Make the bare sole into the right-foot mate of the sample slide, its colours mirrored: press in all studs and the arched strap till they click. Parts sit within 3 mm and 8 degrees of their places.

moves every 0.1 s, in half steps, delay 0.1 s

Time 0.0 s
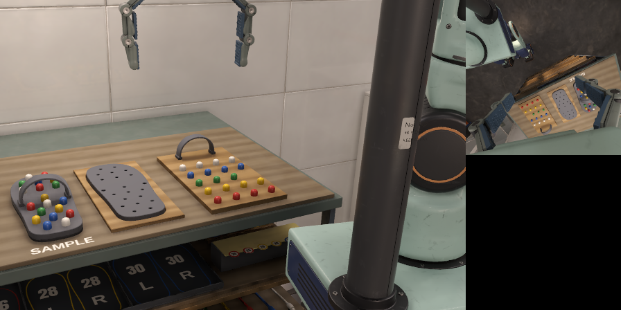C522 R487543439500600500403500475138e571470415

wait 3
Re504500512
hold
Re503500513
hold
Re503500510
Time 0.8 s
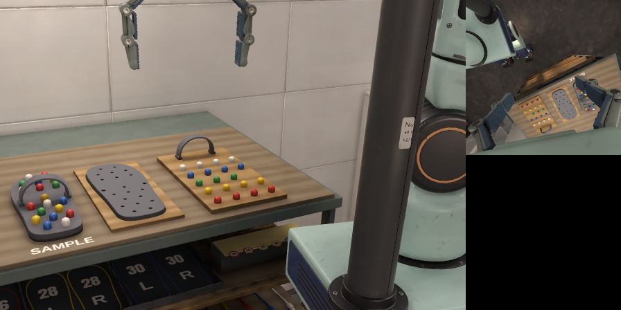C522 R487543439500600500403500475138e572470417

hold
hold
hold
hold
B500502501
B501506506
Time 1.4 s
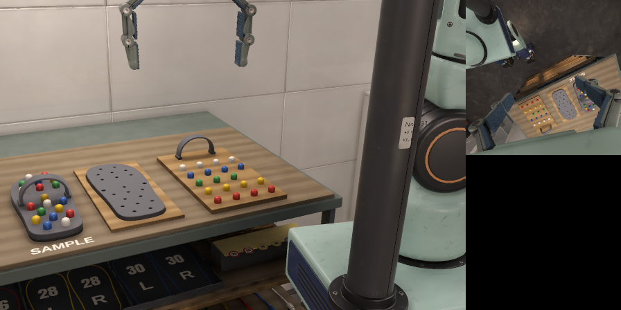C522 R487543439500600500403500475138e572470418

B503513512
B504520518
B505526523
B506530527
B506532529
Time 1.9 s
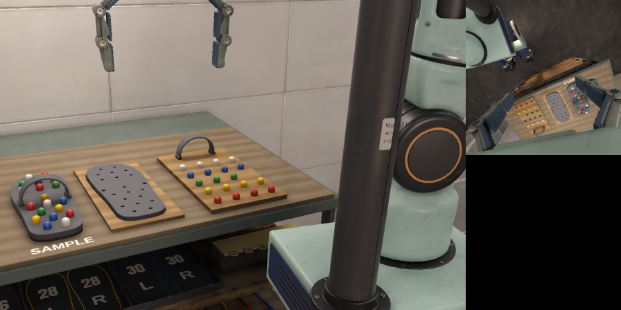C522 R476543433500600500405500469138e560470417

B506533530
B506534530
B506532529
B505529526
B504524522
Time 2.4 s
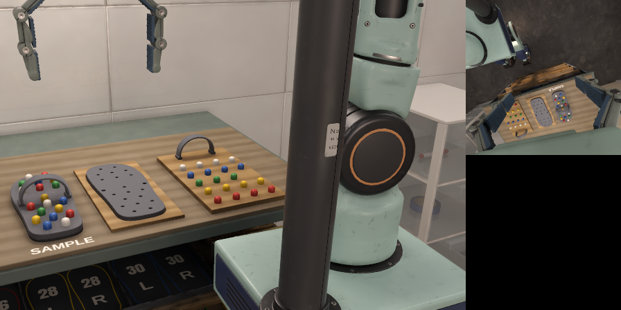C522 R455543421500600500409500459138e541470414

B503518517
B503511511
B501505504
hold
hold
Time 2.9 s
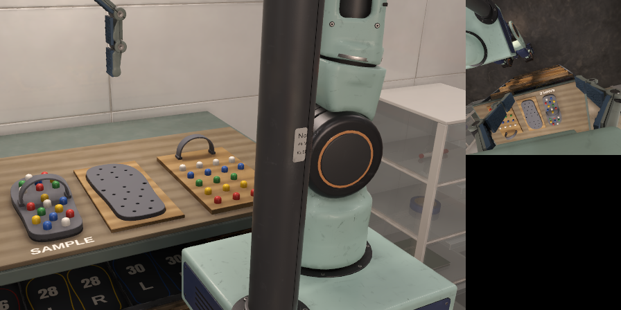C522 R447543415500600500411500455138e535470413

hold
hold
hold
R508510517500500500460
R517520537500500500460
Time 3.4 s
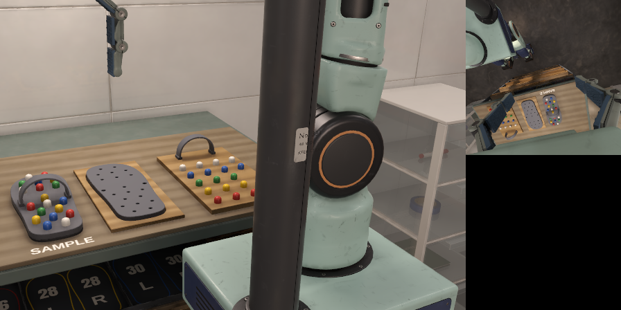C522 R448543415500600500411500455138e536470413

R523526554500500500460
R529532564500500500460
R534538573500500500460
R537542581500500500460
R538544585500500500460
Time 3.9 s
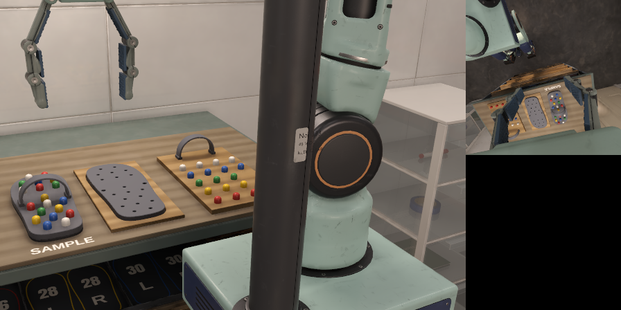C522 R456552432500600500411500455085e541470414

R538544585502500499460
R538542582503500500463
R538544582
R538544585
R538544585
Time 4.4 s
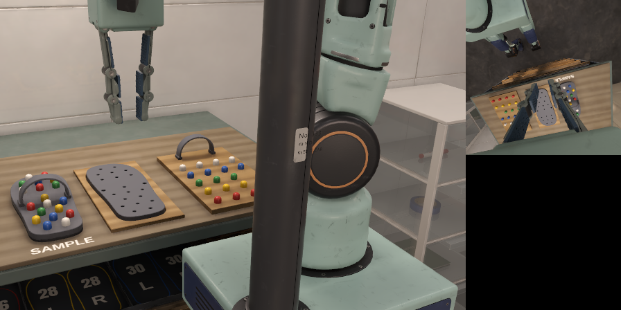C522 R466564454500600499411499454026e540470414

R538544585
R538544585
R538544585
R537544583
R538544585502498499500e409510512
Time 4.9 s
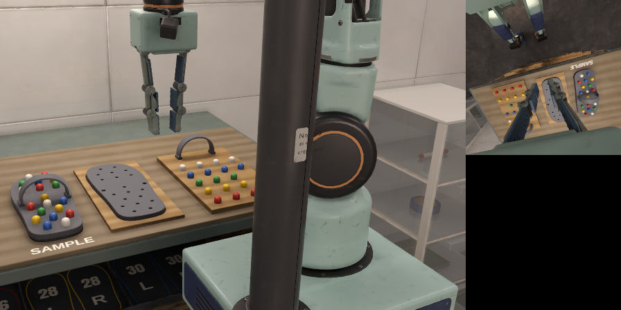C522 R477576477500600499411499454026e524470416

R538544585e403516520
R533540576e416520530
R531536567
R523528554
R517522540
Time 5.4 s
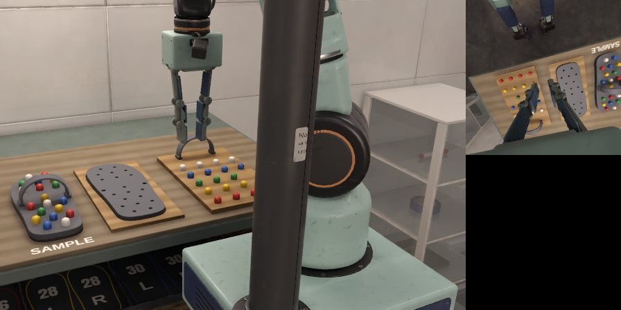C522 R487587498500600499411500454026e503475424

R510512522
hold
hold
hold
R509518495
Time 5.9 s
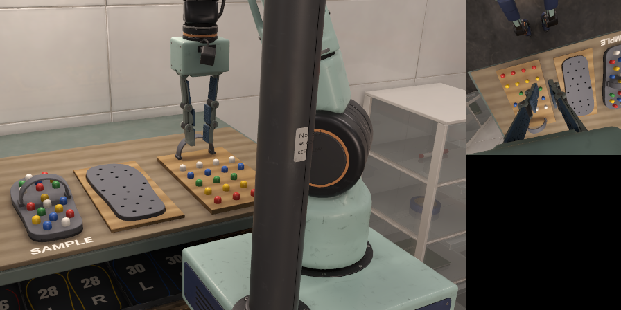C522 R488589502500600500411500454026e501476426

R519538492
R525548490
R527550489
R530558486500502500500
R530566486
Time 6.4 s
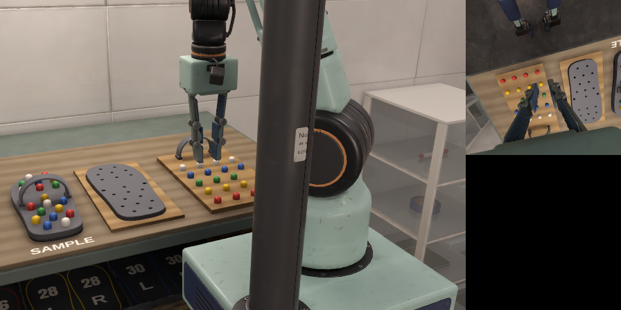C522 R494600499500600500411500454026e499478430

R524564491e477518526
R516554495e479518525
R507542497e484514521
R503532497e488510517
R500524500e490508513
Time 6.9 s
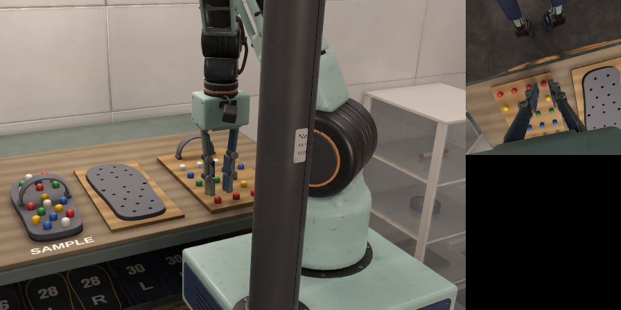C522 R499615497500600500411500454026e494482437

R500518500e493506511
R500510500
hold
hold
R500500500500500500474
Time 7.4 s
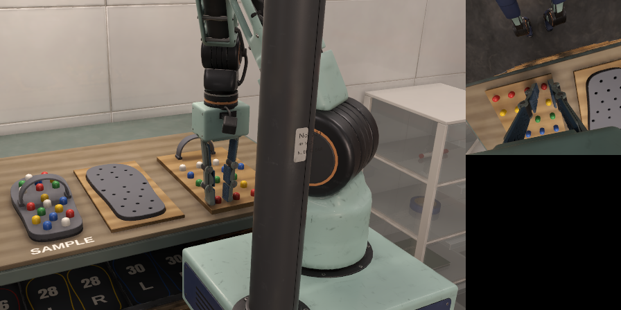C522 R499618497500600500411500454026e493483438

hold
hold
hold
hold
hold
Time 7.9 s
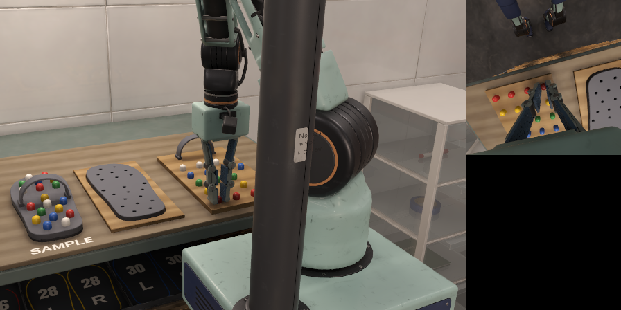C522 R499619497500600500411500454013e493483438

R500496500
R500478500
R496460498
R475454495
R451460491500500500500
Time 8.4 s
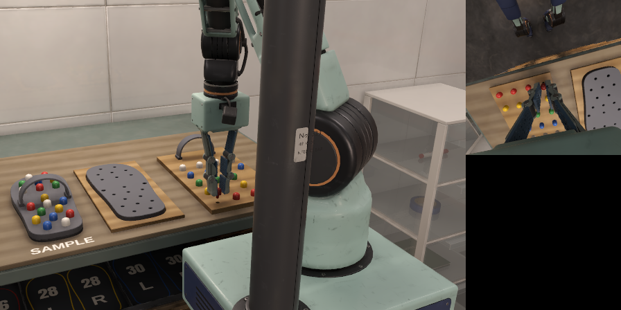C522 R496611497500600500411500454013e496480433

R426478485
R410494481
R401500480e460514476
R403502478
R401502480
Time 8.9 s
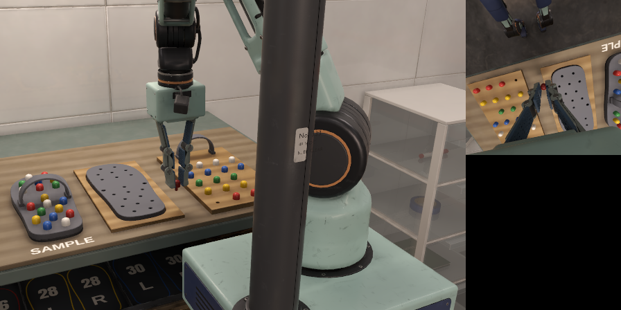C522 R473609492501600500411501454013e488483426

R405502482
R419506483
R436512485
R460518492
R483522498
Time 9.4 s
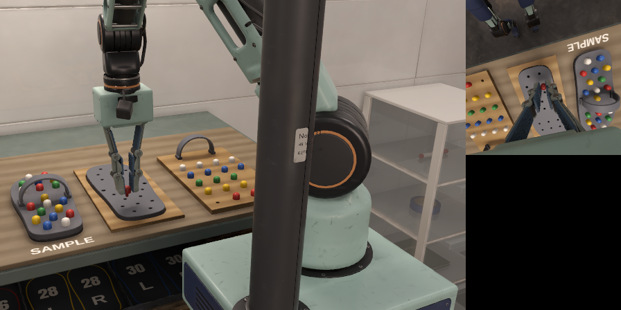C522 R453611488501600500411501454013e480487424

R497516500
hold
hold
hold
R501506502
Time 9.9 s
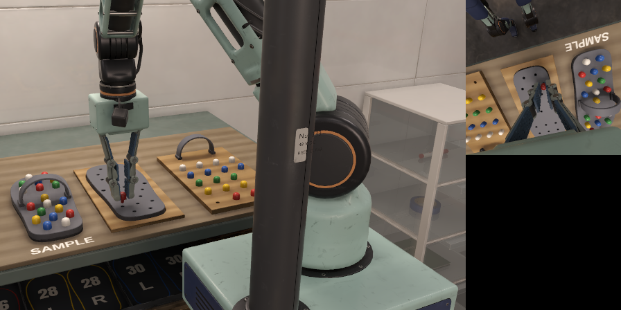C522 R453613488500600500411500454013e479488425

R500510503
R498514501e487508500
R500516500
R500514500
R500512500
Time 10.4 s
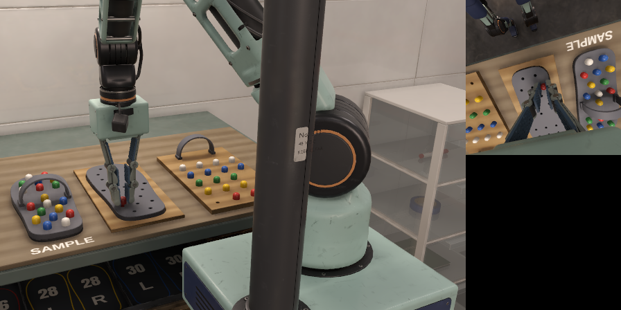C522 R453617488500600500411500454013e477490425

R500506500
hold
hold
R501512502
R501520502
R500524500
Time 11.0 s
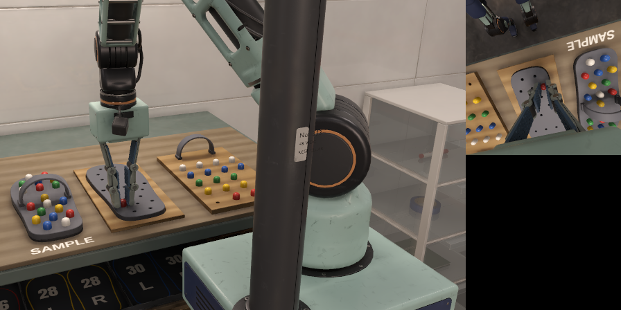C522 R453617488500600500411500454013e476490426

R500526500
hold
hold
R501512502
R501502502
R501496502
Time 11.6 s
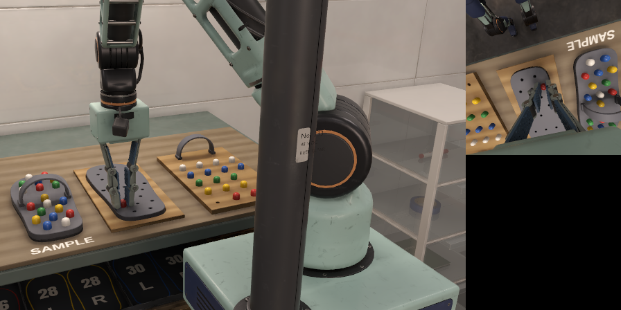C522 R453617488500600500411500454013e476490426

R501492502
hold
hold
hold
R500502500
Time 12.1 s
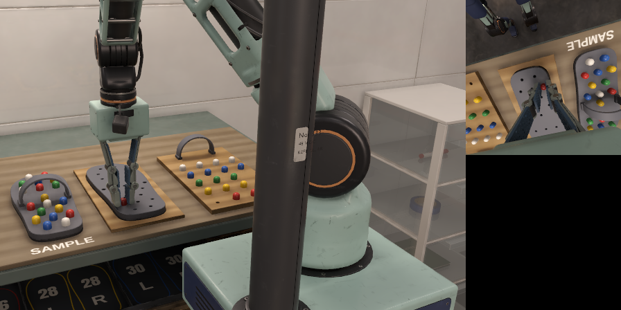C522 R453616488500600500411500454013e477490426

R500506500500502500510
R500506500500502500506
hold
hold
R500496500
R500478500
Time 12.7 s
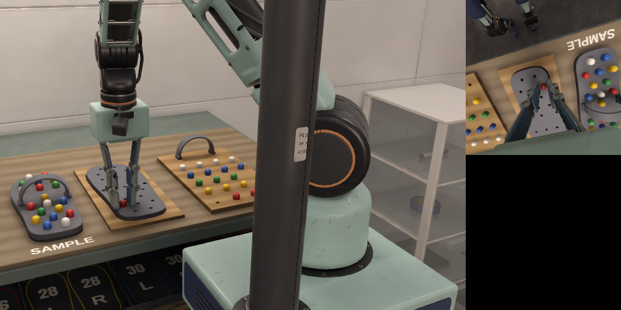C522 R453617488500600500411500455019e477490426

R507462502500498500507
R529466513
R551480525500500500500
R570492536e522490518
R581498540
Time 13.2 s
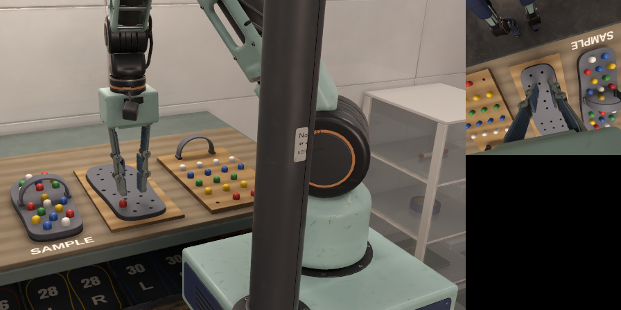C522 R460610492500600500411500455026e483486427

R584500540
R584500540
R584500540
R581502540
R569510534
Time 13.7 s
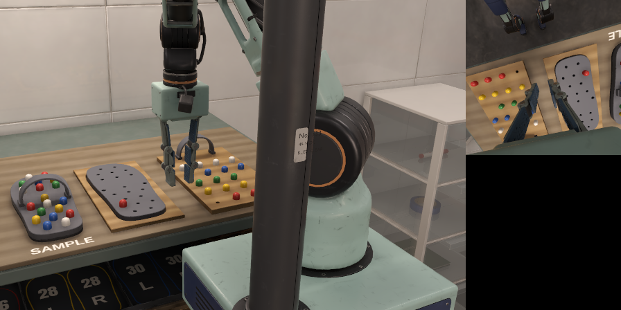C522 R484610503499600500411499455026e490484436

R554518526e500510528
R531528516
R509532505
R503528500
R500520500
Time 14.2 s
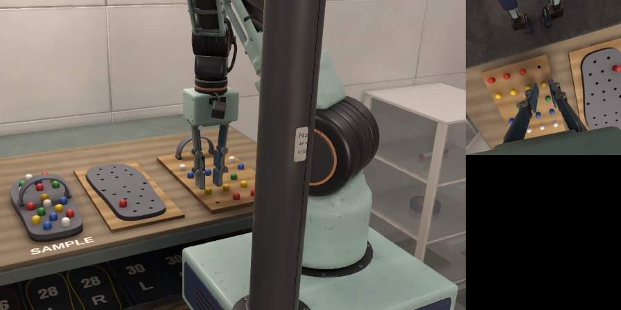C522 R493617507500600500411500454026e489488443

R500510500
hold
hold
R500500500500500500474
hold
hold
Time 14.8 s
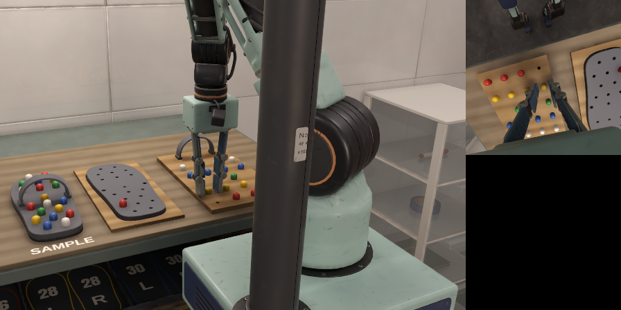C522 R493618507500600500411500455025e489488444

hold
hold
R500500500
R500496500
R500478500
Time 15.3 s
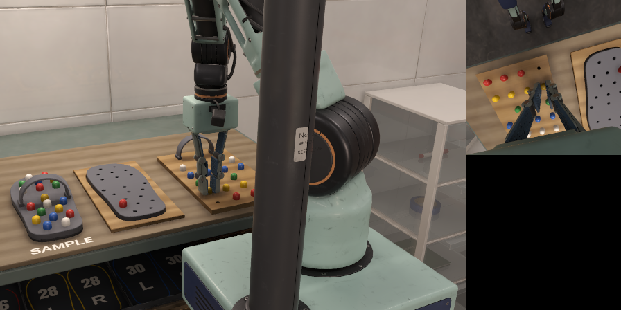C522 R493618507500600500411500455013e489488444

R496460498
R482456491
R463462483
R443478474
R431492469
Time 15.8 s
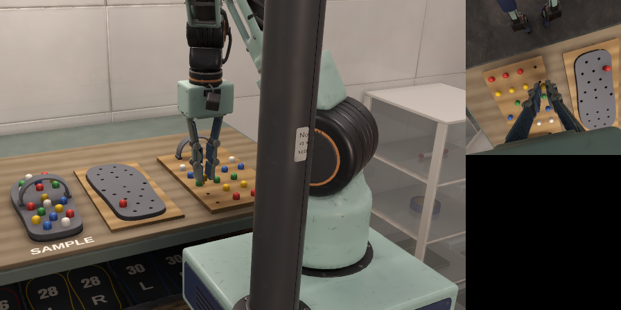C522 R488609505500600500411500455013e490484436

R424500466e476504468
R424502466e473506470
R435506470e477508478
R448512478
R469520487
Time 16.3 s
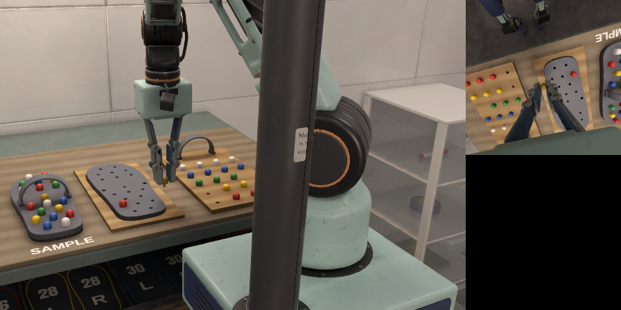C522 R469610497500600500411500455013e484486429

R488522494
R497516497
hold
hold
hold
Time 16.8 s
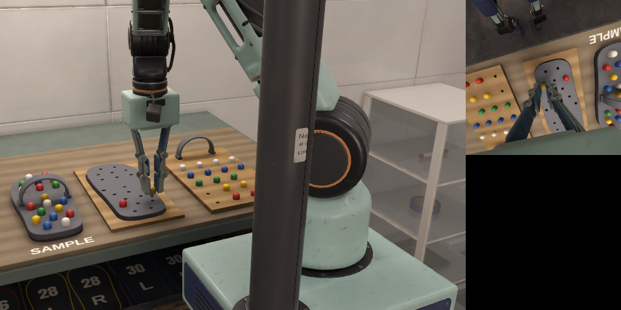C522 R466613495500600500411500455013e482487430

hold
R500506500
R500512500
R500514500
R500516500
R500514500
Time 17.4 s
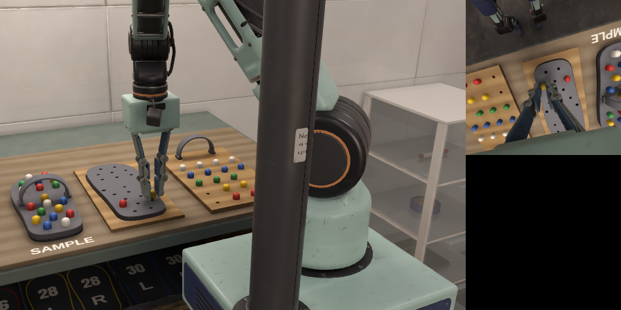C522 R466616495500600500411500455013e481488431

R500512500
R500506500
hold
hold
R500512500
R500520500
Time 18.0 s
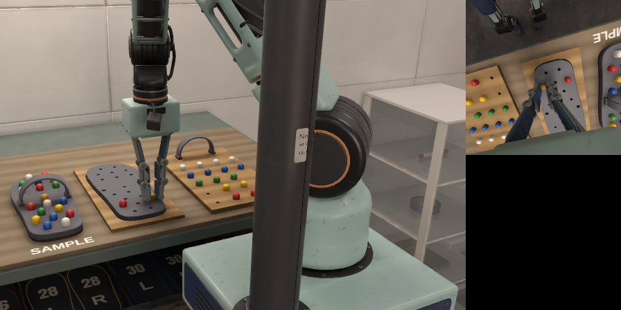C522 R466617495500600500411500455013e481489431

R500524500
R500526500
hold
hold
R500512500
R500502500500500500510
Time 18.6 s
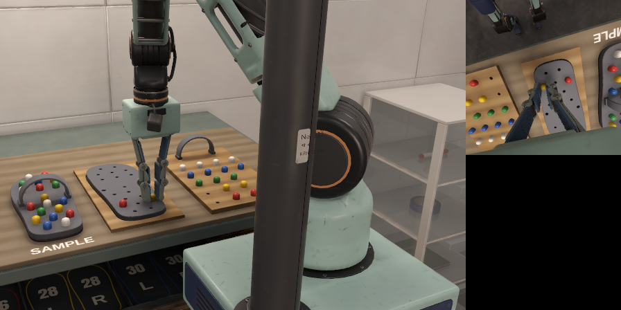C522 R466617495500600500411500455013e481489432

R501500502500500500506
hold
hold
R500496500
R500478500
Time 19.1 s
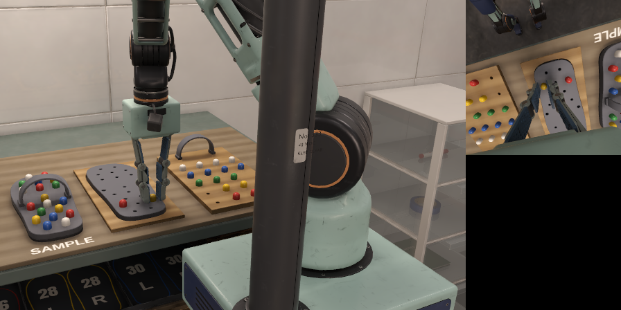C522 R466617495500600500411500455019e481488431

R502462506500500500507
R514464530
R526478554
R539492574e494518543
R544498583
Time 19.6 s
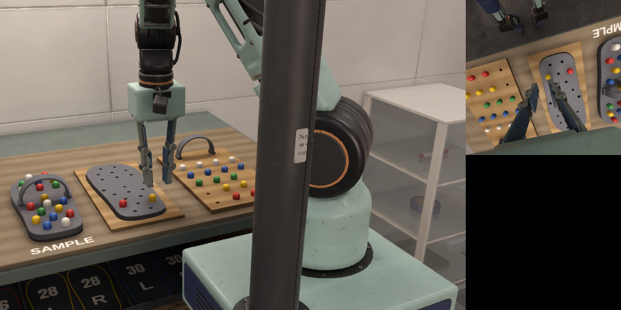C522 R470610503500600500411500455026e483488435

R545500587
R542502584
R538510572
R530518556
R516528533
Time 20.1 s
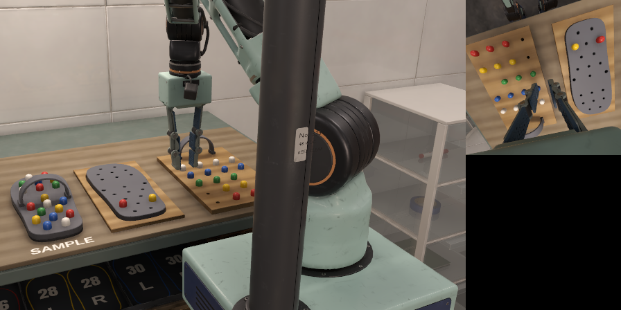C522 R482611525500600499411500455026e484496451

R507532512
R501528502
R500520500
R500510500
R500504500
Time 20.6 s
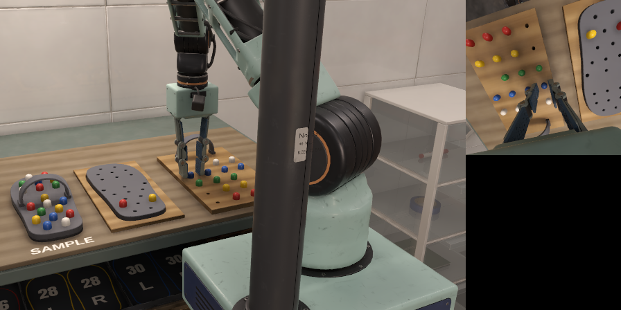C522 R483618528500600500411500455026e483499455

hold
hold
R500500500500500500474
hold
hold
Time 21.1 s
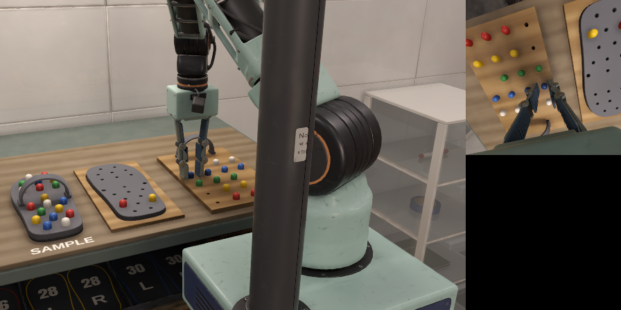C522 R483618527500600500411500454015e483499455

hold
hold
hold
R500488500
R500470500
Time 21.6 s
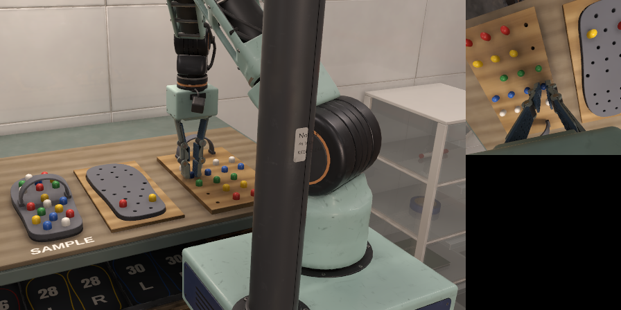C522 R483618527500600500411500455013e483498454

R496458495500492500500
R490460485500482500500e504478473
R482470471500474500500
R471484454499470498500
R466494448499468498500
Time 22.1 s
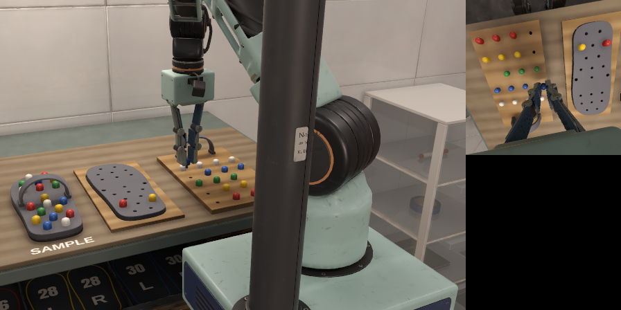C522 R480609523500600501418500442013e485493449

R464500446500466500500
R464500446500466500500
R464500446500466500500
R464500446500468500500
R467500447499468498500
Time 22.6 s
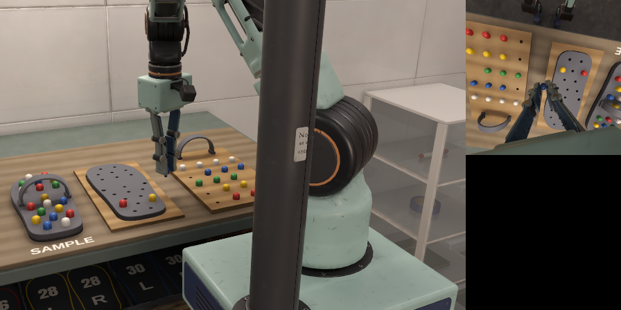C522 R470609507500600501443501418013e487487438

R465500444497466500500
R464500446498466501500
R468504451498470501500
R476510460500476500500e495498481
R483518473500482500500
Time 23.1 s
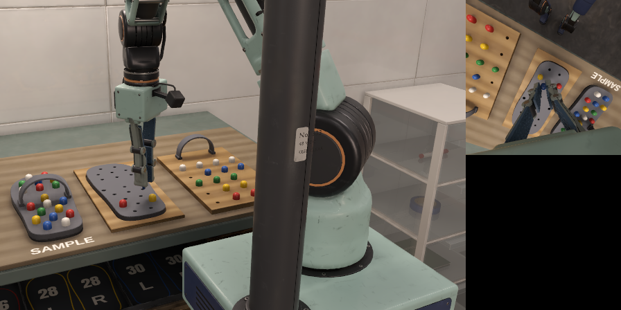C522 R461610494500600500469500405013e488484431

R490522485500490500500
R496518495500496500500
R500508500
hold
hold
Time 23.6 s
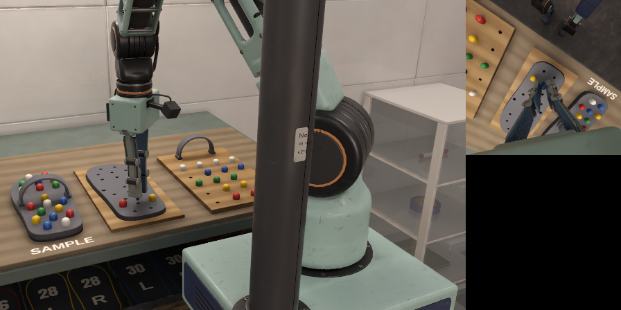C522 R460613492500600501474501404013e487485432

hold
R500506503
R500512503
R498516501
R500516500
R500512500
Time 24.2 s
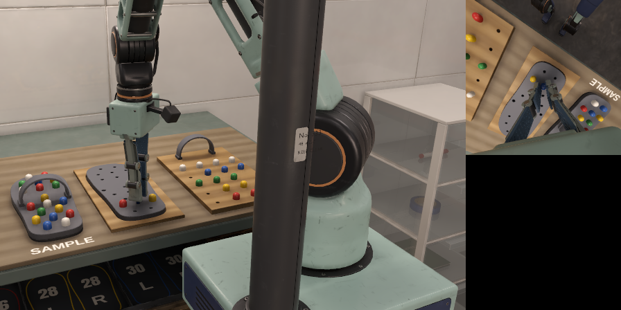C522 R459616492500600500474500404013e485486433

R500510500
hold
hold
R500512500
R500520500
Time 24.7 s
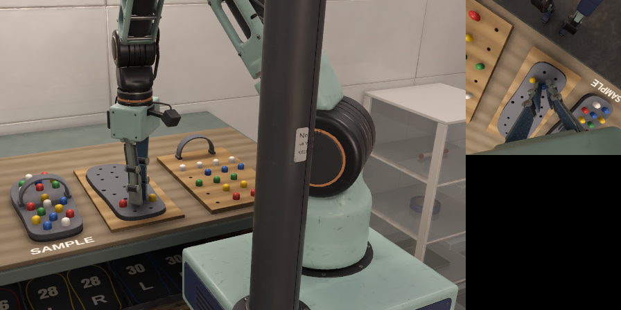C522 R459617492500600501474501404013e485487434

R500524500
R500524500
hold
hold
R500514500
R500504500499500498510
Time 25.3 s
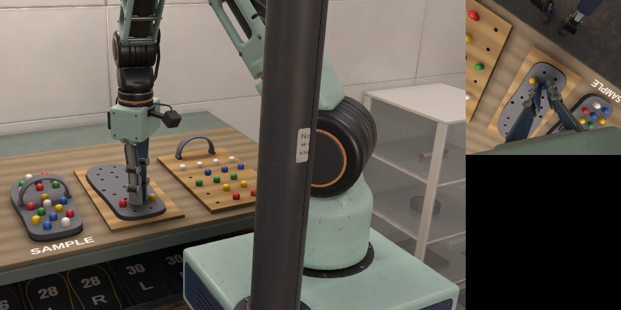C522 R460617492499600501474501404013e485487434

R500500500499500498506
hold
hold
R500496500
R500480503
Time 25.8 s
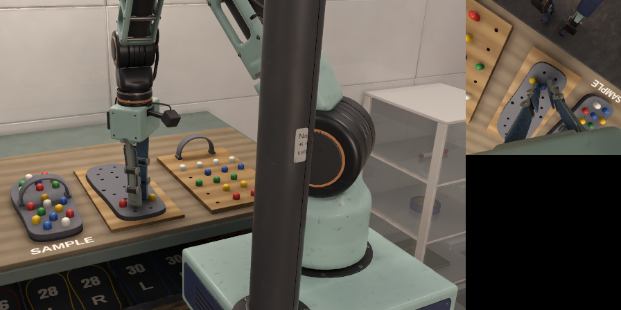C522 R460617492500600500474500404019e485487434

R502464506500504500507
R509464524500516500500
R518476545500526500500
R524490565500532500500
R529498574500536500500e483524537
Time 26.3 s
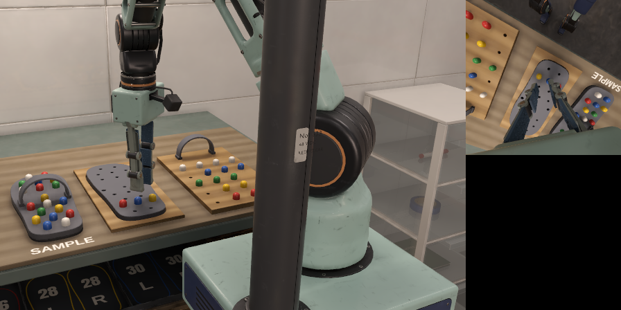C522 R462610499500600500461500408026e486486435

R532502577500538500500e482528541
R532502577500538500500e486530543
R530500579501538502500e488530546
R530500579501538502500
R532500577500538500500
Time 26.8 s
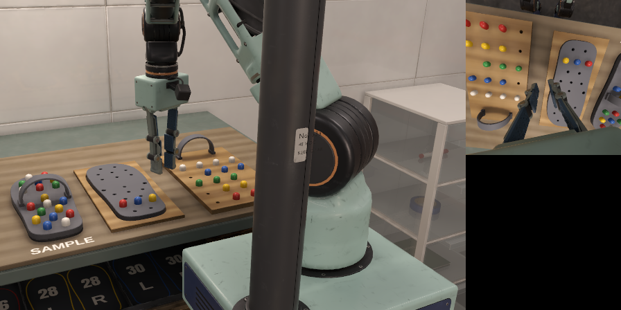C522 R471610520500600500431500428026e483494448

R529504574500538500500
R524510565503534500500
R520518550503526500500
R513526528500518500500
R506532511500510500500
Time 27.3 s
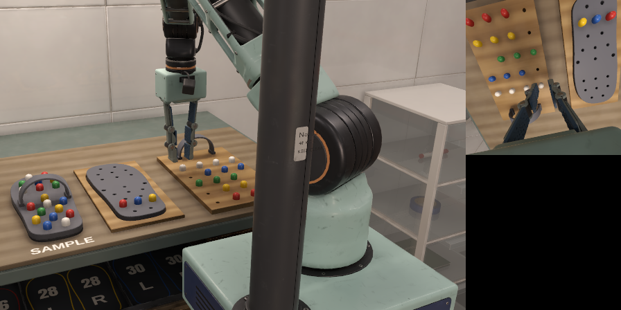C522 R478613537500600500412500452026e482504459

R500528503503504500500
R500520500
R500512500
R500504500
hold
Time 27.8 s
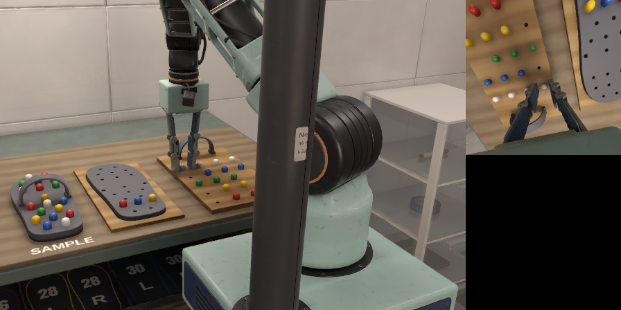C522 R478618538500600500411500455026e481506460

hold
R500500500500500500474
hold
hold
hold
hold
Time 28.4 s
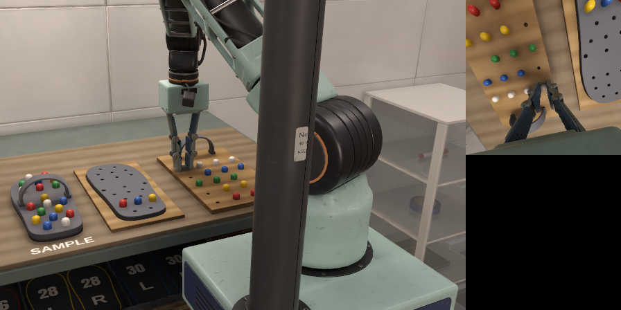C522 R478618538500600500411500455014e481505460

hold
R500496500
R500478500
R499460496
R491454476e498476468
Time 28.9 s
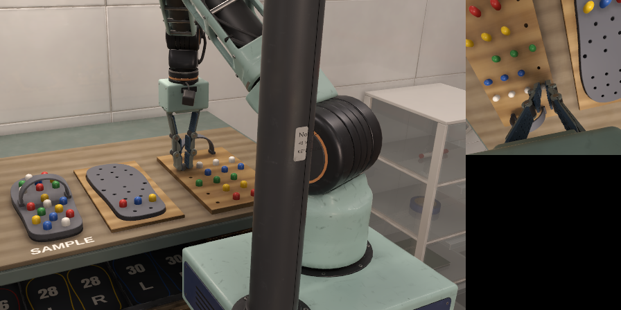C522 R478615537500600501411500455013e482503459

R484462451
R475478428
R472492415499500498500
R470500409
R468502407
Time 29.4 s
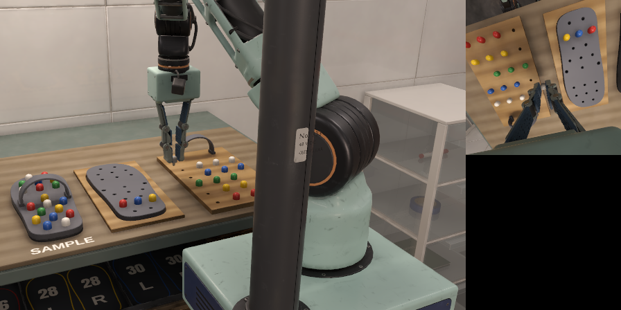C522 R472609521500600501411500455013e481493443

R467500406
R468500407
R468500407e505476439
R468500410
R473506422
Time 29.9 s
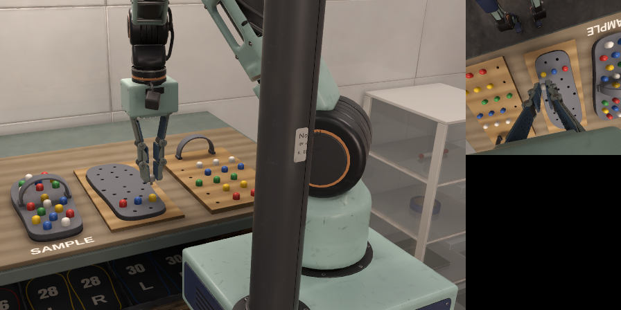C522 R463609495500600501411500455013e483485426

R481512438
R488520463
R495522484
R499516496
R500506500
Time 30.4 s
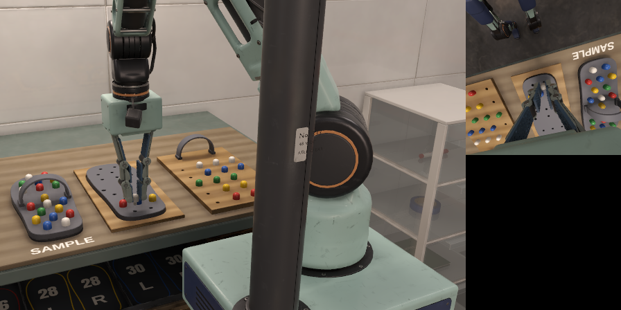C522 R459613484500600500411500455013e483485422

hold
hold
R500504500
R500510500
R500516500
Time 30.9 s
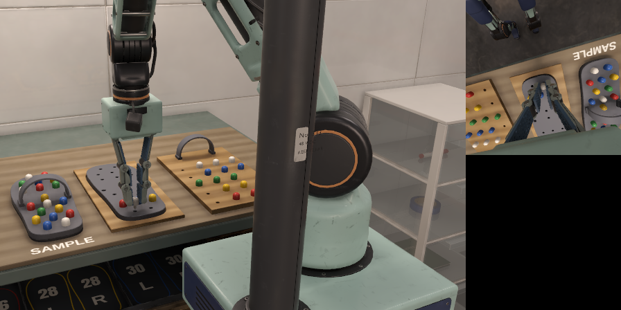C522 R459614484500600500411500455013e482485423

R500516500
R500514500
R500510500
hold
hold
R500512500
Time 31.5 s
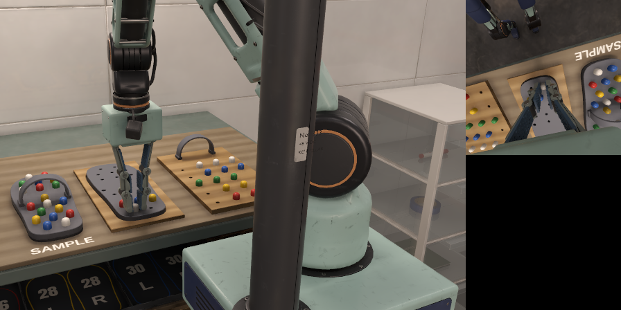C522 R459617484500600500411500455013e481486424

R500520500
R500524500
R500524500
R500524500
hold
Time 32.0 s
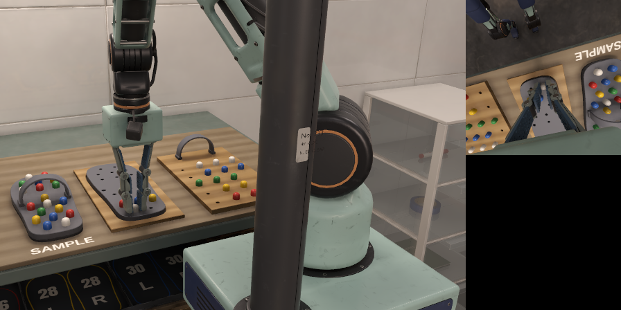C522 R459617484499600500411500455013e481487424

hold
R500512500
R500502500499500498510
R500500500499500498506
R501498502500500500500
hold
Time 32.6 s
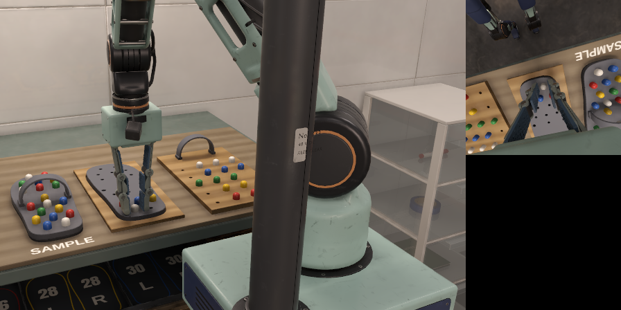C522 R459617484500600500411500455019e481487424

R500496500
R500480500
R504462505500500500507e516488485
R517464527
R533478550
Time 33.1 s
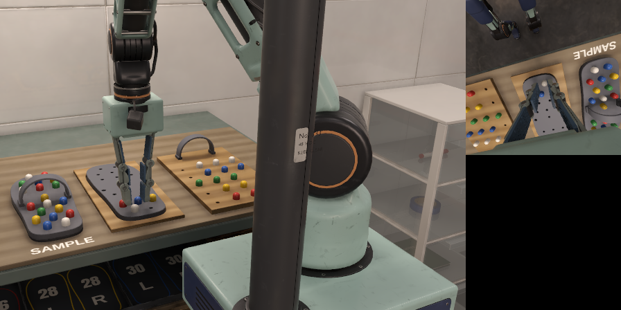C522 R461611486500600500411500455026e484485423

R548492572
R554498580
R554500582
R554500582
R555502581e498522555
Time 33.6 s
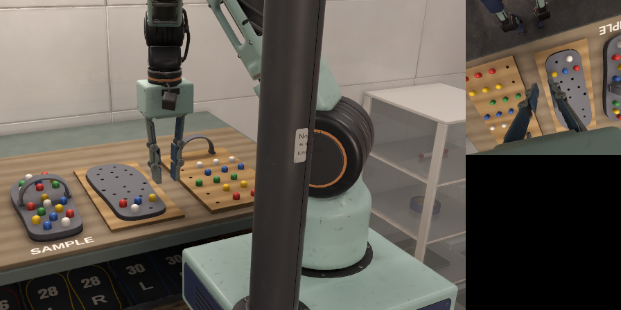C522 R475610507500600500411500455026e485488437

R555500581e498524555
R554500582
R553502581
R545510569
R537518555
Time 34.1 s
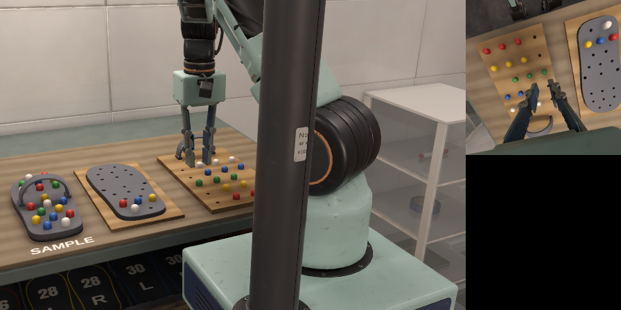C522 R490611528500600499411500455026e486495453

R520528530
R509532511
R501528502
R500520500
R500512500
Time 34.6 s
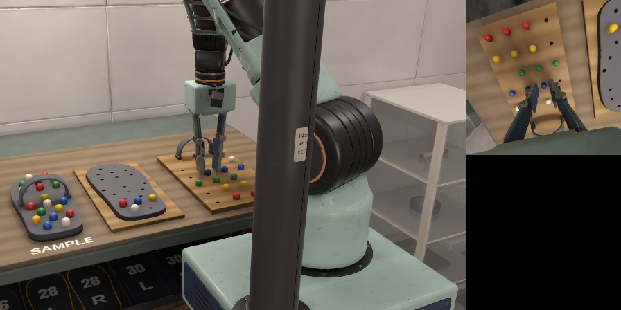C522 R492618532500600500411500455026e486500459

hold
hold
hold
R500500500500500500474
hold
hold
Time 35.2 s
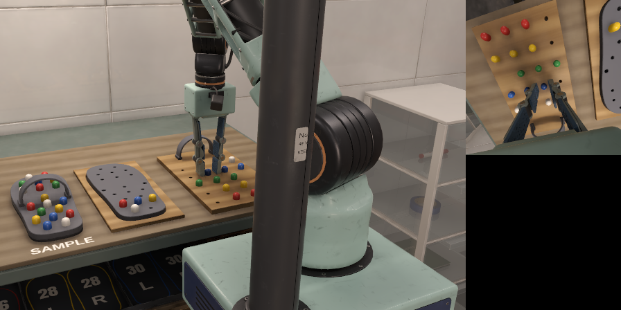C522 R492618532500600500411500455021e486500459

hold
hold
hold
R500488500
R500468500
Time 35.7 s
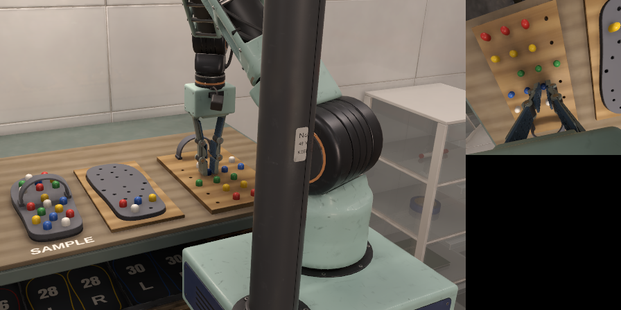C522 R492618532500600500411500455013e486500459

R491456486e500478472
R477456462e496470454
R464470437e495464440
R453486417e493464431
R447496406e492468429
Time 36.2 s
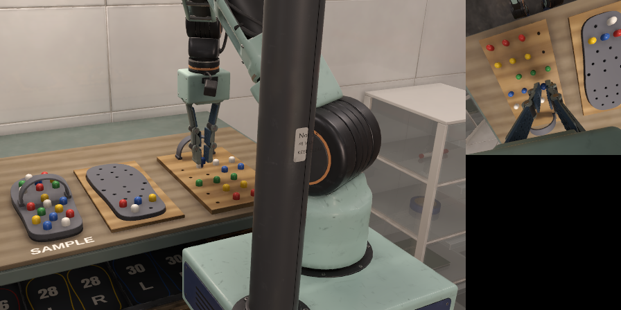C522 R487609522500600501411500455013e486491445

R445500403
R446500405
R446500405
R449504412
R458510426
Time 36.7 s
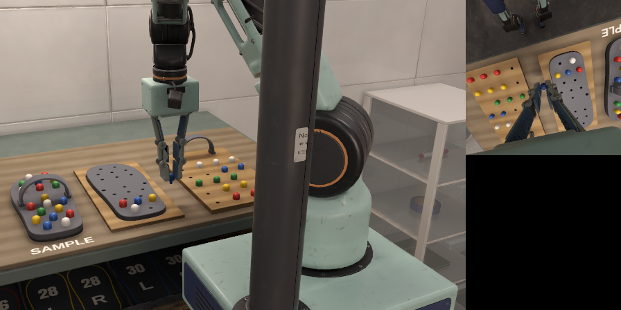C522 R473609499500600501411500455013e486485430

R471516451
R485522476
R495520491
hold
hold
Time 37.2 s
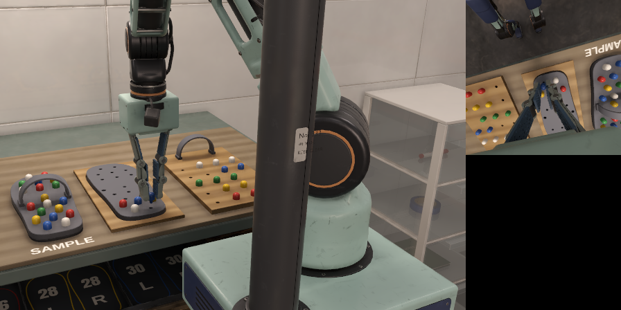C522 R466613487500600500411500455013e485484425

R500500500
hold
R500504500
R500508500
R500512500
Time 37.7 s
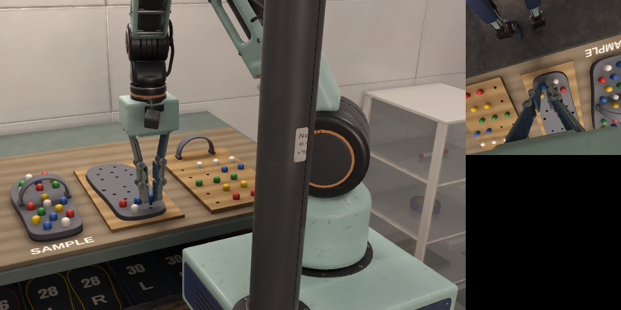C522 R466614487500600500411500455013e485484425

R500516500e486510501
R501516502
R500512500
R500508500
hold
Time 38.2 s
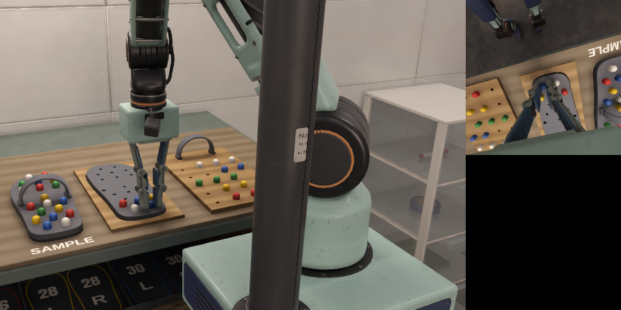C522 R466617487500600500411500455013e483486426

hold
R500512500
R500520500
R500524500
R500526500
hold
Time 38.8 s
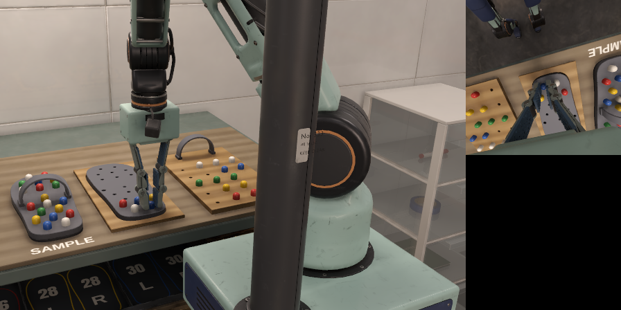C522 R466617487499600500411500455013e482486427

hold
R500512500
R500502500499500498510
R500500500500500500506
hold
hold
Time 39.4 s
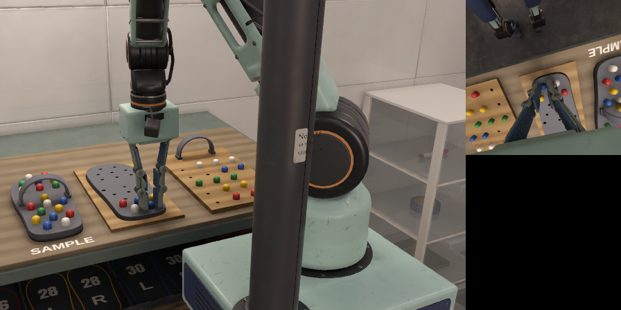C522 R466617487500600500411500455019e483486426

R500496500
R501480502
R505462506500500500507
R520464528
R534480552
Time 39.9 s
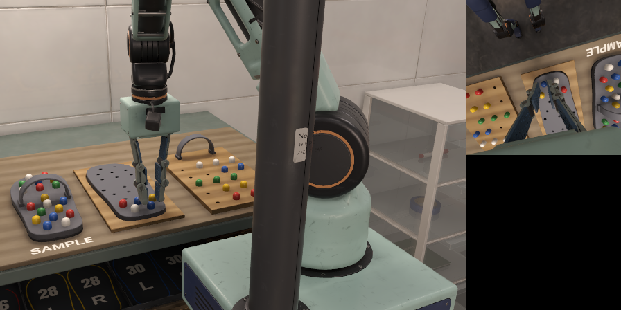C522 R467612488499600500411500455022e486484426

R549492573
R555498581
R560500583e494522556
R560502583
R558502584
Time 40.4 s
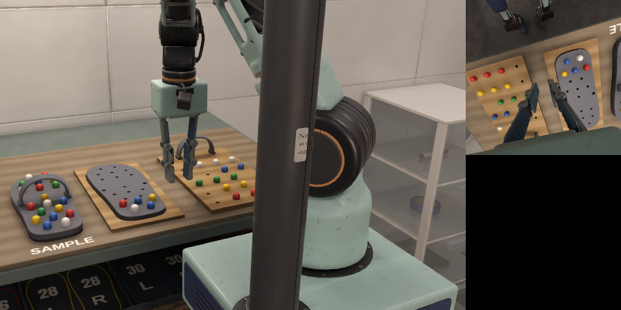C522 R482610509500600500411499455026e486488440

R558500584
R557500583
R557502583
R551508572
R540516555
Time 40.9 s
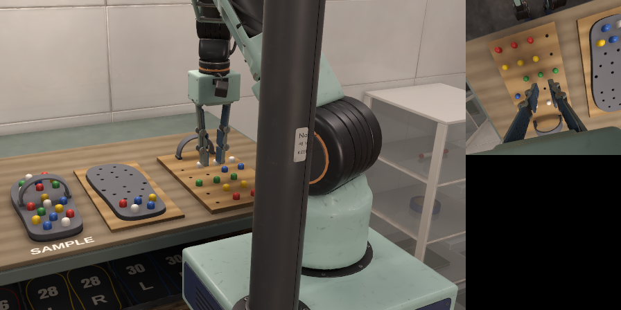C522 R498610531500600499411500455026e490496458

R524526532
R507534512e491522518
R500530503
R500522500
hold
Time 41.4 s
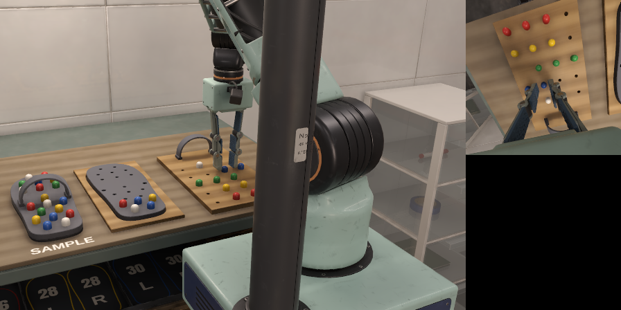C522 R502618537500600500411500455026e490501464

hold
hold
hold
R500500500500500500474
hold
hold
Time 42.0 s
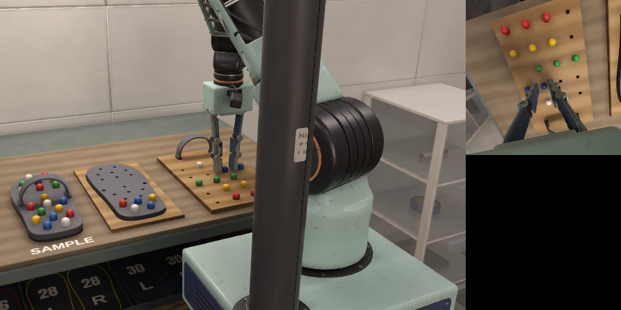C522 R502618537500600500411500455023e490501463

hold
hold
hold
R500498500
R500480500
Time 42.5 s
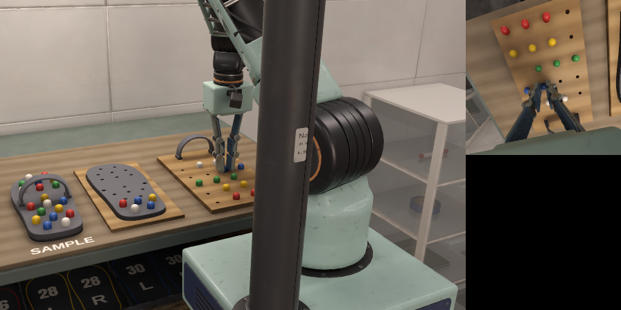C522 R502618537500600500411500455013e490501463

R496460498
R479454486
R460462473
R439478459
R426492450
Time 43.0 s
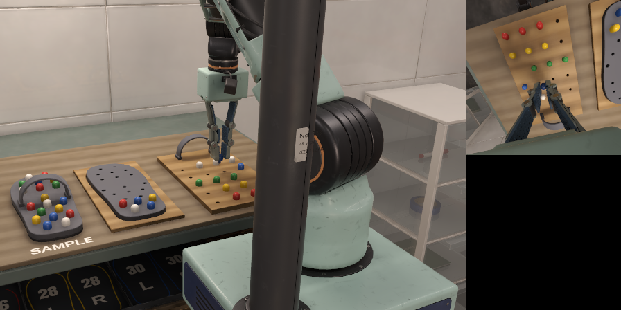C522 R496609533500600501411500455013e489495455

R420500449e468492454
R419500447
R419500447
R419500447
R422502448
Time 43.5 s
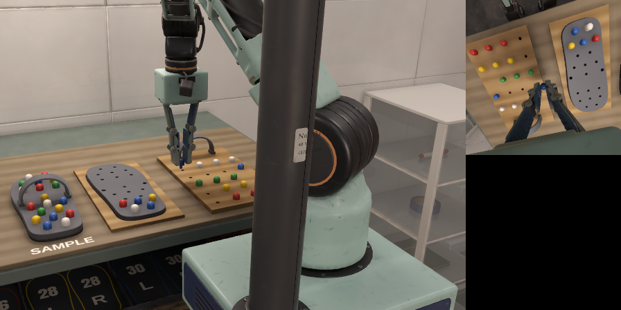C522 R474608519500600501411500455013e481493443

R422500448
R419500447e473504460
R420500449
R432506455
R448512465
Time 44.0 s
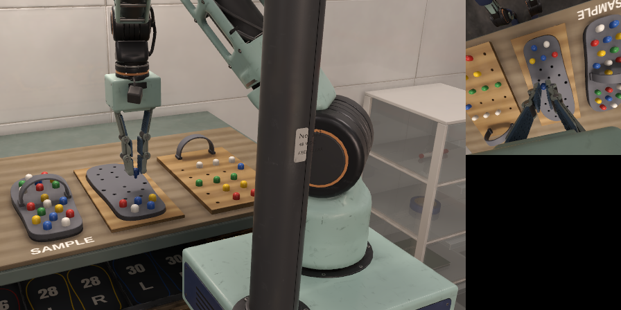C522 R452609505500600500411500455013e475494432

R468520480
R485524491
R496516498
R501506502500500500500
hold
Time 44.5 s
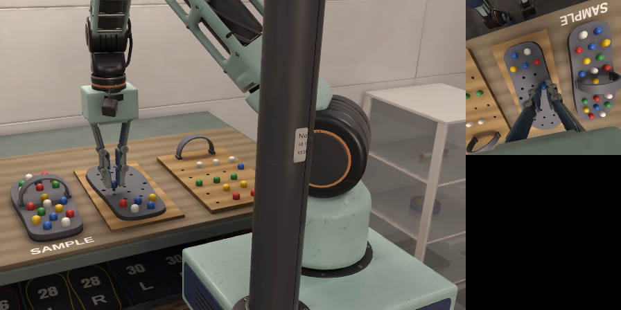C522 R446613501500600500411500455013e472496432

R500500500
hold
R500504500
R500510500
R500516500
R500516500
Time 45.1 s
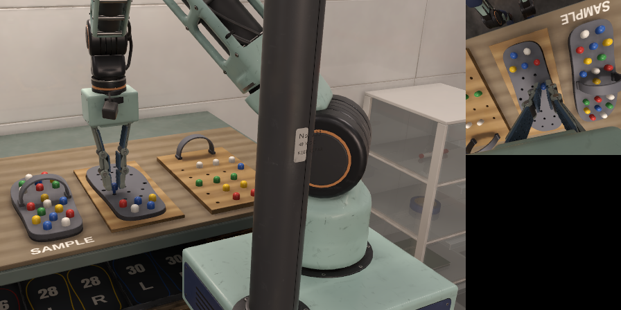C522 R446615501500600500411500455013e472497433

R500514500
R500510500
hold
R500506500
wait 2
R500514500
R500522500
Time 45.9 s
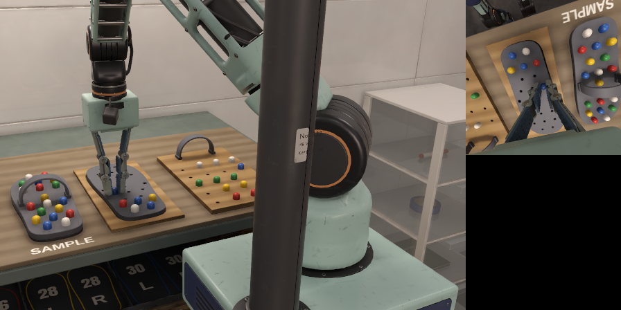C522 R446617501500600500411500455013e471497433

R500526500
R500528500
R500528500
hold
hold
R500514500
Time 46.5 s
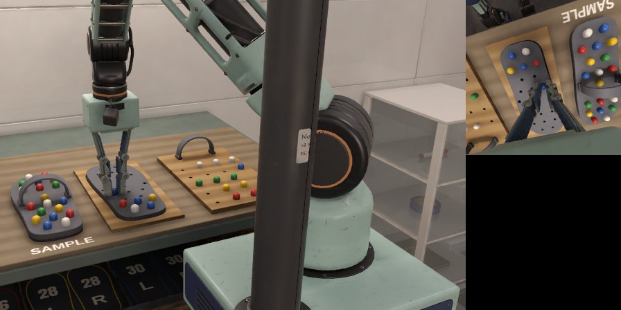C522 R446617501499600501411500455013e471497434

R500502500499500498510
R501500502499500498506
Re495502497
hold
R499496498
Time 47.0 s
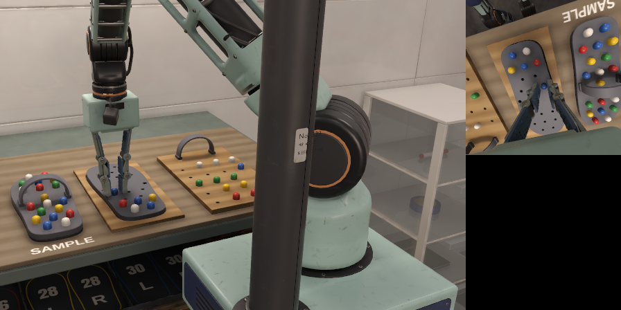C522 R446617501500600500411500455019e471498433

R500480500
R508462501500500500507
R534466501
R565480501
R587492502
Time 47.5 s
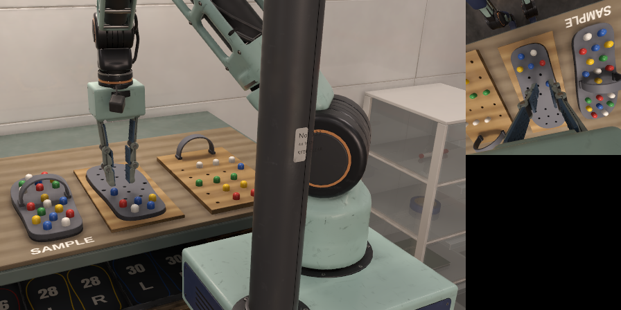C522 R451611501500600500411500455026e474494432

R599498502500500500500e539472504
R605500502e541474506
R603500504e542476510
R603500504e540478511
R602500502e540480511
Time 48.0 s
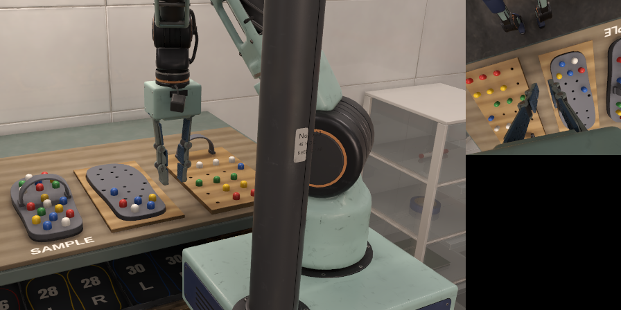C522 R481610502500600500411500455026e488485434

R602500502e538484513
R599500502
R588508504
R568516501
R541528500
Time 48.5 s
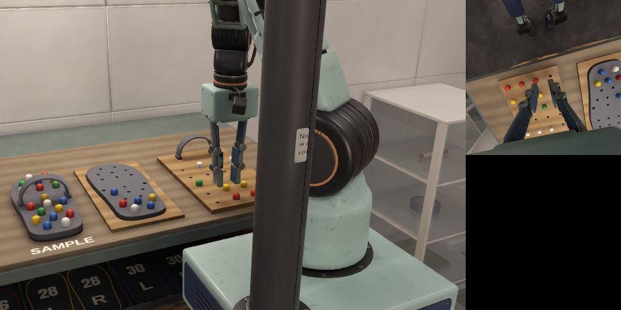C522 R506612502499600500411499455026e498482439

R516534500
R503530500
R500520500
R500510500
hold
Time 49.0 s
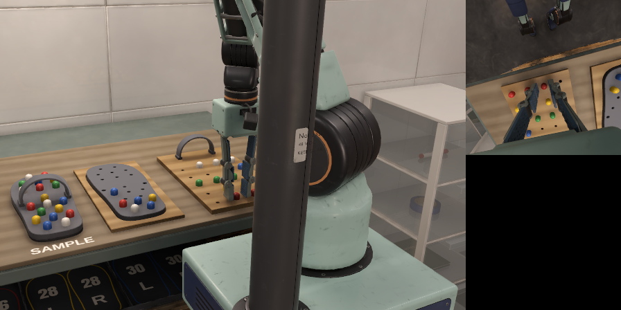C522 R508618502500600500411500455026e496484443

hold
R500500500500500500474
hold
hold
hold
hold
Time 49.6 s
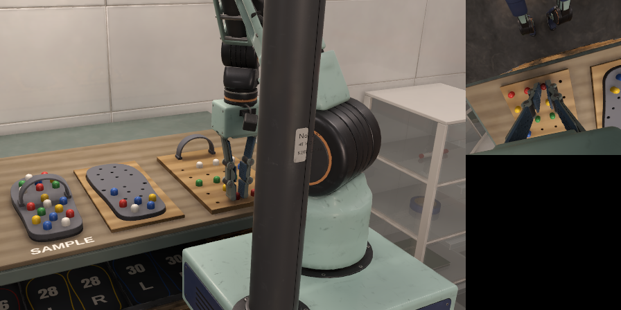C522 R508618502500600500411500455014e496484443

hold
R500496500
R500480500
R496460501
R473454504
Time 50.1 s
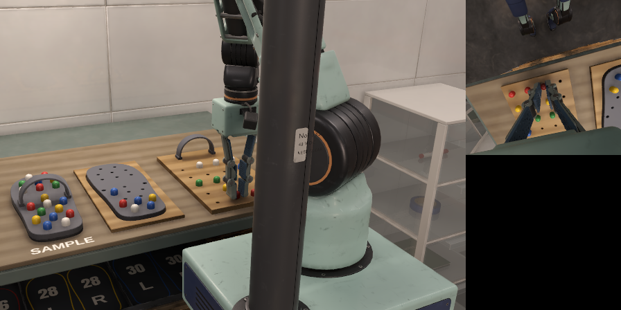C522 R508615502500600500411500455013e498482440

R445460506
R422478509e466508481
R405494510
R396502512
R396502512
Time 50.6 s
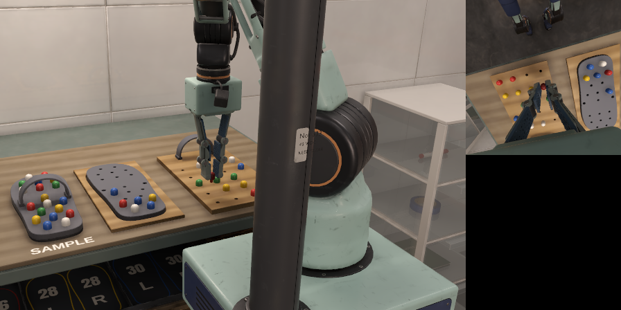C522 R489608504501600500411501455013e489485436

R398502511
R398502511
R414506511
R431512507e466528502
R460520504e474522503
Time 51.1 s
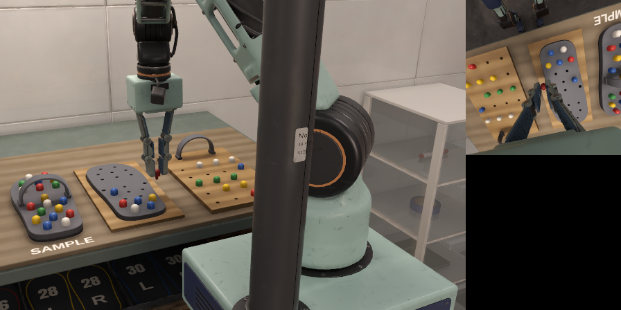C522 R463609508501600500411501455013e478492436

R484524503
R497516503
hold
hold
hold
hold
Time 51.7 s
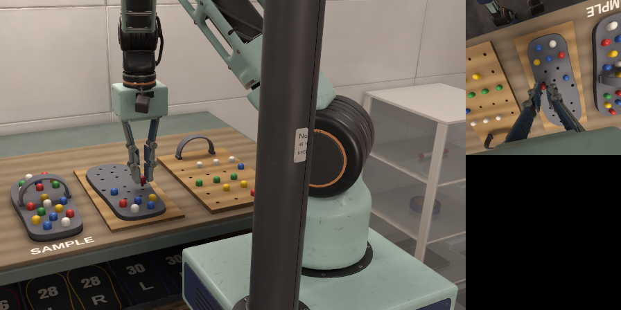C522 R459613508500600500411500455013e476494437

R502504499
R502510499
R500516500
R500516500
R500514500
R500510500
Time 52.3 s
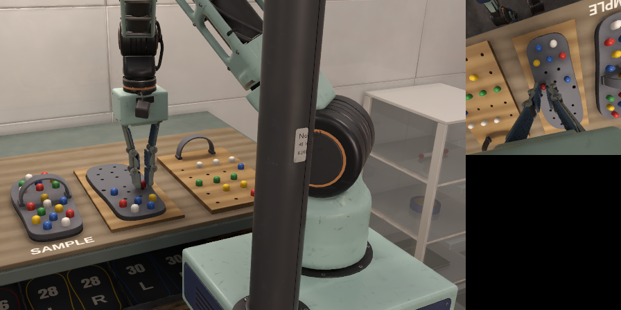C522 R459616508500600500411500455013e475496438

R500506500
hold
hold
R500514500
R500522500
R500526500
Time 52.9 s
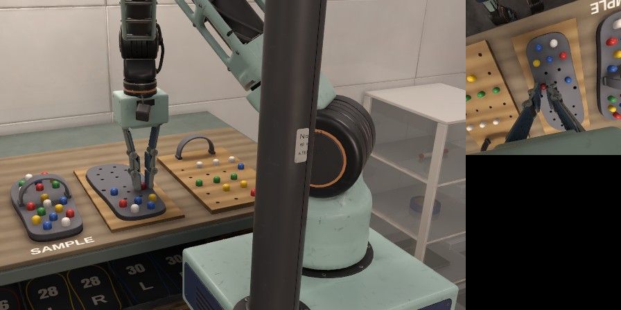C522 R459617508500600500411500455013e475496439

R500526500
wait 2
R500514500
R500504500499500498510
R500500500500500500506
hold
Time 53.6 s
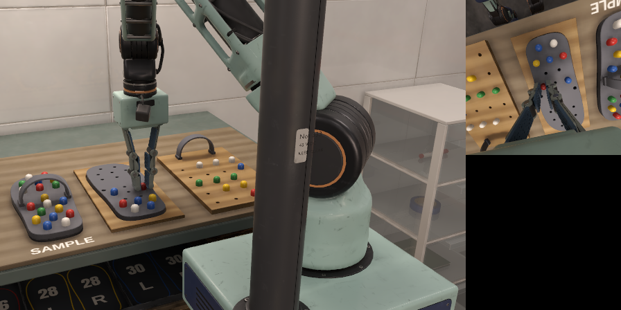C522 R459617508500600500411500455019e475496438

R500498500500500500500
R500496500
R501478502
R505462506500500500507
R519466523
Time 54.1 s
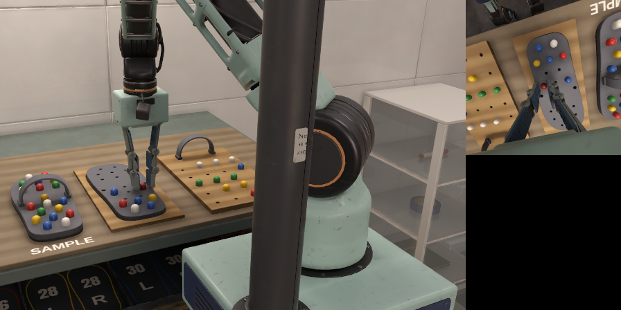C522 R460614508500600500411500455019e477494437

R534480545e508504522
R548492562e507512538
R555498568e512516550
R558500571e514518553
R556502573e514522553
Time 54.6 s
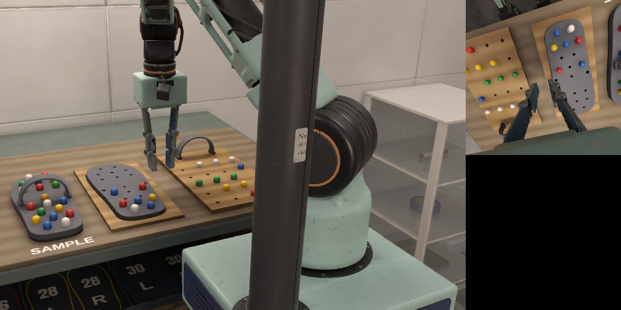C522 R471610522500600500411500455026e480497448

R556500573
R555502568
R548510559
R537520545
R521528526
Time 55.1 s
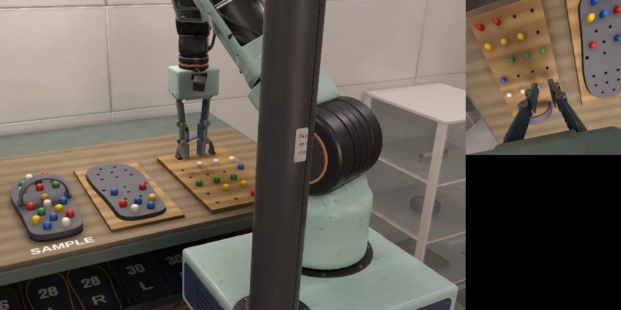C522 R486611540500600499411500455026e485504462

R508530509
R500526500
R500520500
R500512500
hold
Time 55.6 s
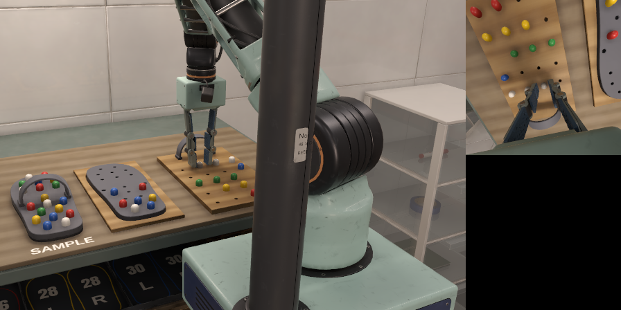C522 R487618542500600500411500455026e485507465

hold
hold
R500500500500500500474
hold
hold
hold
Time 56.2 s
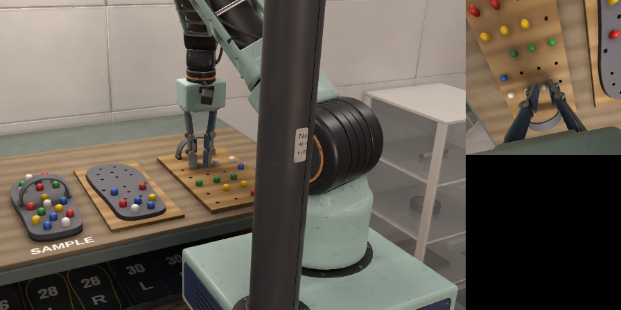C522 R487618542500600500411500455015e485507465

hold
hold
R500488500
R500468500500498500500
R494456492500490500500e501480482
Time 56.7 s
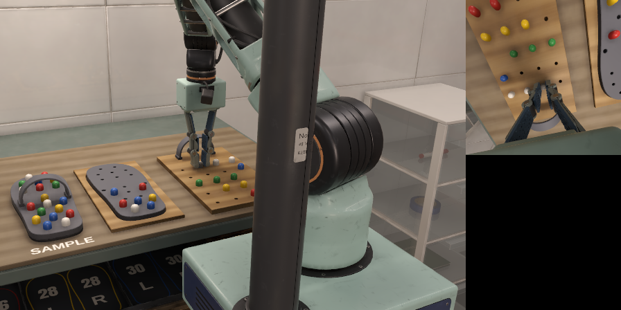C522 R487616542500600500411500455013e485505464

R482458481500482500500
R469472468500476500500
R458486454500470500500
R450494445500466500500
R449498443499466498500
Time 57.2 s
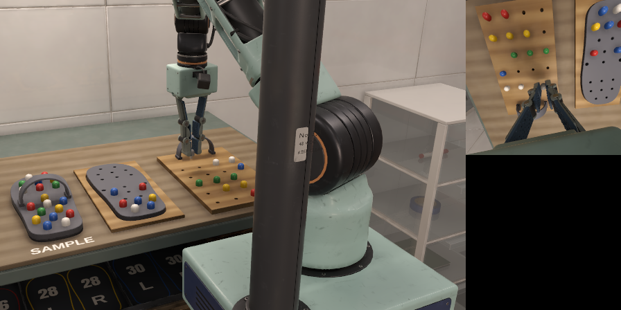C522 R480609534500600501422500437013e484498454

R449500443499468498500
R450502445498468501500
R450500445498466501500e492484465
R450500445500466500500
R449500443500468500500
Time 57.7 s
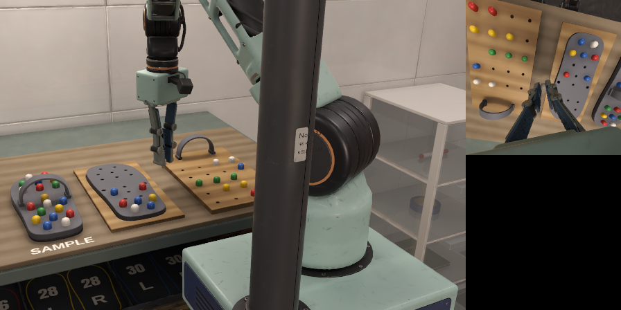C522 R466609519500600500446500416013e483493445

R449500443500468500500
R454504450500470500500
R463510458498474501500
R475516472498482501500
R487522484500490500500
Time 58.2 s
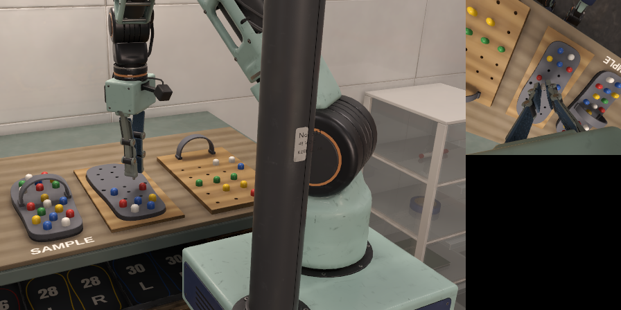C522 R454610506500600500471500404013e482491439

R495520494
R499510498500498500500
hold
hold
R500504503
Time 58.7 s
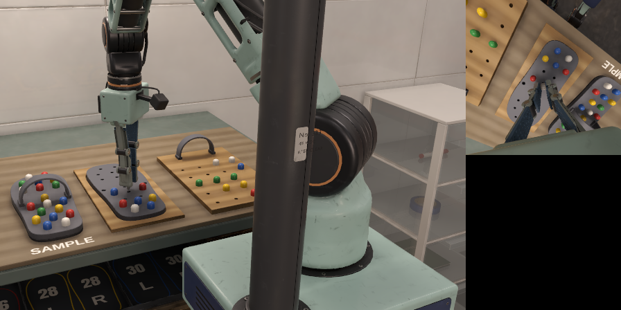C522 R453613505500600500474500403013e481491439

R500510503
R500514503
R501516502
R500514500
R500512500
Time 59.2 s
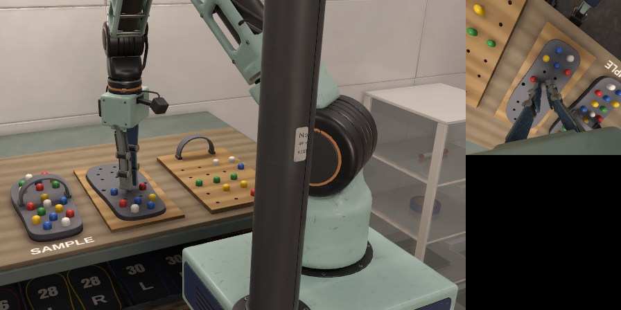C522 R453616505500600500474500403013e480493441

hold
R500504500
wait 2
R501514502
R501522502
R500526500e487514503
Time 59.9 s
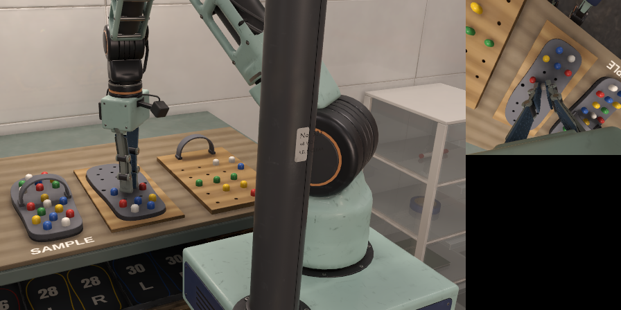C522 R453617505499600501474500403013e480493441

R500528500
hold
hold
R498514501
R498504501499500498510
R500500500499500498506
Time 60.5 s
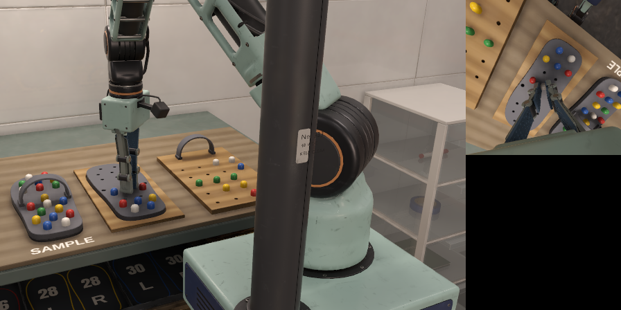C522 R453617505500600500474500403013e479494441

hold
hold
R498496501
R501480502500502500500
R507464502500506500507
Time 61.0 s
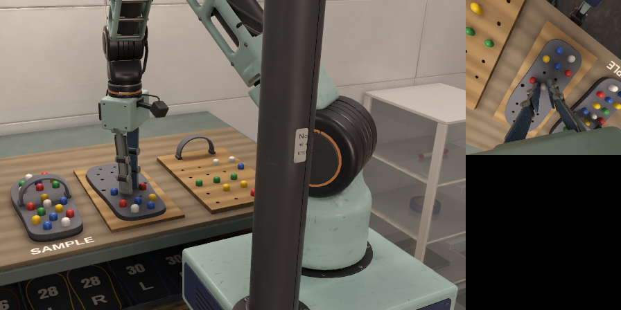C522 R453617505500600500474500403019e480493440

R527466504501514502500
R550478508500524500500
R570490510500534500500
R580498513500538500500
R584500512500538500500e518490503
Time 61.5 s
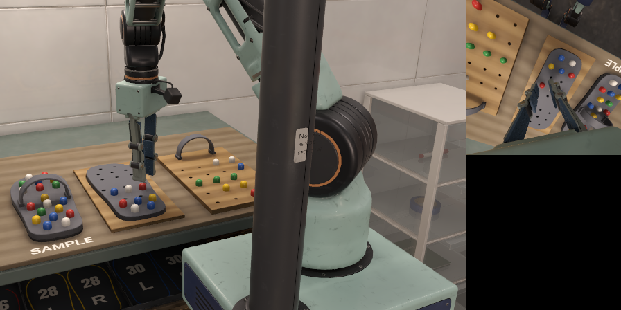C522 R465610507500600500454500411026e486488439

R585500513499538498500
R583500513499538498500
R584500514500538500500
R584500514500538500500
R581502511499536498500
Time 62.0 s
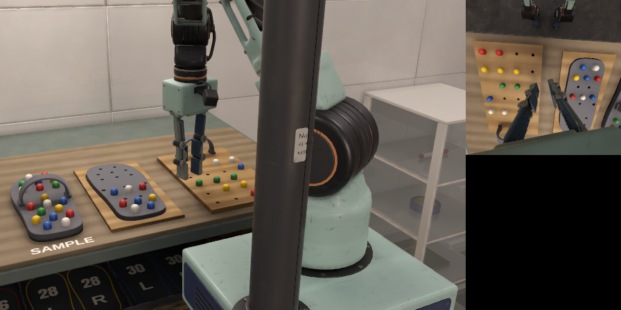C522 R488610510499600500425500433026e492486442

R570508510500532497500
R555518507502528499500
R532528505500520500500e491514520
R513532503499510498500
R501530502
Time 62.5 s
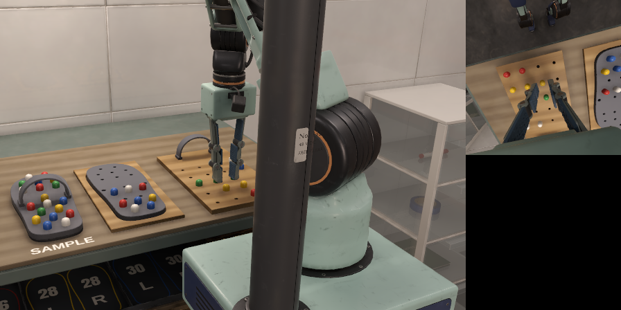C522 R503615512500600500411499454026e492488447

R500522500
hold
R500502500
hold
hold
R500500500500500500474
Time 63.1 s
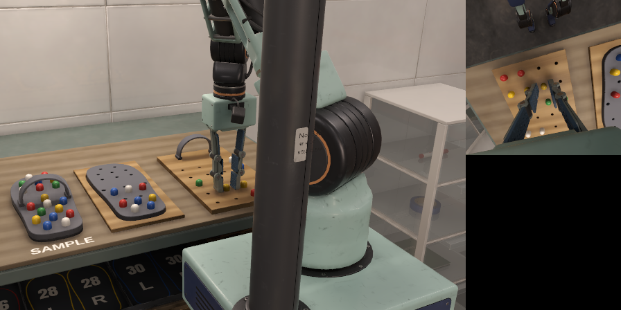C522 R503618512500600500411500454026e491489448

hold
hold
hold
hold
hold
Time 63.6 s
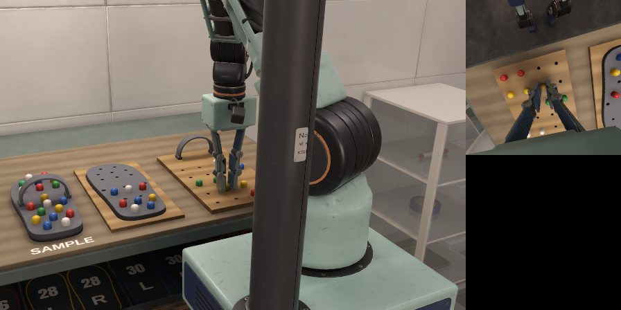C522 R503618512500600500411500455013e491489448

R500488500
R500468500
R485456494
R459456487
R430470477500500500500
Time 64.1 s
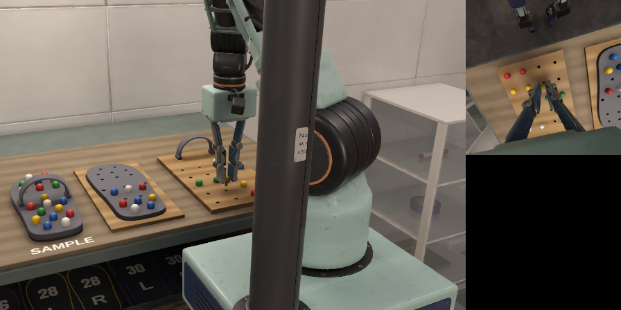C522 R500611511500600500411500455013e493485442

R409488471
R395498466e464506462
R393500466e459512466
R393500466
R394502465
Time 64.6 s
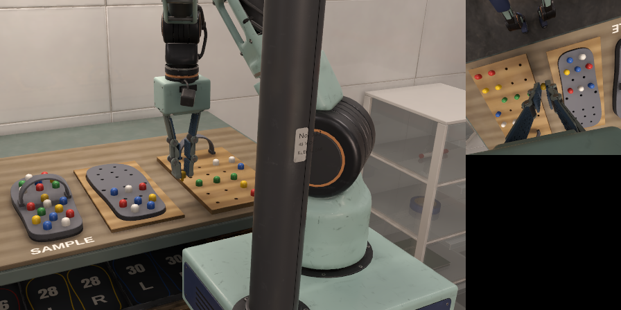C522 R474609503501600500411501455013e484487432

R402504468
R419510476
R445516483
R471522490
R492520496
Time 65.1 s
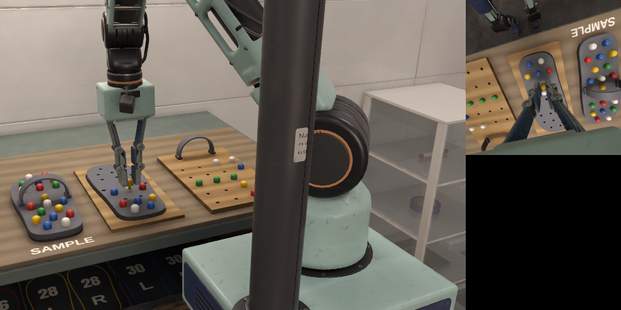C522 R453611497501600500411501455013e476491429

hold
R500502500
hold
hold
R501506502
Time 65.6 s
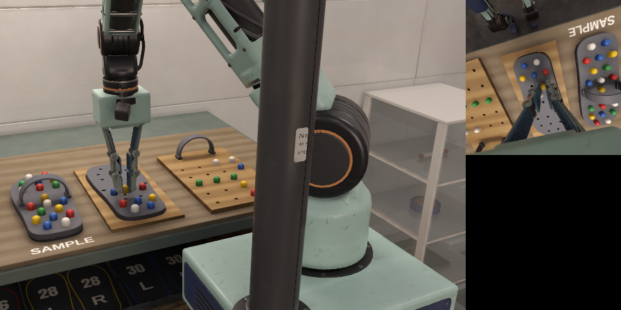C522 R452613496500600500411500455013e476491429

R501512502
R500516500e490510500
R502516499e489510499
R500514500e493506501
R498512501
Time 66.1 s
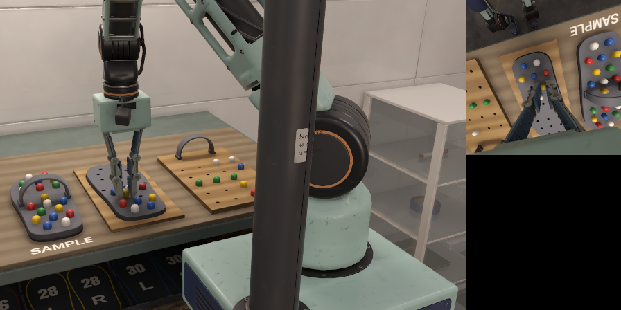C522 R453616496500600500411500454013e474493430

R500504500
hold
hold
R500514500
R500522500
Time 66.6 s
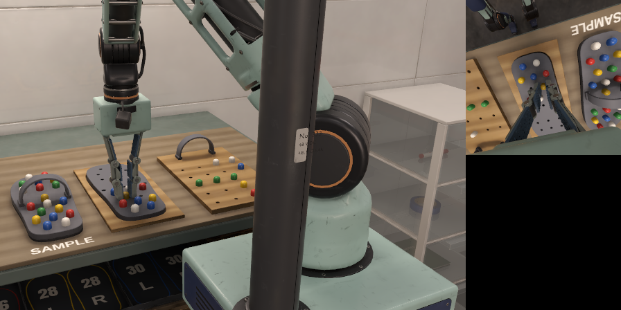C522 R452617496500600500411500455013e474494430

R500526500
R500528500
hold
hold
R500514500
R500504500499500498510
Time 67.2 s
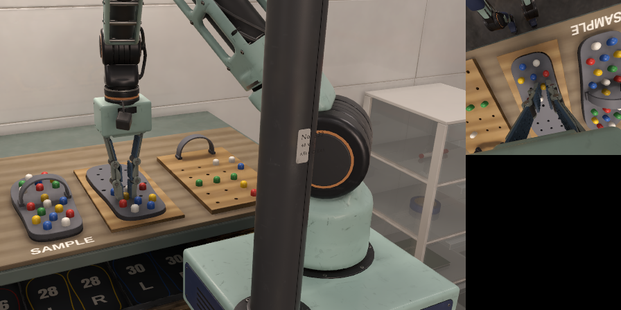C522 R452617496500600500411500455013e474494430

R500502500499500498506
R500500500
hold
R500494500
R501480502
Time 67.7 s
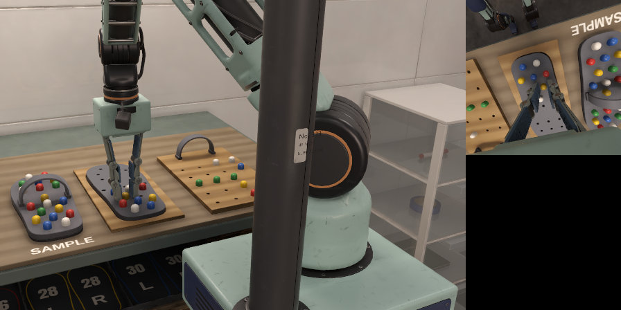C522 R452617496500600500411500455019e474493430

R507464505500500500507
R531464519
R557478536
R580492548e524492530
R590498553e522496536
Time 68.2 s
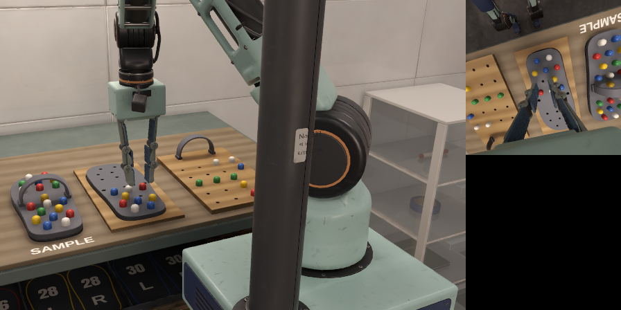C522 R461610502500600500411500454026e479490431

R592500554e524498542
R590502553e525502544
R580508548e518506542
R564516538
R537526524
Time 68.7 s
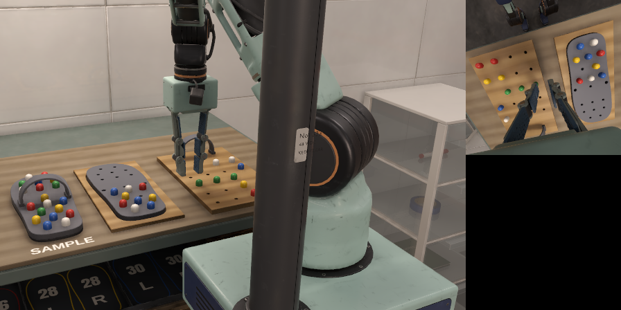C522 R486612516500600499411500455026e486491445

R516534510
R503532503
R499522498
R500510500
hold
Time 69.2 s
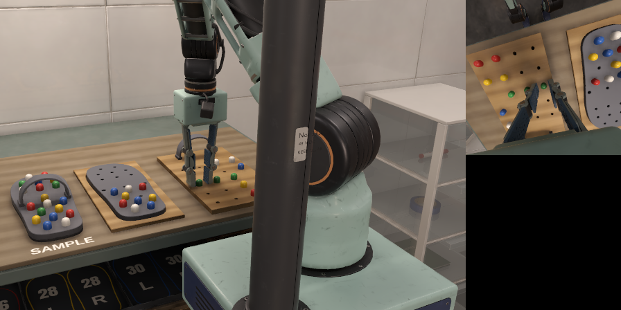C522 R488618518500600500411500454026e485494449

hold
hold
R499500498500500500474
hold
R500500500
hold
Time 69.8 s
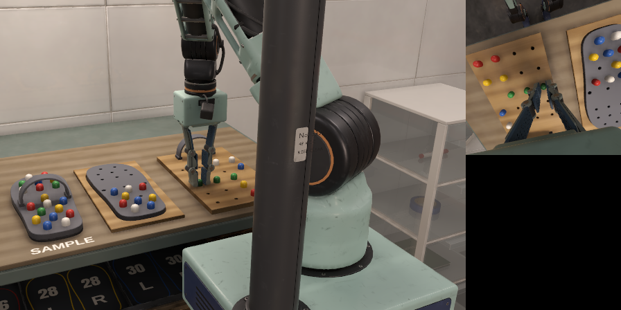C522 R488618517500600500411500454014e485494449

hold
hold
R500488500
R500468500
R489456493
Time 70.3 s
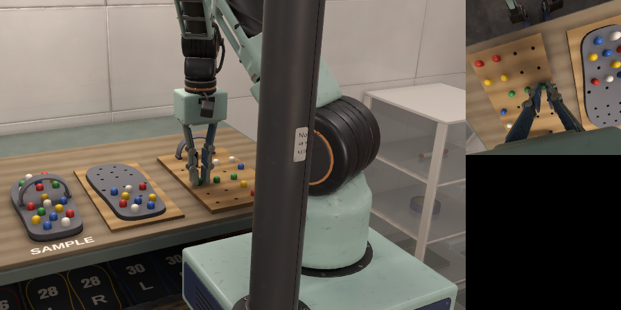C522 R488615517500600500411500455013e486492448

R471456483
R449470469
R433486459e480494457
R423498452e475500456
R418502450e476500460
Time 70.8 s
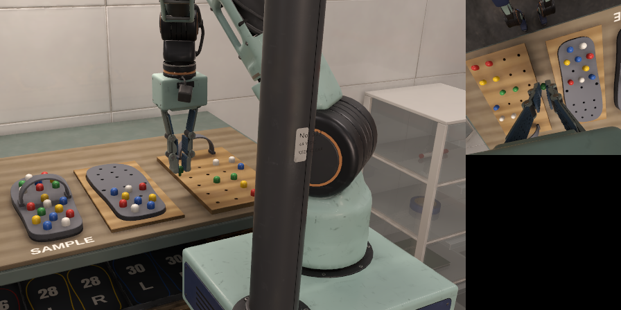C522 R476609510500600500411500455013e485489439

R428504455e479502468
R440510464
R459516474
R479522486
R492520496
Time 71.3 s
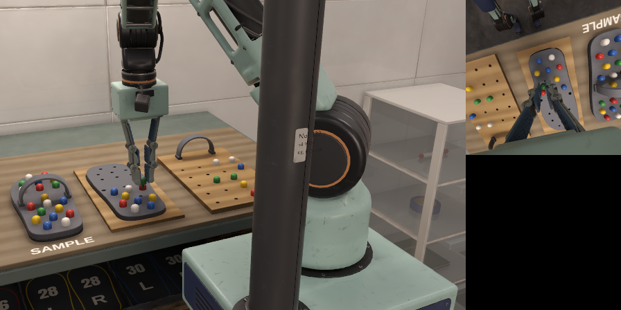C522 R460612500501600500411501454013e478491432

R498510501
R500502500
hold
hold
R500506500
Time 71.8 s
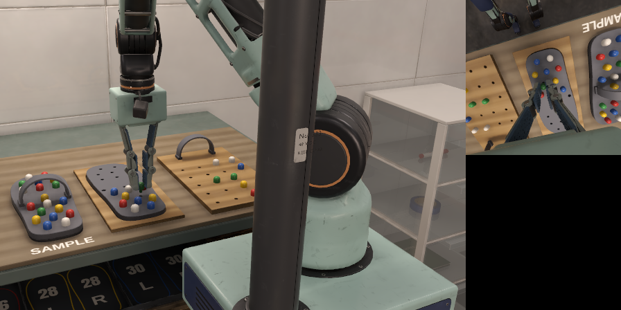C522 R459613500500600500411500455013e478491432

R500510500
R500514500
R500516500
R502514499
R500514500
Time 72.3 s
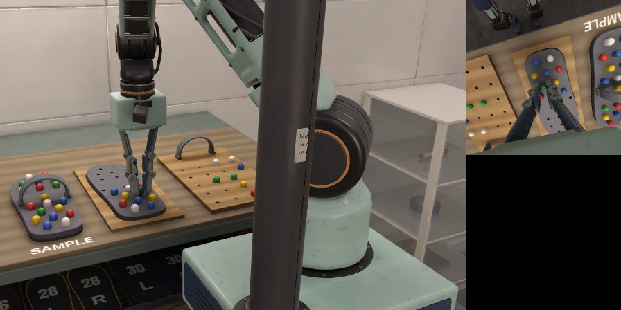C522 R459617500500600500411500454013e477492433

hold
hold
R501514502
R501522502
R500524500
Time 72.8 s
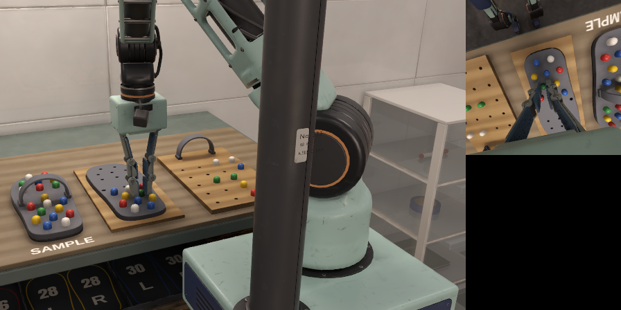C522 R460617500500600500411500454013e476493434

R500526500
hold
hold
R500514500
R500504500500500500510
R500500500500500500506
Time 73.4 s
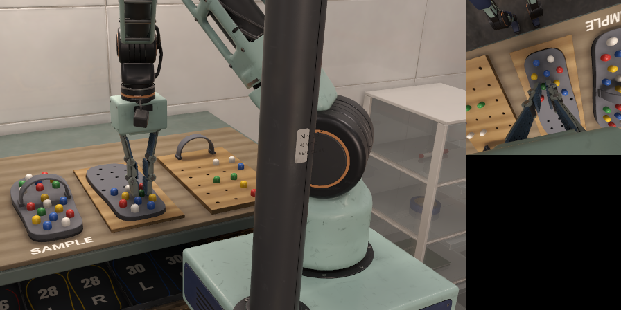C522 R460617500500600500411500455013e477492434

hold
hold
R498496501
R501478502
R508462504500500500507
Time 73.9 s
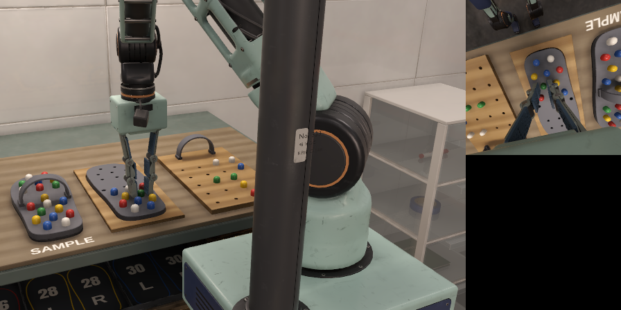C522 R460615500500600500411500455019e478492433

R536466512e519482495
R566478521e523484507
R590492528
R602498533
R606500535
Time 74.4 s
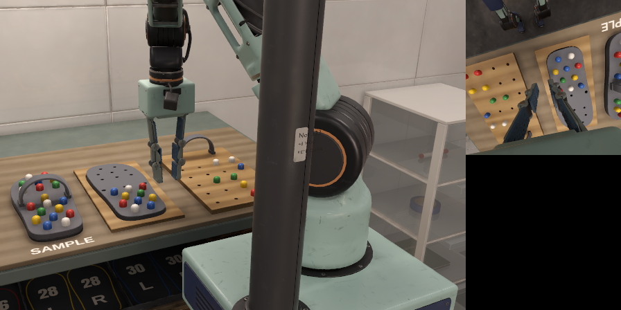C522 R475610505499600500411500455026e483488434

R607500537
R606500535
R605502534e526502535
R591506529
R571514525
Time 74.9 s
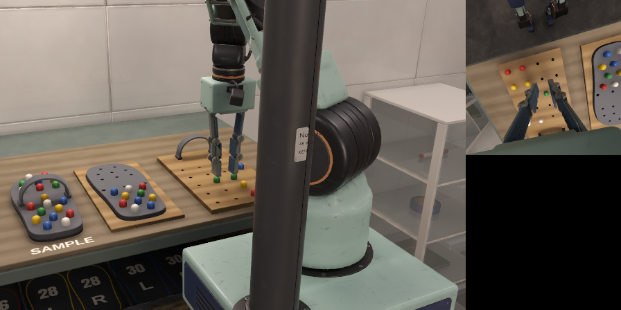C522 R506611515499600500411499454026e495487447

R543526514
R518536506
R503532500
R501522502
hold
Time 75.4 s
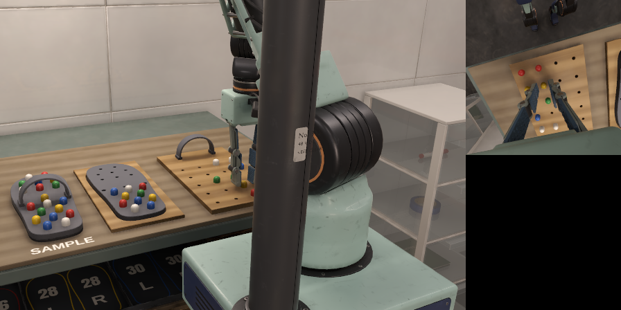C522 R512618517500600500411500454026e495490453

hold
hold
R500500500
R500500500500500500474
hold
hold
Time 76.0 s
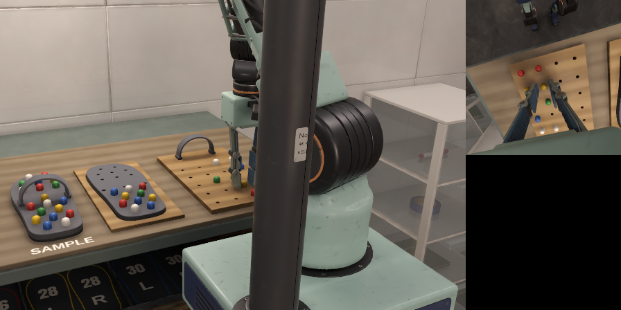C522 R512618517500600500411500455023e495490453

hold
hold
hold
R500498500
R500480500
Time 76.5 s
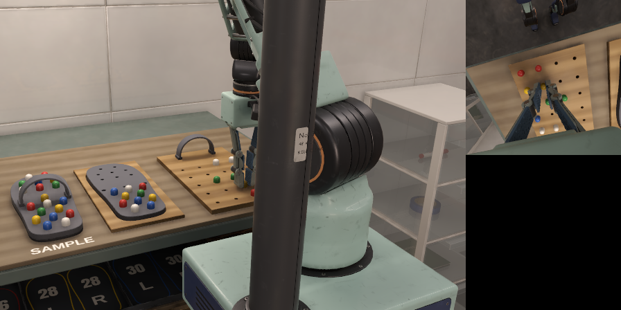C522 R512618517500600500411500455013e495490453

R494460499
R471454495
R445460493
R418478491e466500468
R400494491
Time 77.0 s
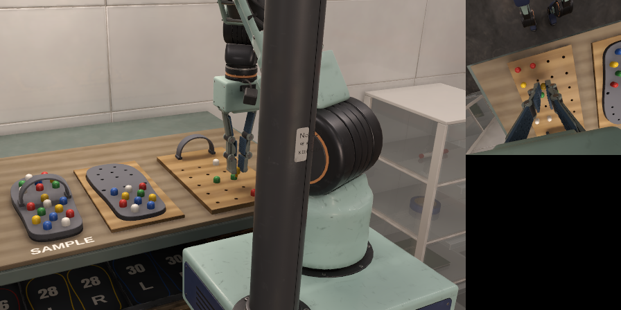C522 R504609516500600500411500455013e493487445

R393502489
R393502489
R392500487
R390500489
R393502489e456524481
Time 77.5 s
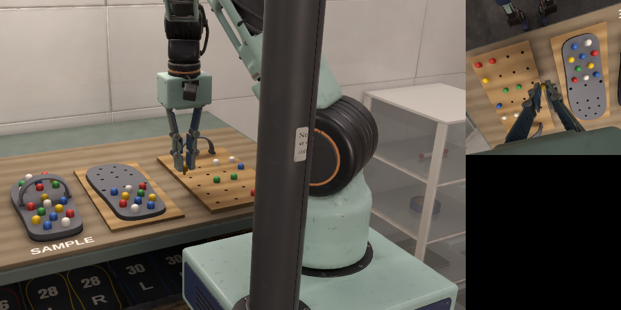C522 R474608513501600500411500455013e482491440

R396502489
R410506491
R428512491
R458520496
R483522498
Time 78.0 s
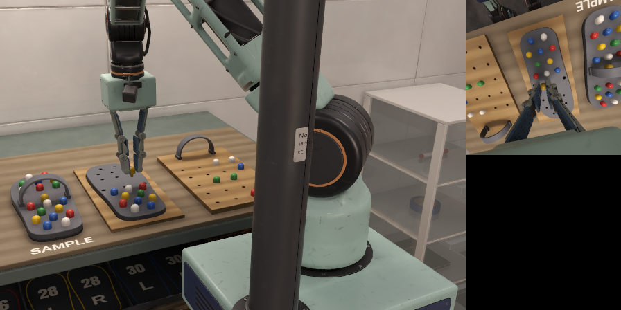C522 R451610511500600500411500455013e473498438

R497516500
hold
hold
hold
R500506500
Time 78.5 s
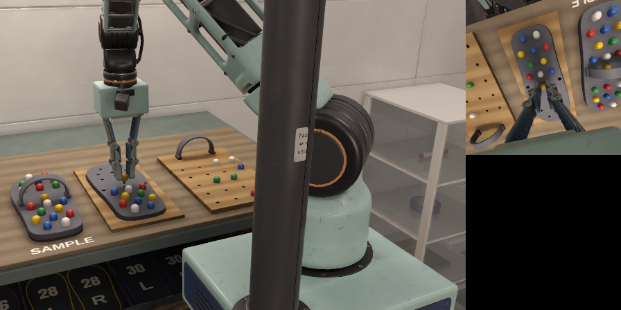C522 R450613511500600500411500455013e472498438

R500510500
R500514500
R500516500
R500516500
R500516500
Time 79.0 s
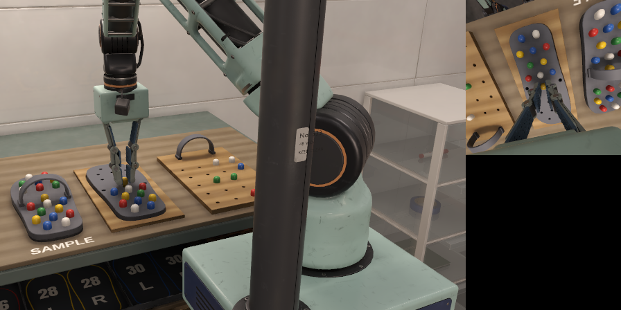C522 R449616511500600500411500455013e471500439

hold
R500506500
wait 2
R500516500
R500524500
R500528500
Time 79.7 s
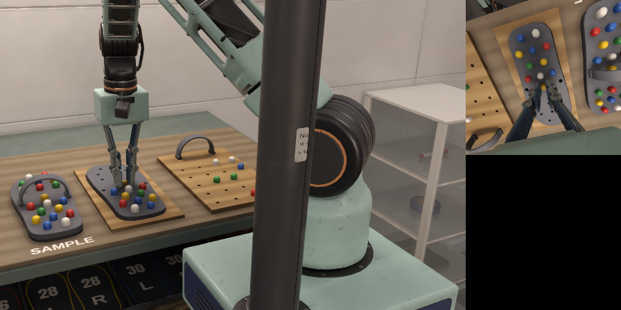C522 R449617511500600500411500455013e471500440

R500530500
hold
hold
R498514501
R498504501499500498510
R500500500499500498506
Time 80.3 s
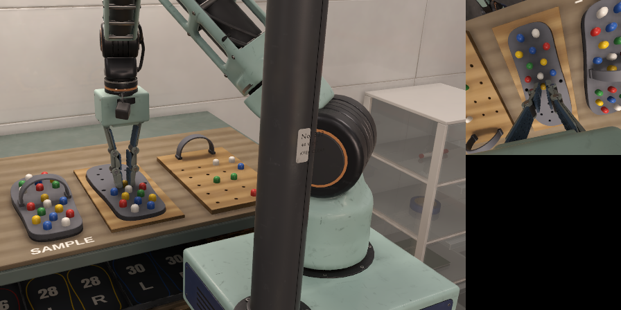C522 R450617511500600500411500455013e471500440

hold
hold
R498496501
R501480502e502494490
R508462501500500500507e509484485
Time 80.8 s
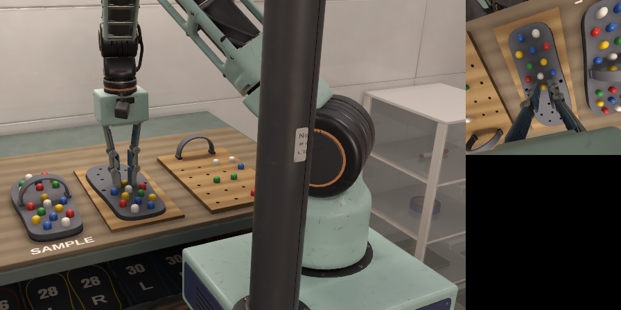C522 R449616511500600500411500455019e471500439

R535464505
R563480511
R585492516500500500500
R598496516
R601500516
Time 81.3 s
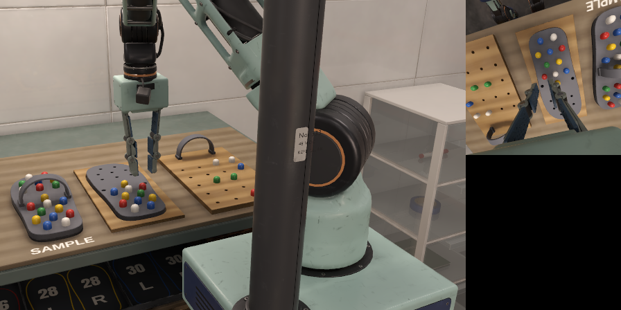C522 R465610513500600500411500455026e480493440

R601500516e532486518
R601500516e531488519
R601500516e533488522
R601500516e536490525
R601500516e536494525
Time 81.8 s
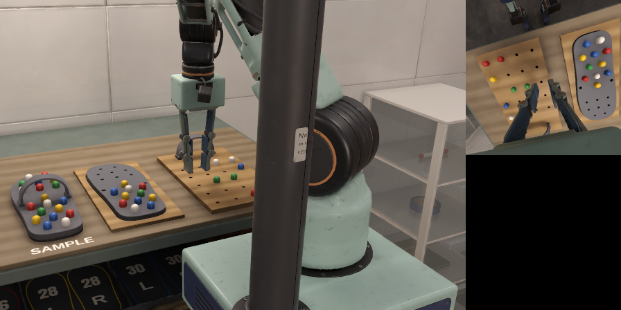C522 R490610517500600500411500455026e488489445

R599500517e534496526
R599502517e534498529
R587508515e528502529
R567516510e520508528
R539528507
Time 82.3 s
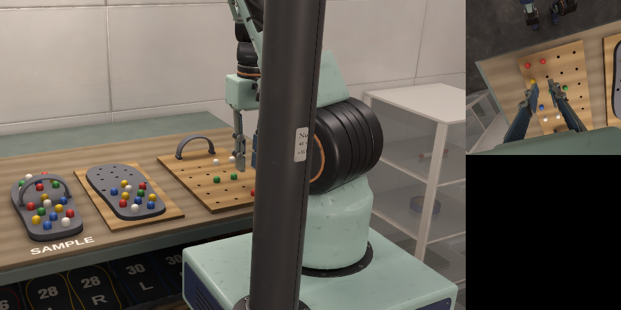C522 R518611521500600500411500455026e499489454

R515534503
R503530500
R500520500
R499510498
hold
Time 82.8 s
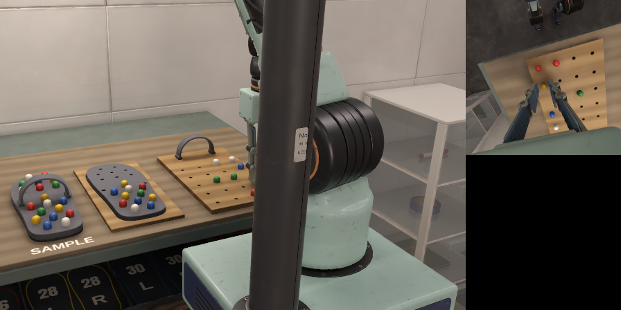C522 R521618522500600500411500455026e498492458

hold
R500500500
R500500500500500500474
hold
hold
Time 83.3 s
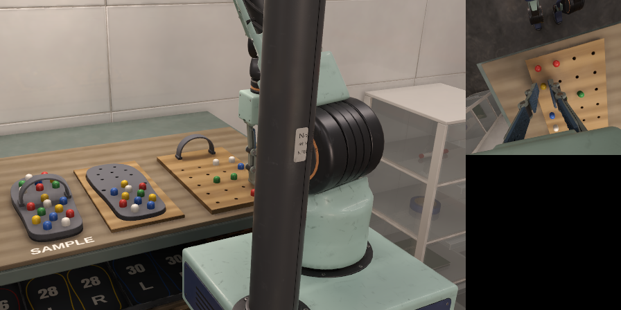C522 R521618522500600500411500455018e498492458

hold
hold
hold
R500498500
R500480500
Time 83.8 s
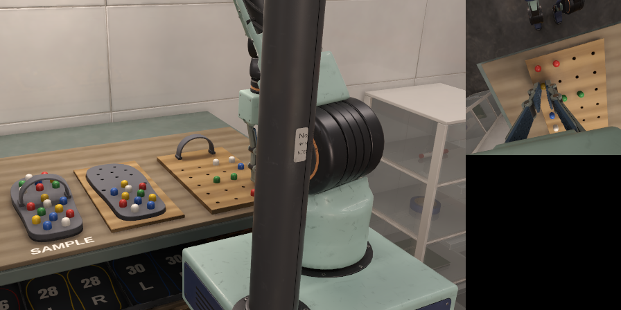C522 R521618522500600500411500455013e498492458

R496460501
R471454503
R443460503
R413478504
R397492503e455512480
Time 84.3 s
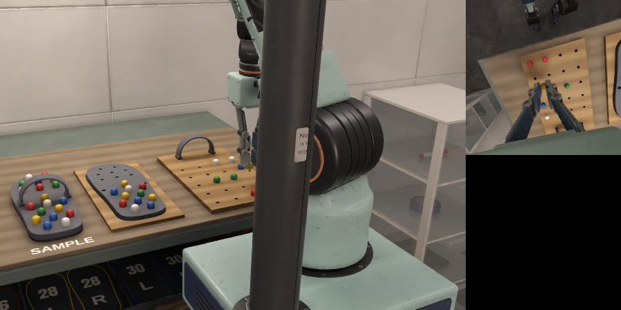C522 R510608522500600500411500455013e496489451

R389500503e451518483
R389502503e456518487
R390502504e460520489
R390502504e458524490
R387500504
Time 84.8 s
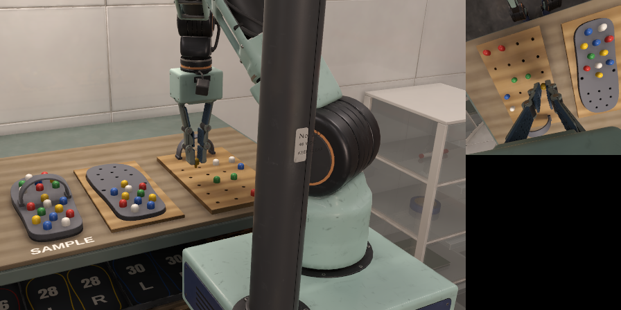C522 R480608523501600500411501455013e483495448

R389500505
R390500504
R389502503
R389502503
R390502504e458546503
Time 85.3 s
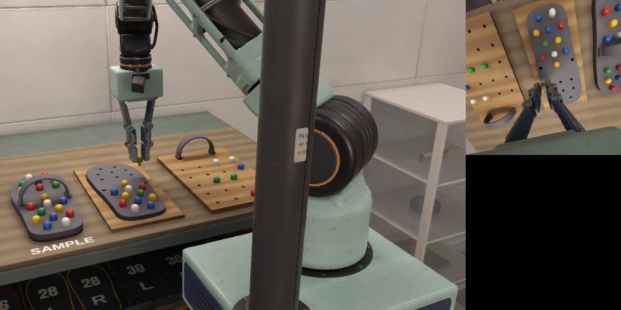C522 R449608525501600500411501455013e472504447

R407506503
R427512502
R458520503
R481524502
R496516501
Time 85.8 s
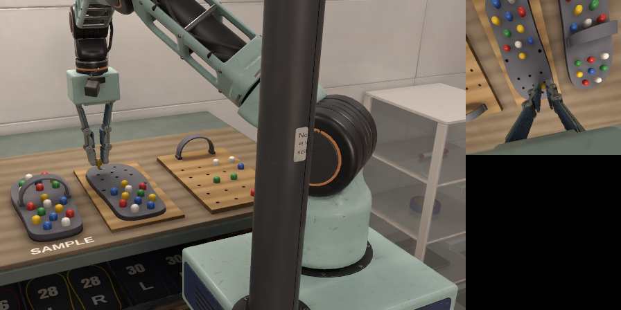C522 R433612526501600500411501455013e465514449

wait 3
R501500502
hold
R501500502
R501500502
R501500502
hold
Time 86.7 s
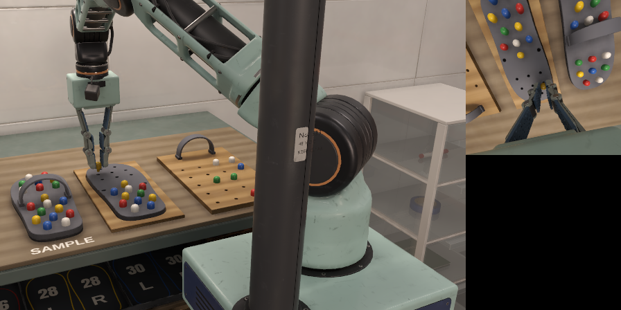C522 R433613526500600500411500455013e465514450

hold
R500504500
R500510500
R500514500
R500516500
R500516500
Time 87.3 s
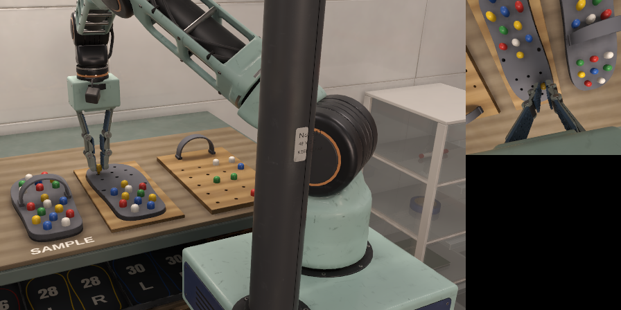C522 R433615526500600500411500455013e465514450

R500520500
hold
hold
R499508498
R499498498
R497496497
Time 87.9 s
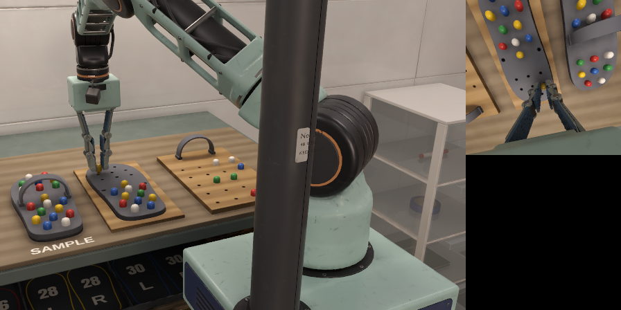C522 R433615526500600500411500455013e465514450

R498496494
R499500496
R500506500
R500510500
R500510500
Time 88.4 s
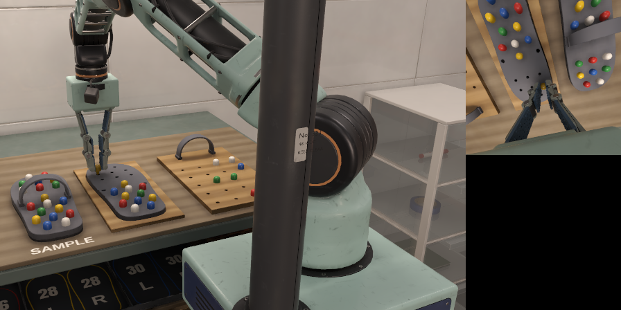C522 R433615525500600500411500455013e465514450

R500506500
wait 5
R499500498
hold
hold
R499504498
R499508498
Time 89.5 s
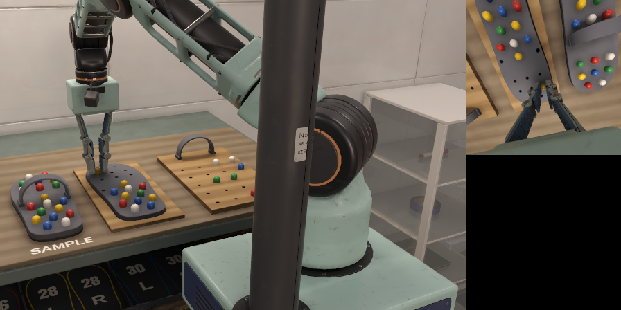C522 R432616525500600500411500455013e465515450

hold
R500504500
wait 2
R500516500
R500524500
R500530500
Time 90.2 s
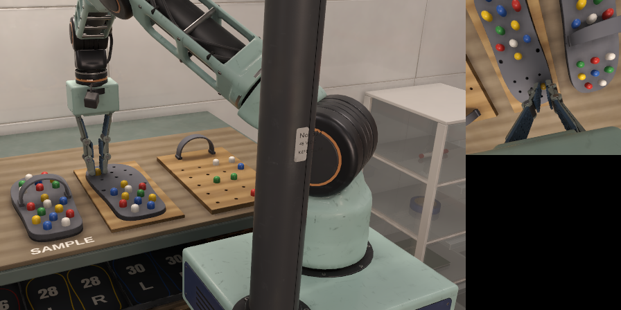C522 R432617525500600501411500455013e465515450

R500532500
hold
hold
R500516500
R500504500499500498510e496502495
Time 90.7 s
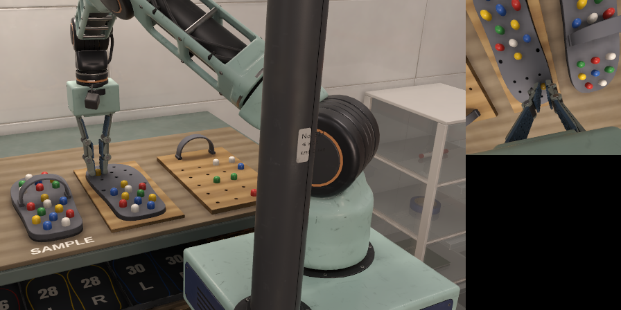C522 R432617525500600501411500455013e465515450

R499500498499500498506e496502495
R500498500500500500500e499500498
hold
R500496500
R500480500
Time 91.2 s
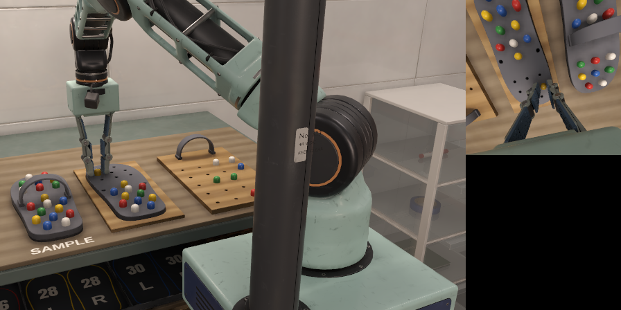C522 R432617525500600500411500455019e464515449

R510462500500500500507
R537464498
R570482497
R592492500
R604496498e533458494
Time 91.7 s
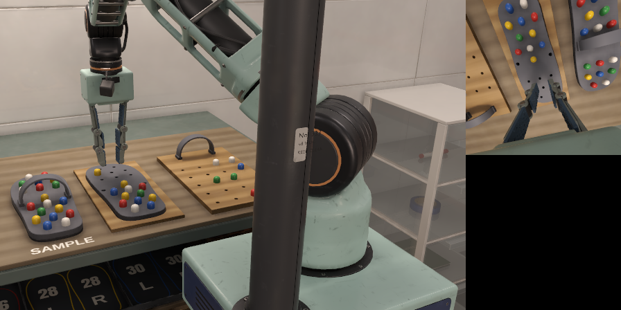C522 R446610525500600500411500455026e471505447

R607500496e535462495
R607502496e536464499
R610500499e538468503
R611498497
R607500496
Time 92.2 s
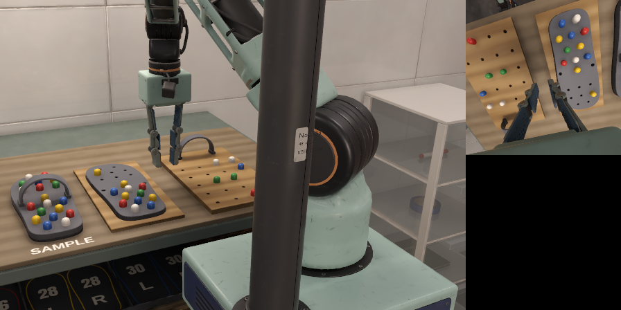C522 R475610523499600500411500455026e481496447

R604500498
R593506497
R573516498
R543528499
R517534499
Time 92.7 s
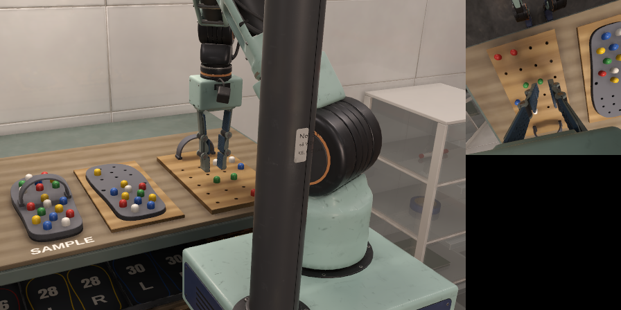C522 R497613522499600500411499455026e490492451

R504532499e486516511
R500522500
R498510501
hold
hold
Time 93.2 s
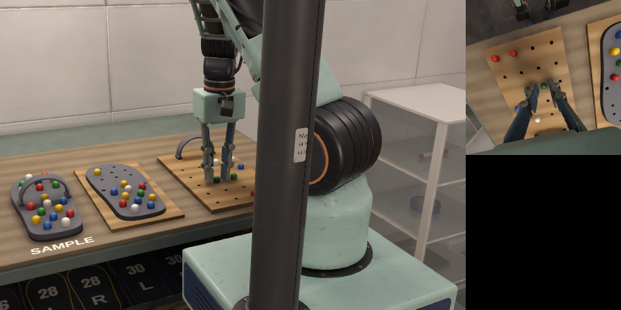C522 R497618522500600500411500455026e488495453

R500500500
R500500500500500500474
hold
hold
hold
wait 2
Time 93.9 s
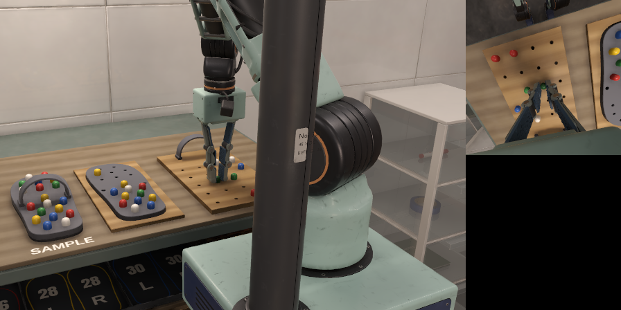C522 R497618522500600500411500455014e488495453

R500496500
R500478500
R496460501
R473454504
R444462510
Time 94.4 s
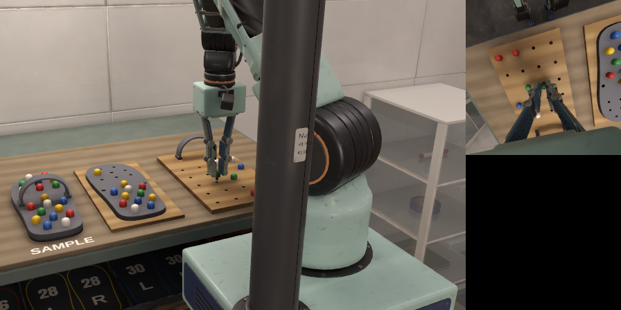C522 R497612523500600500411500455013e489492450

R416478517
R397494519
R388502521
R390502520e454540504
R391500521
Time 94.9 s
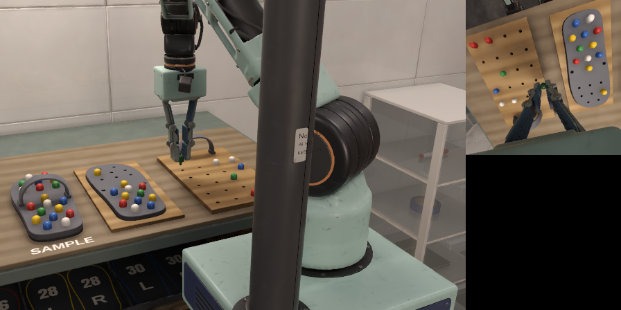C522 R471608528501600500411501455013e478500450

R394502522
R406508517
R428514512
R458520508
R483522504
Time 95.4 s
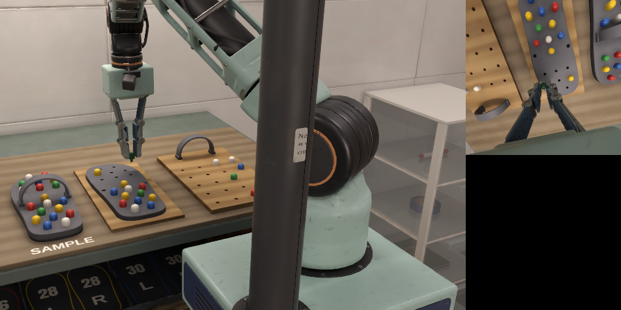C522 R447610532501600500411501454013e471511454

R496514501
hold
hold
hold
R501506502
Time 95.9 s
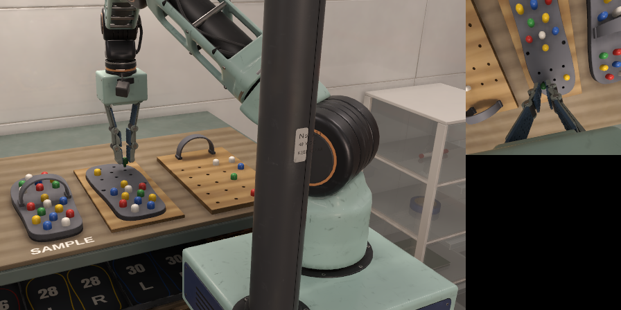C522 R446613533500600500411500455013e470511454

R501512502
R500516500
R500516500
R500512500
R500512500
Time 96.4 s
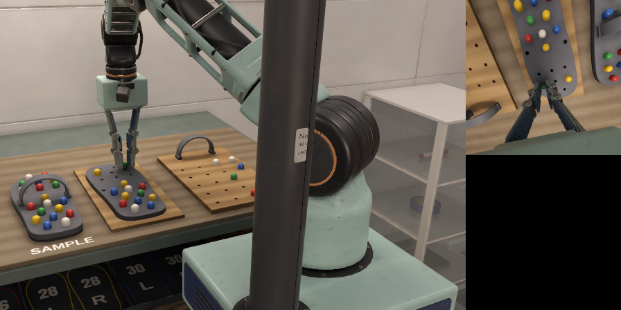C522 R446616533500600500411500455013e470513455

hold
hold
R501514502
R501524502
R501528502
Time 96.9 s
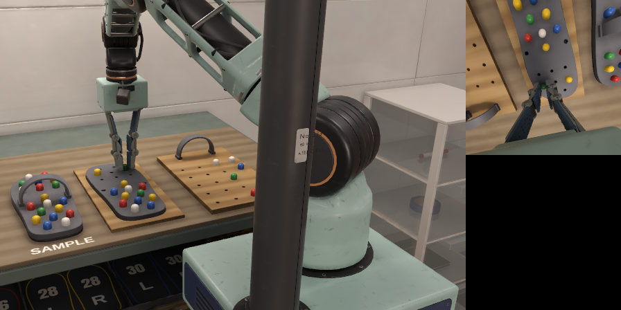C522 R446617532500600500411500454013e470513455

R501530502
hold
hold
R501516502
R501502502499500498510e495502494
R501500502500500500506
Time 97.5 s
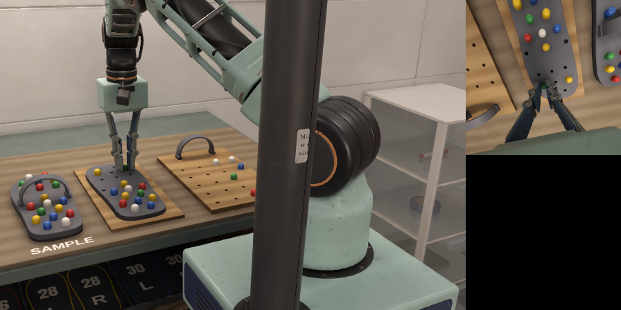C522 R446617533500600500411500454014e469513455

hold
R500498500500500500500
R500496500
R500480500
R508462501500500500507
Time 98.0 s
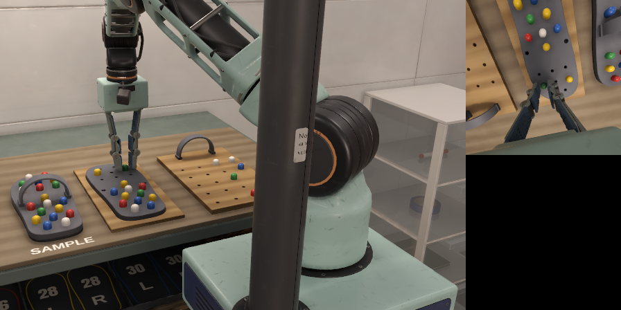C522 R446615533500600500411500455019e470513454

R535464505
R568480511
R594492514
R603498517
R608500516e533480515
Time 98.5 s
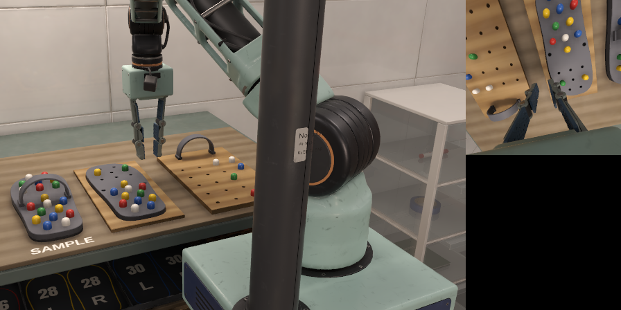C522 R465610535500600500411500455026e478505456

R609500517
R606500517
R608498518
R609500517
R605502515
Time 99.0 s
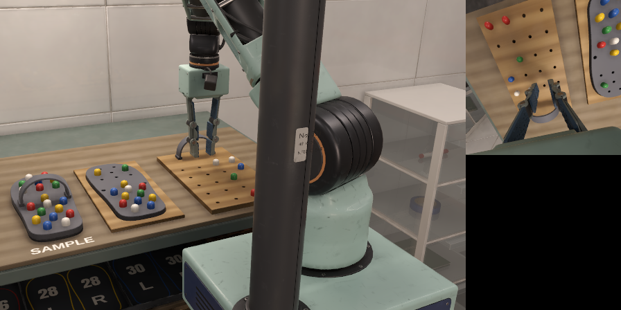C522 R495610540499600500411500454026e489500461

R591506514e529500523
R573514510
R543528506
R518536503
R503532500
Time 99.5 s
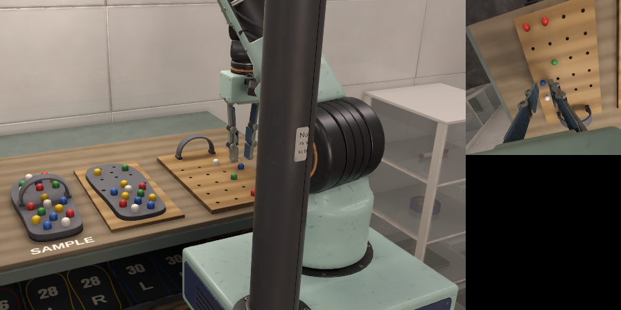C522 R511615542500600500411500454026e494502467

R500522500
R500510500
hold
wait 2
R500500500500500500474
hold
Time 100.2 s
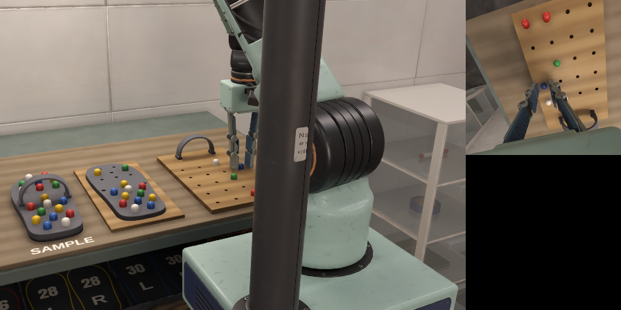C522 R511618542500600500411500454026e494503468

hold
hold
R500500500
hold
R500488500
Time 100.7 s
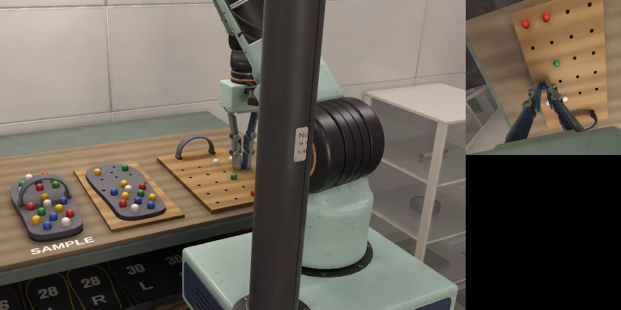C522 R511618542500600500411500454013e494503468

R500468500500498500500
R485454497500492500500
R460456492500482500500
R432468489500474500500
R409486483499470498500e470496473
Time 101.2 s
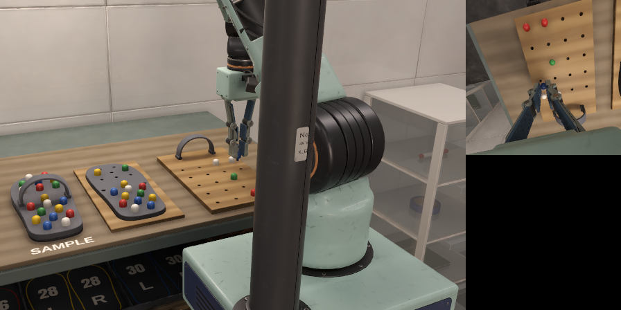C522 R505609541500600500416500446013e493498463

R398498482500468500500e463504473
R397502481500466500500
R396500479500466500500
R397500481500468500500
R397502481500468503500
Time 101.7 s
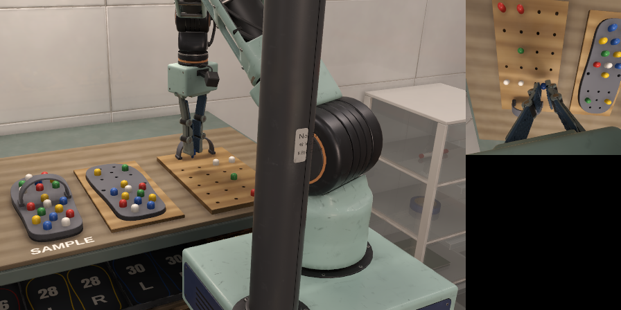C522 R478608536501600500436501423013e484500457

R396502479500466503500
R396500479500466500500e466518486
R396500479500468500500e463524489
R404504483500470503500e469526494
R423508488500474503500e476524499
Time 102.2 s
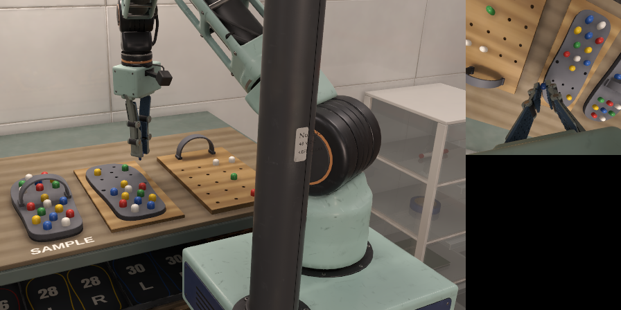C522 R449608531501600500462500407013e475506454

R446516490500482503500e483520501
R472524494501490502500e490514503
R490520498e495508504
hold
R500502500500500500500
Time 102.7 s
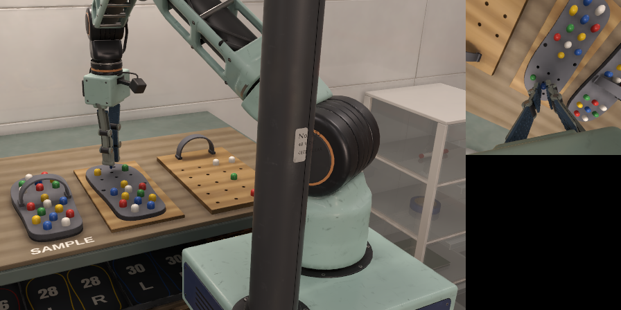C522 R439613529500600500474500403013e473509455

hold
hold
R501506502
R503514503
R501518502
R500516500
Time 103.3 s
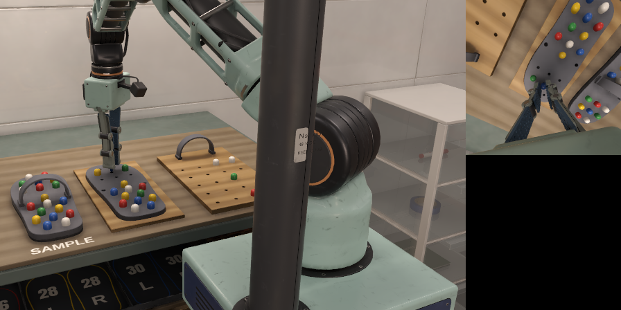C522 R439615529500600500474500403013e472510455

R500514500
R498516501
R498508501
hold
hold
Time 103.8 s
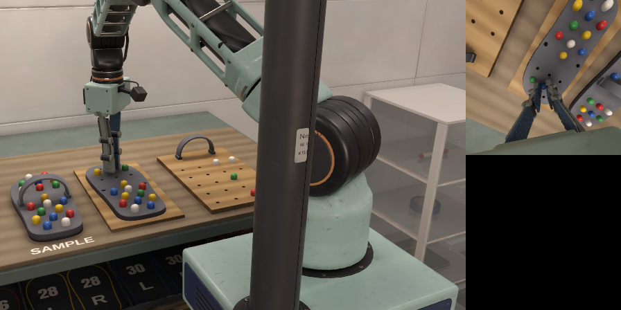C522 R439617529500600500474500403013e472511456

R500516500
R501524502
R501530502
R498532501
hold
hold
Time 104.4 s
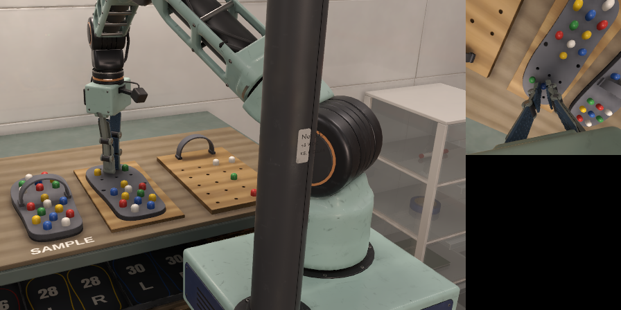C522 R440617529499600501474500403013e472511456

R500516503
R500504503499500498510
R500500503499500498506
hold
hold
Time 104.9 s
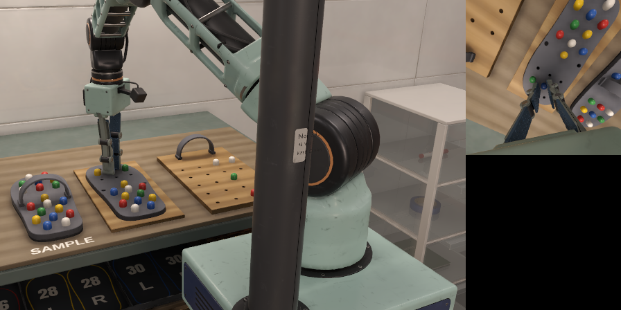C522 R439617530500600500474500403019e472511456

R500494500
R502478499
R507462497500504500507
R534466491500512500500
R561482484500520500500
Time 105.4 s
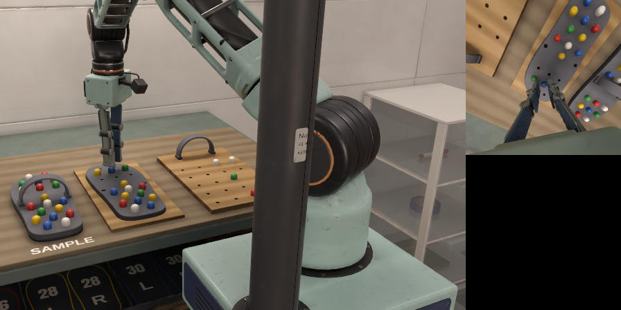C522 R441612529500600500472500404024e473509455

R580492479500524500500
R591496475500526500500e525456474
R595500474500528500500
R594500473499530498500
R595500474499528498500
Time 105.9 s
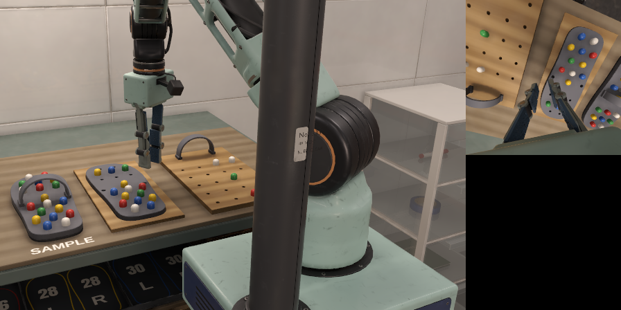C522 R467610522499600500447500415026e482495448

R597500473499528498500
R597500473499528498500
R595500474499528498500
R595500474500528497500
R594500473500528497500
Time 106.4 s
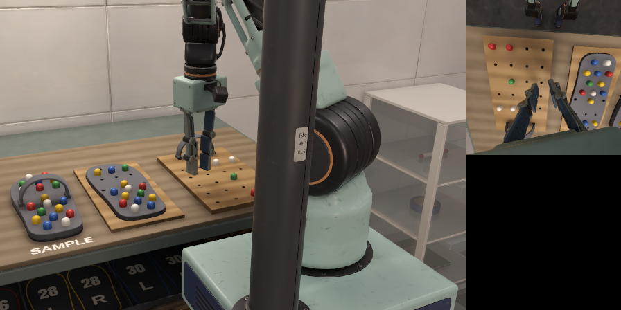C522 R493610514499600501426500432026e493486444

R595498474499528498500e526484491
R594500476499528498500
R579508477499526498500
R563518482499520498500
R536528491499512498500
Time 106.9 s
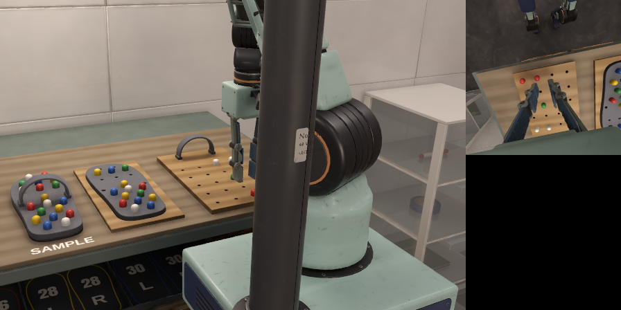C522 R515612508500600500412500452026e500483444

R515534496500508500500
R503530500
R502520499
R500510500
hold
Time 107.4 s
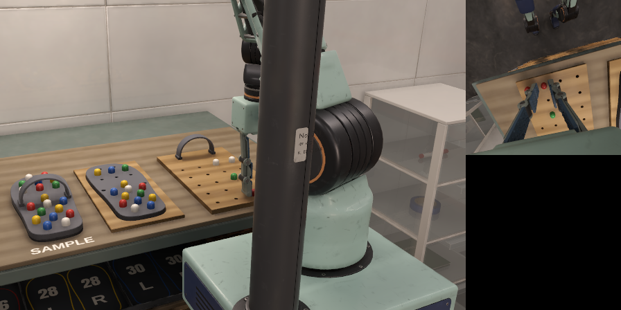C522 R517618507500600500411500455026e499485448

hold
hold
R500500500500500500474
hold
hold
hold
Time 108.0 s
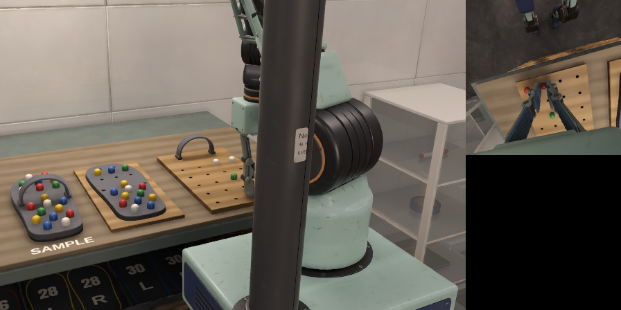C522 R517618507499600500411500455014e499485448

hold
hold
R500488500
R500468500
R485456504
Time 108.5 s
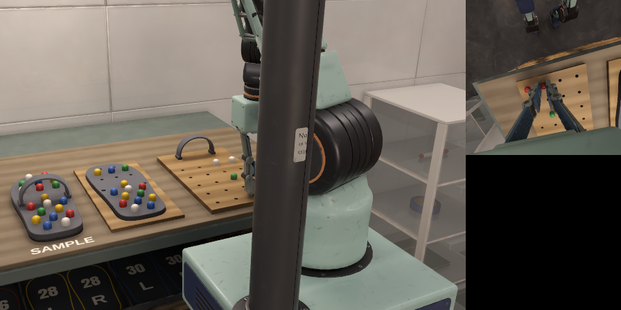C522 R517615507500600500411500455013e500484446

R459456513
R430468521e469506481
R408486526
R396498530
R393502533
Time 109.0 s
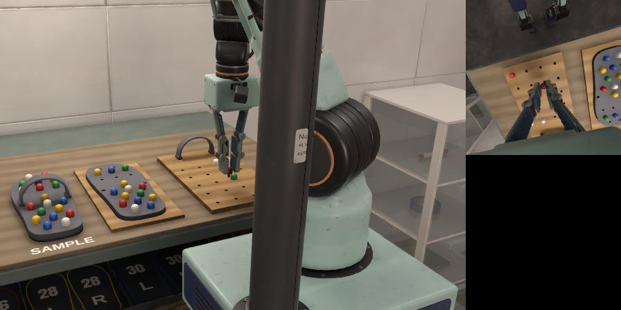C522 R498608513500600500411500455013e492486442

R394502532
R391500531
R390500533
R394502532e450544512
R393502533
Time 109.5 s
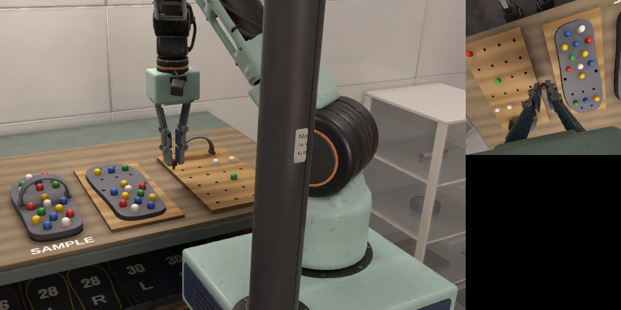C522 R469608522501600500411500455013e479497446

R391500531
R394500532
R396502533
R406504530
R419510524
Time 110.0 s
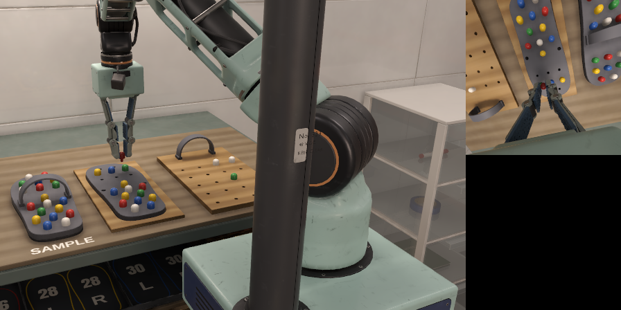C522 R440609531501600500411501455013e469512452

R443516518
R472522510
R490520503
hold
hold
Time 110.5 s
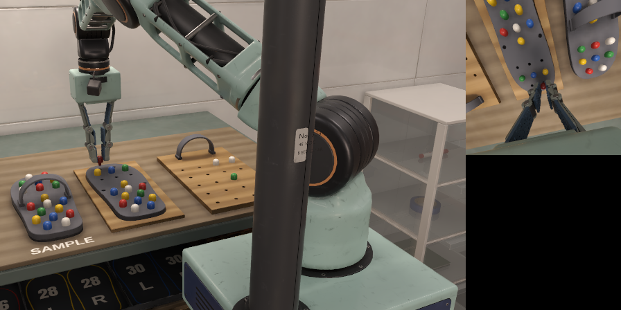C522 R432613533500600500411500455013e466519456

hold
hold
R500506500
R500512500
R501516502
R501516502
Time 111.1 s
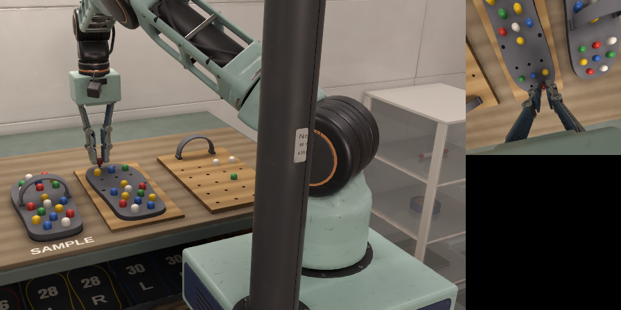C522 R432614533500600501411500455013e466520456

R500514500
R500518500
hold
hold
hold
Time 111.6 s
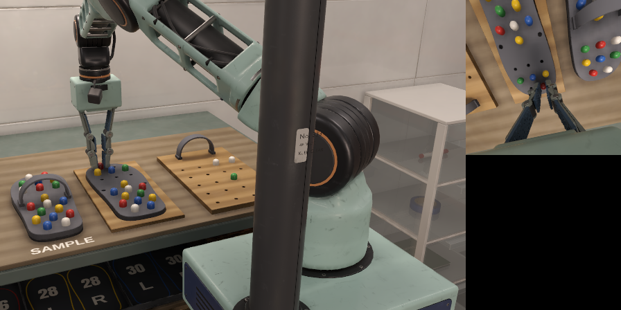C522 R432617533500600500411500455013e466520456

R500514503
R501524502
R500530503
R500532503
R500534503
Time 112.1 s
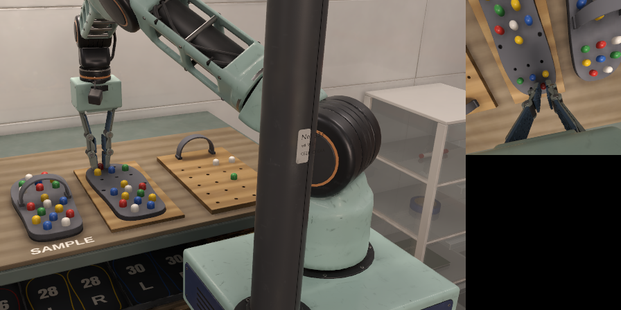C522 R432617533499600501411500455013e466521457

hold
hold
R500518503e493510498
R500502503
R500496503499500498500
R501492502
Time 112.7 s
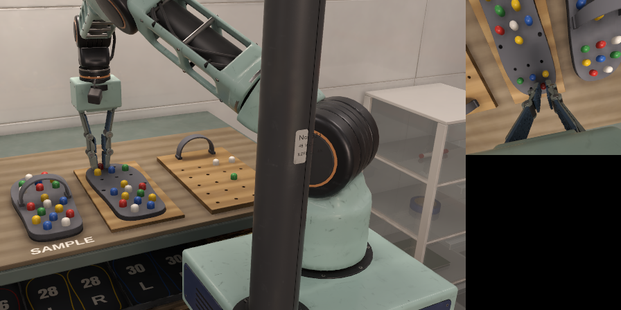C522 R432617533500600500411500455013e465521456

hold
hold
hold
hold
R498502501
R498504501500500500510
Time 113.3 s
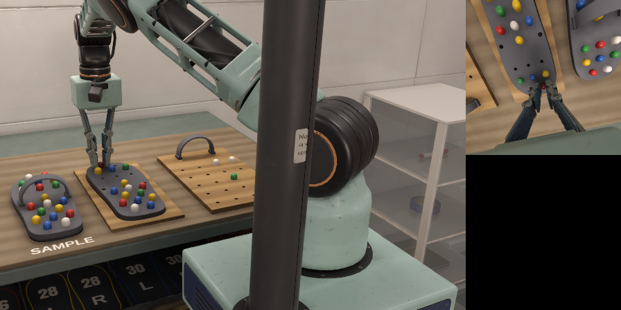C522 R432616533500600500411500455013e466521456

R498504501500500500506
hold
hold
R500498497
R502480499
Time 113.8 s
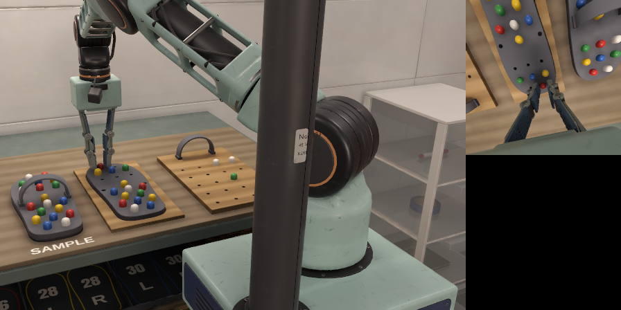C522 R432616533500600500411500455019e466521456

R508464501500500500507
R538466508
R569480516
R590492522
R603498525e529472510
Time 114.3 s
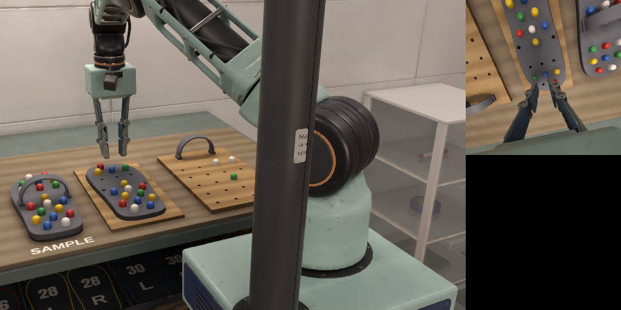C522 R445610536500600500411500455026e471513456

R608500526
R607500524
R607500524
R607500524
R607500524
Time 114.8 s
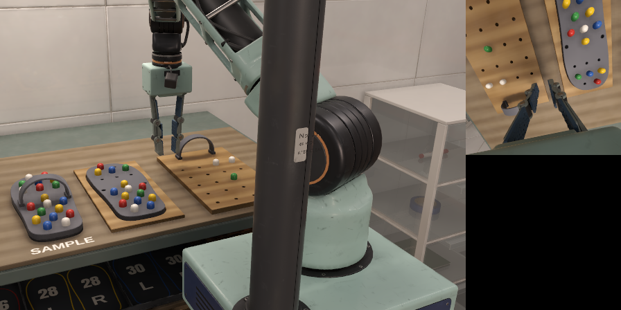C522 R474610543500600500411500455026e481506462

R604500524e533492522
R592506521
R572516516
R544528510
R518534503
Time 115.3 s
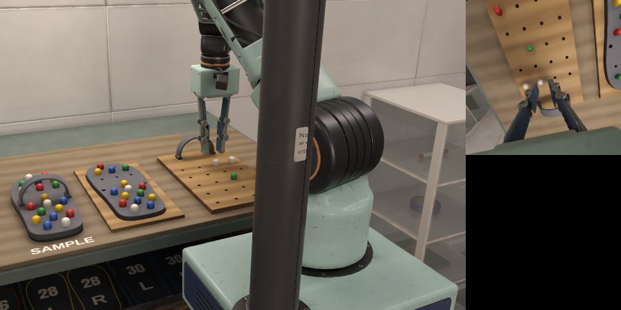C522 R496613547499600500411499455026e489506468

R503532500
R500522500
R500510500
hold
hold
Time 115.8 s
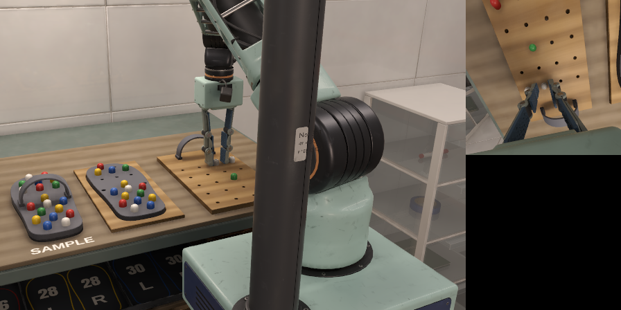C522 R497618547500600500411500455026e489508469

R500500500500500500474
hold
hold
R500500500
hold
hold
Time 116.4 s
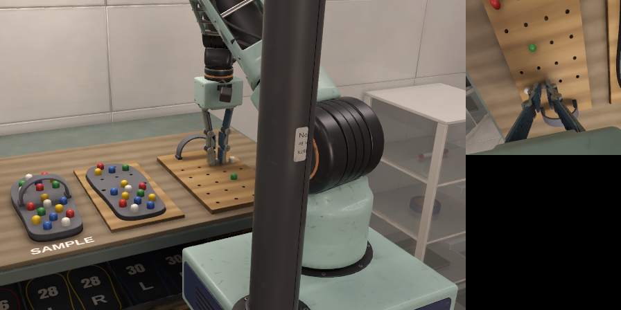C522 R497618547500600500411500455014e489508469

R500488500
R500468500
R486454499
R462454495
R436470488e473496473
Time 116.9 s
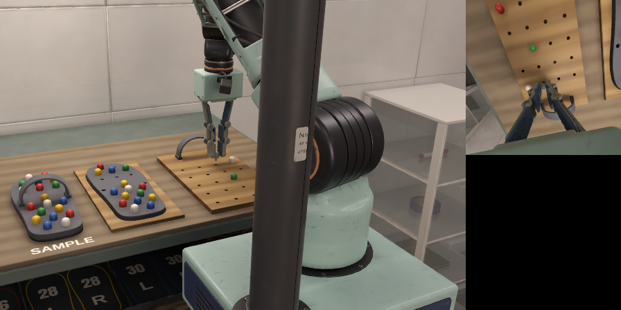C522 R495611547500600500411500455013e489505466

R416486483e463506473
R402498481
R401502483
R401502483
R402500481
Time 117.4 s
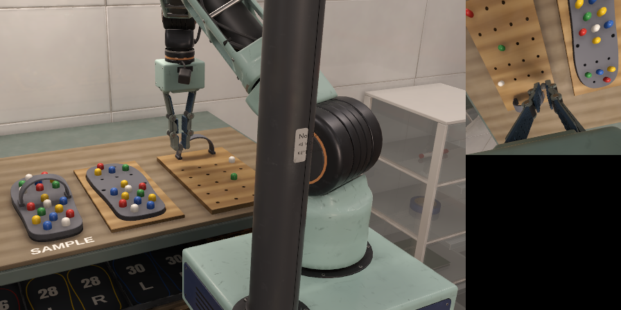C522 R471608543501600500411500455013e479508460

R402500481
R402502481e463528486
R409504483
R423510485
R448516490
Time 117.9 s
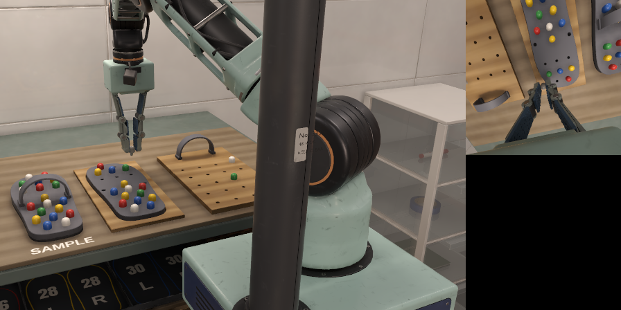C522 R445609538501600500411501455013e470515458

R473522496
R492520499
R498510501
R500502500
hold
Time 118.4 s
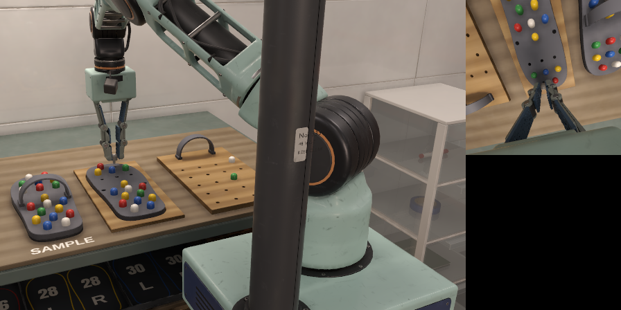C522 R439613537500600500411500455013e469518458

hold
R500506500
R500510500
R500514500
R500516500
R500516500
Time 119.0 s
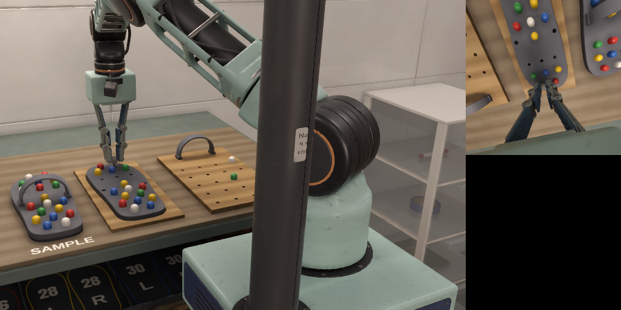C522 R439615537500600500411500455013e468519458

R500514500
R500514500
hold
hold
R500514500
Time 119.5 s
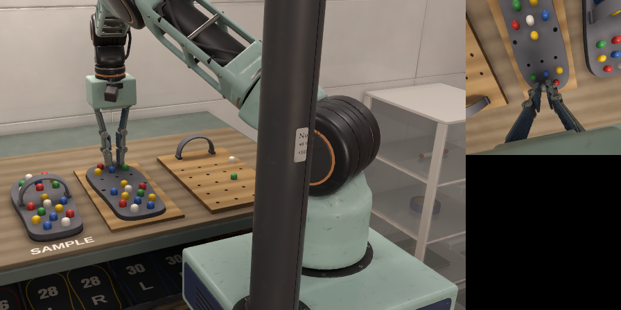C522 R439617537500600500411500455013e468519459

R500526500
R500530500
R500530500
R501530502
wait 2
R501516502
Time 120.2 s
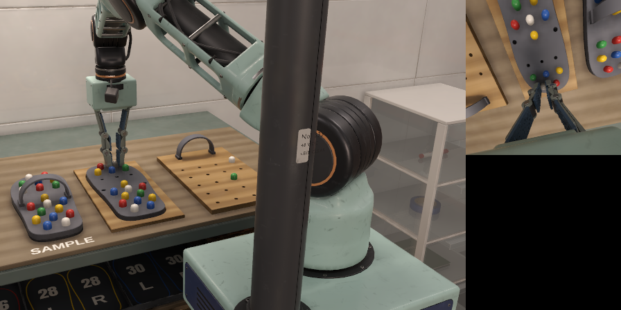C522 R439617537499600501411500455013e468520459

R501502502499500498510
R501500502499500498506
hold
R500498500
hold
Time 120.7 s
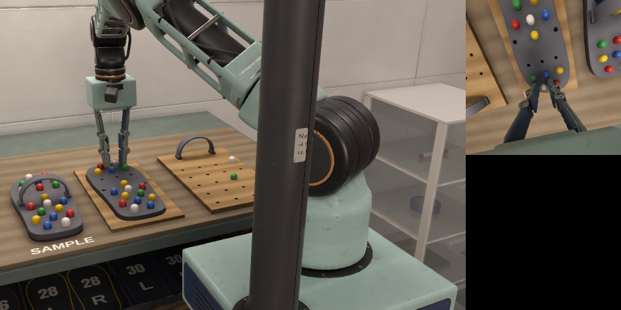C522 R440617537500600500411500455023e468520459

hold
hold
hold
R500496500
R501478502
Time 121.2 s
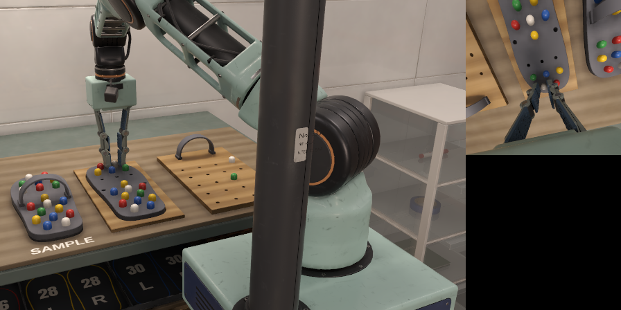C522 R439617537500600500411500455019e468519459

R507462499500500500507
R533466496
R559480491500500500500e515460480
R581492489e520456481
R590498487e526456484
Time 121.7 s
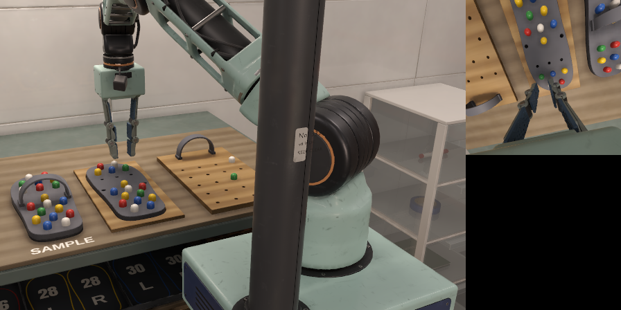C522 R448610536500600500411500455026e472510455

R596500489
R598500488
R597500486
R597500486
R595498487
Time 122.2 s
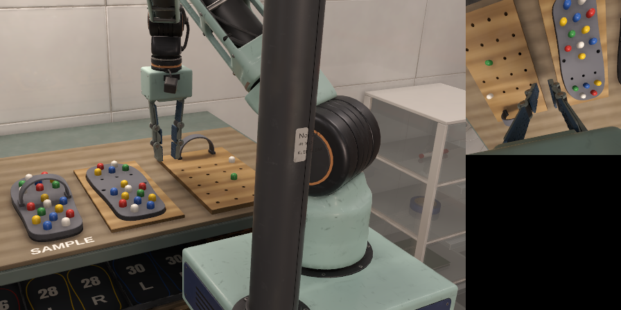C522 R475610532499600500411500455026e482499454

R595498487e530476499
R595500487
R591502488
R582508490
R565516491
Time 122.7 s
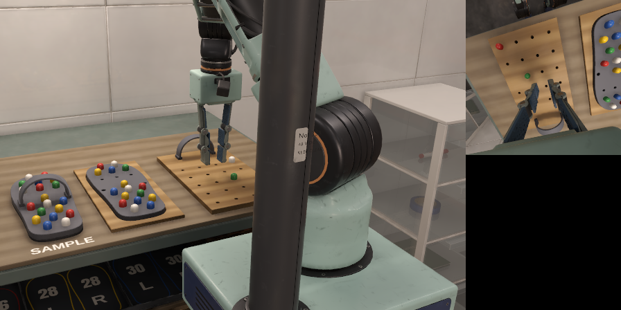C522 R500610528499600500411500455026e491493455

R535528495
R513534497
R502530499
R500520500
R500510500
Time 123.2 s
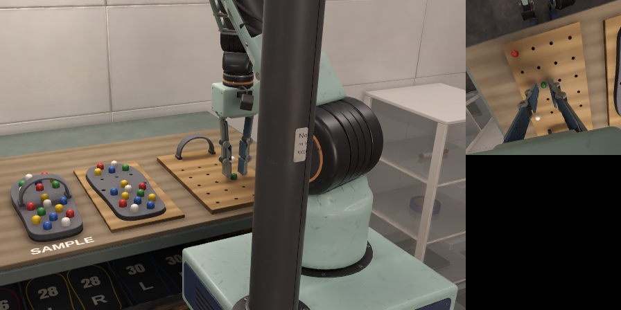C522 R507617527500600500411500455026e492495458

hold
hold
hold
R500500500500500500474
hold
hold
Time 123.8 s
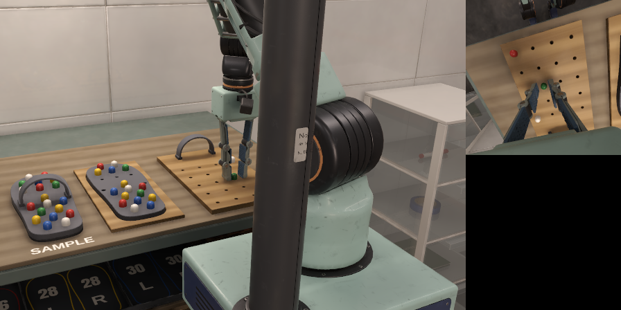C522 R507618527500600500411500455020e492495458

hold
hold
hold
R500488500
R498468501
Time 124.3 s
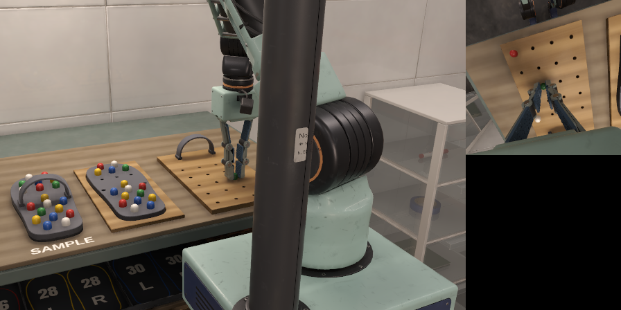C522 R507617527500600500411500455013e493495458

R484456500e495484475
R461456496e485486469
R434468492e478494469
R413484491e467502472
R400498488e463510476
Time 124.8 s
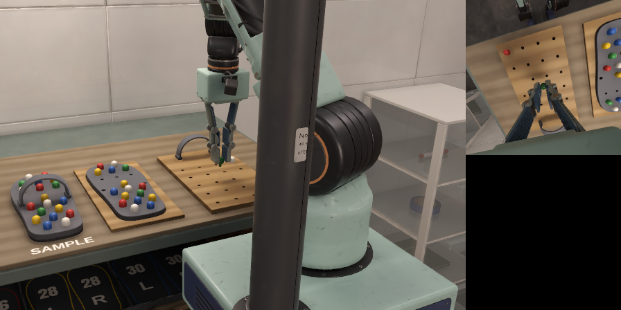C522 R494608526500600500411500455013e488493451

R396502486e462514479
R396502486
R396500489
R397502488
R397502488
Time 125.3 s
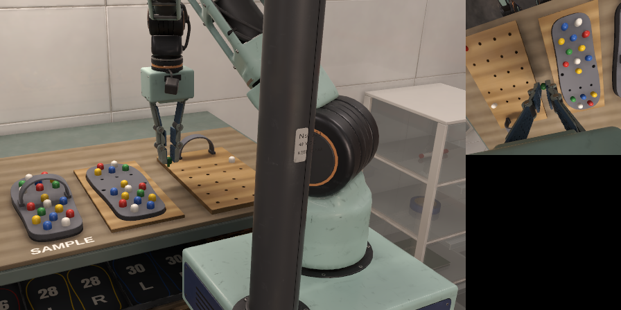C522 R466608523501600500411501455013e478497446

R397500488
R397500488e462530487
R406504489e461534490
R423510490
R447516494
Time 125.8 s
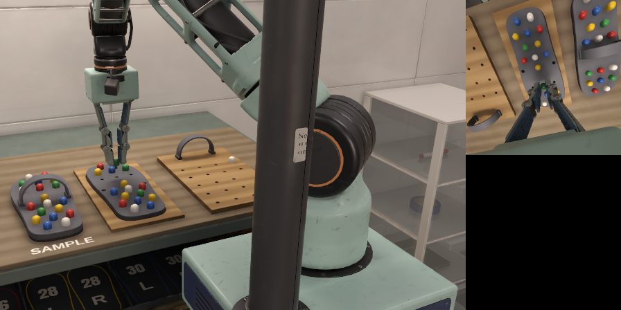C522 R440609520501600500411501455013e468506444

R472522497
R492520499
R500510500
hold
hold
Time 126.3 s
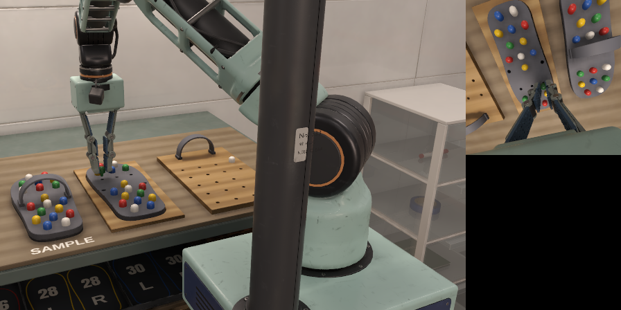C522 R436613519500600500411500455013e466508444

R500506500
R500510500
R500516500
R500516500
R500514500
R500512500
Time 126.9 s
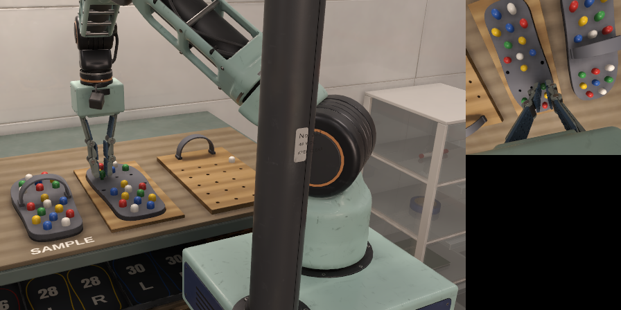C522 R436616519500600500411500455013e466510445

hold
hold
R498516501
R500524500
R500528500
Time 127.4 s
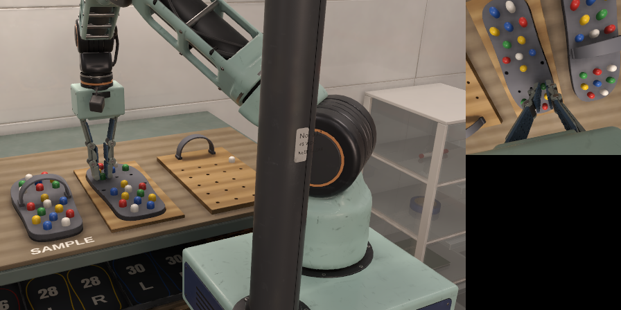C522 R436617519500600500411500455013e466510445

R498530501
hold
hold
R500516503
R500504503499500498510
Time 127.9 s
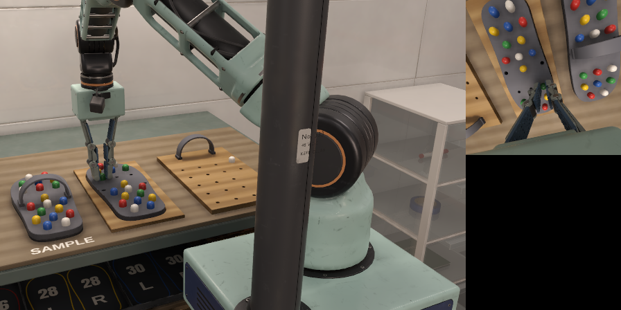C522 R436617519500600500411500455013e466510446

R498500501500500500506
hold
hold
R500496500
R503478500
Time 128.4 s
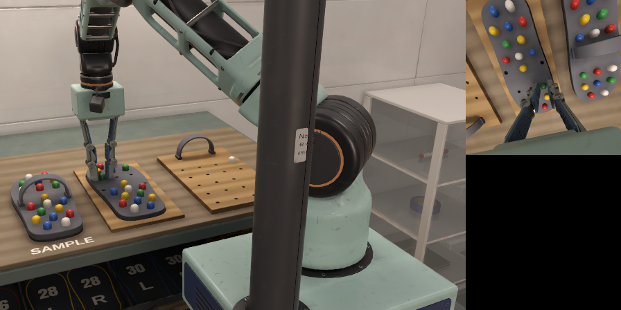C522 R436617519500600500411500455019e466510445

R510462500500500500507
R536464497
R567480494e523464487
R593492494
R605498492
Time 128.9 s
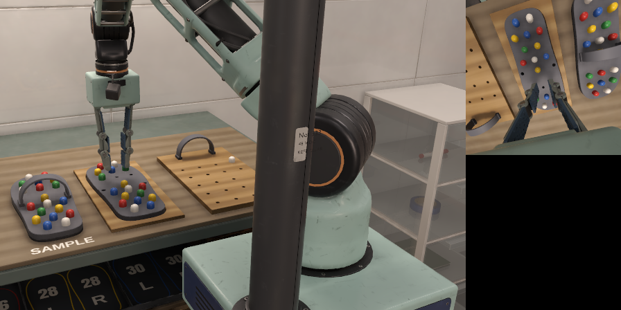C522 R449610518499600500411500455026e472501443

R613500493
R612500492
R612500492
R612498492e538474500
R609498492
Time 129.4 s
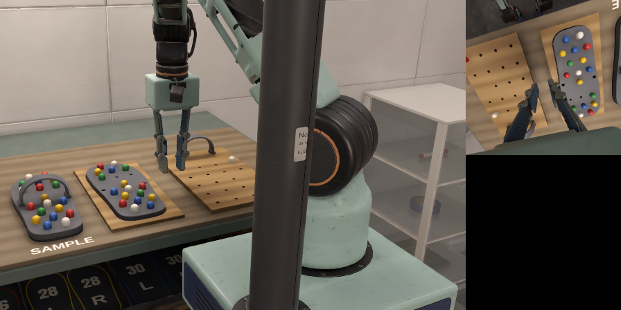C522 R480610516499600500411499455026e484491443

R609500492500500497500
R610500493
R610500493
R612500492
R609502492
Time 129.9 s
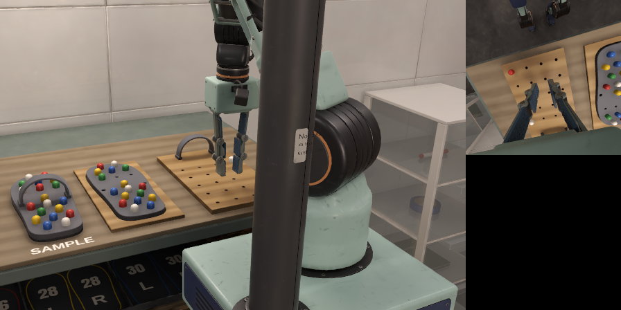C522 R510610513500600500411500455026e497485446

R595506493e528496519
R573514495
R543526496
R522536498
R506532501
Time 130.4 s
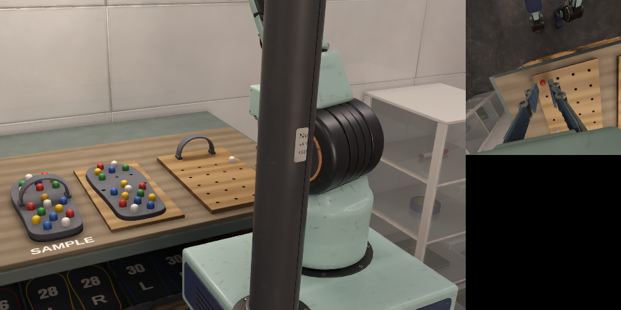C522 R526614512500600500411500455026e502485450

R500522500
R497510500
hold
R498500501
hold
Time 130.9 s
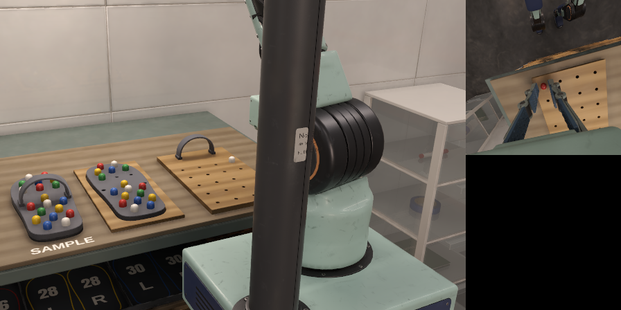C522 R526618512500600500411500455026e502487453

R500500500500500500474
hold
hold
hold
hold
hold
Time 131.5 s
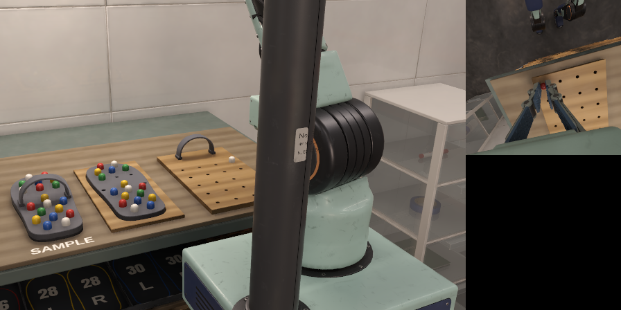C522 R526618512500600500411500455013e502487453

R500496500
R500478500
R496460501
R474456503
R447460507
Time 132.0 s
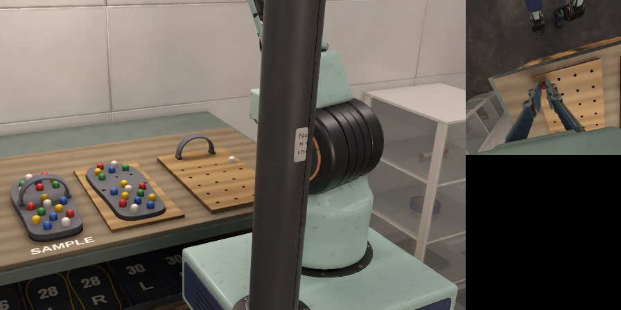C522 R525612512500600501411500455013e502484449

R421478510
R405494513e457512486
R396502512e451518491
R395502513
R395500513
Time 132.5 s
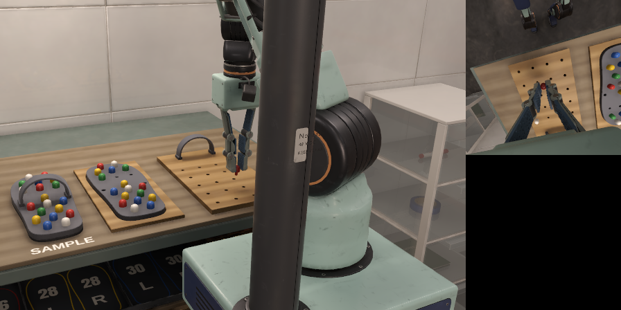C522 R505608515501600500411501455013e494486445

R396500512
R396502512
R398500513
R395500513e456532500
R395500513e456536500
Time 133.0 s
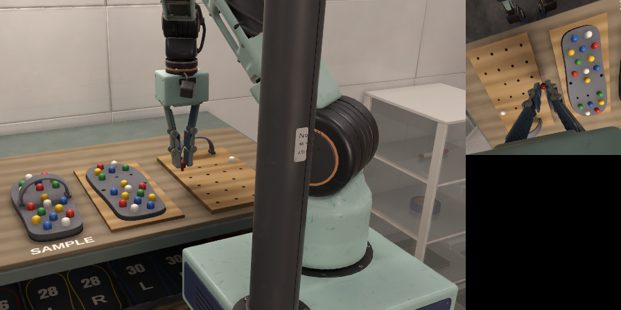C522 R473608519501600500411501455013e480494444

R396502515e460538504
R398502513e462540507
R414506511e468536508
R431512507e474534509
R460520504
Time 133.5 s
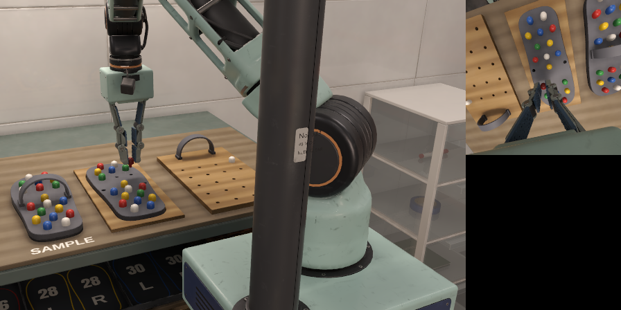C522 R447609522501600500411501455013e470505446

R483524504
R497516503
hold
hold
hold
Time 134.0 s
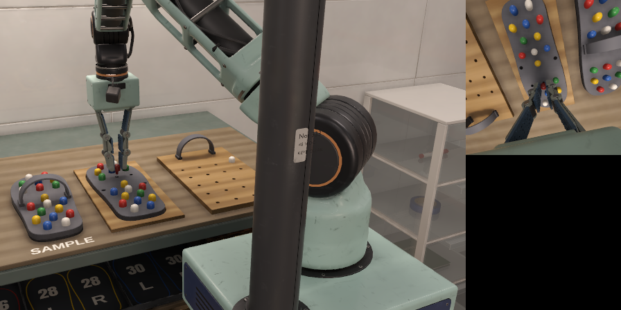C522 R443613523500600500411500455013e469507447

R500506500
R500510500
R500514500
R500516500
R500516500
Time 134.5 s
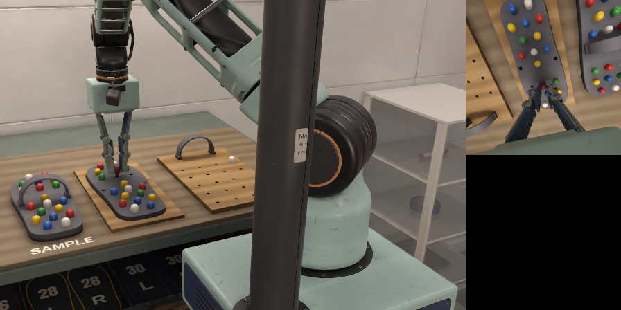C522 R443615523500600500411500455013e468508447

R501514502
hold
hold
R501516502
R501524502
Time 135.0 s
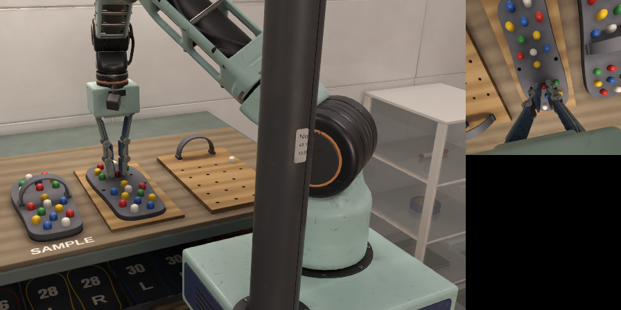C522 R443617523500600500411500455013e468509448

R501528502
R501530502
R501530502
hold
hold
R501516502
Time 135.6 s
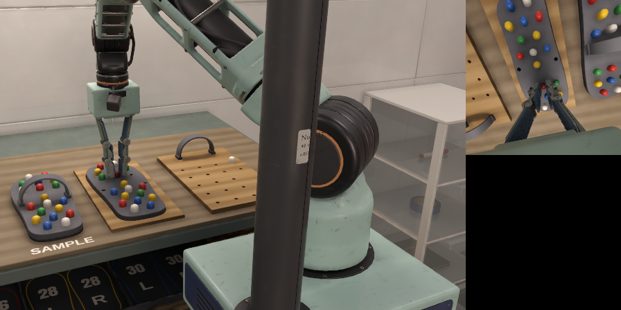C522 R443617523500600501411500455013e468509448

R501504502499500498510
R501500502499500498506
hold
hold
R500496500
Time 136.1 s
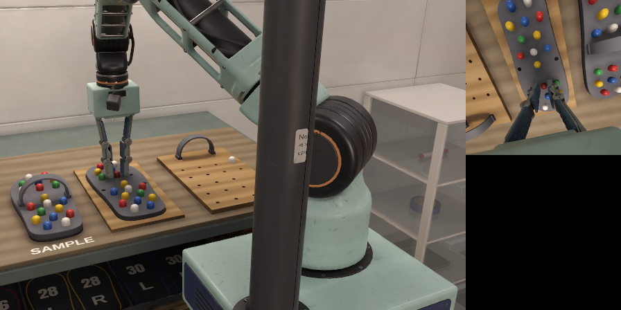C522 R443617523500600500411500455019e468509448

R501480502
R508462504500500500507
R530464514
R555478527e520486512
R576494536e523490522
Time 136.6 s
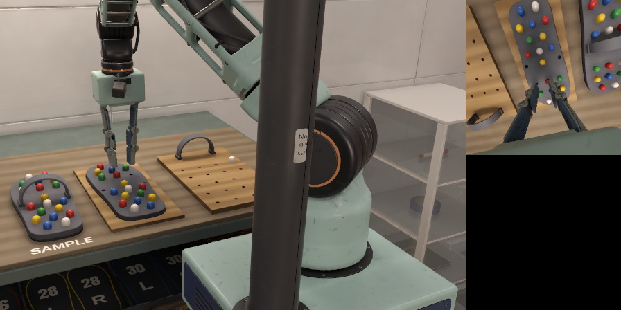C522 R450610526501600500411501455026e472505448

R584498540e528490529
R588500542e531494532
R588500542e531496532
R590500541500500500500e532498533
R588500542e533500535
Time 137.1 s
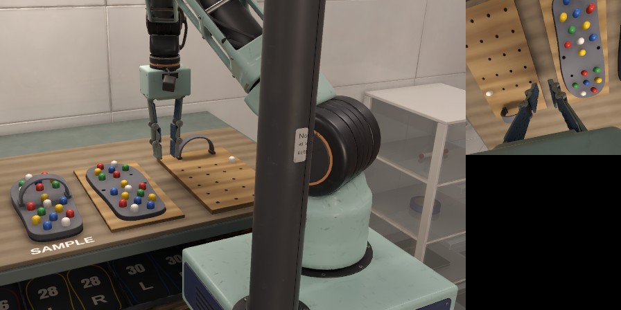C522 R474610537500600500411500455026e480504457

R588502542e533504538
R588502542e533506538
R588500542e536508538
R585500542e536512538
R576508536
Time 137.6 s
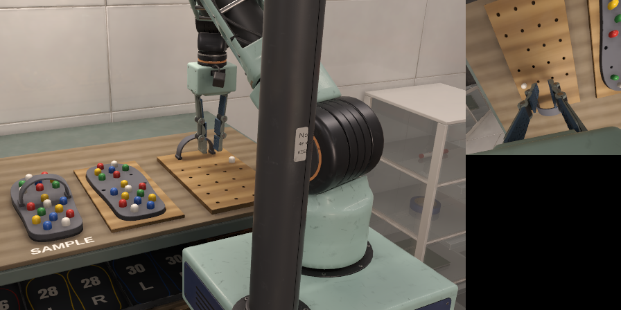C522 R498610548500600500411500455026e490506468

R558518527
R533528515
R512532506
R503528500
R500522500
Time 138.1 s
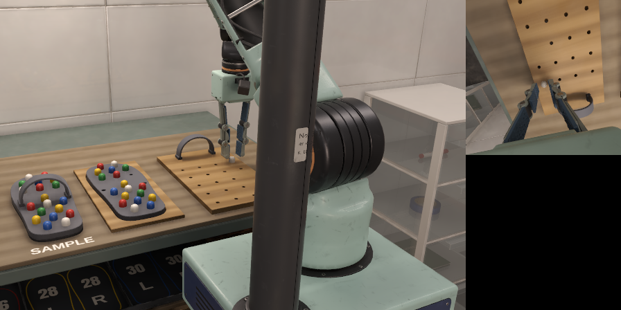C522 R506617552500600500411500454026e493510473

hold
hold
R500500500
hold
R500500500500500500474
hold
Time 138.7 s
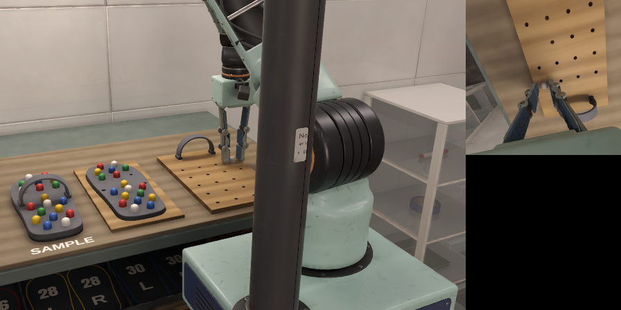C522 R506618552500600500411500454025e493510474

hold
hold
hold
hold
R500498500
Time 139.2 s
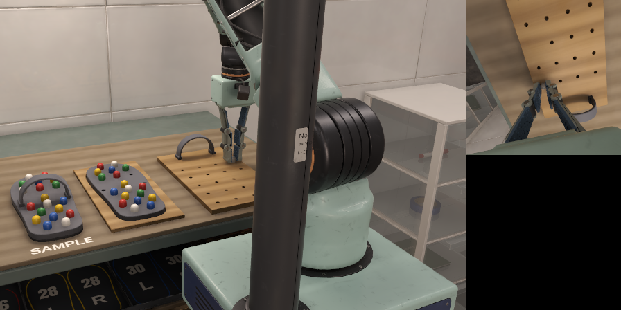C522 R506618552500600500411500454013e493510474

R500480500
R496460498
R476452489
R453460477
R427478467e463484461
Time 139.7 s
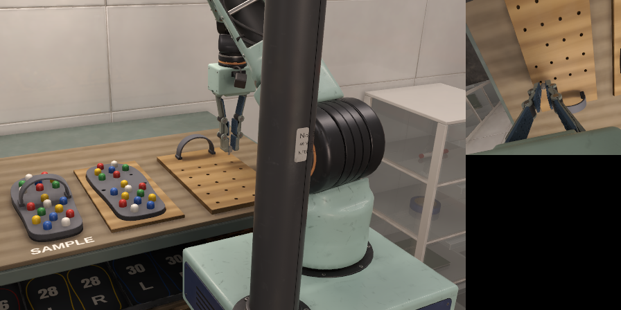C522 R501609550500600500411500454013e492505469

R412494458e456492458
R402500456e459492459
R404500454e462494459
R405500456e463498461
R404502454
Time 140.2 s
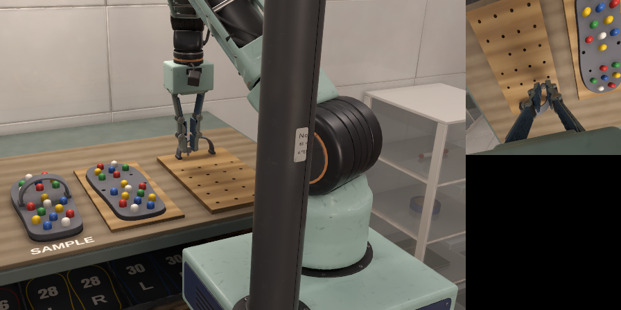C522 R476608538500600500411501455013e481503457

R404500454498500501500
R408500456
R421506463
R436514472
R462520485
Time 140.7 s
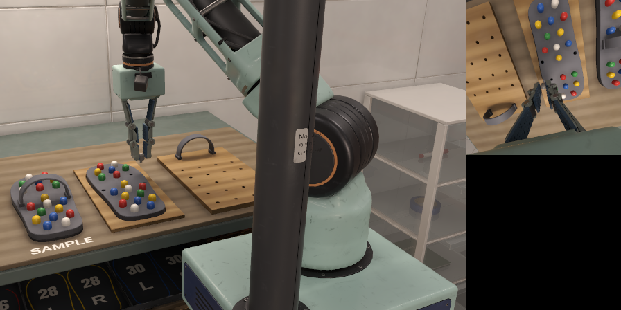C522 R453610528500600500411500455013e473505450

R484524493
R496516498
hold
hold
R500504500e492504496
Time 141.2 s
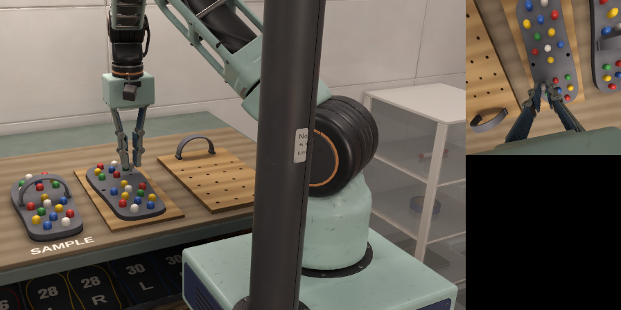C522 R450613527500600500411500455013e472506450

R500510500
R500516500
R503516500
R500514500
R500510500
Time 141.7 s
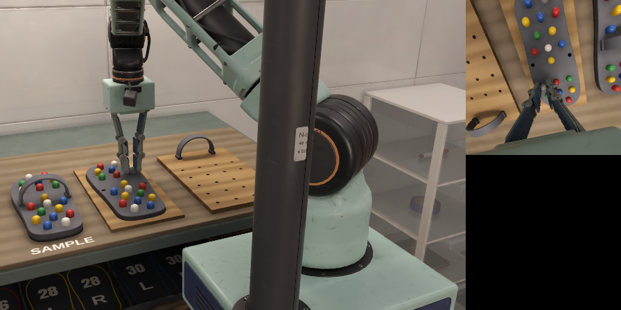C522 R450616527500600500411500455013e470508450

R500506500
hold
hold
R500514500
R500524500
R500528500
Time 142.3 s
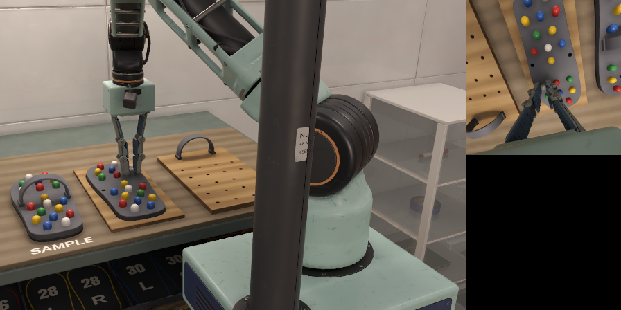C522 R450617527500600500411500455013e470508451

R500528500
R501528502
hold
hold
R501514502
R501504502499500498510
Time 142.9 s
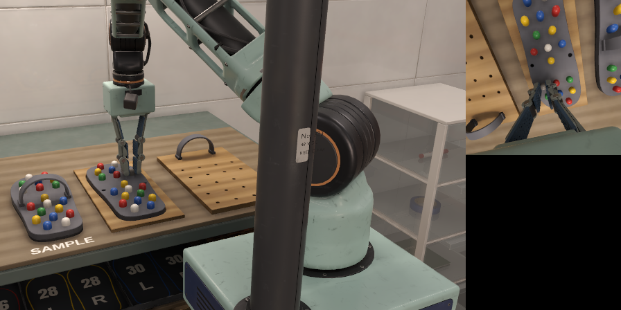C522 R450617527499600500411500454013e470508451

R501500502500500500506
hold
hold
R499496498
R499480498502498499500
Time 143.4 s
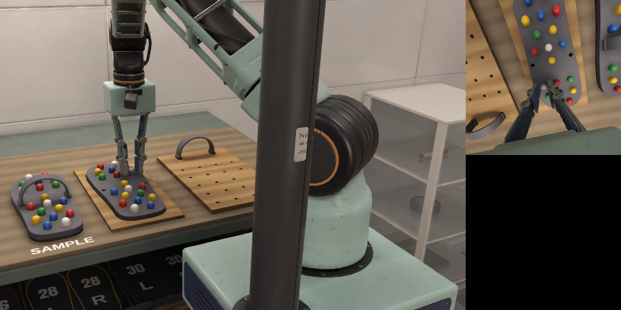C522 R451617527499600500411500455019e471508450

R500464500502496499517
R501458502500486500500
R504462505499474498500
R508462509499468498500
R513462513500464500500
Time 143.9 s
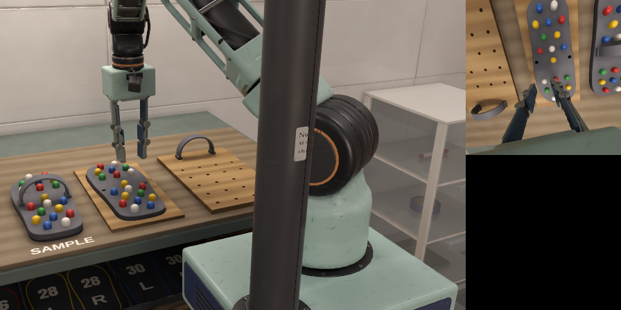C522 R451607528501600500420501440036e474503449

R520468522500462500500
R528480529498462501500e519498520
R532492533498462501500
R532500533500462500500
R533502535500462500500
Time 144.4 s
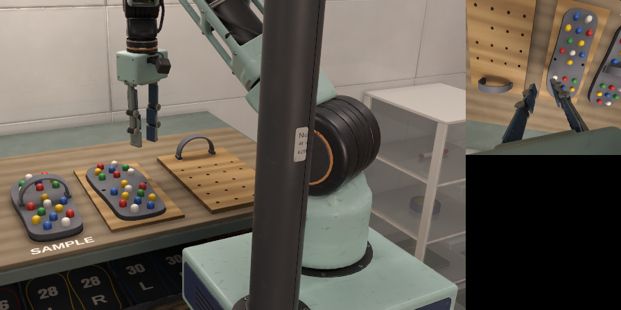C522 R459602535500600500447500415036e480502455

R535500536500462500500
R535500534500462500500
R533500535503462500500
R533500535503462500500
R533500535500462500500
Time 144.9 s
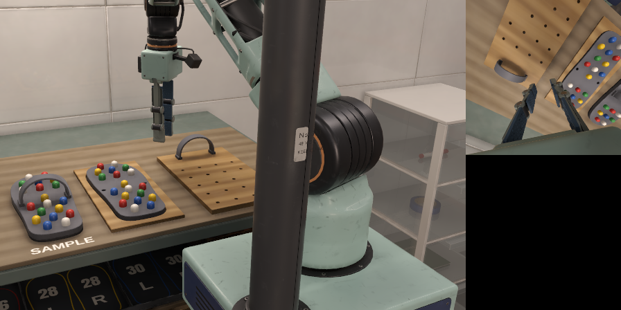C522 R467602544500600500477500403036e485503462

R535500534500462500500
R532500533500462500500
R533500535500462500500
R536502535500462500500
R535502534500462500500e519516523
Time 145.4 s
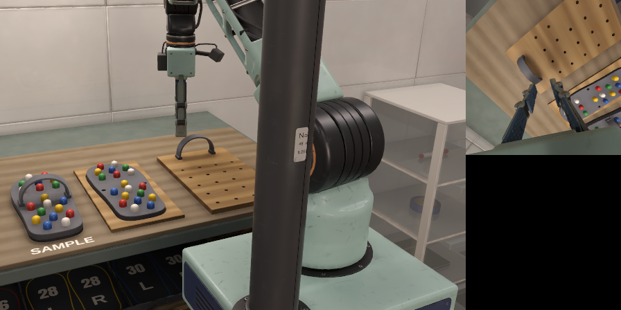C522 R478602554500600500517500401036e493507471

R534504532500464500500
R525510528501468502500
R520516522503472500500
R512522511502480499500
R504524505500490500500
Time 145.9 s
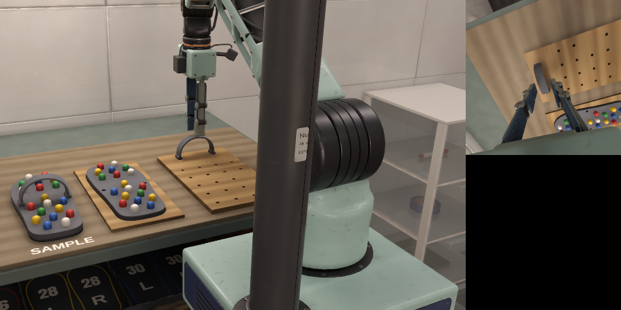C522 R484605560500600500544500410036e497511477

R501524502500496500500
R500520500
R499512498
hold
hold
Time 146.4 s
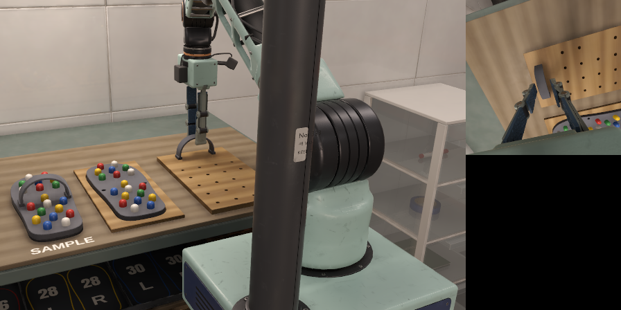C522 R484609560500600500545500411036e497513478

hold
R498500501
R500500503500500500464
R500500503
hold
hold
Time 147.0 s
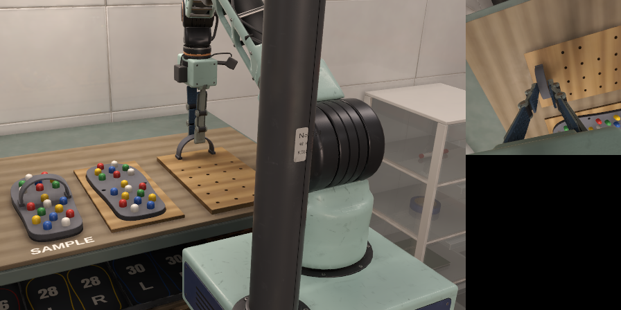C522 R484609561500600500545500411021e497513478

hold
hold
R500496500
R500478500
R496458495
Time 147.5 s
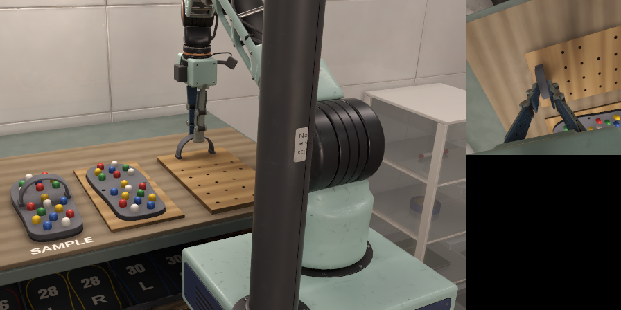C522 R484608561500600500545500411020e497512477

R485450479
R473456457
R457474434
R445492419e471454439
R438500411e470458434
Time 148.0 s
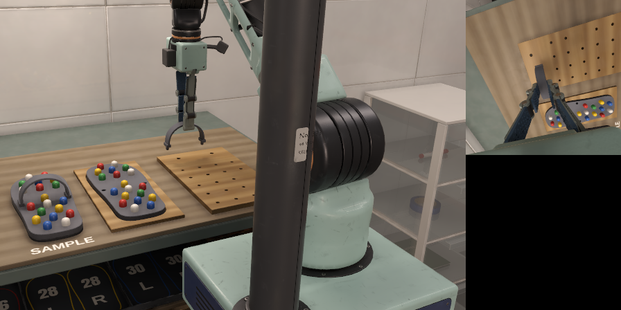C522 R477599550500600500545500411020e495504470

R439500408e477462436
R441498409e482464440
R441498411
R439500413
R442502416
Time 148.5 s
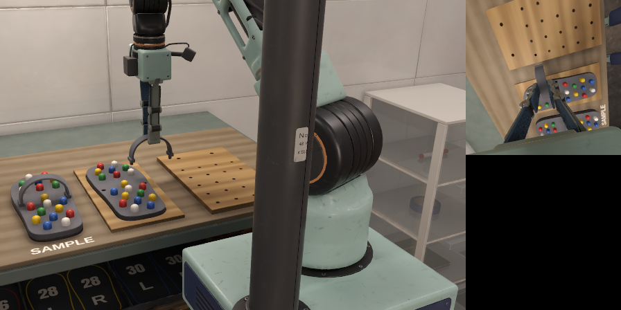C522 R458599523500600501545501411020e489491449

R451508427
R463518445
R480524470
R491526489
R499518498
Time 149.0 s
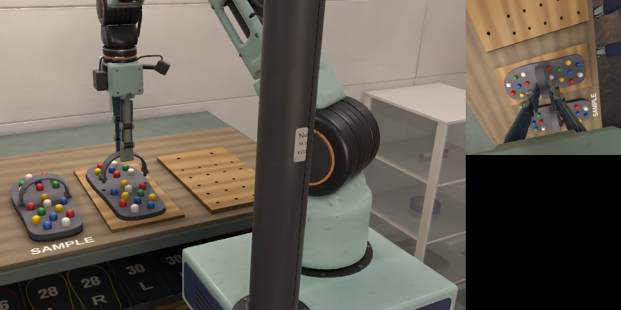C522 R450603511500600500545500411020e487490443

hold
hold
hold
R500504503
R499510506
R500516503
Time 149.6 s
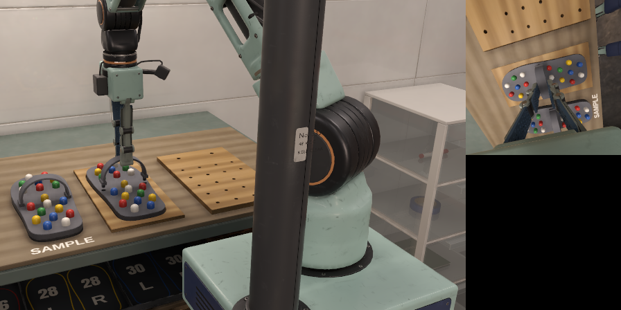C522 R450605511500600500545500411020e486491445

R501516502
R500514500
R500516500
hold
R498514501
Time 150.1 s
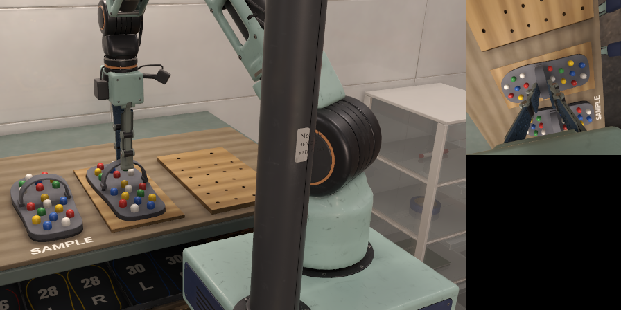C522 R450608512500600500545500411020e485492446

R498504501
hold
R500506503
R500514503
R500522503e491508502
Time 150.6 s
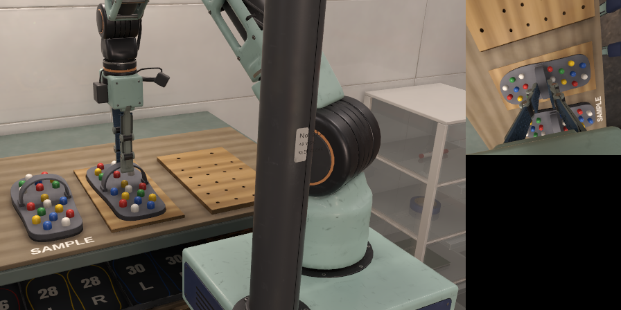C522 R450608511501600500545500411020e484492446

R500528503
R500530503
hold
hold
R500516503
R500504503500500500513
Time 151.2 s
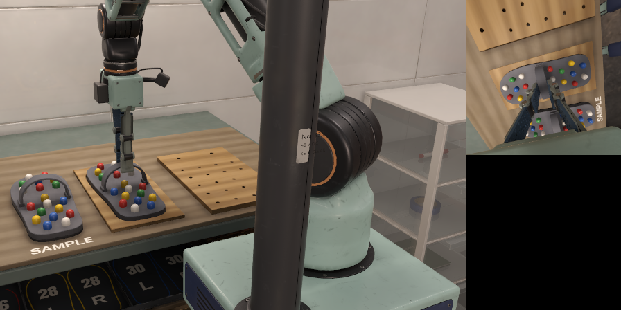C522 R450608511500600500545500411020e484492445

R500502503
R498498501
hold
R500494500
R500480500
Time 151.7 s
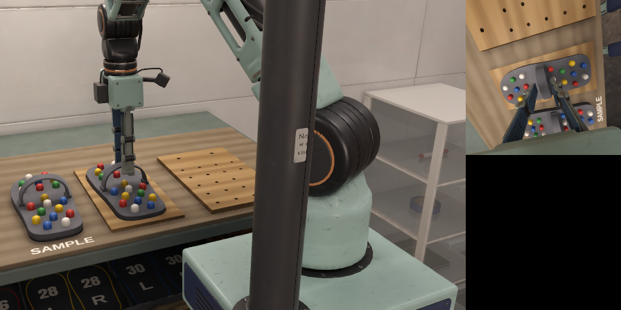C522 R450608512500600500545500411034e484492445

R500466500
R500472500
hold
hold
R500502500500500500466
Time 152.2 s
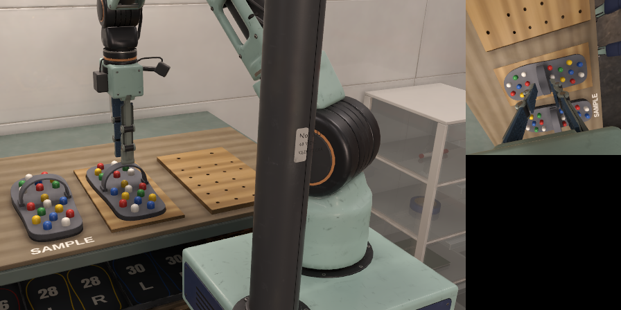C522 R450603512500600500545500411034e486490444

hold
hold
hold
hold
hold
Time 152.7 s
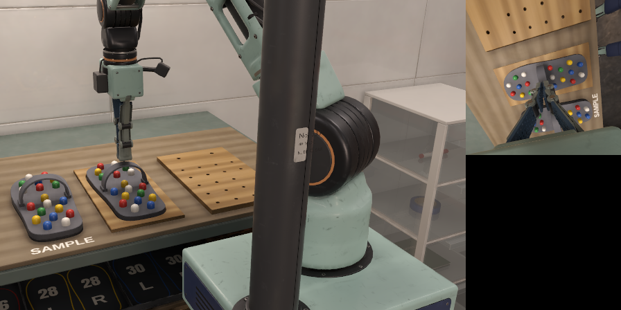C522 R450603512500600500545500411000e486490444

R500502500
R500512500
R500524500
R500530500
R502528499
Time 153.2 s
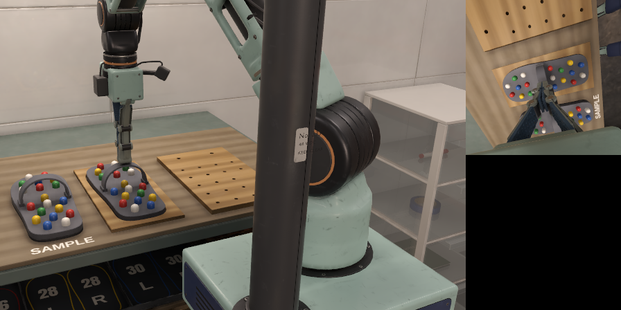C522 R450606512500600500545500411000e485491445

R500534500
R500540500
hold
hold
R500518500
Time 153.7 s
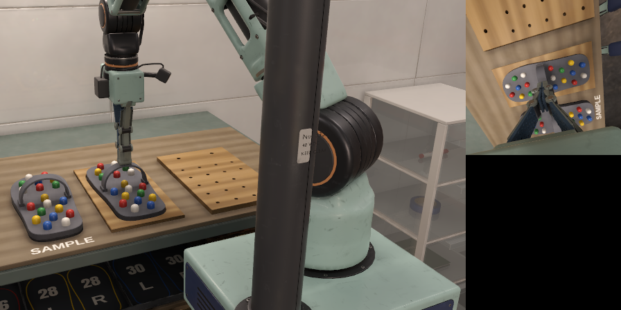C522 R450606512499600501545501411000e485491445

R500496500
R500474500
R500452497500500500540
R504438492500500500540e514478476
R509434485500500500540
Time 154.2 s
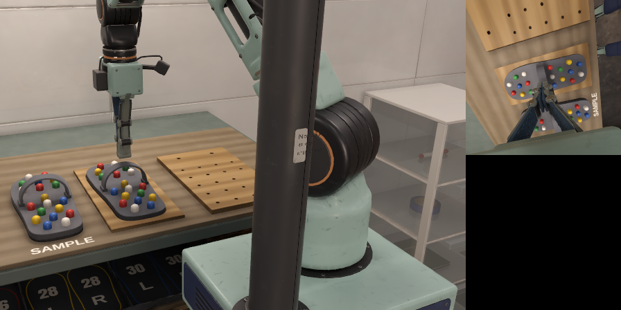C522 R450599511500600500545500411006e488488442

R515434467500500500540
R525436454500500500540
R527444450500500500531
R525454454499500498500
R519466464
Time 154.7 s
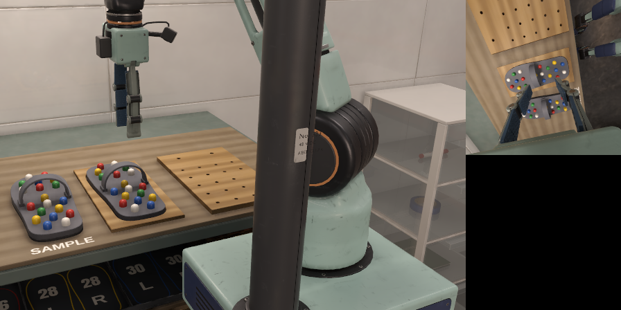C522 R455582501499600501545501411070e500478431

R514474473
R507486484
hold
hold
hold
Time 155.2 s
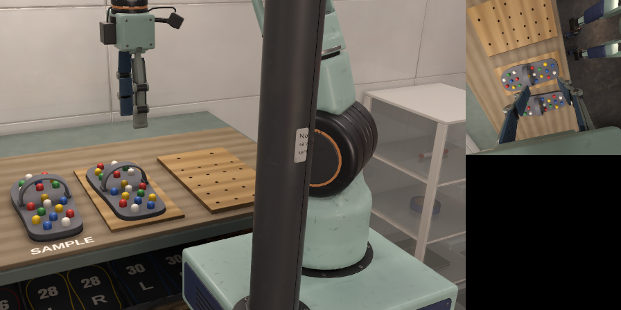C522 R458577496500600500545500411070e503476428

hold
R500500500
hold
hold
hold
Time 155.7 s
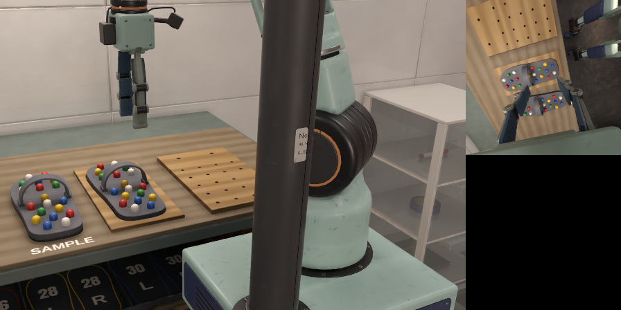C522 R458577496500600500545500411070e503476428

hold
hold
hold
hold
hold
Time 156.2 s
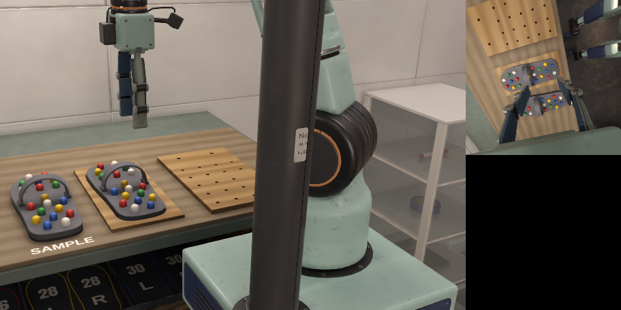C522 R458577496500600500545500411070e503476428

done
